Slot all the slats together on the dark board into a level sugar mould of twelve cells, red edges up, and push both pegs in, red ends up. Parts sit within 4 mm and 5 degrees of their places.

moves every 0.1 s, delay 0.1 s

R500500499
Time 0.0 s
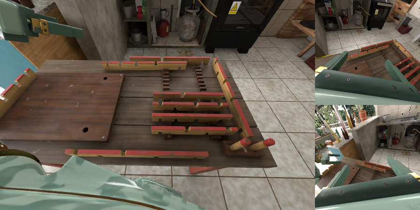C556 R537496311452531582586498551110e619523254 L440536336549550571582499443110e379570279 E519556

E509502
L500499499 E527505
E545508
E546508
R500499500 E532506
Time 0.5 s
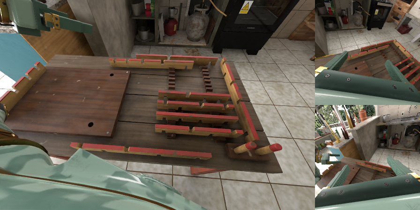C558 R546496306462531587591498541110e620523240 L453536343557550565575499434110e385569293 E525557

hold
hold
hold
hold
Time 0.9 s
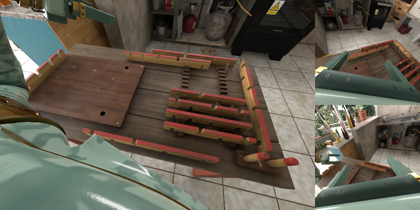C558 R552495303469531590594498533110e621523231 L462536346562550560570499428110e390569302 E530558

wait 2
R499498499 L500498499
R499491497e499491496 L499491498e490485492
R498482497501500500500e497482492 L499482498e484472486
R498474496e496475490 L498475497501500500500e485464486
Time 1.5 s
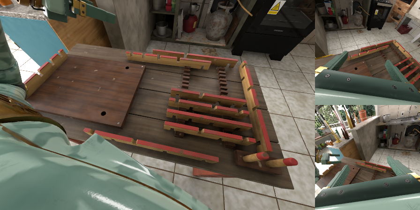C559 R552494303469531590594498533110e621522230 L463535347562550560570499428110e387566301 E530558

R499473498e495475492 L499473498e487463489
R501474501e495476493 L500474500e488463491
R501478502e496479494 L500478501e491468492
R501486501e497484493 L500485501e494476492
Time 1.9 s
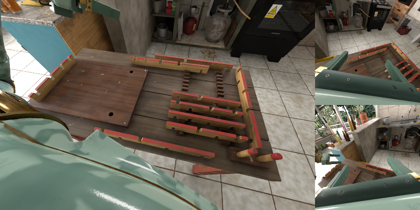C558 R555494308469531590594498533110e621522231 L465534351562550560570500428110e385560301 E530558

R501495501499500500500 L501494501e497487494
hold
hold
L500499500500500500500
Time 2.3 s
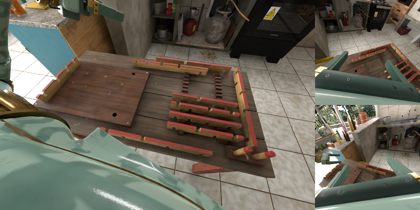C558 R556496310469532590594499533110e622523231 L466536353562550560570499428110e385560300 E530558

hold
E500498
R500499500 E498484
E494464
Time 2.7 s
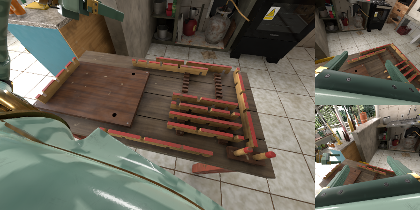C558 R556496309469532590594498533110e622523232 L466537353562550560570499428110e385560300 E530557

E492450
E492455
hold
hold
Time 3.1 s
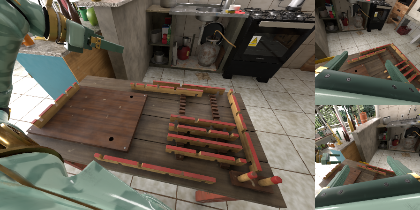C547 R553500309466532588593498537110e622527233 L462540349560550562572499431110e382564294 E528547

hold
hold
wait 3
L499499501
L498498504499497498500
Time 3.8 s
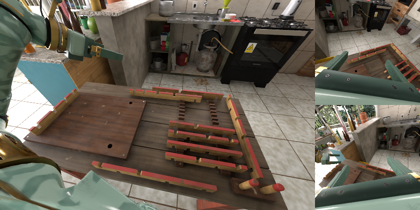C546 R553500309465532588593498537110e622527234 L462540349560550562572499431110e382564294 E528546

L495497511499493496500e497495498
L492495518499488494500e496492498
L489492525499484491500e495489498
L487489531500481488500e495486498
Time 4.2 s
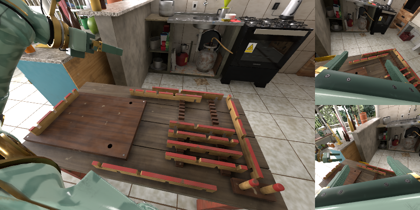C546 R553500309465532588593498537110e622527234 L459538357554546570582491443110e381561293 E528546

L485486536503479486500e493484497
L483483538505479485500e495482499
L484479539507480483500e496482501
L486475538510482482500e498477502
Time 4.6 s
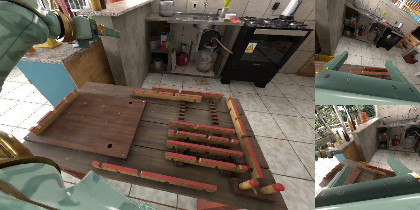C546 R553500309465532588593498537110e622527234 L452531373539532586591474468110e379553293 E528546

L491474536513485483500e498478503
L498474532515490484500e500477505
L506475527515496485500e503478507
L515478522515502487500
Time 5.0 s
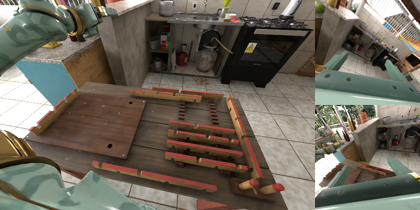C546 R553500309465532588593498537110e622527234 L451521387530507595587457475110e379543295 E528546

L523484517513506490500
L529491512510510493500
L534498507508513495500e508486512
L535505503505514497500e509490513
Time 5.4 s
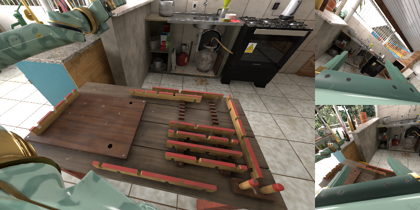C546 R553500309465532588593498537110e622527234 L462517393542488590577453458110e382535300 E528546

L533510501502514499500
L530511499501513500500
L525513497499511501500
L519512498499509501500
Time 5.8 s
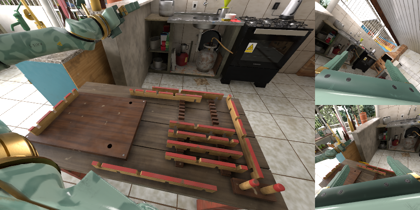C546 R553499309465532588593498537110e622527234 L475521393558487581568453444110e386531304 E528546

L513508498499506501500
L506505499
hold
hold
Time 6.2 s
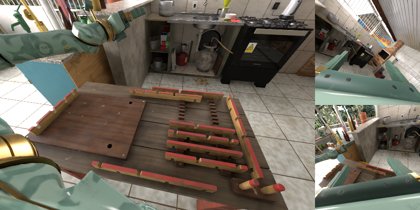C546 R553499309465532588593498537110e622527234 L479524393562488578566453441110e387531306 E528546

hold
hold
L500499499
hold
L499499499
L499499499
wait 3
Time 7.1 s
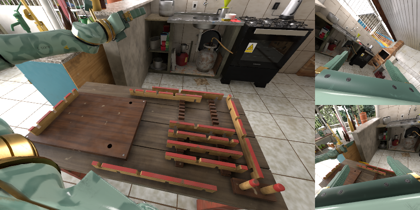C546 R553499309465532588593498537110e622527234 L478524392562488578566453441110e387531305 E528546

hold
L497499501
L493500502
L489501503500499501500
L485501504
L482501505500499501500e495503493
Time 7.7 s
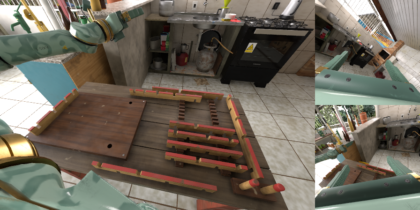C546 R553499309465532588593498537110e622527234 L475524394561489578567454441110e385532304 E528546

L479504506e494503491
L477505507500499500500
L475508507499499500500
L475510507
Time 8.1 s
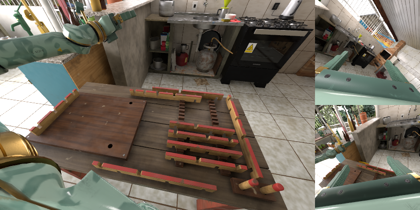C546 R553500309465532588593498537110e622527234 L466527397560490579567454442110e383536300 E528546

L476513506498500500500
L477517506497501500500
L481521505497502500500e496516493
L486525505497503500500
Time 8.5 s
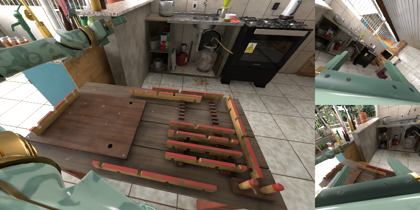C546 R553500309465532588593498537110e622527234 L456533400561492579567452443110e380542297 E528546

L493530505497505501500
L501534504497507501500
Re500495494 L509537502498509502500e509525505
L520539497498512504500e514525509
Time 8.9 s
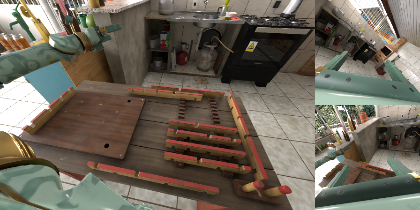C547 R552495307465532588593499537110e620522232 L452540399567496575564450441110e379546295 E528546

Re501499495 L535551493498516506500e520530514
L549558493498519508500e525530521
L552548493499519508500e524520521
L551535487500519509500e524511522
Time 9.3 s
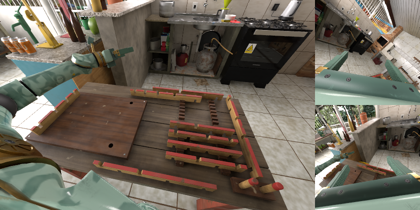C546 R553500309465532588593499537110e622527233 L468564400581504558553454429110e390563305 E528546

L553528481501520510500e526506523
L554526479502521511500e527502524
L553523478503522512500e529497525
L549520477505522513500e529492524
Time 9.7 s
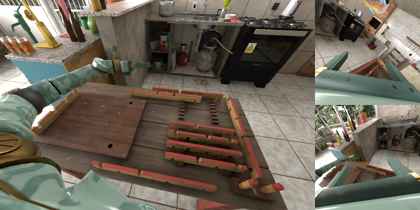C546 R553500309466532588593498537110e622527234 L491576392593515532536463414110e402564315 E528546

L544515477506521514500e529487523
L537513478507520516500e529483522
L530510481507519516500e528479520
L522508484507518516500e526476517
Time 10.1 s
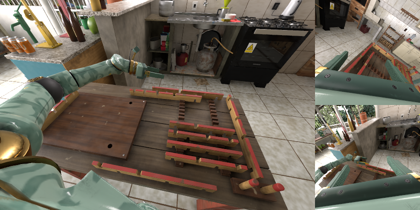C546 R553500309466532588593498537110e622527234 L508583383594534505514477404110e414558324 E528546

L515506488508516517500e524475515
L509502492508514516500e522475512
L504500496507512516500e520474509
L499498498507510515500e517475507
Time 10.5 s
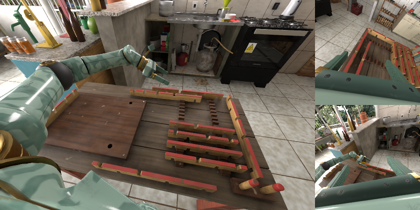C546 R553500309465532588593498537110e622527234 L514585379583555490495489401110e423548330 E528546

L496497500507508514500
L495495502507507512500e512479504
L494495504506505511500e511479503
L494494504504504509500e509483501
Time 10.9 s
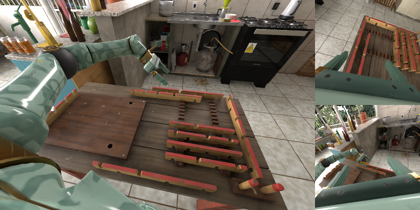C546 R553500309465532588593498537110e622527234 L513584380570571488485497401110e428538331 E528546

L494495503503502507500e506487500
L495496502502502505500
L497497501502501503500
L499499500
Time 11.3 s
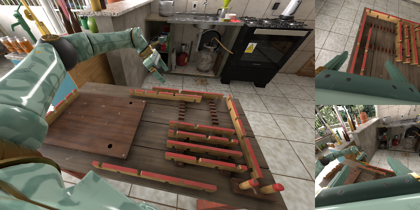C546 R553500309465532588593498537110e622527234 L511582381562577488482500402110e431535332 E528546

hold
hold
L500510499500500500460
L500522499500500500460
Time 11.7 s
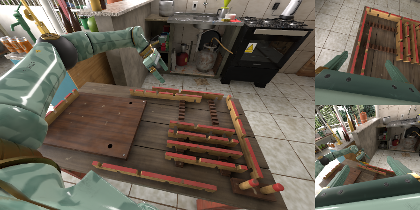C546 R553500309465532588593498537110e622527234 L510582381562578489482500402109e430535331 E528546

L500532499499500500460
L500536499500500499464
L500534500500500499500
L499528500
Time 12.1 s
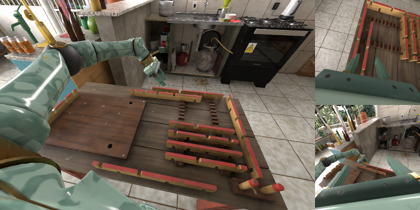C546 R553500309465532588593498537110e622527234 L511596381562577489482500402034e431543332 E528546

L499519499
L500512499
L500505499
hold
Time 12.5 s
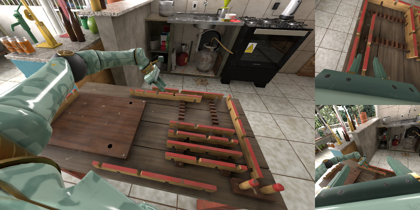C546 R553500309465532588593498537110e622527234 L510604381563577488482500402034e432546332 E528546

hold
L501506499
L502514499
L503518499
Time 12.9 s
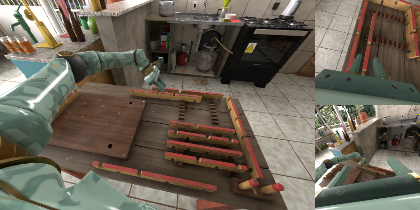C546 R553500309465532588593498537110e622527234 L511606381562577488482500402034e433548332 E528546

L504518499500499500500
L505518498
L505517498
L504515499
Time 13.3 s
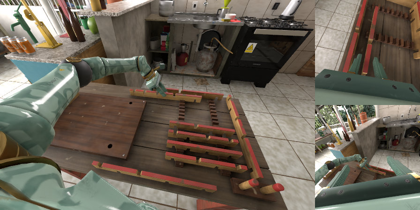C546 R553500309465532588593498537110e622527234 L513615380563577489483500401034e436552332 E528546

L504512499
L502507499
hold
hold
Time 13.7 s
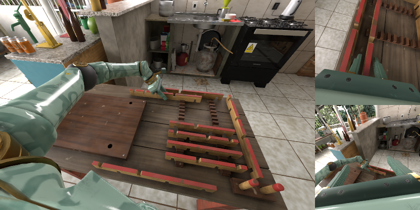C546 R553500309465532588593498537110e622527234 L514618380563577489483499401034e438554332 E528546

L500499499501500500466
hold
hold
hold
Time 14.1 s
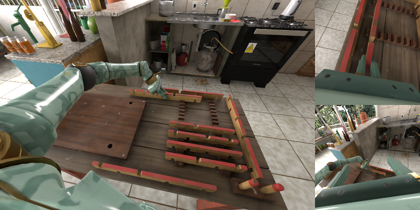C546 R553500309465532588593498537110e622527234 L514618380563577489483500401012e437554332 E528546

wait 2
L500487500
L500472500
L500460500e492475502
L498455500500499500500
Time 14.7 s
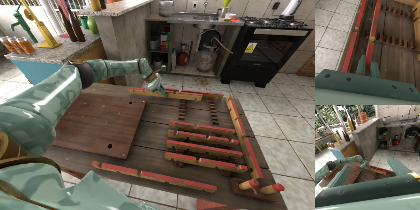C546 R553500309465532588593498537110e622527234 L514611380563577490483500401012e435548332 E528546

L494454499499494500500
L490459498499490500500
L485474497500486500500
L483488496500483499500
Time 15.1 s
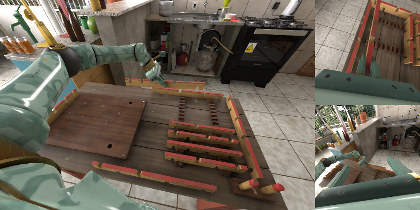C546 R553500309465532588593498537110e622527234 L511594380563578496494500400012e425538330 E528546

L482496496500481499500
L481498496500481499500
L481498496499481500500
L481498496499481500500
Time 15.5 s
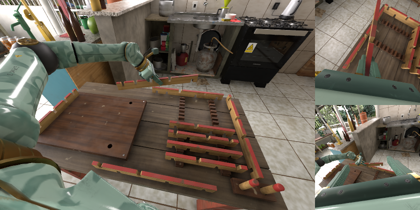C546 R553500309465532588593499537110e622527234 L503592378562577514522500402012e413535325 E528546

L481499496500481500500
L480499496500481500500
L480499496499481500500e483492489
L479499496499481500500
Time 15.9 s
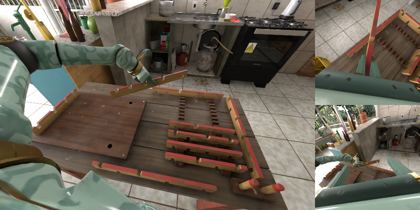C546 R553500309465532588593498537110e622527234 L495592377556577531549500413012e405533321 E528546

L479499496500481500500
L479499496500481500500
L480499496500481500500
L479499496499480500500
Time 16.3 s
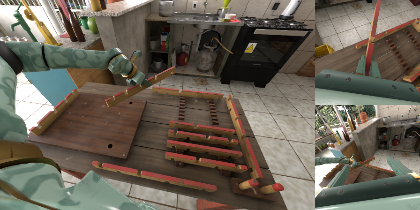C546 R553500309465532588593498537110e622528234 L486593376545577545571500430012e399533317 E528546

L479499495499480500500
L479499495500481500500
L479499495500481500500
L479500495500481500500
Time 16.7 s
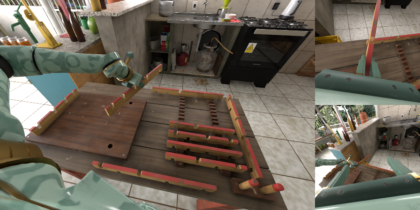C546 R553500309465532588593498537110e622527234 L477592374531577556588499453012e395534314 E528546

L478500495500481500500
L478500495499481500500e499496499
L479499494499481500500e500495499
L479499494500480501500
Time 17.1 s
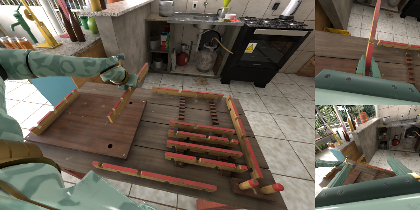C546 R553500309465532588593498537110e622527234 L468592372514577562598498480012e394533313 E528546

L478499493500480501500
L478500493499481501500
L478500494499481500500
L478500493499481500500
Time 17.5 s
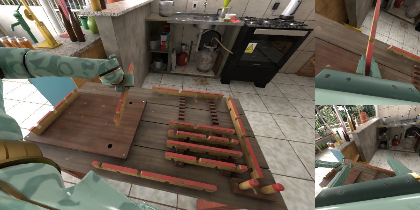C546 R553500309465532588593498537110e622527234 L457592369494577563599498512012e394534313 E528546

L478500492499481500500
L478499492499480501500
L479499493499480501500
L479500492499481501500
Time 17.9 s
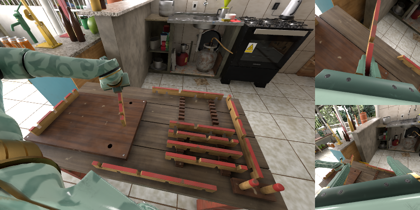C546 R553500309465532588593498537110e622527234 L449592366478578559593498537012e394533313 E528546

L479500492500481500500
L478499492500481500500
L478499491499481500500
L479500491499480500500
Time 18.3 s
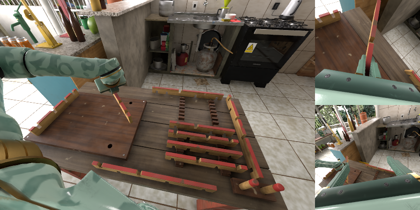C546 R553500309465532588593498537110e622527234 L440592363463578550579498562012e394533313 E528546

L480500492499480501500e501495502
L480499492499481501500e501495501
L479498491500481500500e499497499
L479499490500481500500
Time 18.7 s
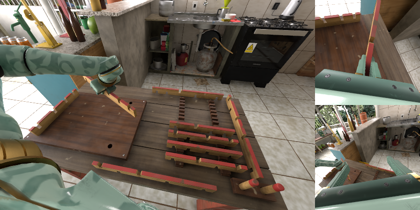C546 R553500309465532588593498537110e622527234 L431592359450579536558499582012e394532312 E528546

L480499491499481500500
L480500491499481500500
L481500491500481500500
L483501491500483501500
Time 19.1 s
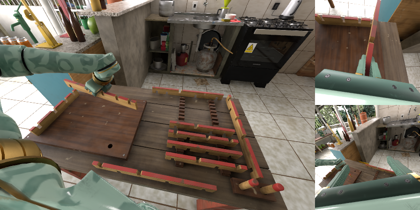C546 R553500309465532588593498537110e622527234 L423593356442579520532499595012e392533311 E528546

L488507493499488501500
L493514496500493500500
L497514498
L500509499
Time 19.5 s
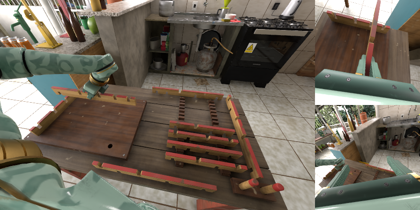C546 R553500309465532588593498537110e622527234 L418597353439579511517500599012e392535311 E528546

L501503500
hold
hold
L500499499
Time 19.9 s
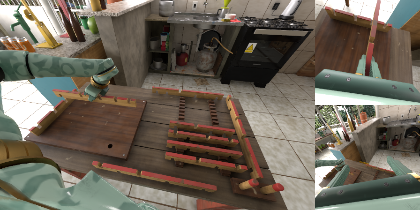C546 R553500309465532588593498537110e622527234 L418599354440579511517499599012e392535311 E528546

L500500499
L499503498500499500500
L498507497
L499511498
L500513498
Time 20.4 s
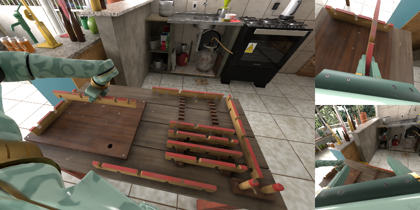C546 R553500309465532588593498537110e622527234 L418601353440579510516499599012e392536312 E528546

L500514499
L500515499
L500516499500500500500
L500515499
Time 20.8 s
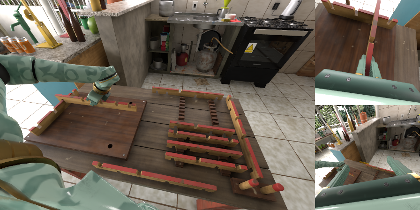C546 R553500309465532588593498537110e622527234 L418608353439579510516499599012e394538313 E528546

L500514499
L500513499
L500508499
hold
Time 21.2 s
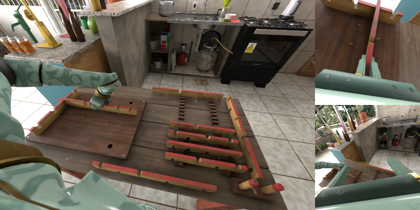C546 R553500309465532588593498537110e622527234 L418613353439579511516499599012e395540314 E528546

hold
hold
L500502499500500500520
hold
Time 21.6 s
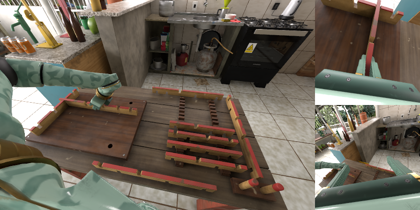C546 R553500309465532588593498537110e622528234 L418613353439579511517499599014e395540314 E528546

hold
hold
hold
hold
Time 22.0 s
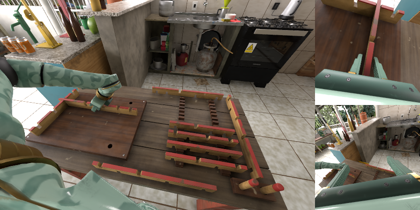C546 R553500309465532588593498537110e622527234 L418614353439579511516499599032e395540314 E528546

hold
L501489500
L503476499
L505464499
L505458499
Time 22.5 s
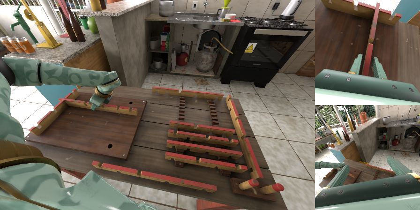C546 R553500309465532588593498537110e622527234 L419605353439579511517499599032e394537313 E528546

L505461499
L504470499
L502483499
hold
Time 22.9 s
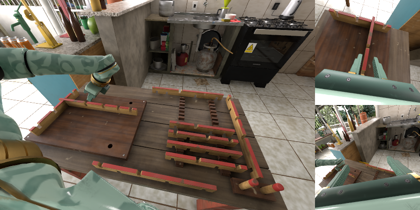C546 R553500309465532588593498537110e622527234 L421593352440579511517499599032e393533312 E528546

hold
hold
hold
hold
B500495503
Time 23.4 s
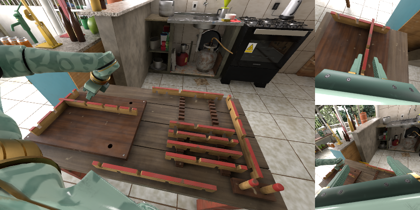C546 R553500309465532588593498537110e622527234 L421592352439579511516499599032e393533312 E528546

B501487510
B502477517
B502467523
B503459529
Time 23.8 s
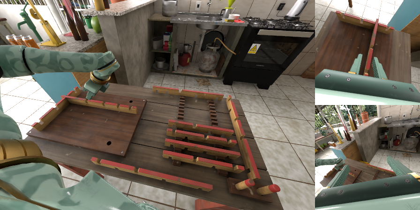C546 R553500309466532588593498537110e622527233 L421593352439579511517499599032e393533312 E528546

B504452535
B505445540
B505440543
B505437545
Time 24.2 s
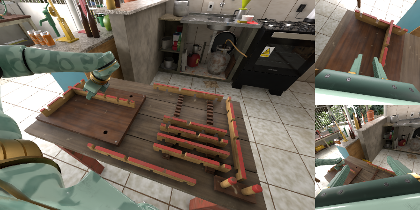C546 R553500309465532588593498537110e622527234 L421593352439579511517499599032e393533312 E528546

B506435547
B506435547
B506435546
B505438544
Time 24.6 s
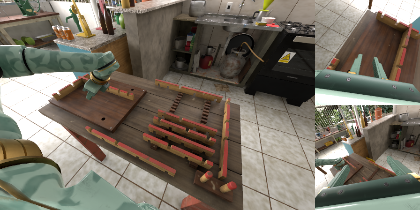C546 R553500309465532588593498537110e622527234 L421593352439579511517499599032e393533312 E528546

B505443541
B504448538
B504455533
B503463527
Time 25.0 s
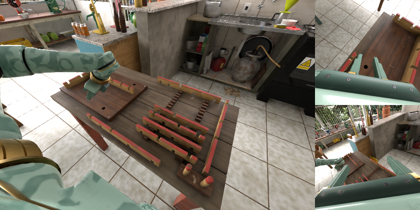C546 R553500309465532588593499537110e622527234 L421592352439579511517499599032e393533312 E528546

B502471520
B501481513
B500491506
hold
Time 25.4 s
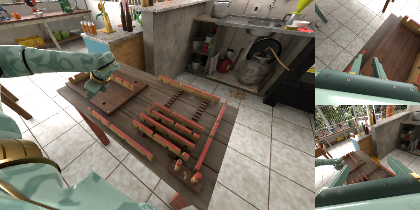C546 R553500309465532588593499537110e621527234 L421592352439579511517499599032e392533312 E528546

hold
hold
hold
R511506499498502500500 L513500497500502500503
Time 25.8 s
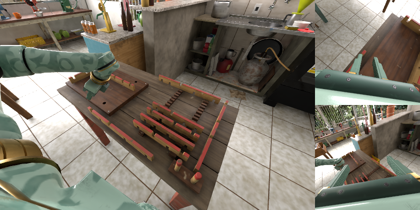C546 R553500309465532588593498537110e622527234 L421592352439579511517499599032e393533312 E528546

R522514499497503501500 L527500494500503500500
R536522498495505501500 L542499492500505499500
R544527497493507501500 L550499490499506499500e534488523
R547530496492507501500 L554500487499507499500e542484524
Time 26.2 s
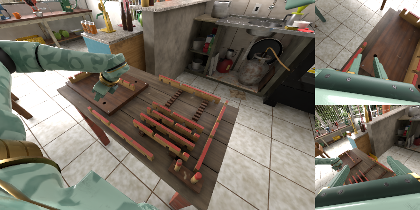C546 R569510308472539588596503529110e626533225 L439592349441579515524500597035e403530320 E528546

R547531495492507501500 L554500486499507499500e545487522
R546531493492508501500 L554500484499507499500e543492519
R545531491492508501500 L554500483499507498500e546492516
R545531489492508500500 L553500482499507498500
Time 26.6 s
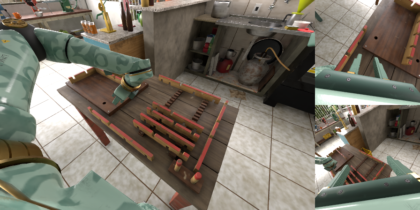C546 R586522306480547586598507519110e630540211 L459593343443580520533500594035e423525328 E528546

R545532487492508500500 L553499482500507498500
R544533486491508500500 L553500483500507498500
R544532486491507500500 L554500484499507499500
R544532487491507499500 L554500484499506499500
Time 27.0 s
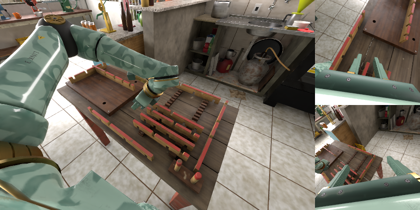C546 R605536301489557581599508508110e631543198 L482592336446580525543500590035e444525332 E528546

R545532488491508499500 L555500485499506498500
R545532489491508499500 L554500485499507498500
R545531490492507499500 L554500485500508498500
R545531491492507499500 L553502486500507499500
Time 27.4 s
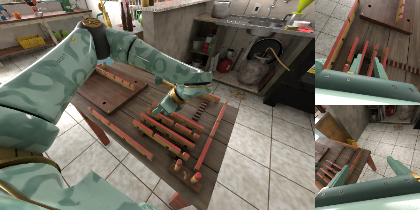C546 R624550296498567574600508496110e631544190 L505593330450581530552500586035e466527329 E528546

R546532490491507498500 L549506488500507499500
R546531490491507498500 L529517496500505499500
R545531490491507498500 L508525503500503498500
R542529492492507498500 L497522506
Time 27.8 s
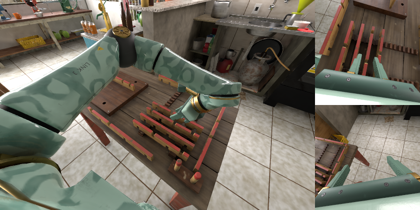C546 R644564292506576565599505486110e630546189 L518599328453582533558500582035e477532326 E528546

R539527492492506498500 L497514504
R532522493494505498500
R523516494496504498500 L500501499
R511507497
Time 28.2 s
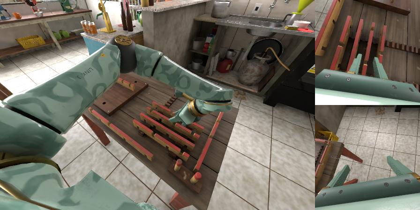C546 R658574289512581557598501479110e630547191 L517603328453582533558500582035e477534327 E528546

R503501499499501499500 L499500500
hold
hold
hold
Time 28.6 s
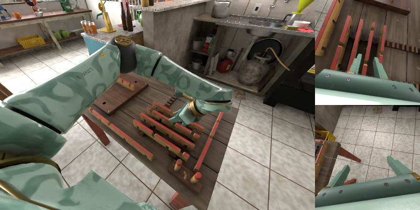C546 R659574289513582556597500478110e631547191 L517603329454582533558500582035e477534327 E528546

hold
hold
R499498500
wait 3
L497506502
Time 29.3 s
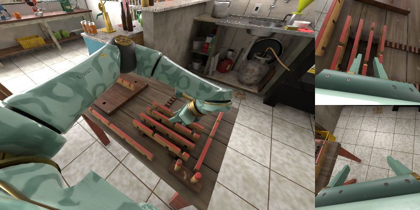C546 R659574289513582556597500478110e631547191 L517603329454582533558500582035e477534327 E528546

L495514504
L494518505501500501500
L494518505
L494518503500500500500
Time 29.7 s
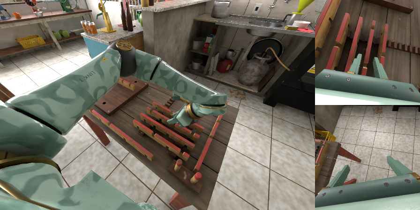C546 R659574289513582556597500478110e631547191 L515610331453581534558500581035e476539327 E528546

L495517503
L496516503
L496513502
L497508500
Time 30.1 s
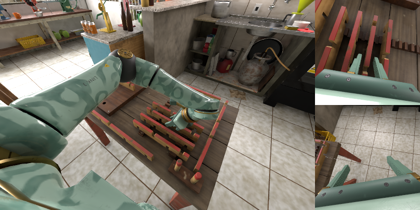C546 R659574289513582556597500478110e631547191 L513617332453582533558500582035e475544328 E528546

hold
hold
L500499500500500500465
hold
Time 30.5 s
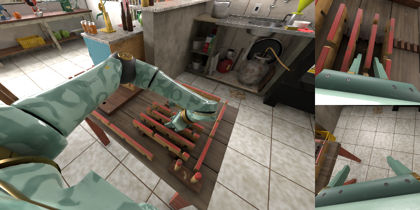C546 R659574289513582556597500478110e631547191 L513617332453582534558500582033e474544328 E528546

hold
hold
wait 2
L500486500
L500472500
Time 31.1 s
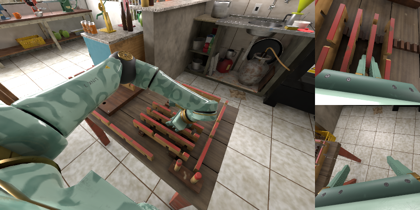C546 R659574289513582556597500478110e631547191 L513617332453582533558500582012e474543328 E528546

L499461500
L496456502500502500500
L489457510500506500500
L480464518500511501500
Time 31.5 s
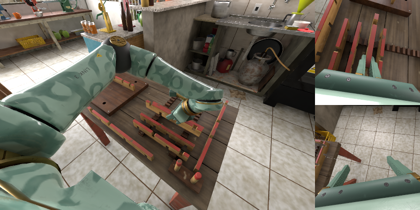C546 R659574289513582556597500478110e631547191 L512600333455582535560499580012e469530329 E528546

L473479524500515501500
L469491527500518500500
L468497529500519500500
L467499529501519500500
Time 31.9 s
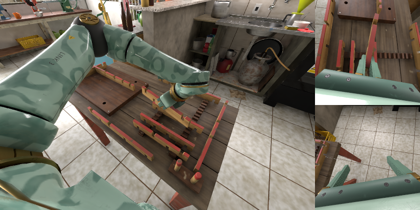C546 R659574289513582556598500478110e631547191 L501593343464582544577500564012e451523331 E528546

L468499528501519500500
L468499528500519500500
L468499528500519500500
L467499527500519500500
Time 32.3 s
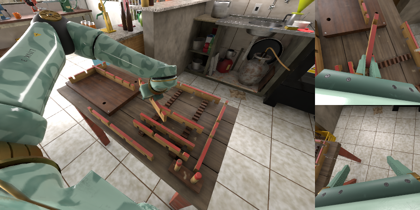C546 R659574289513582556598500478110e631547191 L487593356478582553592500539012e429524329 E528546

L468498527501519500500
L468499527501519500500
L468499527501519500500
L467499527500519500500
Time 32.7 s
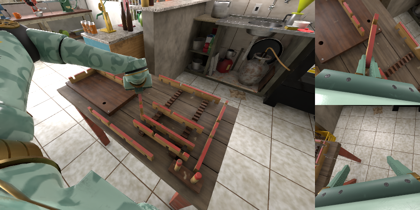C546 R659574289513582556598500478110e631547191 L474593367494582557599500512012e407529321 E528546

L467499527500519500500
L468499527500519500500
L468499527501519500500
L468499526501519500500
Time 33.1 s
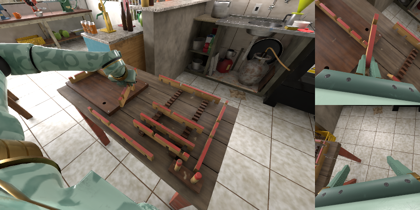C546 R659574289513582556598500478110e631547191 L460593379510582556599500483012e392535311 E528546

L467499526500519500500
L467499526500519500500
L469499525500519500500
L471500522501517500500
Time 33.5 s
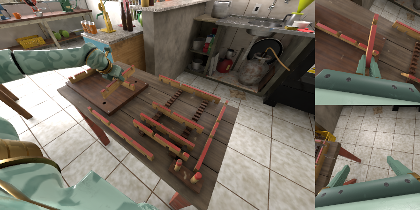C546 R659574289513582556597500478110e631547191 L446593390526582551590499456012e387538306 E528546

L480506516501512500500
L488513509501507500500
L495513503
L498509500500501500500
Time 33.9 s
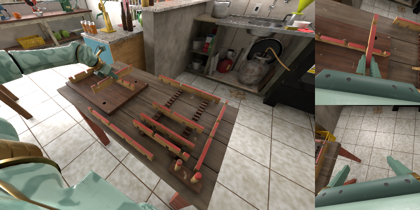C546 R659574289513582556597500478110e631547191 L439597396534582547582499443012e388539307 E528546

L500504499
hold
hold
L500499499
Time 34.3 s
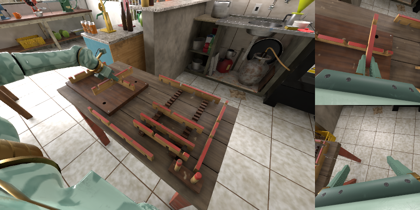C546 R659574289513582556597500478110e631547191 L439599396534582547582499442012e388539307 E528546

L500500499
L500504500
L500508500500501500500
L499512500
L499513500e503499504
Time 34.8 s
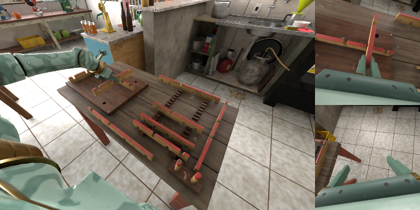C546 R659574289513582556597500478110e631547191 L439602396534582546581499441012e389539308 E528546

L500513499
L500512499
L500514499
L500514500
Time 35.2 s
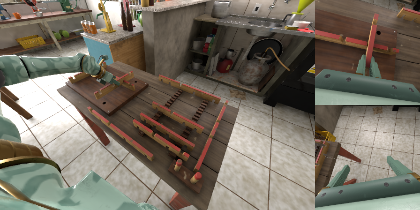C546 R659574289513582556597500478110e631547191 L439609396534582546581499442012e390540309 E528546

L500513499
L499510499
L499506499
hold
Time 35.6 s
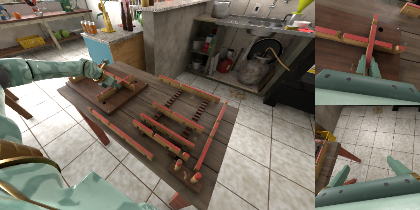C546 R659574289513582556597500478110e631547191 L439612397534582547581499441012e391541310 E528546

hold
L500502499
L500502499500500500521
hold
hold
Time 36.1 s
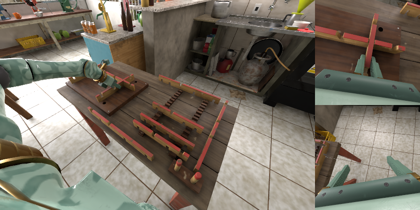C546 R659574289513582556597500478110e631547191 L439613396534582547581500441033e391541310 E528546

L500499500500500500500
hold
hold
hold
L499487498
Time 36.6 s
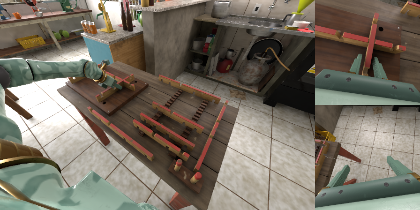C546 R659574289513582556597500478110e631547191 L439613396534582547581500441033e391541310 E528546

L498472496
L500459493
L506456488
L521466481
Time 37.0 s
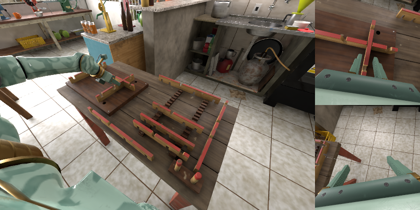C546 R659574289513582556597500478110e631547191 L439600394534581547581500442033e386539306 E528546

L536480474
L545491470
L549497470
L551500471
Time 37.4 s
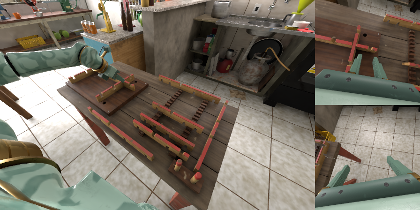C546 R659574289513582556597500478110e631547191 L454593383534582547581500442033e387538306 E528546

L551500473e517490518
L551500474499500500500e524487522
L552499475
L553500475
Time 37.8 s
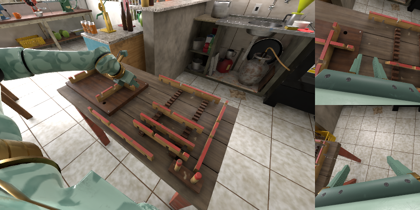C546 R659574289513582556597500478110e631547191 L476593372533582547581500442033e396533315 E528546

L553500475
L552500475e542490524
L551499474e545490522
Re500498500 L550499473e546491519
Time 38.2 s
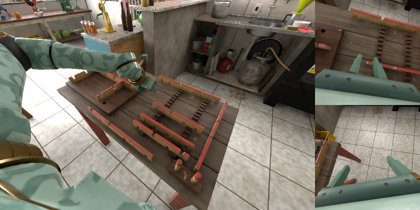C546 R659574289513582556597500478110e631547191 L498593362533582547582500442033e414529325 E528546

L549499471e548493516
L548499468e549493513
L545501464499500500500e549496510
L543500462e550496506
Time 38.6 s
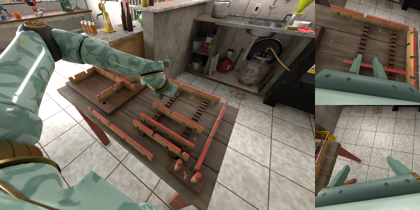C546 R659574289513582556597500478110e631547191 L521593348533582546582500442033e435526331 E528546

L542499461e552495502
L542499460e552496499
L543499461e553497495
L544500464e554500491
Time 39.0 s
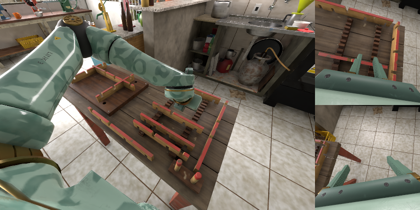C546 R659574289513582556597500478110e631547191 L537593334533582546582500442033e458525331 E528546

L545500466e553500487
L545503468
L543507473
L533517487
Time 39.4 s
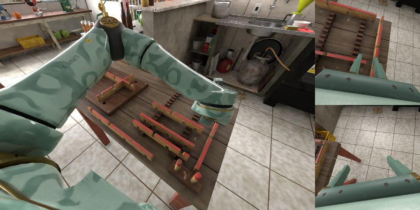C546 R659574289513582556597500478110e631547191 L556594320532582546582500442033e480527324 E528546

L521525501
L509523506
L503515505
L499507502
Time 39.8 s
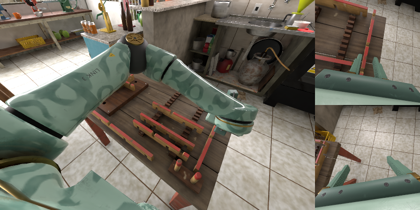C546 R659574289513582556597500478110e631547191 L565603319532583546582500442033e485534322 E528546

L499502501
hold
hold
hold
hold
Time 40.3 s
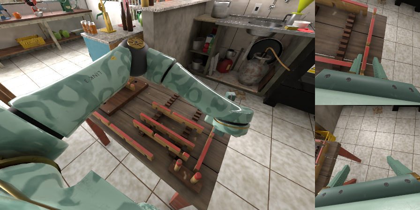C546 R659574289513582556597500478110e631547191 L565604319533582546582500442033e485534323 E528546

L500507502499500500500
L500515505
L500519506
L501519505
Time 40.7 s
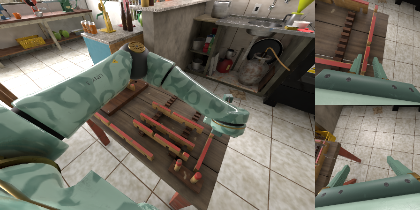C546 R659574289513582556597500478110e631547191 L565609321533583546582500442033e485538323 E528546

L502519503
L502518503
L502516503
L502513503
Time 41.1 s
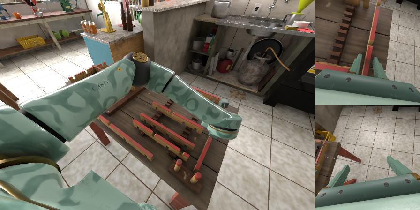C546 R659574289513582556597500478110e631547191 L566617323532583546582500442033e486544322 E528546

L501507502
L500502500
hold
L500500499500500500467
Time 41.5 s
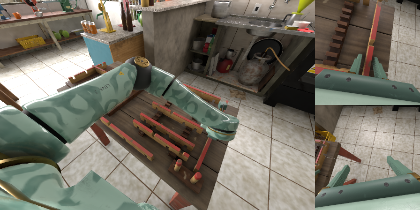C546 R659574289513582556597500478110e631547191 L566619323533583546582500442033e486545322 E528546

hold
hold
L499499500
hold
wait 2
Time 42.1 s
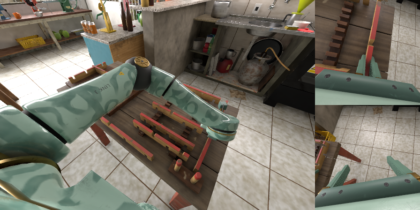C546 R659574289513582556597500478110e631547191 L566619323533583546582500442012e486546322 E528546

L500489500
L500478500
L500468500
L499462500
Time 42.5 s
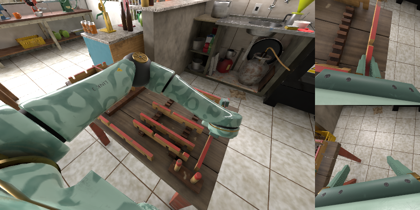C546 R659574289513582556597500478110e631547191 L566610323533583545582500442012e485541323 E528546

L500460500
L500462500e497473499
L500468500
L500475500
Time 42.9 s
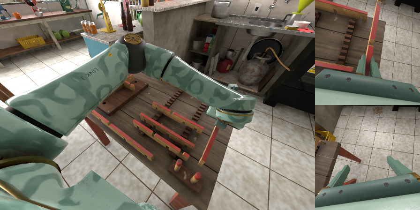C546 R659574289513582556597500478110e631547191 L566596324533583545582500442012e484530323 E528546

L499486500
hold
L500499499
hold
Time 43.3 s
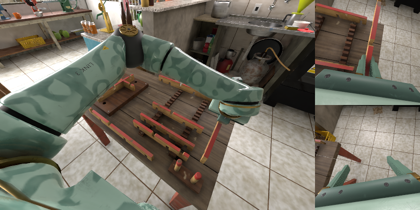C546 R659574289513582556597500478110e631547191 L566593324533583545582500442012e483528323 E528546

hold
B501505500
B502513500
B503523500
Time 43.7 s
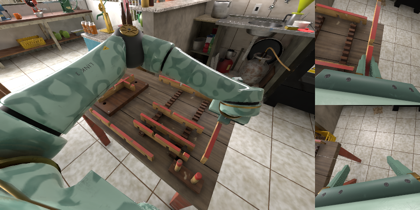C546 R659574289513582556598500478110e630547192 L566593324532583546582500442012e483528323 E528546

B505533500
B507542500
B508550500
B508556500
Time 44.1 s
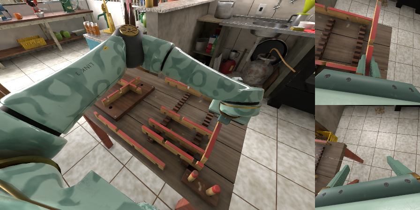C546 R659574289513582556598500478110e630547191 L566593324532583546582500442012e483528323 E528546

B509562500
B510566500
B510569499
B510570500
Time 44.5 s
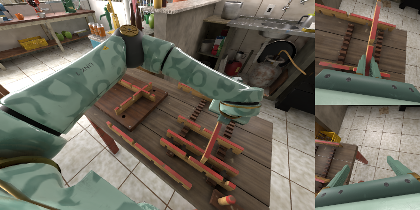C546 R659574289513582556597500478110e631547191 L566593323533583545582500442012e483528323 E528546

B511569500
B511567500
B510564500
B508559500
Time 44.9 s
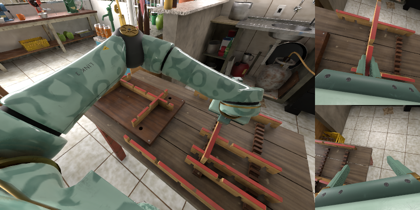C546 R659574289513582556597500478110e631547191 L566593323533583545582499442012e483528322 E528546

B507552499
B507545499
B506536500
B504527500
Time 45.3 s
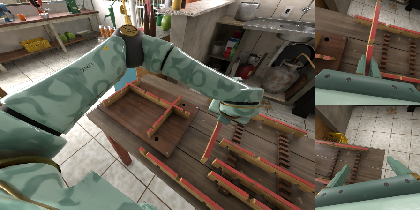C546 R659574289513582556597500478110e631547191 L566593323533583545582499442012e484528322 E528546

B502517500
L500498498501500500500 B501507500
hold
hold
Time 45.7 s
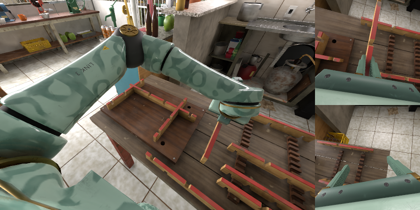C546 R659574289513582556597500478110e631547191 L566593323533583546582500442012e483528323 E528546

hold
L499499500
hold
hold
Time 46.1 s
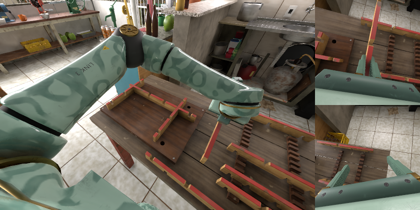C546 R659574289513582556597500478110e631547191 L566593324533583546582500442012e483528323 E528546

hold
hold
L491499500500505500500
L481499501500510500500
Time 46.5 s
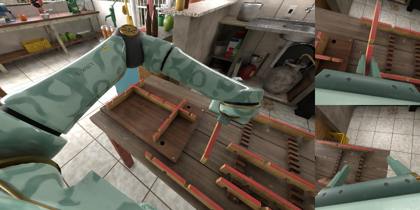C546 R659574289513582556597500478110e630547191 L564593324535583544579500438012e481528324 E528546

L471499504500514500500
L465499504500517500500
L462499503500519500500
L462499503500519500500
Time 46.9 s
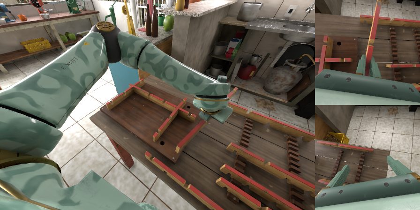C546 R659574289513582556598500478110e631547191 L552593325544582536563500422012e463528330 E528546

L462499503500520500500
L461499503500520500500
L461500503500519500500e446500499
L461500503500519500500e447500495
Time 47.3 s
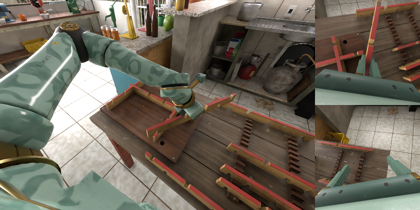C546 R659574289513582556598500478110e631547191 L536593326553582522538500407012e439529332 E528546

L460500503500519501500e450498491
L460499503500519501500
L460499503500519500500
L460500503500519500500
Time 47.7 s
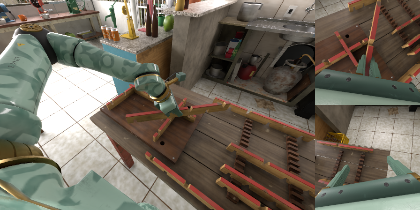C546 R659574289513582556597500478110e631547191 L517593327557582504506500400012e419529328 E528546

L460500504500520501500
L460500504500520501500
L460499503499519500500
L460500503499519500500
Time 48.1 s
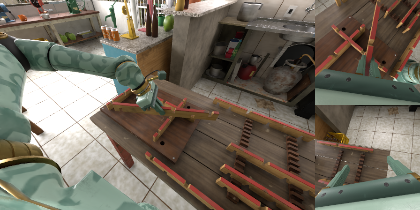C546 R659574289513582556598500478110e631547191 L502593328556582489481500402012e403533320 E528546

L459500503500520501500
L459500503500520501500
L460499503500519500500
L463501502499517500500
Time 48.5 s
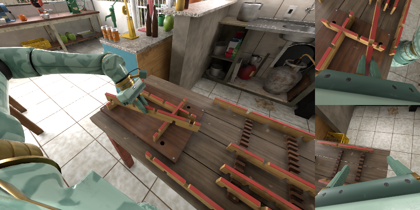C546 R659574289513582556598500478110e631547191 L484593329550582473451501413012e394536313 E528546

L473506502499513501500
L484512501500508501500
L493512500
L497509500500501500500
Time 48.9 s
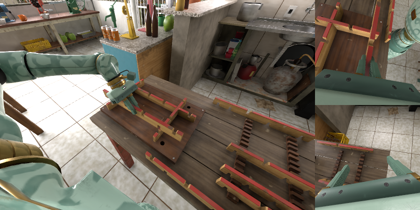C546 R659574289513582556597500478110e631547191 L478597330546583468442500418012e392537311 E528546

hold
hold
hold
L499503499
L499508500
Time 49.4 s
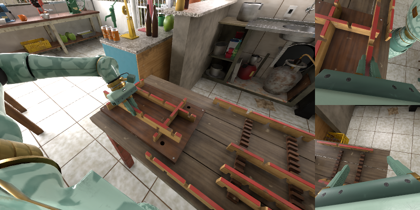C546 R659574289513582556597500478110e631547191 L478599330546582467442500419012e392538311 E528546

L499512500
L500514500
L500515499
L500514499
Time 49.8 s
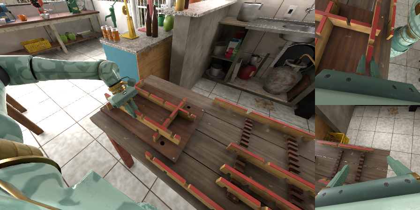C546 R659574289513582556597500478110e631547191 L477604330546582467442500419012e393539312 E528546

L500514499500501500500
L500514500
L499514500500500500500
L499513499e503500503
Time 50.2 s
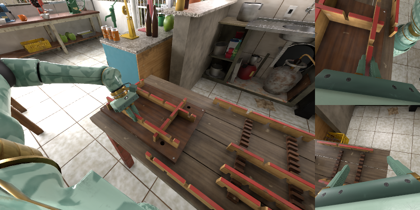C546 R659574289513582556597500478110e631547191 L477611330546583467441500419012e394541314 E528546

L499507499
L500502500
hold
hold
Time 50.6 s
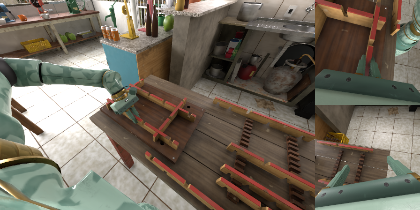C546 R659574289513582556597500478110e631547191 L477612330546582467441500419012e395540314 E528546

L500503500500500500520
hold
hold
hold
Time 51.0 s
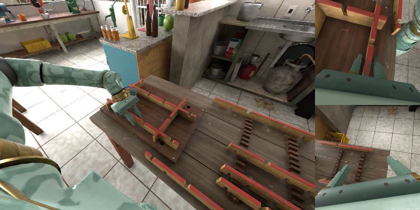C546 R659574289513582556597500478110e631547191 L477613330546582467441500419032e395540314 E528546

hold
hold
E498500
E481500
E452500
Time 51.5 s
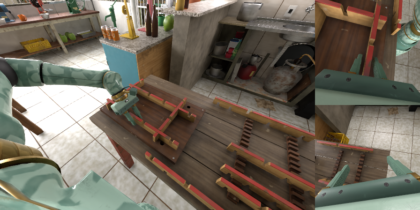C546 R659574290513582556598500478110e631547192 L477613330546582467442500419032e394540314 E528546

E419500
E398500
E397500
L500499499 E418500
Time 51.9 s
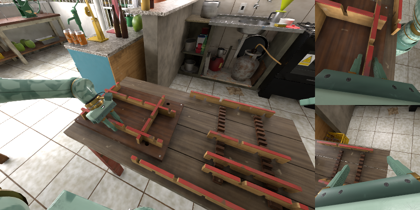C546 R631574337494582557599500511110e636547236 L446613317554582484471500404032e373540275 E509546

hold
hold
hold
hold
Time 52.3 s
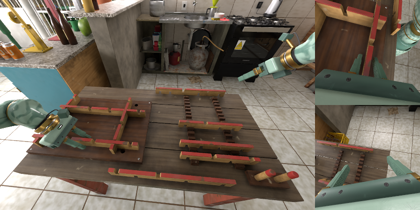C546 R604574363482582554595500532110e631547265 L428613302556582496493500400032e366540246 E496546

hold
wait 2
L499489500
L498478500
L497466500
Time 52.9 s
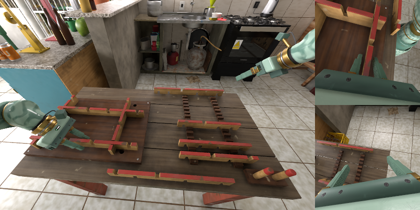C546 R603574363481582554594500533110e631547266 L427610302556582496493500400032e365539243 E496546

L496458500
L495454501
L496455500
L497462500
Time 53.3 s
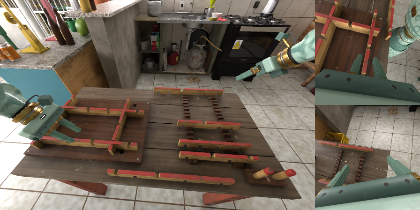C546 R603574363481582554594500533110e631547266 L425593302556583497494500400032e364536239 E496546

L498471500
L499484500
L499494499
hold
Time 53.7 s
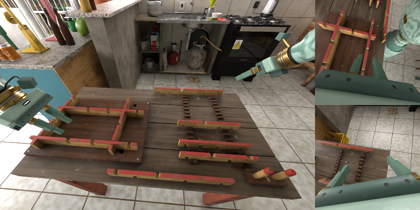C546 R603574363481582554594500533110e631547266 L424583302556582496493500400032e364535238 E496546

hold
hold
L501500501500500501500
L504500504500500502500
L507500509500499504500
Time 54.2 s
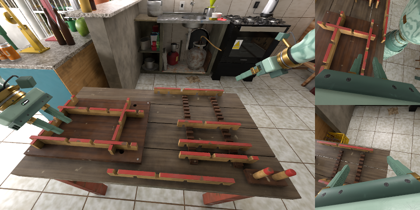C546 R603574363481582554594500533110e631547266 L425583303556583496493500400032e364534240 E496546

L511500514499499506500
L516501518499499508500
L523501521500499509500
L530501524501499509500
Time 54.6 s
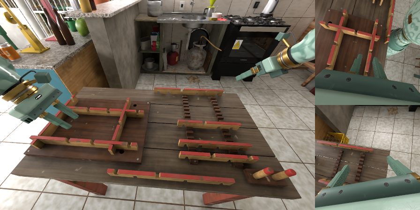C546 R603574363481582554595500533110e631547266 L430583309547588496495498400032e369530251 E496546

L538501526502499509500
L547502526503499508500
L557503524504499507500e536495548
L567504520505500505500e542498548
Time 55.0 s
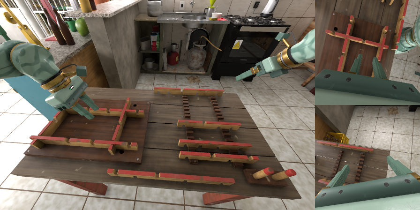C546 R603574363481582554595500533110e631547266 L447584320536593498496500400032e381525271 E496546

L576504515505500503500e548502547
L584503507505500500500e554504544
L590503498504501498500e557507539
L593502489504501495500e559510533
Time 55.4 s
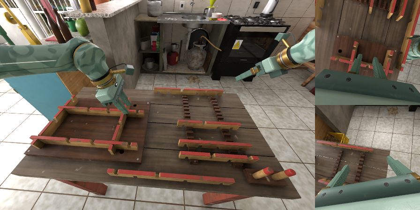C546 R603574363481582554595500533110e631547266 L480586326532595504496505400032e404526290 E496546

L593502479502501493500e561512527
L591499470501501492500e559513520
L586497464499501491500
L578495459498501490500
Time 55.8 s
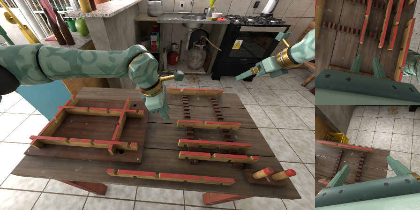C546 R603574364481582554595500533110e631547266 L519587316539592505494507400032e430531299 E496546

L569494457497501490500
L560492458496501491500
L549492462496501492500
L538492467497501493500e527512498
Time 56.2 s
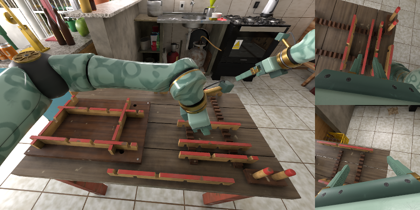C546 R603574364481582554595500533110e631547266 L549584298551586499493503400032e448535300 E496546

L527494475497501494500e519511498
L516496484e510506499
L507498493499500498500
hold
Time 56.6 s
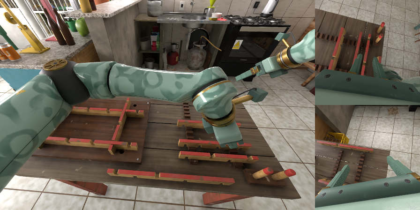C546 R603574363481582554595500533110e631547266 L557583290555583496493500400032e454538299 E496546

L500499499
L499499499
hold
hold
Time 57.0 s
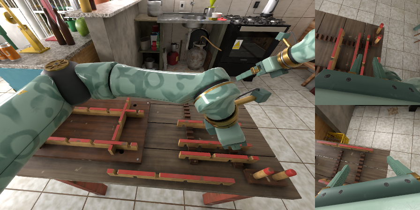C546 R603574363481582554594500533110e631547266 L557583290556583496493500400032e454538299 E496546

L499509500500500500503
L498520500
L498530501500499500500
L498534501
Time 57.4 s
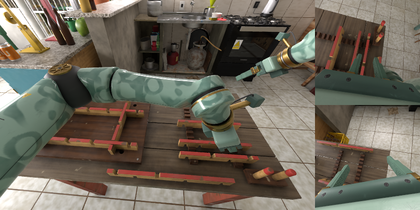C546 R603574363481582554594500533110e631547266 L556590291556583496493500400035e454542299 E496546

L497532501
L497526501
L498517500
L499511500
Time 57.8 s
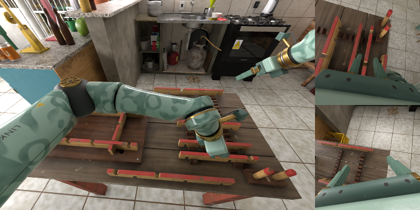C546 R603574363481582554594500533110e631547266 L556601291556583496494500400035e453549299 E496546

hold
hold
hold
L502508498501499501500
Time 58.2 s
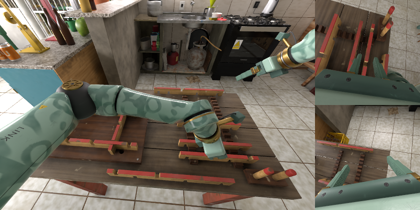C546 R603574363481582554594500533110e631547266 L556603291556583496494500400035e453549299 E496546

L504517498
L505521498
L505520498
L504520498
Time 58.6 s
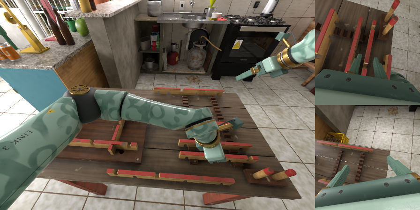C546 R603574363481582554594500533110e631547266 L557611291555583497494500400035e456554298 E496546

L505519499
L505517499
L504514500
L502508499
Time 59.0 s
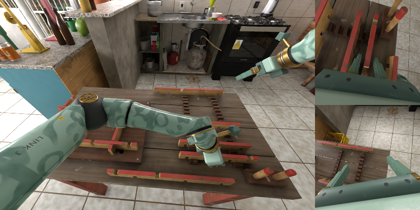C546 R603574363481582554595500533110e631547266 L560618291555583497494501400035e458559296 E496546

hold
hold
L499500500500500500465
hold
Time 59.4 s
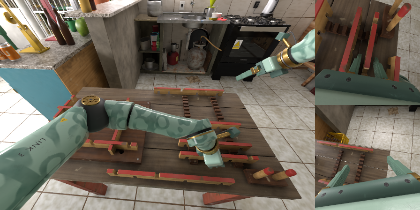C546 R603574363481582554594500533110e631547266 L560619291555583498494501400033e459559296 E496546

hold
L500499499
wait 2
L500487500
L500473500
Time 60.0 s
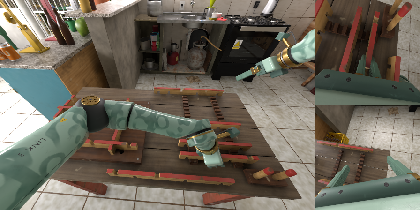C546 R603574363481582554594500533110e631547266 L560619291555583497495501400012e459558296 E496546

L499462500
L497457500500499500500
L489457504500497500500
L479461507500494500500
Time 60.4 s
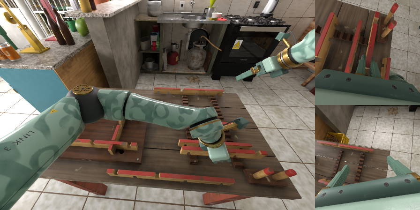C546 R603574363481582554594500533110e631547266 L559603291555583498496501400012e456547299 E496546

L465473511500489500500
L454486514500485500500
L448494516500484500500
L446499517500484501500
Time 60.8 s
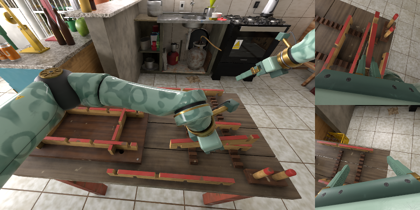C546 R603574363481582554594500533110e631547266 L543593296555583508513501401012e439542300 E496546

L446501517500483501500
L445501517499483501500
L445500517499483500500
L445501517500483500500
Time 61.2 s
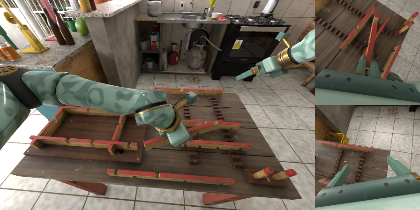C546 R603574363481582554594500533110e631547266 L520592303551583521537501407012e418541297 E496546

L445501517500482501500
L445501517500482501500
L444501517500483501500e458496476
L444501517500483501500e458496473
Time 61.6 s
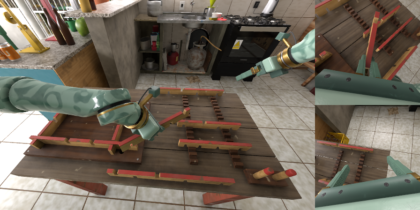C546 R603574363481582554594500533110e631547266 L497592310545583533559501419012e398540288 E496546

L444501517500483500500e460498470
L444501516500483500500
L444501516500482501500
L444500516500482501500
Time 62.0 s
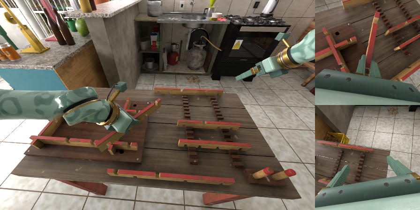C546 R603574363481582554594500533110e631547266 L471593318534583545579501439012e383540275 E496546

L444500516500483500500
L444500516500483500500
L443501516500483501500e480498469
L443501516500483501500e485498472
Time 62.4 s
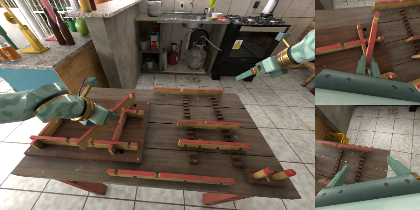C546 R603574363481582554594500533110e631547266 L450593324524583551590500457012e373541261 E496546

L444500515500482500500e486499473
L445499515500482500500e489500477
L447500515500484500500e492500481
L451501513500485501500
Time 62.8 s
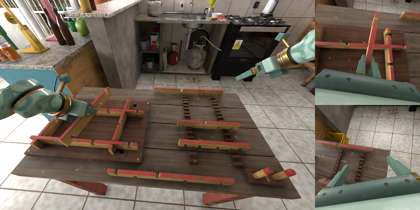C546 R603574363481582554594500533110e631547266 L427593330510583555598500481012e368540251 E496546

L466507508500489501500
L482512504500494500500
L493512501
L498508500
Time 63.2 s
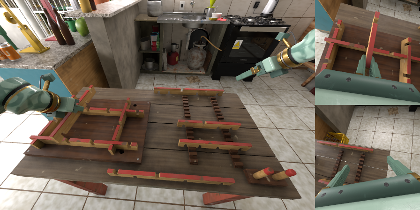C546 R603574363481582554594500533110e631547266 L414597334503583555600500494012e367542248 E496546

L500504499
hold
hold
hold
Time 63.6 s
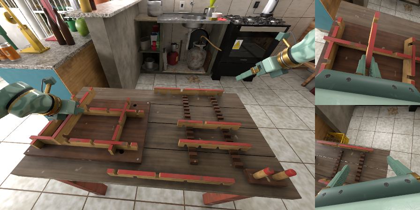C546 R603574363481582554594500533110e631547266 L414598334503583555600500494012e367542248 E496546

L500502500
L500505500501500500500
L500509499
L500511499
L499512499
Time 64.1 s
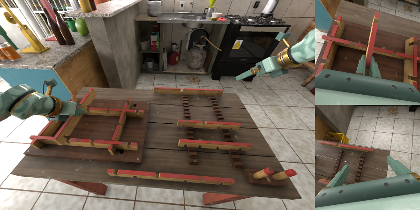C546 R603574363481582554594500533110e631547266 L414601334503583556600500494012e367543248 E496546

L500512499
L500513499
L500513499
L500514499
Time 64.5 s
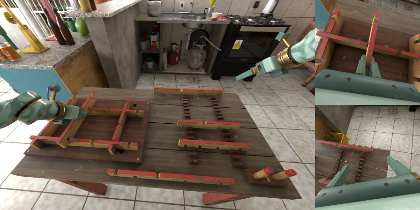C546 R603574363481582554594500533110e631547266 L414607334503583556600500494012e367545249 E496546

L500513499
L500513499
L500510500
L500506499
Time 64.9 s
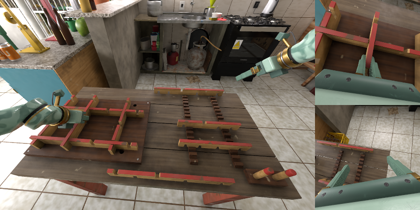C546 R603574363481582554594500533110e631547266 L414613334503583556600500494012e368547250 E496546

L500502499
hold
hold
L500502499500500500520
hold
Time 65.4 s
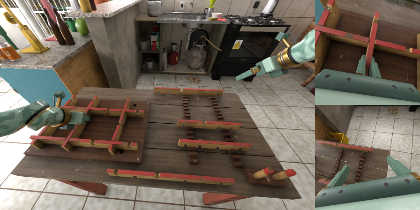C546 R603574363481582554594500533110e631547266 L414614334503583556600500494032e368548250 E496546

L500501500
hold
hold
hold
L500487498
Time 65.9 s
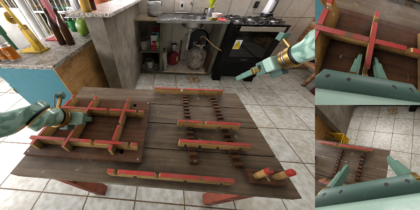C546 R603574363481582554594500533110e631547266 L414614334503583556600500494032e368548250 E496546

L500472496500500500503
L502459494500501500500e496484491
L506455492500503500500e497483492
L517463491500509500500
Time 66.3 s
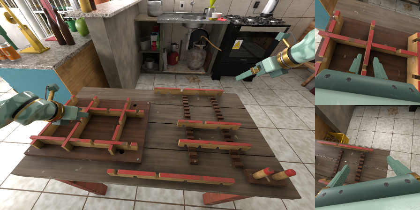C546 R603574364481582554594500533110e631547266 L416597331505582556600500491035e366542247 E496546

L528476490500515500500
L534488490500518500500
L537495490500519500500
L538499489500520500500
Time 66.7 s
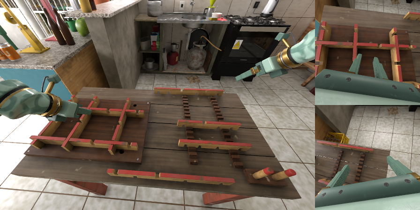C546 R603574363481582554594500533110e631547266 L428593327517583554595501469035e367541248 E496546

L539500488500520500500
L539500486499519500500
L540499485499519500500e507497517
L542499483500520499500e507496517
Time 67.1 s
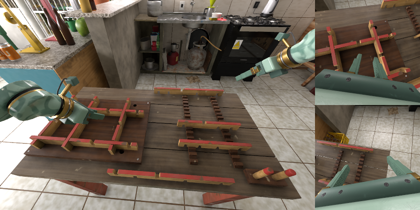C546 R603574363481582554595500533110e631547266 L445593322531583546582501443035e369541255 E496546

L542500481500520499500
L542500479500519500500
L543499477500519500500
L544499474500520500500
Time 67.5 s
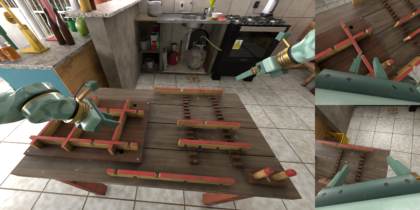C546 R603574363481582554595500533110e631547266 L463593313543583536563501422035e374540264 E496546

L543499472500520499500
L542499470500519499500
L541499468500519500500e522497526
L540499465499519500500e526496527
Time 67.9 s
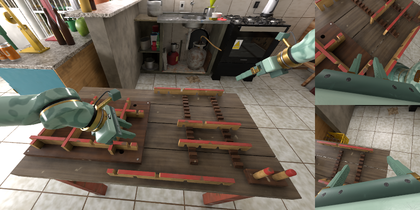C546 R603574363481582554595500533110e631547266 L481593301551583522538501407035e383540275 E496546

L538499463499520500500
L535500460500520499500
L534500459500519499500
L534505460500518500500
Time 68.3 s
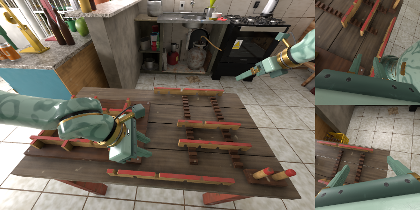C546 R603574363481582554595500533110e631547266 L497593285555583506510501401035e395540286 E496546

L533511465499516500500
L527520477499510499500
L520526489500504499500e524517511
L510523496500501500500e514514505
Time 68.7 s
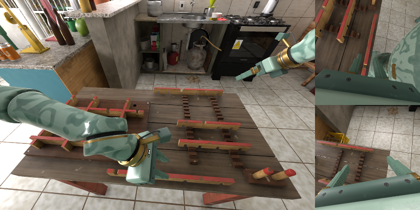C546 R603574363481582554595500533110e631547266 L508601275555583497494500400035e409546293 E496546

L504514499e505510501
L501507500e500505500
hold
hold
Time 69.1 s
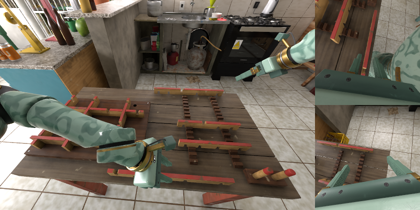C546 R603574364481582554594500533110e631547266 L510605275555583497494500400035e410549294 E496546

hold
hold
L502507500
L504514500
L506518499500500499500
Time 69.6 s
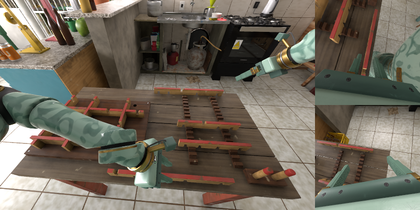C546 R603574364481582554594500533110e631547266 L511609275555583497494500400035e411551294 E496546

L506519499
L505519499
L505517499
L504516499
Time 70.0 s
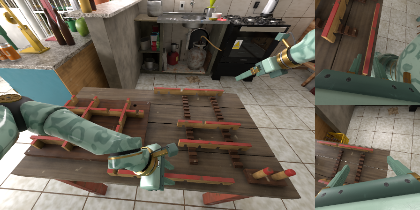C546 R603574364481582554594500533110e631547266 L513616275556583497494500400035e414558294 E496546

L503513499
L502508499
hold
hold
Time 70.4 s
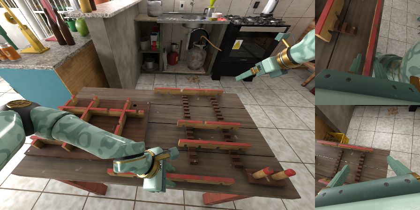C546 R603574364481582554594500533110e631547266 L514620275556583497494500400035e415561293 E496546

L500499499500500500465
hold
hold
hold
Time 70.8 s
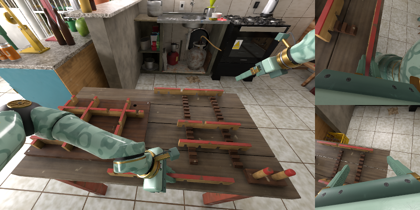C546 R603574364481582554594500533110e631547266 L514620275556583497494500400012e415561293 E496546

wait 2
L500486500
L500472500
L499461500e500471506
L499456501500499500500e499467505
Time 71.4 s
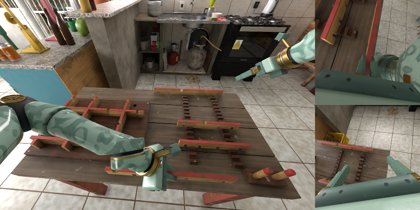C546 R603574364481582554594500533110e631547266 L514610275556583497494501400012e415553295 E496546

L496455508500495500500e494468502
L492459515500491500500
L487473522500486500500
L485487528500482500500
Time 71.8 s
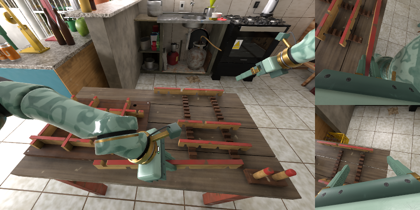C546 R603574363481582554594500533110e631547266 L511594280555583504507501400012e410542294 E496546

L484496531500481500500
L484499531501481500500
L483500530501480500500
L482500530500480500500
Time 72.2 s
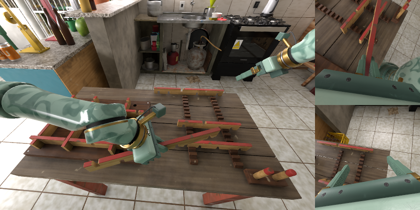C546 R603574363481582554594500533110e631547266 L504593293552583520535501406012e404542291 E496546

L482499529500481501500
L482499529500481501500e492496495
L482499528501481500500e495496496
L482500527501481500500e495497497
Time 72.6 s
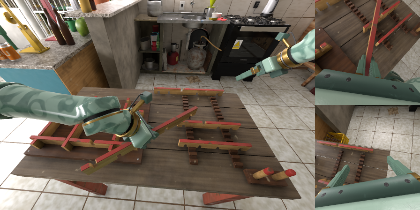C546 R603574364481582554594500533110e631547266 L496593306544583534560501420012e400542289 E496546

L481500526500480500500
L482499527500481500500
L481499526500481501500
L481499524501481501500
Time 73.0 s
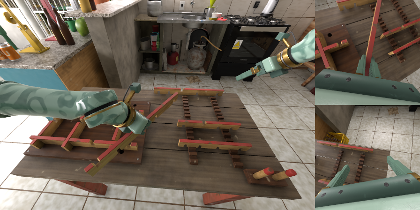C546 R603574363481582554594500533110e631547266 L487593319531583546583501444012e398541288 E496546

L481499523501480500500
L481500523500480500500
L481499522500481500500
L481499521500481500500
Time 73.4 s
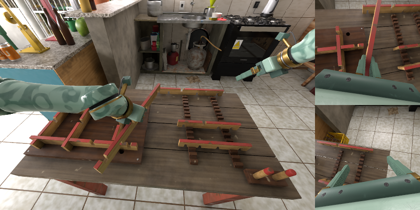C546 R603574363481582554595500533110e631547266 L480593327518583553594501466012e399541288 E496546

L480499520500481500500
L480499519501481501500
L481499518501481501500
L481499518500481500500e506493503
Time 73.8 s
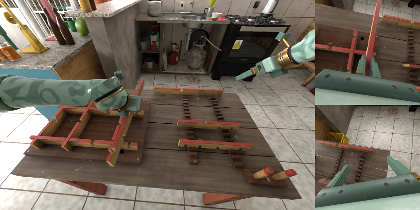C546 R603574363481582554595500533110e631547266 L471593336502583556600501494012e400540289 E496546

L480500517500481500500e507487503
L480499515500481500500e507485503
L480499514500481500500e510485504
L480499514500480501500e509487504
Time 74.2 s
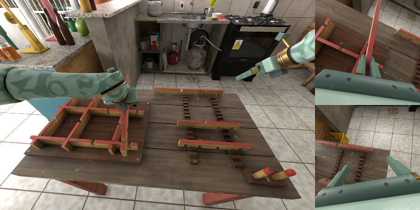C546 R603574363481582554594500533110e631547266 L462593344484583554596501527012e403534290 E496546

L480499513501481501500e508488503
L481499511501481500500e509488503
L480498510500481500500e509491503
L480498510500481500500e508496503
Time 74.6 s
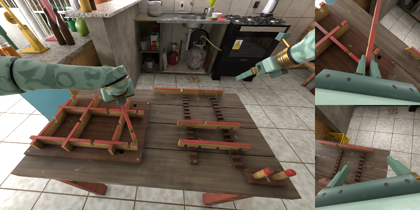C546 R603574363481582554595500533110e631547266 L454593348471583548587501550012e407530292 E496546

L480499510500481500500
L480500509500481500500
L481500508500481500500
L481499507501481500500
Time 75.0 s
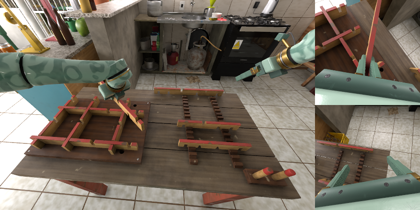C546 R603574364481582554595500533110e631547266 L446593352459583538569501572012e410531293 E496546

L481499507501481501500
L481499507500481501500
L481499506500481500500
L481498505501481500500
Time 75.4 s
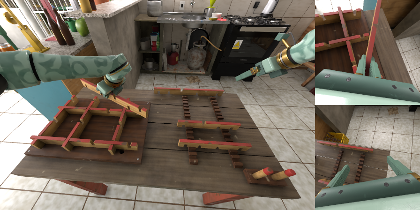C546 R603574364481582554595500533110e631547266 L438593355450583525545501589012e413531295 E496546

L481499505501481500500
L481499505500481500500
L482499505500481500500
L484500504500483500500
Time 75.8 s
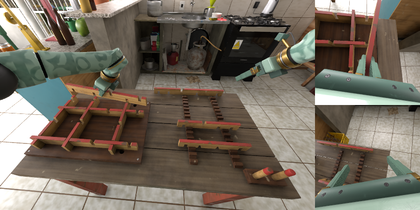C546 R603574364481582554595500533110e631547266 L430593358445583510518500598012e417533296 E496546

L489505502501488501500
L493510501501493501500
L496510500
L499508500500499500500
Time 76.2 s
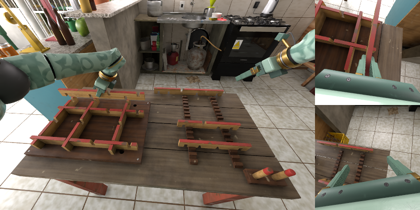C546 R603574364481582554595500533110e631547266 L426597359444583503506500600012e419536297 E496546

hold
hold
hold
hold
L500504499
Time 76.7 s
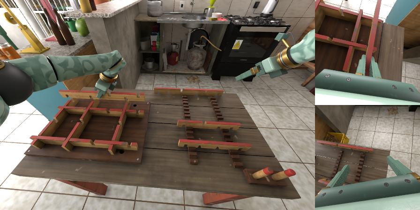C546 R603574364481582554594500533110e631547266 L426598359444583503505500600012e420537297 E496546

L501508498501501500500
L501512498
L500513499e502503501
L500513500
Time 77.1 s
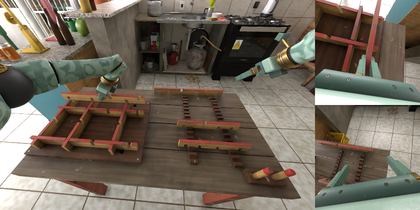C546 R603574364481582554594500533110e631547266 L426603358444582504506499600012e420539298 E496546

L500513500
L500514499
L500514499
L500513499501500499500
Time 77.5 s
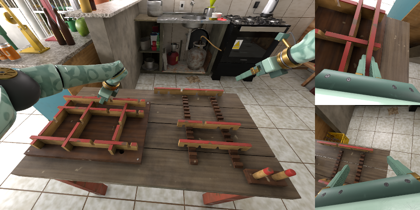C546 R603574363481582554594500533110e631547266 L426609359443582504506499600012e421542298 E496546

L500511499
L500507499
hold
hold
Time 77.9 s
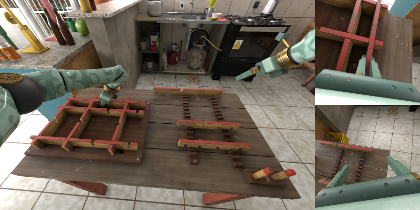C546 R603574364481582554594500533110e631547266 L426612359444583505506498600012e421544298 E496546

hold
L500502499499500500520
hold
L500500499500500500500
L500499499
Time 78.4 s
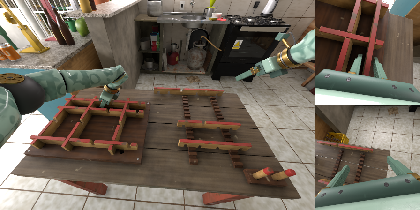C546 R603574363481582554594500533110e631547266 L426613358444583504506499600032e421544298 E496546

hold
hold
hold
R496501497500504500460 L502486500
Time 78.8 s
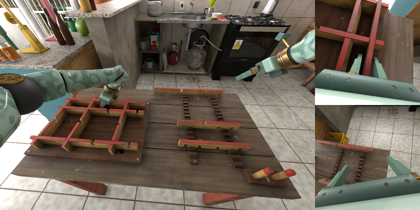C546 R603574363481582554594500533110e631547266 L426612358444583504506499600032e421544298 E496546

R492502494500510500460 L504471499
R488504492500515500460 L504458499500502500500
R486505490500517500464 L501454499500505500500
R484506489500519500500 L493462498500510500500
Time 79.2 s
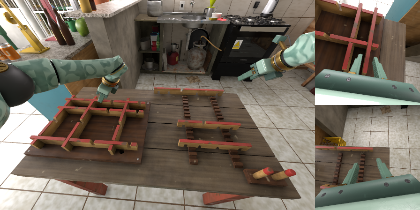C546 R599576361492582557599500514034e631547265 L428597358444583507510499600032e419534297 E496546

R484506489500519500500 L485476497500516500500
R483506489500519500500 L480486497500519500500
R483506489500520500500 L479490497500519500500
R484506489500520500500 L480492497500520500500
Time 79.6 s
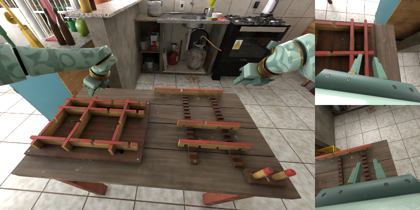C546 R592579356509581557599500485034e630548268 L420590357448583521535499594032e405528291 E496546

R484506488499519500500 L480492497500520500500
R484506488499519500500 L480492496500519500500
R483506488499519500500e488492520 L480491496500519500500
R483506488500519500500e488480520 L480491496500520500500
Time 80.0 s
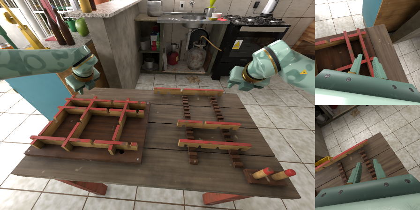C546 R585581351524582552591500458034e625548275 L412586356456583535560499580032e392526282 E496546

R484506487500520499500e486474521 L480492496500520500500
R484506487499520500500e484475521 L480492496501519500500
R484505487499519500500e480479522 L481492496501519500500
R484506487499519500500e479481521 L481492496500520500500
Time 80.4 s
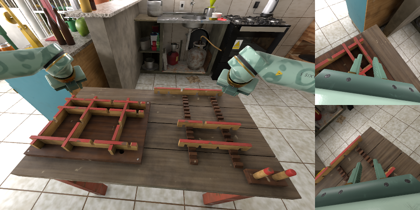C546 R578584346538582543575500434034e618538284 L404583354467582547581498559032e380527270 E496546

R483506487500520500500e477481521 L481491495500520501500
R483506487500520500500e476483520 L480492495500519501500
R483506486499519500500e474484519 L481492495500519500500
R483506486499519500500e472484518 L481492495500520500500
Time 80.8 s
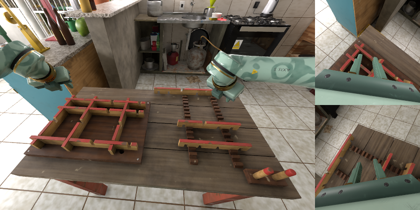C546 R570587340550582529550500413034e608531293 L395579352483582555595499530032e372529259 E496546

R482505486500519500500e473486516 L481491495500520500500
R482505486500519500500e472489515 L481491495500519500500
R482506486500519500500e474491513 L481492494500519500500
R482507487500520501500e474493512 L482493494500519500500
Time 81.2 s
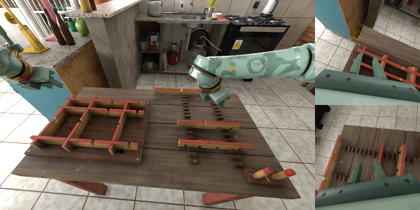C546 R562590334556581514523501403034e597526299 L387576350500582557600500501032e368531250 E496546

R482507486499520501500e477495510 L483493494500518500500
R484508486499519500500e480501509 L486494495500515500500
R487512487500517500500 L490495496500511501500
R497520490500512501500 L496497498500506501500
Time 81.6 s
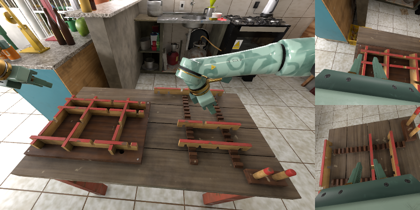C546 R557593330558581500500500400034e588526303 L382574348510582556598500483032e367532246 E496546

R508527494500507501500
R510523497
R505515499
R501506499500500500500
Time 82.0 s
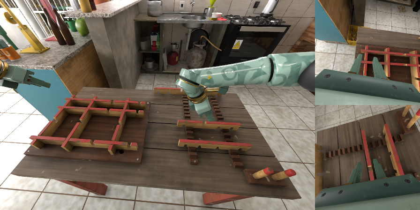C546 R559603328557582496493500400034e590533303 L381574348511582556598500481032e366532246 E496546

hold
hold
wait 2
R503507499
R506515499
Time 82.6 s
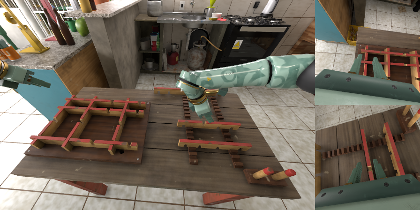C546 R560604328557582496493500400034e590534303 L382574348511582556598500481032e367532246 E496546

R508519498499501500500
R508519499
R507519499
R505518499
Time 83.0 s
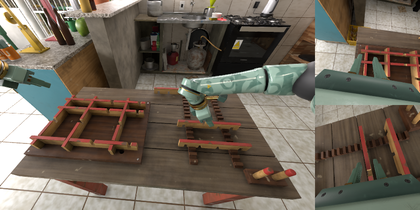C546 R563612328557582495492499400034e592539303 L382574348511582556598500481032e366532246 E496546

R504516499
R504513499
R503507499
R501503499
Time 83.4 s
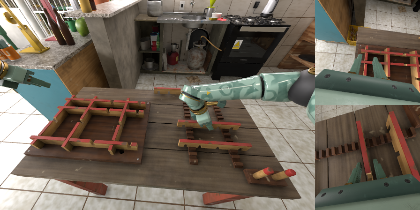C546 R564618327557582495492499400034e592543303 L382574348511582556598500481032e366532246 E496546

hold
R500499500500500500466
R500499500
hold
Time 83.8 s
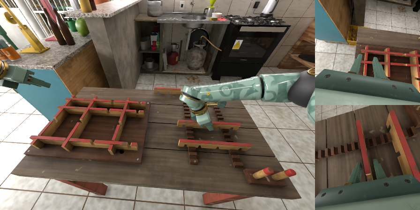C546 R564618327557582495492499400011e592543303 L382574348511582556598500481032e366532246 E496546

hold
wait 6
R500488499
R500474499
R499461500
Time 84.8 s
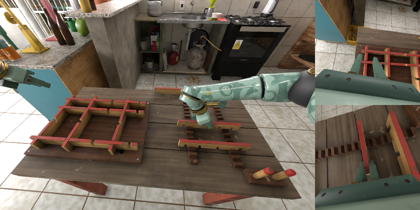C546 R564615327557582495492499400011e593540302 L382574348511582556598500481032e366532246 E496546

R497456500500498500500
R489456500500494499500
R480463500500489499500
R471476501500485499500
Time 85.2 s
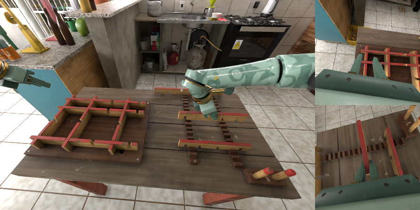C546 R561597327558582499498500400011e591528302 L382574348511582556598500481032e366532246 E496546

R466490502500482500500
R464498502500481500500
R463499501500481500500
R463499501500481500500
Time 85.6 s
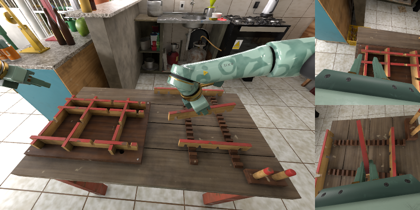C546 R547593328557581514524499403011e580525305 L382574348511582556598500481032e366532246 E496546

R463499501500480501500
R463500502500480501500
R463500501500481501500
R462500501500481500500
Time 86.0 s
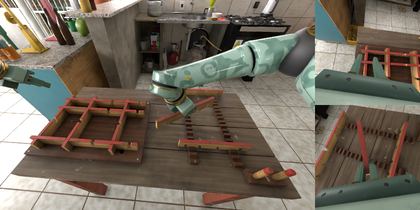C546 R531593329550582529551499414011e569524307 L382574348510582556598500481032e366532246 E496546

R462499501500481500500
R462499501500480501500
R462499501500480501500
R462499501500481501500
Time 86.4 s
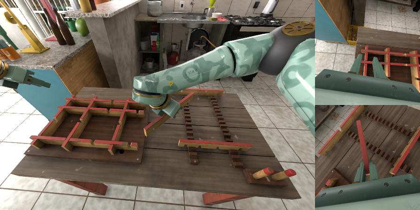C546 R514593330540582542574499432011e559524307 L382574348511582556598500481032e366532246 E496546

R462499500500481501500
R462500500501480500500
R462500500501480500500
R461499500500481501500
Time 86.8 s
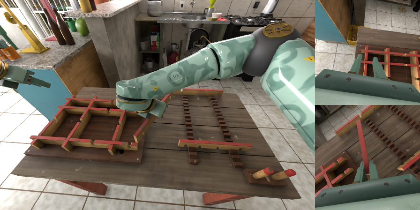C546 R496593330525581553591499459011e550525307 L382574348511582556598500481032e366532246 E496546

R461499499500481501500
R463500499500481501500
R466501499500482501500
R475506500500487501500
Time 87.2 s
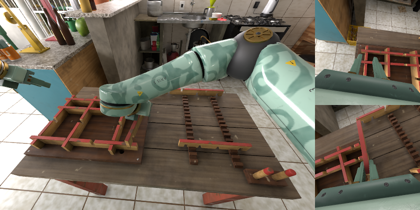C546 R482594330511582557598499482011e543527306 L382574348511582556598500481032e366532246 E496546

R486511500500493500500
R495511500500497500500
R499508499
L500499499
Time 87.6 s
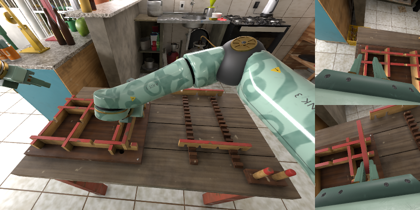C546 R476598330505582557600499492011e541530306 L382574348511582556598500481032e366532246 E496546

R500501499
hold
hold
R501503501
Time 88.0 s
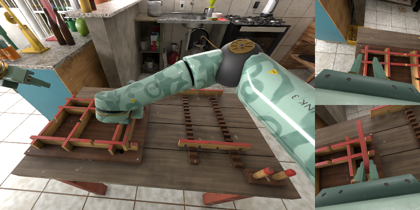C546 R476599330505582557600499492011e541530306 L381574348511582556598500481032e366532246 E496546

R500507502501499500500
R500511502
R500514500
R500515499e496503499
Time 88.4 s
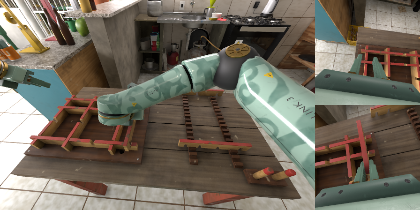C546 R476603331505581558600499493011e541534306 L381574348511582556598500481032e366532246 E496546

R500514499e494499498
R500514499e496502499
R500514499e497507500
R501513500
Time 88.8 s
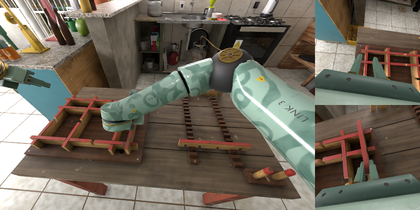C546 R476610331505581558600499493011e538535306 L381574348511582556598500481032e366532246 E496546

R501512500
R500507499
R500502499
hold
hold
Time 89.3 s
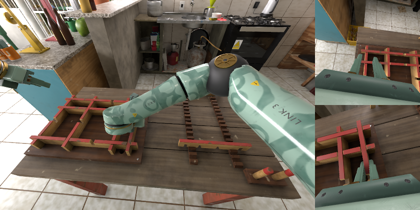C546 R476612331505581558600499493011e538537306 L381574348511582556598500481032e366532246 E496546

R500502499500500500520
hold
hold
hold
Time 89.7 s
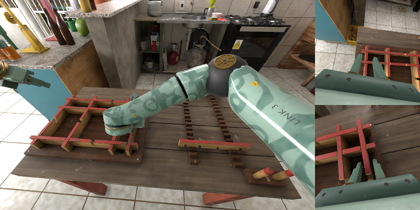C546 R476613331505581558600499493031e538537306 L381574348511582556598500481032e366532246 E496546

hold
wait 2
R500489498
R500477497
R500466495
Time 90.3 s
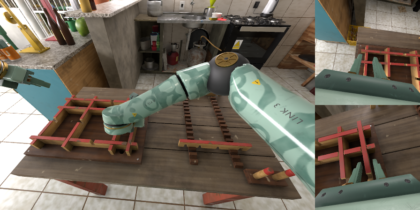C546 R476609330505581558600499493031e539534306 L381574348511582556598500481032e366532246 E496546

R501461494
R500463494
R500471495
R500484497
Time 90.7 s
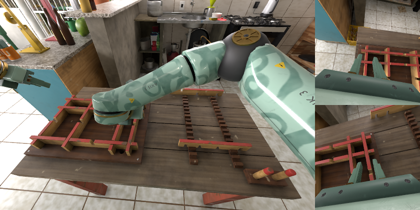C546 R476594328504581558600500493031e540524305 L381574348511582556598500481032e366532246 E496546

hold
hold
hold
B500501501
B503505505
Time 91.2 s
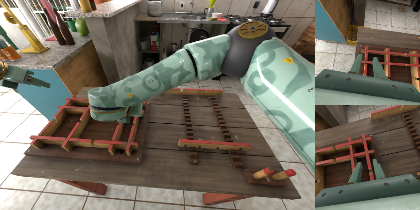C546 R476593328505581558600499493031e540523304 L381574348511582556598500481032e366532246 E496546

B508514512
B513524520
L497502501500500499500 B516532527
B518536532
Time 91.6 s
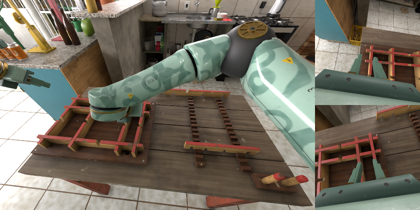C546 R476593328505581558600500493031e537523306 L381574348510582556598500481032e364532245 E496546

B520538533
B519537532
L500500500 B517533529
B513526523
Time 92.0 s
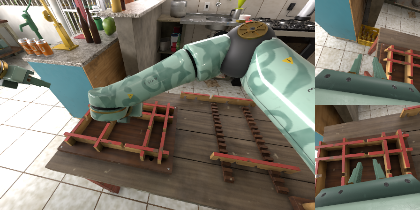C546 R476593328505581558600499493031e538523305 L382574348511582556598500481032e365532245 E496546

B509516514
hold
hold
hold
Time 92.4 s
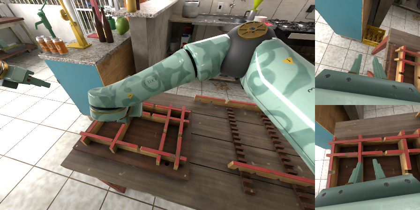C546 R476593328505581558600499492031e541523304 L382574348511582556598500481032e367532246 E496546

hold
hold
hold
hold
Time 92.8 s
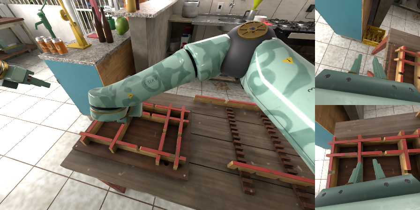C546 R476593328505581558600499493031e541523304 L382574348511582556598500481032e367532246 E496546

hold
hold
R511500503500504500503
R525499507500509500500
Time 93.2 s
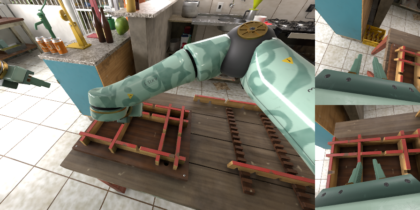C546 R476593328505581558600499492032e541523305 L381574348511582556598500481032e367532246 E496546

R538499512500514501500
R545500514500517501500
R549500515500519501500
R550499515500519500500
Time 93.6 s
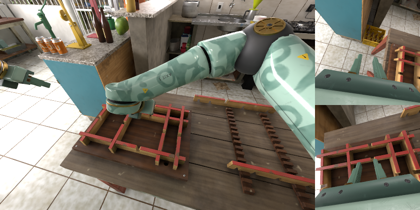C546 R492593333516582556596501471034e553522306 L381574348511582556598500481032e366532246 E496546

R550499515500519500500
R549499514500519500500
R549500514500519500500
R549500514500519501500
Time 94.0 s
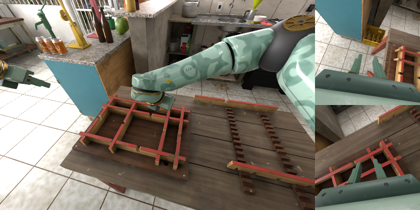C546 R514593340530582549584502446034e566522307 L381574348511582556598500481032e366532246 E496546

R550499514500520501500
R549499514500519500500
R548499514499519500500
R548500514499519501500
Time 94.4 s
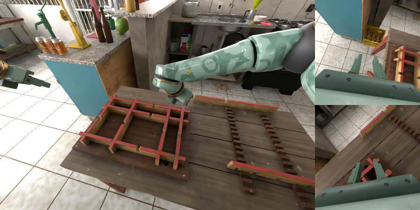C546 R534593346541582539566502425034e578522305 L381574348511582556598500481032e366532246 E496546

R549500514500519501500
R548500513500519500500
R548499513500519500500
R548499513499519501500
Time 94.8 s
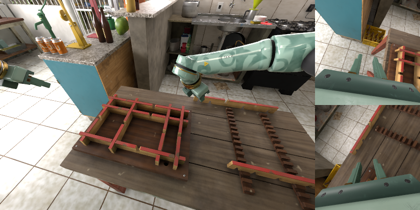C546 R555593352549583525542502409034e587524303 L381574348511582556598500481032e366532246 E496546

R547499513499518501500
R547499513500518501500
R547500513500519501500
R547500513500519501500
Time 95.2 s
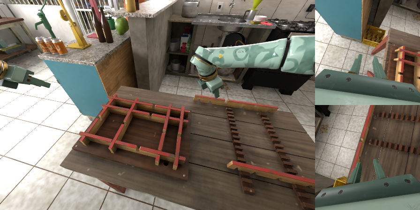C546 R575593357552585510515502401034e593526301 L381574348511582556598500481032e366532246 E496546

R547500513499518500500
R547500513499518500500
R545504512500517501500
R543510510500515501500
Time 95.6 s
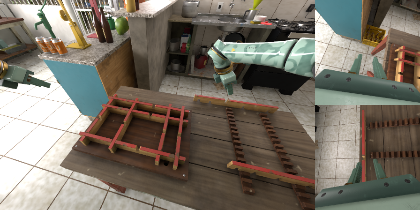C546 R595593363552585494488500401034e593530302 L381574348511582556598500481032e366532246 E496546

R534518505500510500500
R522524501
R511521499
R504513499
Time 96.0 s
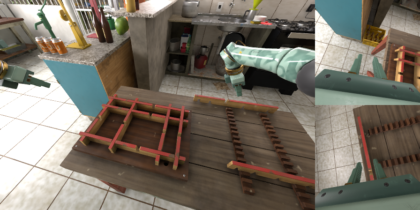C546 R608602365550586487476499403034e593538302 L381574348511582556598500481032e366532246 E496546

R501506499
R500501499500500500500
R500500500
hold
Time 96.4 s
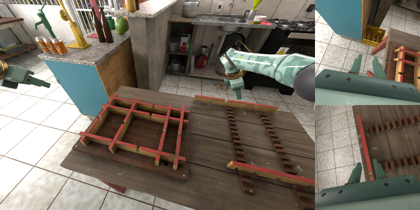C546 R609604365550586487476500403034e593539303 L381574348511582556598500481032e366532246 E496546

hold
R502507500
R504515500
R505520500
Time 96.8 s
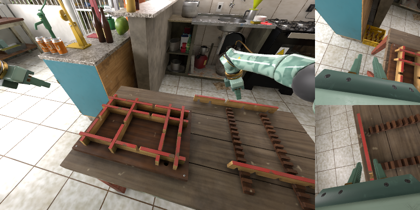C546 R610606365550586487476499403034e592541303 L381574348511582556598500481032e366532246 E496546

R505520499
R505519499501500500500
R505518499
R504517499
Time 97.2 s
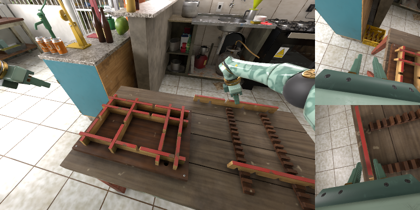C546 R612615365550586487476500403034e591546303 L381574348511582556598500481032e366532246 E496546

R503514498
R502508498
hold
hold
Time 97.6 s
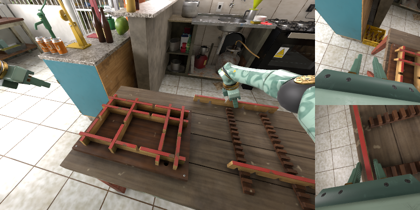C546 R613620364550586487476500403034e591549303 L381574348511582556598500481032e366532246 E496546

R500499500500500500465
hold
hold
hold
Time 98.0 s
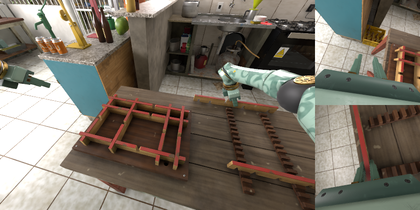C546 R613620364550586487476500403011e591549303 L381574348511582556598500481032e366532246 E496546

hold
hold
R500486500
R500472500
R500460499
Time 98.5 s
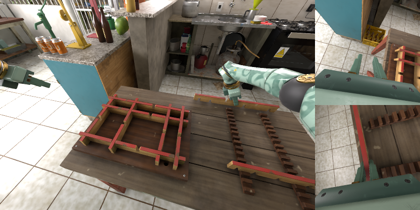C546 R613614364550586488476500403012e593545302 L381574348511582556598500481032e366532245 E496546

R499456498500499500500
R493454497500496500500
R486458496500491500500
R480472494499486500500
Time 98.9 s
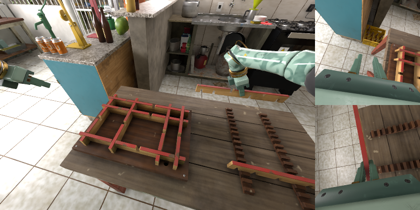C546 R610596363551586492483501402012e598533299 L381574348511582556598500481032e366532246 E496546

R475487493499483500500
R473496492500481500500
R472499492500481500500
R471499492500481500500
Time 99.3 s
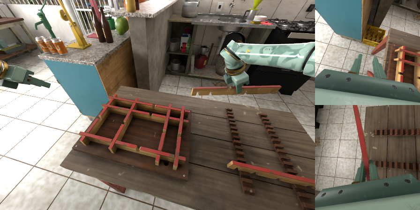C546 R599593361552585505510500400012e603528296 L381574348511582556598500481032e366532246 E496546

R471499492499481501500
R471499492499481501500
R471499492500481500500
R471499492500481500500
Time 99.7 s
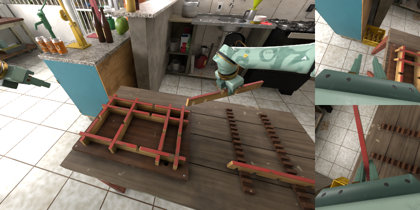C546 R586593357548585519538500407012e605526294 L381574348511582556598500481032e366532246 E496546

R471499492500481500500
R471499492500481501500
R471499492500481501500
R471499491500481500500
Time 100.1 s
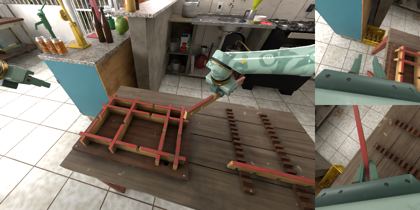C546 R574593354540586532562500422012e605525293 L381574348511582556598500481032e366532246 E496546

R470500491500480500500
R470499491500481500500
R470499491499481500500e496497502
R470499491499481500500e496497502
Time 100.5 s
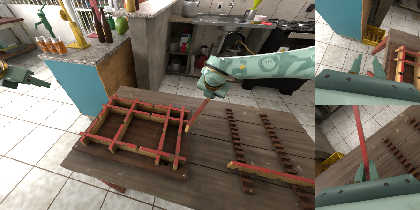C546 R561593351530585542582499443012e604524294 L381574348511582556598500481032e366532246 E496546

R470500491500481501500e496498502
R470500491500481501500
R470499491500481500500
R470499490500481500500
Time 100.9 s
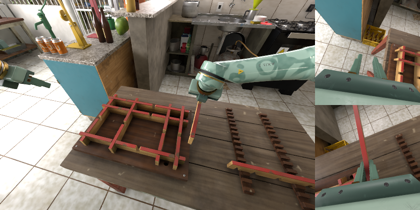C546 R548593347517586549595500468012e602524295 L381574348511582556598500481032e366532246 E496546

R470499490500480500500
R470499490500480500500
R469499490500481500500
R469499489500481501500
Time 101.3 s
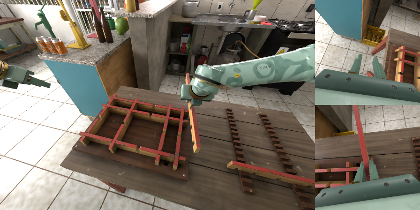C546 R535593343503586552600499497012e600524297 L381574348511582556598500481032e366532246 E496546

R470499489500481501500
R470499489500481500500e490499505
R470499489500481500500e490498505
R470499489500481500500e490500505
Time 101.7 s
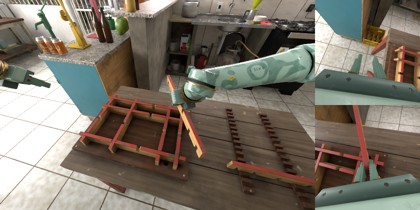C546 R522593339488586550597499525012e596524299 L381574348511582556598500481032e366532246 E496546

R470499489499481501500e490502505
R470499489500481501500e490501505
R470499488500481500500
R470499488500481500500
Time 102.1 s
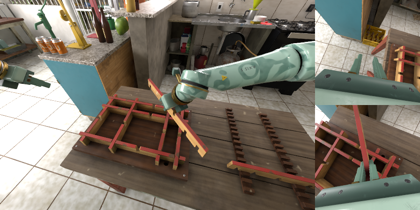C546 R507593334473586543584499554012e591524301 L381574348511582556598500481032e366532246 E496546

R470499488500480500500
R470499488500480501500
R471499488500481501500
R471499488500481501500
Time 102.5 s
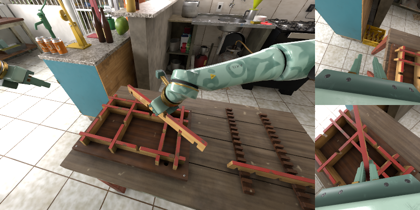C546 R494593329461586534565499576012e585526304 L381574348511582556598500481032e366532246 E496546

R471498487500481500500
R471499487500481500500
R471499488500481500500e480500505
R472499488500482501500e481500504
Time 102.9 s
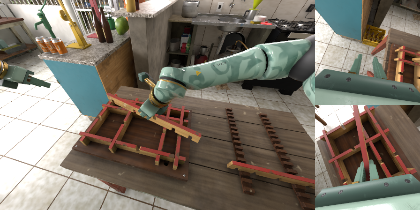C546 R483593324455586523544499590012e578527306 L381574348511582556598500481032e366532246 E496546

R475499489500483501500
R482505491500488500500
R490512495500493500500
R496512498
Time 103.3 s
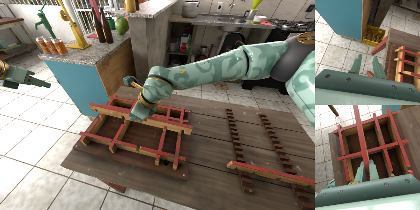C546 R475596321451586514526500597012e571529308 L381574348511582556598500481032e367532246 E496546

R499508499
hold
hold
hold
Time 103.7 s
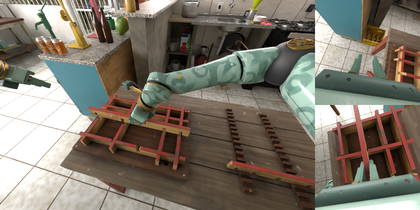C546 R475599321451586513526500597012e571531308 L381574348511582556598500481032e366532246 E496546

hold
R500503500500499500500
R499508500501498500500
R499512500
R500514500
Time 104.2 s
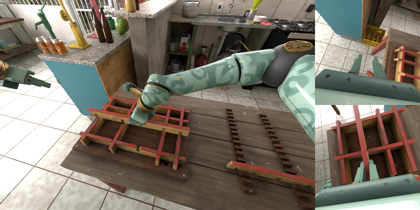C546 R474602321451586513524499597012e570533308 L381574348511582556598500481032e366532246 E496546

R501515499
R500514499
R500515499
R501515500
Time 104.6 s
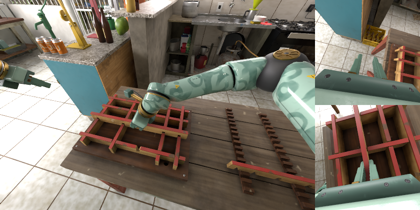C546 R474609321451586513524499597012e569537309 L381574348511582556598500481032e366532246 E496546

R501514499
R500512499
R500507499
hold
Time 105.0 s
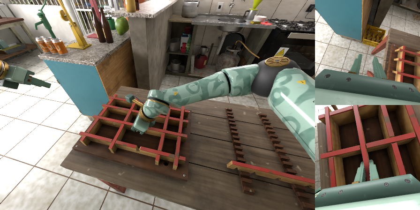C546 R474613321451586513524499597012e569540309 L381574348511582556598500481032e366532246 E496546

hold
hold
R500502500500500500520
hold
hold
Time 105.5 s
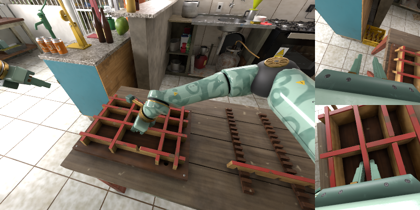C546 R474614321451586513524499597032e569541309 L381574348511582556598500481032e366532246 E496546

R500499499
hold
hold
hold
R502489500
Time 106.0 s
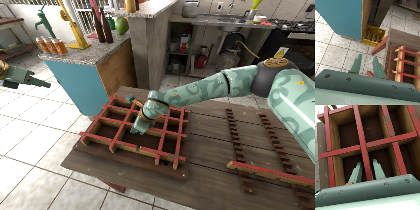C546 R474614321451586513524499597032e569541309 L381574348511582556598500481032e366532246 E496546

R504477499
R505466498
R506461498
R505463498e508473496
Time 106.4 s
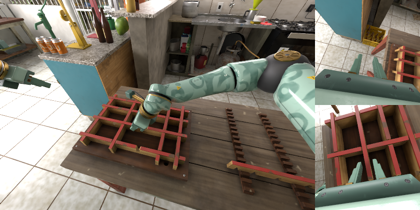C546 R476604321450586513524499597032e572533308 L381574348511582556598500481032e366532246 E496546

R504471498e506478496
R502483499e503489498
hold
hold
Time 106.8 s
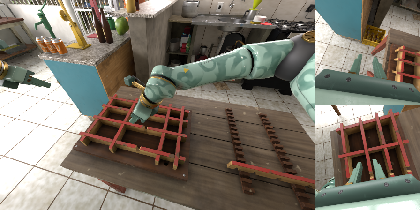C546 R477593320450586513524499597032e574527307 L381574348511582556598500481032e366532246 E496546

hold
hold
B498504494
B494510483
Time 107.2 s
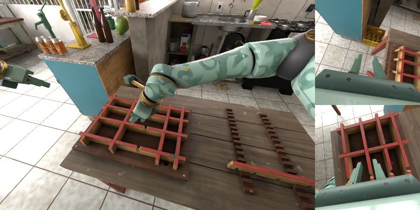C546 R477593320450586513524499597032e574527306 L381574348511582556598500481032e366532246 E496546

B489517472
B485524461
B483530452
B480534444
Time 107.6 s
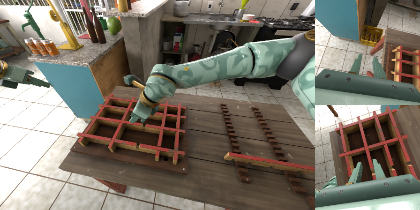C546 R477593320450586513524499597032e574527304 L381574348511582556598500481032e365532247 E496546

B478537439
B478539436
B478540436
B478538439
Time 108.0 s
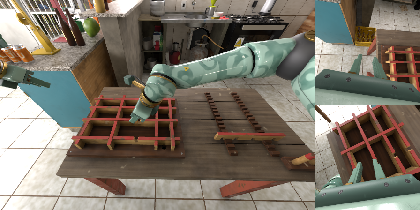C546 R477593320450586513524499597032e574527304 L381574348511582556598500481032e365532248 E496546

B479535443
B482531451
B485525459
B489518470
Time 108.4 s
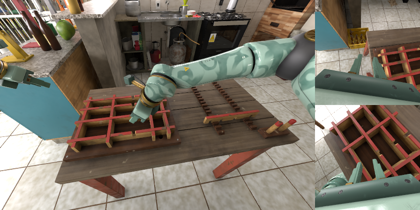C546 R477593320450586513524499597032e574527305 L381574348511582556598500481032e366532247 E496546

B493511482
hold
hold
hold
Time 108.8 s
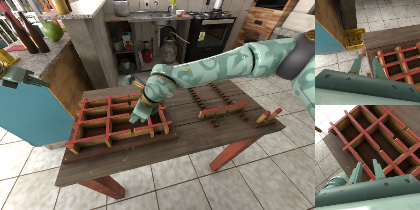C546 R477593320451586513524499597032e574527307 L381574348511582556598500481032e366532246 E496546

hold
hold
R513499503500498500503
R528500507500497500500
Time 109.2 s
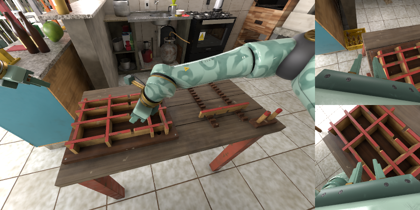C546 R478593320450586513524499597032e576527307 L381574348511582556598500481032e366532246 E496546

R542500512500495501500
R550499514500494501500
R554499515500494501500
R555500515499494501500
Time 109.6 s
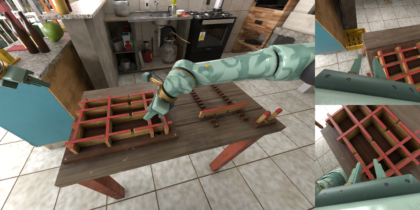C546 R499593326448585509516499599035e594529301 L381574348511582556598500481032e366532246 E496546

R555500515499493500500
R555500515500493500500
R555499516500493500500
R555499516500494501500
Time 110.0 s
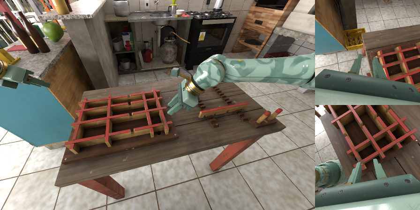C546 R519593332447585504507499600035e610533291 L381574348511582556598500481032e366532246 E496546

R555500515500494501500e522504481
R555501515500493500500e517502484
R555500516500493500500e512501488
R555499516500494500500
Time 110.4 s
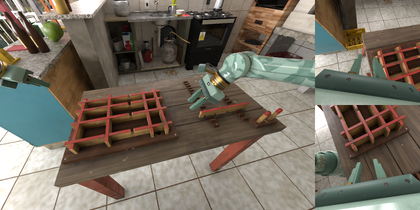C546 R543592338446584499497499600035e619534284 L381573348511582556598500481032e366532245 E496546

R555499515500494500500
R555500515499493500500
R556500516499493500500
R556500516500493500500
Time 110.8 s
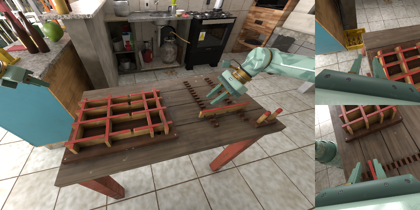C546 R566592345445583493488500599035e620535282 L381573348511582556598500481032e366532246 E496546

R554501516500494500500
R550505515500494500500
R531515510500495500500
R510523504
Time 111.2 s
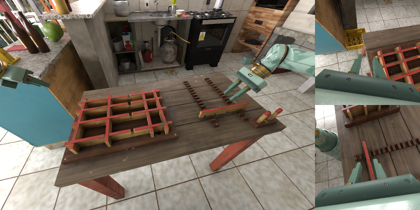C546 R588594351445583489479499598035e616537287 L381573348511582556598500481032e366532246 E496546

R499522500500499499500
R498515499
R498507499
hold
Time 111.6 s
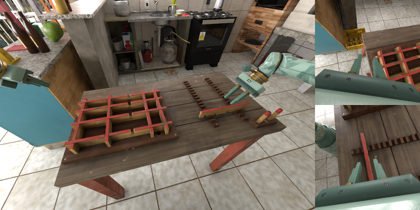C546 R588602351445583487477500597035e615541288 L381573348511582556598500481032e366532245 E496546

hold
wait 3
R501499499
hold
hold
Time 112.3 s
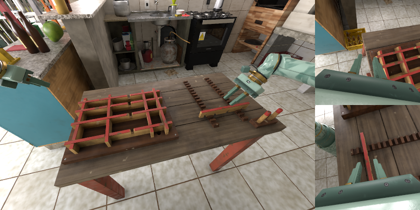C546 R588602351445583488478500597035e615541288 L381573348511582556598500481032e366532245 E496546

hold
R499507498
R497516497
R496520496
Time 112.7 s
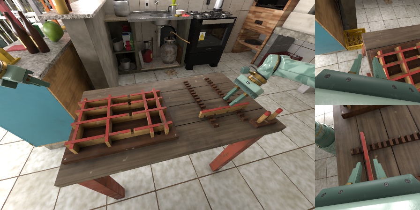C546 R588605351446583488477500597035e615542288 L381573348511582556598500481032e366532246 E496546

R496520497
R495520497e498506501
R495519498
R495516498
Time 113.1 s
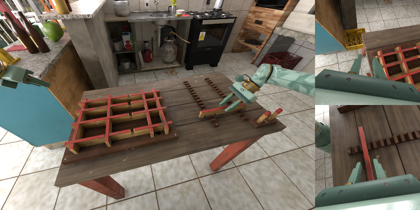C546 R586614350445583487477500597035e614545288 L381574348511582556598500481032e366532246 E496546

R496513499
R498508499
hold
hold
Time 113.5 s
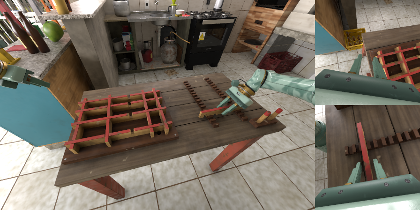C546 R585618349445583487477500597035e614547288 L381574348511582556598500481032e366532246 E496546

R500499500501500500465
hold
hold
hold
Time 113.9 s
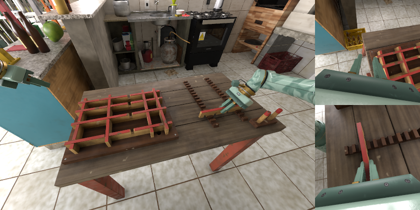C546 R584618350445583488477499597011e614547288 L381574348511582556598500481032e366532246 E496546

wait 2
R500486499
R500472499
R499460499
R496456499499501500500
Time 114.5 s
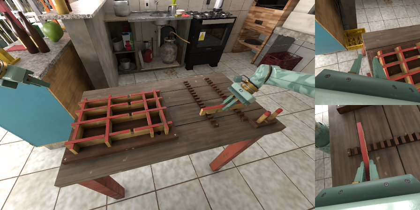C546 R584608349446583489478499597011e616543286 L381574348511582556598500481032e366532246 E496546

R484457500499505500500
R472463500500510500500
R459476499500515500500
R452488499500518501500e506493492
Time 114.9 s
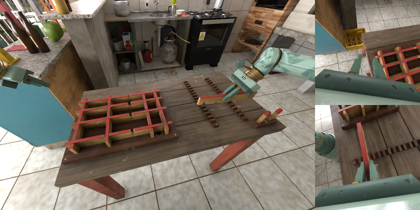C546 R573593350445584496491499600011e620536283 L381574348511582556598500481032e366532246 E496546

R448497499500519501500
R447499499500520501500
R447499499500520501500
R448499499500520501500
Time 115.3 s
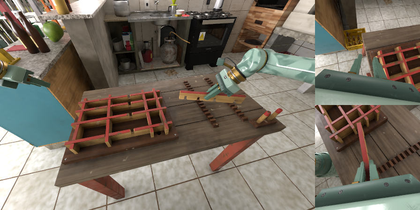C546 R551593350446583511520500598011e619535283 L381574348511582556598500481032e366532246 E496546

R448500499500520501500
R448500499500519500500
R448500499501519500500
R448499499501520500500
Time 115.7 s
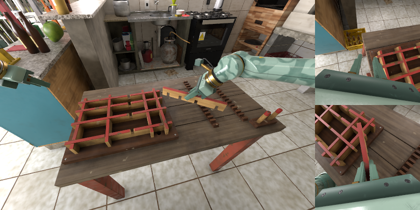C546 R530593350451583526547499588011e611532291 L381574348511582556598500481032e366532246 E496546

R448500498500520500500e462486525
R448500499500519500500e457487525
R449500499500519500500e452491524
R449500499501520500500e447494522
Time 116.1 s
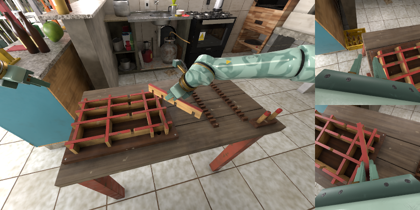C546 R505593349462583540573500569011e593527301 L381574348511582556598500481032e366532246 E496546

R449499499501520500500e442495519
R449500498500520500500
R449500498500520500500
R450500498500520500500
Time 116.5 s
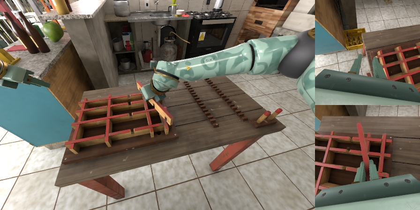C546 R486593349473583549588500548011e568525307 L381574348511582556598500481032e366532246 E496546

R451500497501519500500
R455501497501518500500
R467507498500513500500
R481512499500507500500
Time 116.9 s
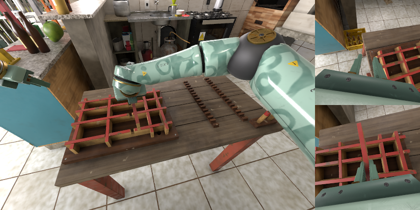C546 R468594348486583554597500525011e544527306 L382574348511582556598500481032e367532246 E496546

R493512499
R499509499500501500500
hold
R500501500
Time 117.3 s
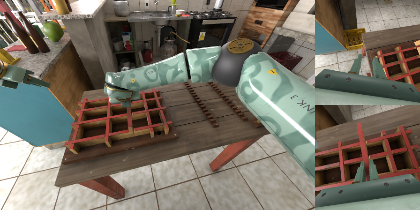C546 R466598348488583554597500522011e541530306 L381574348511582556598500481032e366532246 E496546

hold
hold
R501503498501500500500
R501507497502500500500
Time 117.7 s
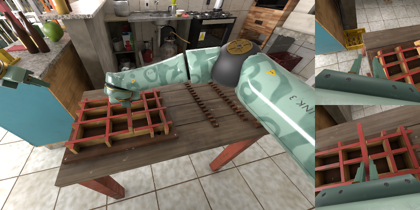C546 R466599348488583555597499522011e541531306 L381574348511582556598500481032e366532246 E496546

R501511497
R501513499
R501515500
R500515499
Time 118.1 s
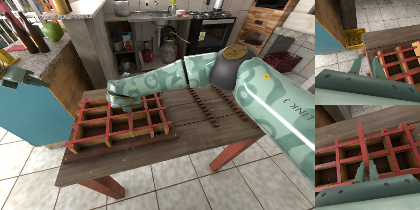C546 R467604348488582556597499523011e540534306 L381574348511582556598500481032e366532246 E496546

R500515499
R500514499
R500514500
R500513500
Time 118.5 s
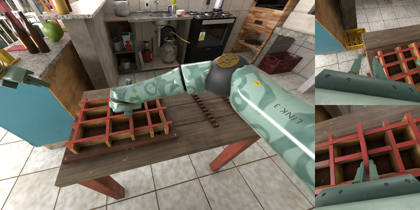C546 R466611348488582556597499523011e539538306 L381574348511582556598500481032e366532246 E496546

R500508499
hold
hold
R500503499500500499521
hold
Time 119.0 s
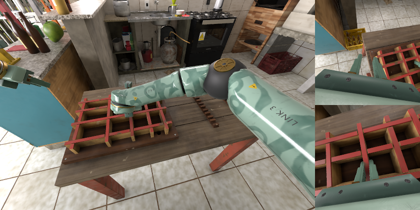C546 R466612348488582556597499523011e539539306 L381574348511582556598500481032e366532246 E496546

R500501500
hold
hold
hold
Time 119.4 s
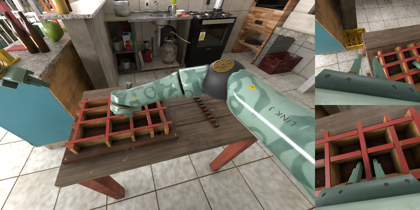C546 R466613348488582556597498523032e538540306 L381574348511582556598500481032e366532246 E496546

hold
R501487498
R502473496500500500510
R505461494e510470500
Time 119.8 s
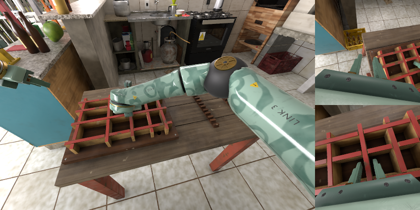C546 R467608347488582556597498523038e540536306 L381574348511582556598500481032e366532246 E496546

R511457493500499500500e515467500
R526464494500498500500e531470502
R542476494500497500500e545477503
R553489496499497500500e554485502
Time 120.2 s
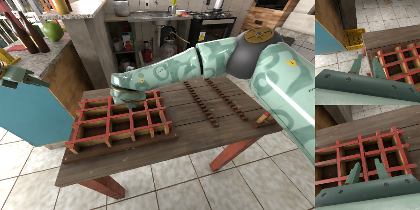C546 R477593344486582556597499525042e552523307 L381574348511582556598500481032e367532246 E496546

R556495498499496500500e557491499
R556499500499496500500e558493495
R556499501500496500500e558496491
R556499503500496499500e557498487
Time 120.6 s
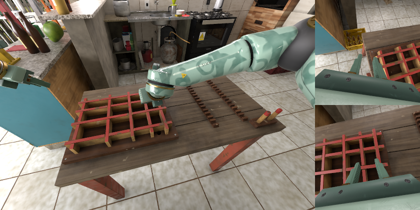C546 R500592344483582555595499531042e576520305 L381574348511582556598500481032e366532246 E496546

R557499504499496499500e556501483
R557499505499497500500e554503479
R556499505500497500500e552503475
R556498505500496500500e547502472
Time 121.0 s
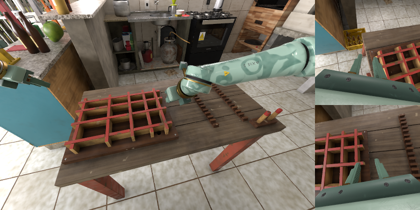C546 R524591346480582553593499536042e600521296 L381574348511582556598500481032e366532246 E496546

R555499504500496499500e546505469
R555499503499497500500e543508467
R556499502499497500500e539508464 Le499499500
R556498499500496500500e536510461
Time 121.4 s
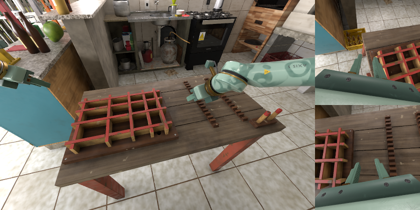C546 R547591348477582552591499542042e618524282 L381574348511582556598500481032e366532246 E496546

R555499494500496500500e536518458
R554498490500497500500e532521456
R554499487500497499500
R553498486500496499500
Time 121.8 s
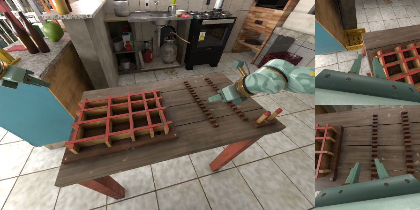C546 R571590344474582550589500546042e632532263 L381574348511582556598500481032e366532246 E496546

R554498486500496499500
R555498488500496500500
R555499491499496500500
R555498494499496499500
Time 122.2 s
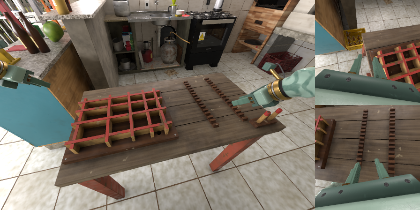C546 R594590339471582549586500552042e638540246 L381574348511582556598500481032e366532246 E496546

R555498496500496499500
R556499497500497500500
R556499497499497500500
R555498497499496499500
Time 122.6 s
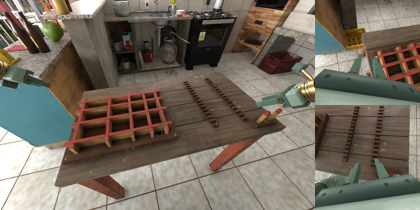C546 R617590337468583546583500556042e639543239 L381574348511582556598500481032e366532246 E496546

R554498497500496499500
R551498497500496499500
R546499498500497499500
R535499499500498499500
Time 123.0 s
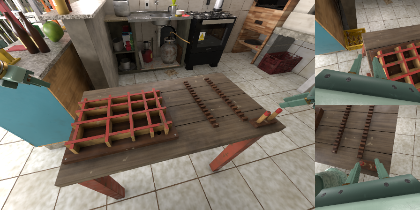C546 R641589336466583545579500561042e639542242 L381574348511582556598500481032e366532246 E496546

R523499499500498499500
R511499500
hold
hold
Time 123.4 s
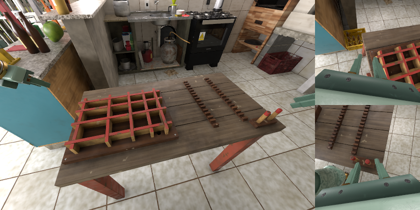C546 R645589336465583544578500562042e638541244 L381574348511582556598500481032e366532246 E496546

hold
hold
R498507501500501500500
R495515502
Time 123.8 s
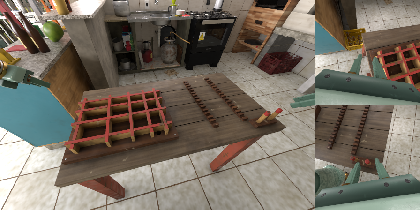C546 R645590336466583544579500562042e638541244 L381574348511582556598500481032e366532246 E496546

R494520503
R495520503
R496520503
R496519503
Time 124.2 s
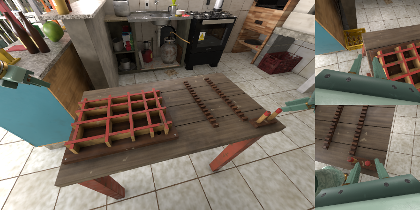C546 R643599337466583544579500562042e638542246 L381574348511582556598500481032e366532246 E496546

R497517504
R498514503
R499508501
hold
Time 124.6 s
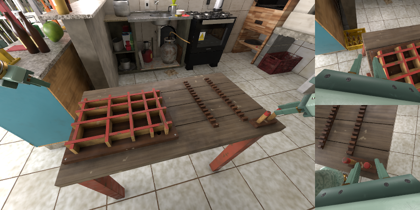C546 R642605339466583544579500562042e638542248 L381574348511582556598500481032e366532246 E496546

hold
R500499500500500500460
R500499500500500500460
R500500500500500500463
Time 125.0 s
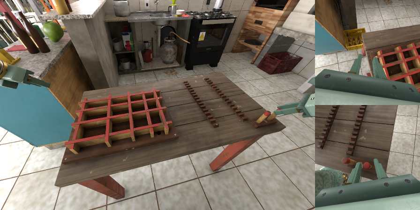C546 R642605339466583544579500562017e638542248 L381574348511582556598500481032e366532246 E496546

R500500499
hold
hold
R500487500
R500473500
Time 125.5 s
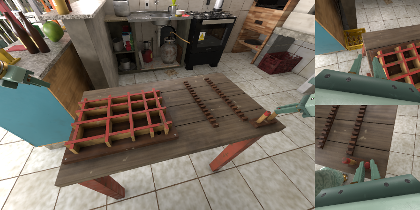C546 R642604339466583544579500562017e638542247 L381574348511582556598500481032e366532246 E496546

R499461500
R497457499
R490456502
R480459505
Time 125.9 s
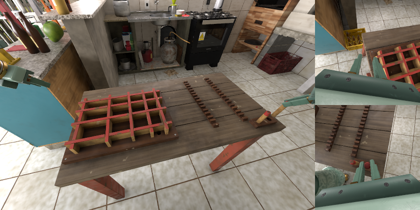C546 R641588339466583544579499561017e638540245 L381574348511582556598500481032e366532246 E496546

R465471509
R454484512
R448493514
R446498514
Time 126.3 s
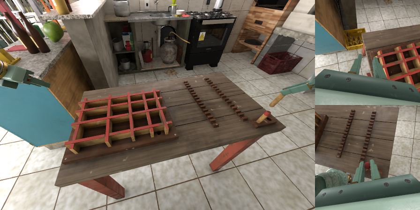C546 R625578343466583544579499561017e638539248 L381574348511582556598500481032e366532246 E496546

R446499514e496491516 Le499500500
R446500514e495490519
R446499514e493490522
R446500513e491491525
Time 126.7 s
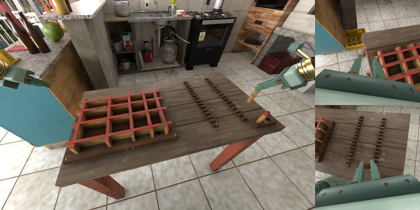C546 R602578350466583544579499561017e635535256 L381574348511582556598500481032e366533246 E496546

R446499514e489489528
R446500514e486488530
R446499514e482487532
R446499514500500500500
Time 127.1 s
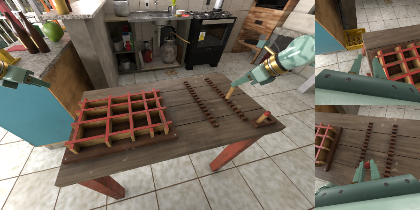C546 R579578356466583544579500561017e629530268 L381574348511582556598500481032e366532246 E496546

R446499513
R446499513
R447500514
R447499514
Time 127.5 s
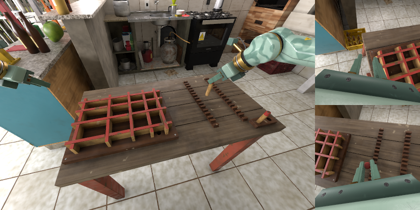C546 R556578362466583544579500561017e618526283 L381574348511582556598500481032e366532246 E496546

R446499514e465493531
R446499514e462492529
R447500514e458493528
R447499514
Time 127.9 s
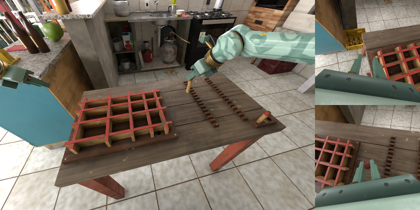C546 R533577368466583544579500561017e601522295 L381574348511582556598500481032e366532246 E496546

R447499514
R447499514
R446499515
R446499515
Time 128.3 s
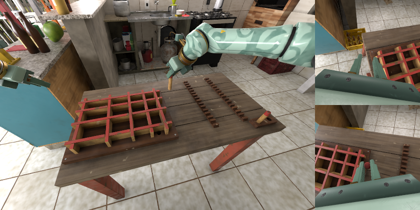C546 R510578374466583544579500561017e581523305 L381574348511582556598500481032e366532246 E496546

R449499514
R453500513
R467505509
R482511505
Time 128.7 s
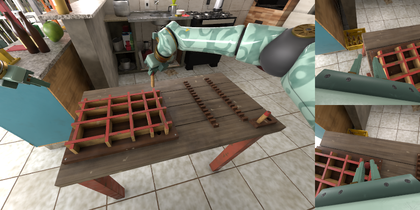C546 R489578379466584544579500562017e561527308 L381574348511582556598500481032e366532246 E496546

R495511503
R500508501
R501504500
hold
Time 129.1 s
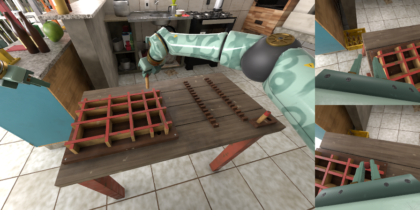C546 R486582380466583544579499561017e559529308 L381574348511582556598500481032e366532246 E496546

hold
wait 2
R501504500
R501509500
R501515500
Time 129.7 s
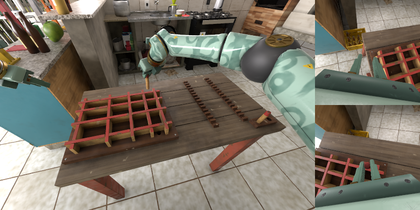C546 R487584381466583544579499561017e559530309 L381574348511582556598500481032e366532246 E496546

R501519500
R500521500
R500520499
R500517499
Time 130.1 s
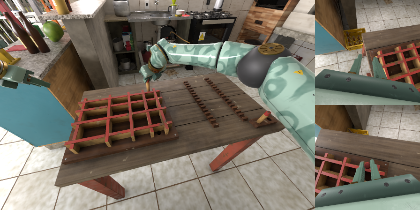C546 R487592381466583544579499561017e558535309 L381574348511582556598500481032e366532246 E496546

R500514499
R500510499
R500508499
hold
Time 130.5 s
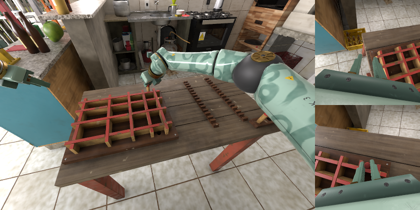C546 R487598381466583544579499561017e558538309 L381574348511582556598500481032e366532246 E496546

hold
hold
hold
R500504500
R500509500
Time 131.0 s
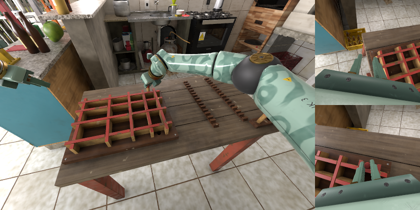C546 R487600381466583544579499561017e558539309 L381574348511582556598500481032e366532246 E496546

R500511499
R501509499
R501505499
hold
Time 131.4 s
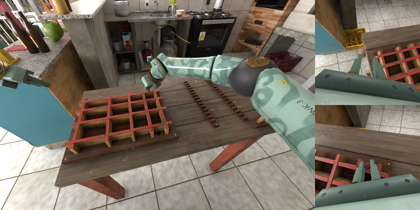C546 R487603381466583544579499561017e558541309 L381574348511582556598500481032e366532246 E496546

hold
R500501500500500500515
hold
hold
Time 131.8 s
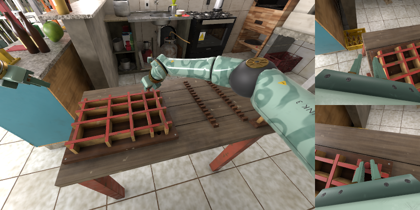C546 R487604381466583544579499562032e558541309 L381574348511582556598500481032e366532246 E496546

hold
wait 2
R502487497500500500510
R507475494
R519471489500498500500
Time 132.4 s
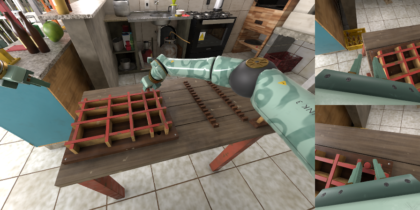C546 R488599380466583545579499561042e560537309 L381574348511582556598500481032e366532246 E496546

R532476486499495499500
R543485485499493499500
R549494484500491500500
R552499483500490500500e555497485
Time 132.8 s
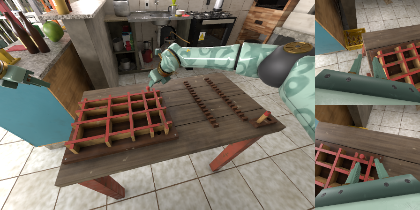C546 R502592374464583542574498567042e580532306 L381574348511582556598500481032e366532246 E496546

R553498483499490500500e551497482
R553498483499491499500
R553499483499491499500
R552499483499490500500
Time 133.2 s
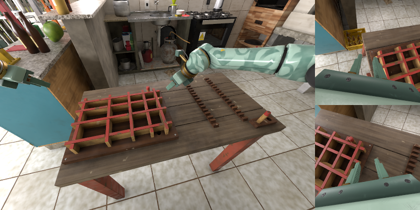C546 R524591367459583537565498576042e600531298 L381574348511582556598500481032e366532246 E496546

R552498484499490500500
R553499484499490499500
R553499483499490499500
R553498483500491500500
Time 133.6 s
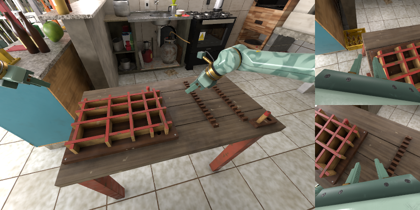C546 R546591361455584530553498585042e616534286 L381574348511582556598500481032e366532246 E496546

R553498483500491500500
R553499483499490499500
R553499483499490499500
R553499484499490500500
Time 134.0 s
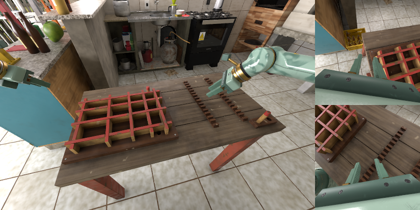C546 R568590354452584523541498591042e626536275 L381574348511582556598500481032e366532246 E496546

R553498484499490500500
R553498483500491499500e511499481
R553498483500491499500
R553499483499490499500
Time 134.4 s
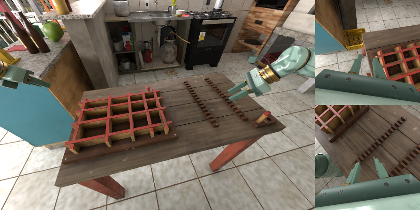C546 R590590347449584517529498596042e631536266 L381574348511582556598500481032e366532246 E496546

R553499483499490500500
R554499484499491500500
R553499484499491499500
R549499484500491499500
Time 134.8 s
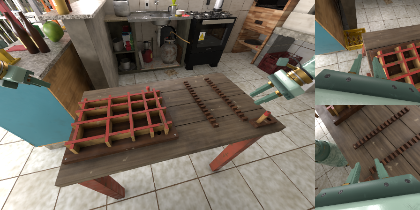C546 R615589339447585508514499599042e632537264 L381574348511582556598500481032e366532246 E496546

R543499486500492499500
R533499489499494499500
R522500493499496499500
R511500497
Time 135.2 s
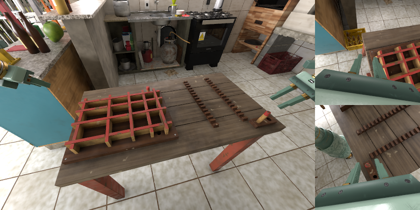C546 R628588335447585503505499600042e631536266 L381574348511582556598500481032e366532246 E496546

R504500498
hold
R500500499500499500500
R500500500
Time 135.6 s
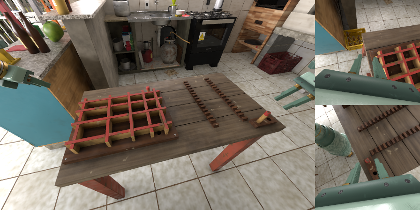C546 R630589334448585503504500600042e631536266 L381574348511582556598500481032e366532246 E496546

hold
R500501500
R498508499
R496515498
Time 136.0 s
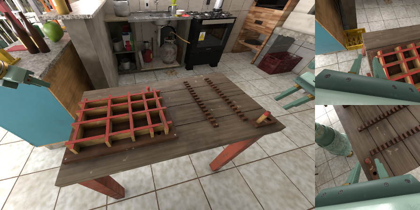C546 R630589334447585502504500600042e631537267 L381574348511582556598500481032e366532246 E496546

R494519497
R494520498
R495520499
R495519499
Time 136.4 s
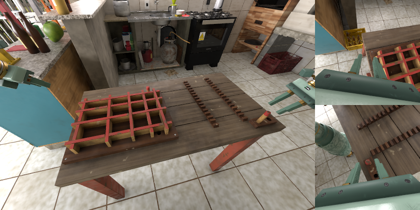C546 R627598334447585502504500600042e631540266 L381574348511582556598500481032e366532246 E496546

R495517499
R496514499
R498508500
hold
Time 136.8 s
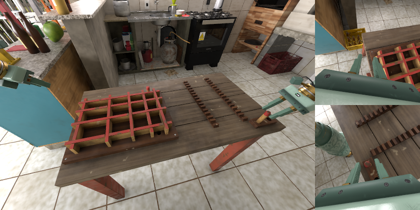C546 R625605333447585502504500600042e631542266 L381574348511582556598500481032e366532246 E496546

hold
R500499499500500500460
R500500499500500500460
R500500500500500500460
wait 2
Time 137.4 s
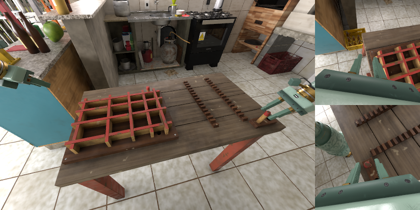C546 R625605334447585502504500600042e631542266 L381574348511582556598500481032e366532246 E496546

R500499499
R500499499500500500479
hold
hold
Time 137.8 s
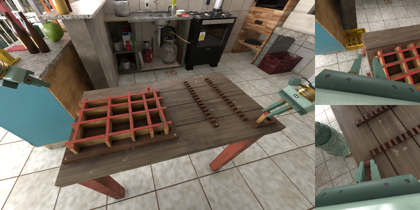C546 R625605334447585502504500600017e631542266 L381574348511582556598500481032e366532246 E496546

hold
R500487500e501493500
R500473500e501487496
R500461499
R498456498
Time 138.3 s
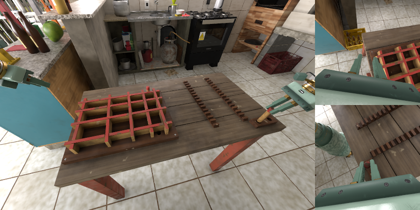C546 R625593334448585502504499600017e632538265 L381574348511582556598500481032e366532246 E496546

R490457498
R478460497
R464471495
R453484493
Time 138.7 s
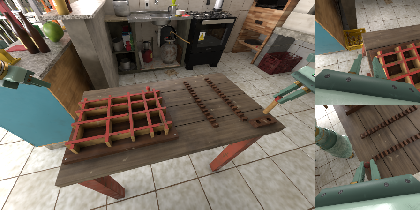C546 R617580333448585502504500600017e633534260 L381574348511582556598500481032e366533246 E496546

R447493492
R444498492
R444500491
R444500491
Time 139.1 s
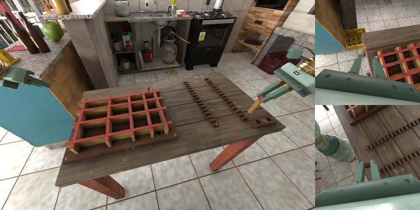C546 R594578329448585502504500600017e635535257 L381574348511582556598500481032e366532246 E496546

R444499492
R443500492e496495510
R443500492e495493514
R444499492e492493517
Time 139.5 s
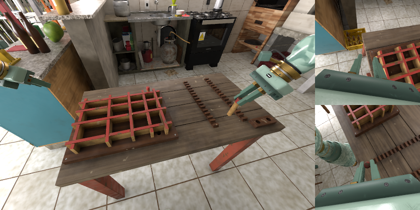C546 R570578326448585502504499600017e633534262 L381574348511582556598500481032e366533246 E496546

R444500492e491494519
R443499492e487492524
R443500491e484493527
R444500492e481493529
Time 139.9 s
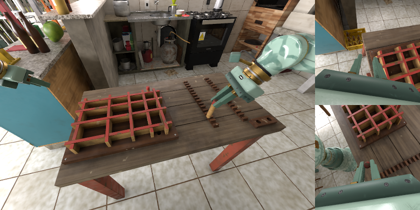C546 R547577323448585502504500600016e627530272 L381574348511582556598500481032e366532246 E496546

R444500492e478492530
R443500492e472491533
R443500492e469492533
R444500492e466493532
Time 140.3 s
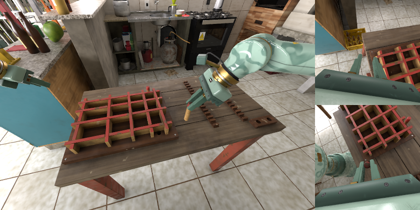C546 R523578320448585502504499600016e616526285 L381574348511582556598500481032e366532246 E496546

R446500492e463493530
R450502493e464493526
R464507495
R479512497
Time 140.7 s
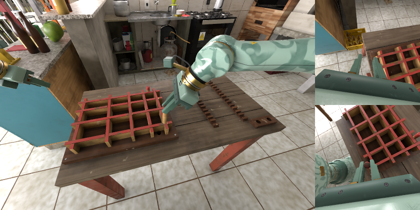C546 R503580317448585502504499600016e601524296 L381574348511582556598500481032e367532246 E496546

R492513498
R498509499500500501500
R500505500
hold
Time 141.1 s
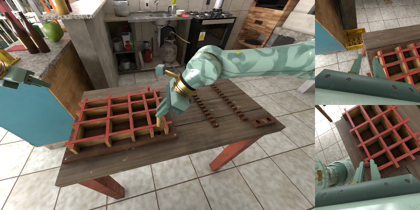C546 R501583317447585502504499600017e599526298 L381574348511582556598500481032e366533246 E496546

hold
hold
R500503499
R500508499500500499500
R500515500
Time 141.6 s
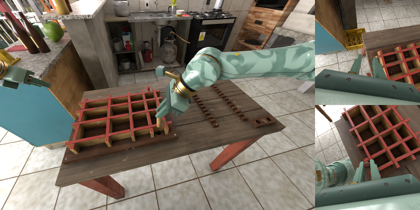C546 R501585317448585502504499600017e599527298 L381574348511582556598500481032e366532246 E496546

R500519500
R500522499
R500522499
R500519500
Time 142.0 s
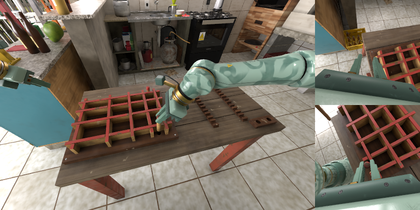C546 R501594317448585502503499600017e598532299 L381574348511582556598500481032e366533246 E496546

R500516500
R500512499
R501509499
hold
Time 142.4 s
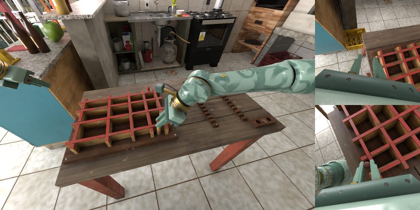C546 R501600317448585502503499600017e598535300 L381574348511582556598500481032e366532246 E496546

R500501500
hold
hold
R500504499
R500508499
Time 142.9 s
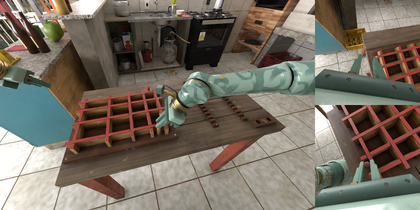C546 R501600317448585502504499600017e598535300 L381574348511582556598500481032e366532246 E496546

R500511500
R501510500
R501506500
Re499498501
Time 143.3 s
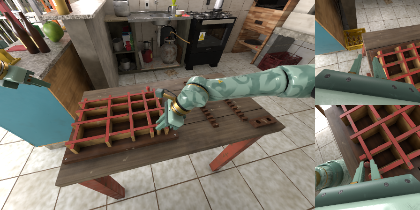C546 R501604317447585502503499600017e598537300 L381574348511582556598500481032e366533246 E496546

hold
hold
R500503499501500499515
hold
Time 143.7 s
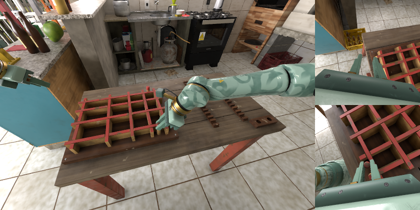C546 R501604317448585503504499600030e597536300 L381574348511582556598500481032e366532246 E496546

R500501500
hold
hold
hold
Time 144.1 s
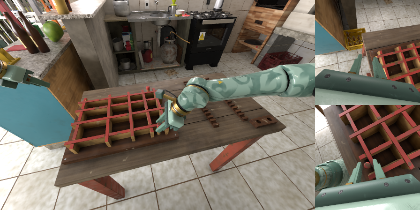C546 R501604317448585503503499600032e597536300 L381574348511582556598500481032e366532246 E496546

hold
hold
R503487499
R508475500500501500500
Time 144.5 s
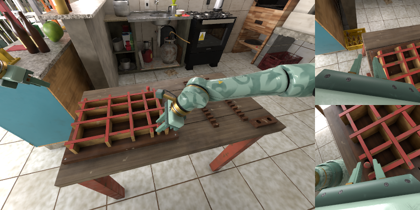C546 R502603317448585503504499600032e598535300 L381574348511582556598500481032e366532245 E496546

R516465502500504501500
R525462505500508501500
R534464508500513500500
R540468509500516500534
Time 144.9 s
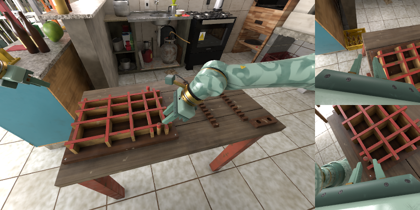C546 R514586320448585511518498598037e608528292 L381574348511582556598500481032e366532246 E496546

R544470508500518501500
R545470506500519501500e533491464
R543472503500518501500e529492464 Le499496500
R540474501500516500500
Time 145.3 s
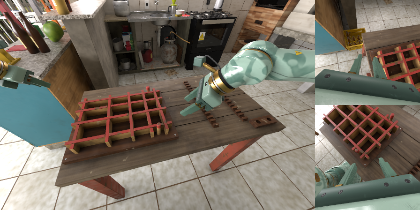C546 R530576322450584523540499591066e622526278 L381574348511582556598500481032e366532246 E496546

R532481500500513500500
R522485501500509500500
R511493500500505500500
R504497500
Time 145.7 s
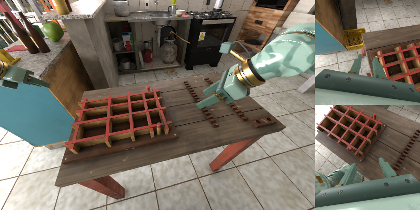C546 R540569322454583530553499585066e628526269 L381574348511582556598500481032e366532246 E496546

hold
hold
hold
hold
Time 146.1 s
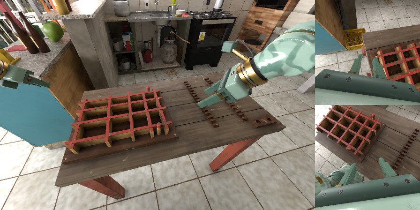C546 R540569322454583530553499585066e628526269 L381574348511582556598500481032e366532246 E496546

hold
hold
hold
hold
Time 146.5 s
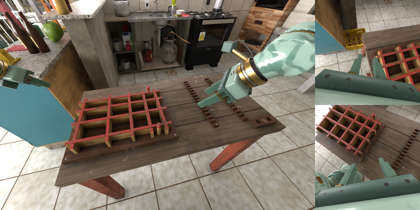C546 R540569322454584530553499585066e628526269 L381574348511582556598500481032e366532246 E496546

hold
hold
hold
hold
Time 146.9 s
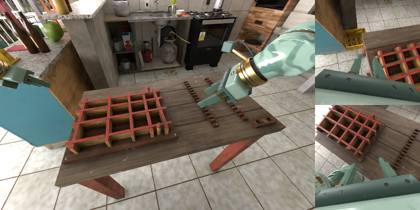C546 R540569322454584530553499585066e628526269 L381574348511582556598500481032e366532246 E496546

done
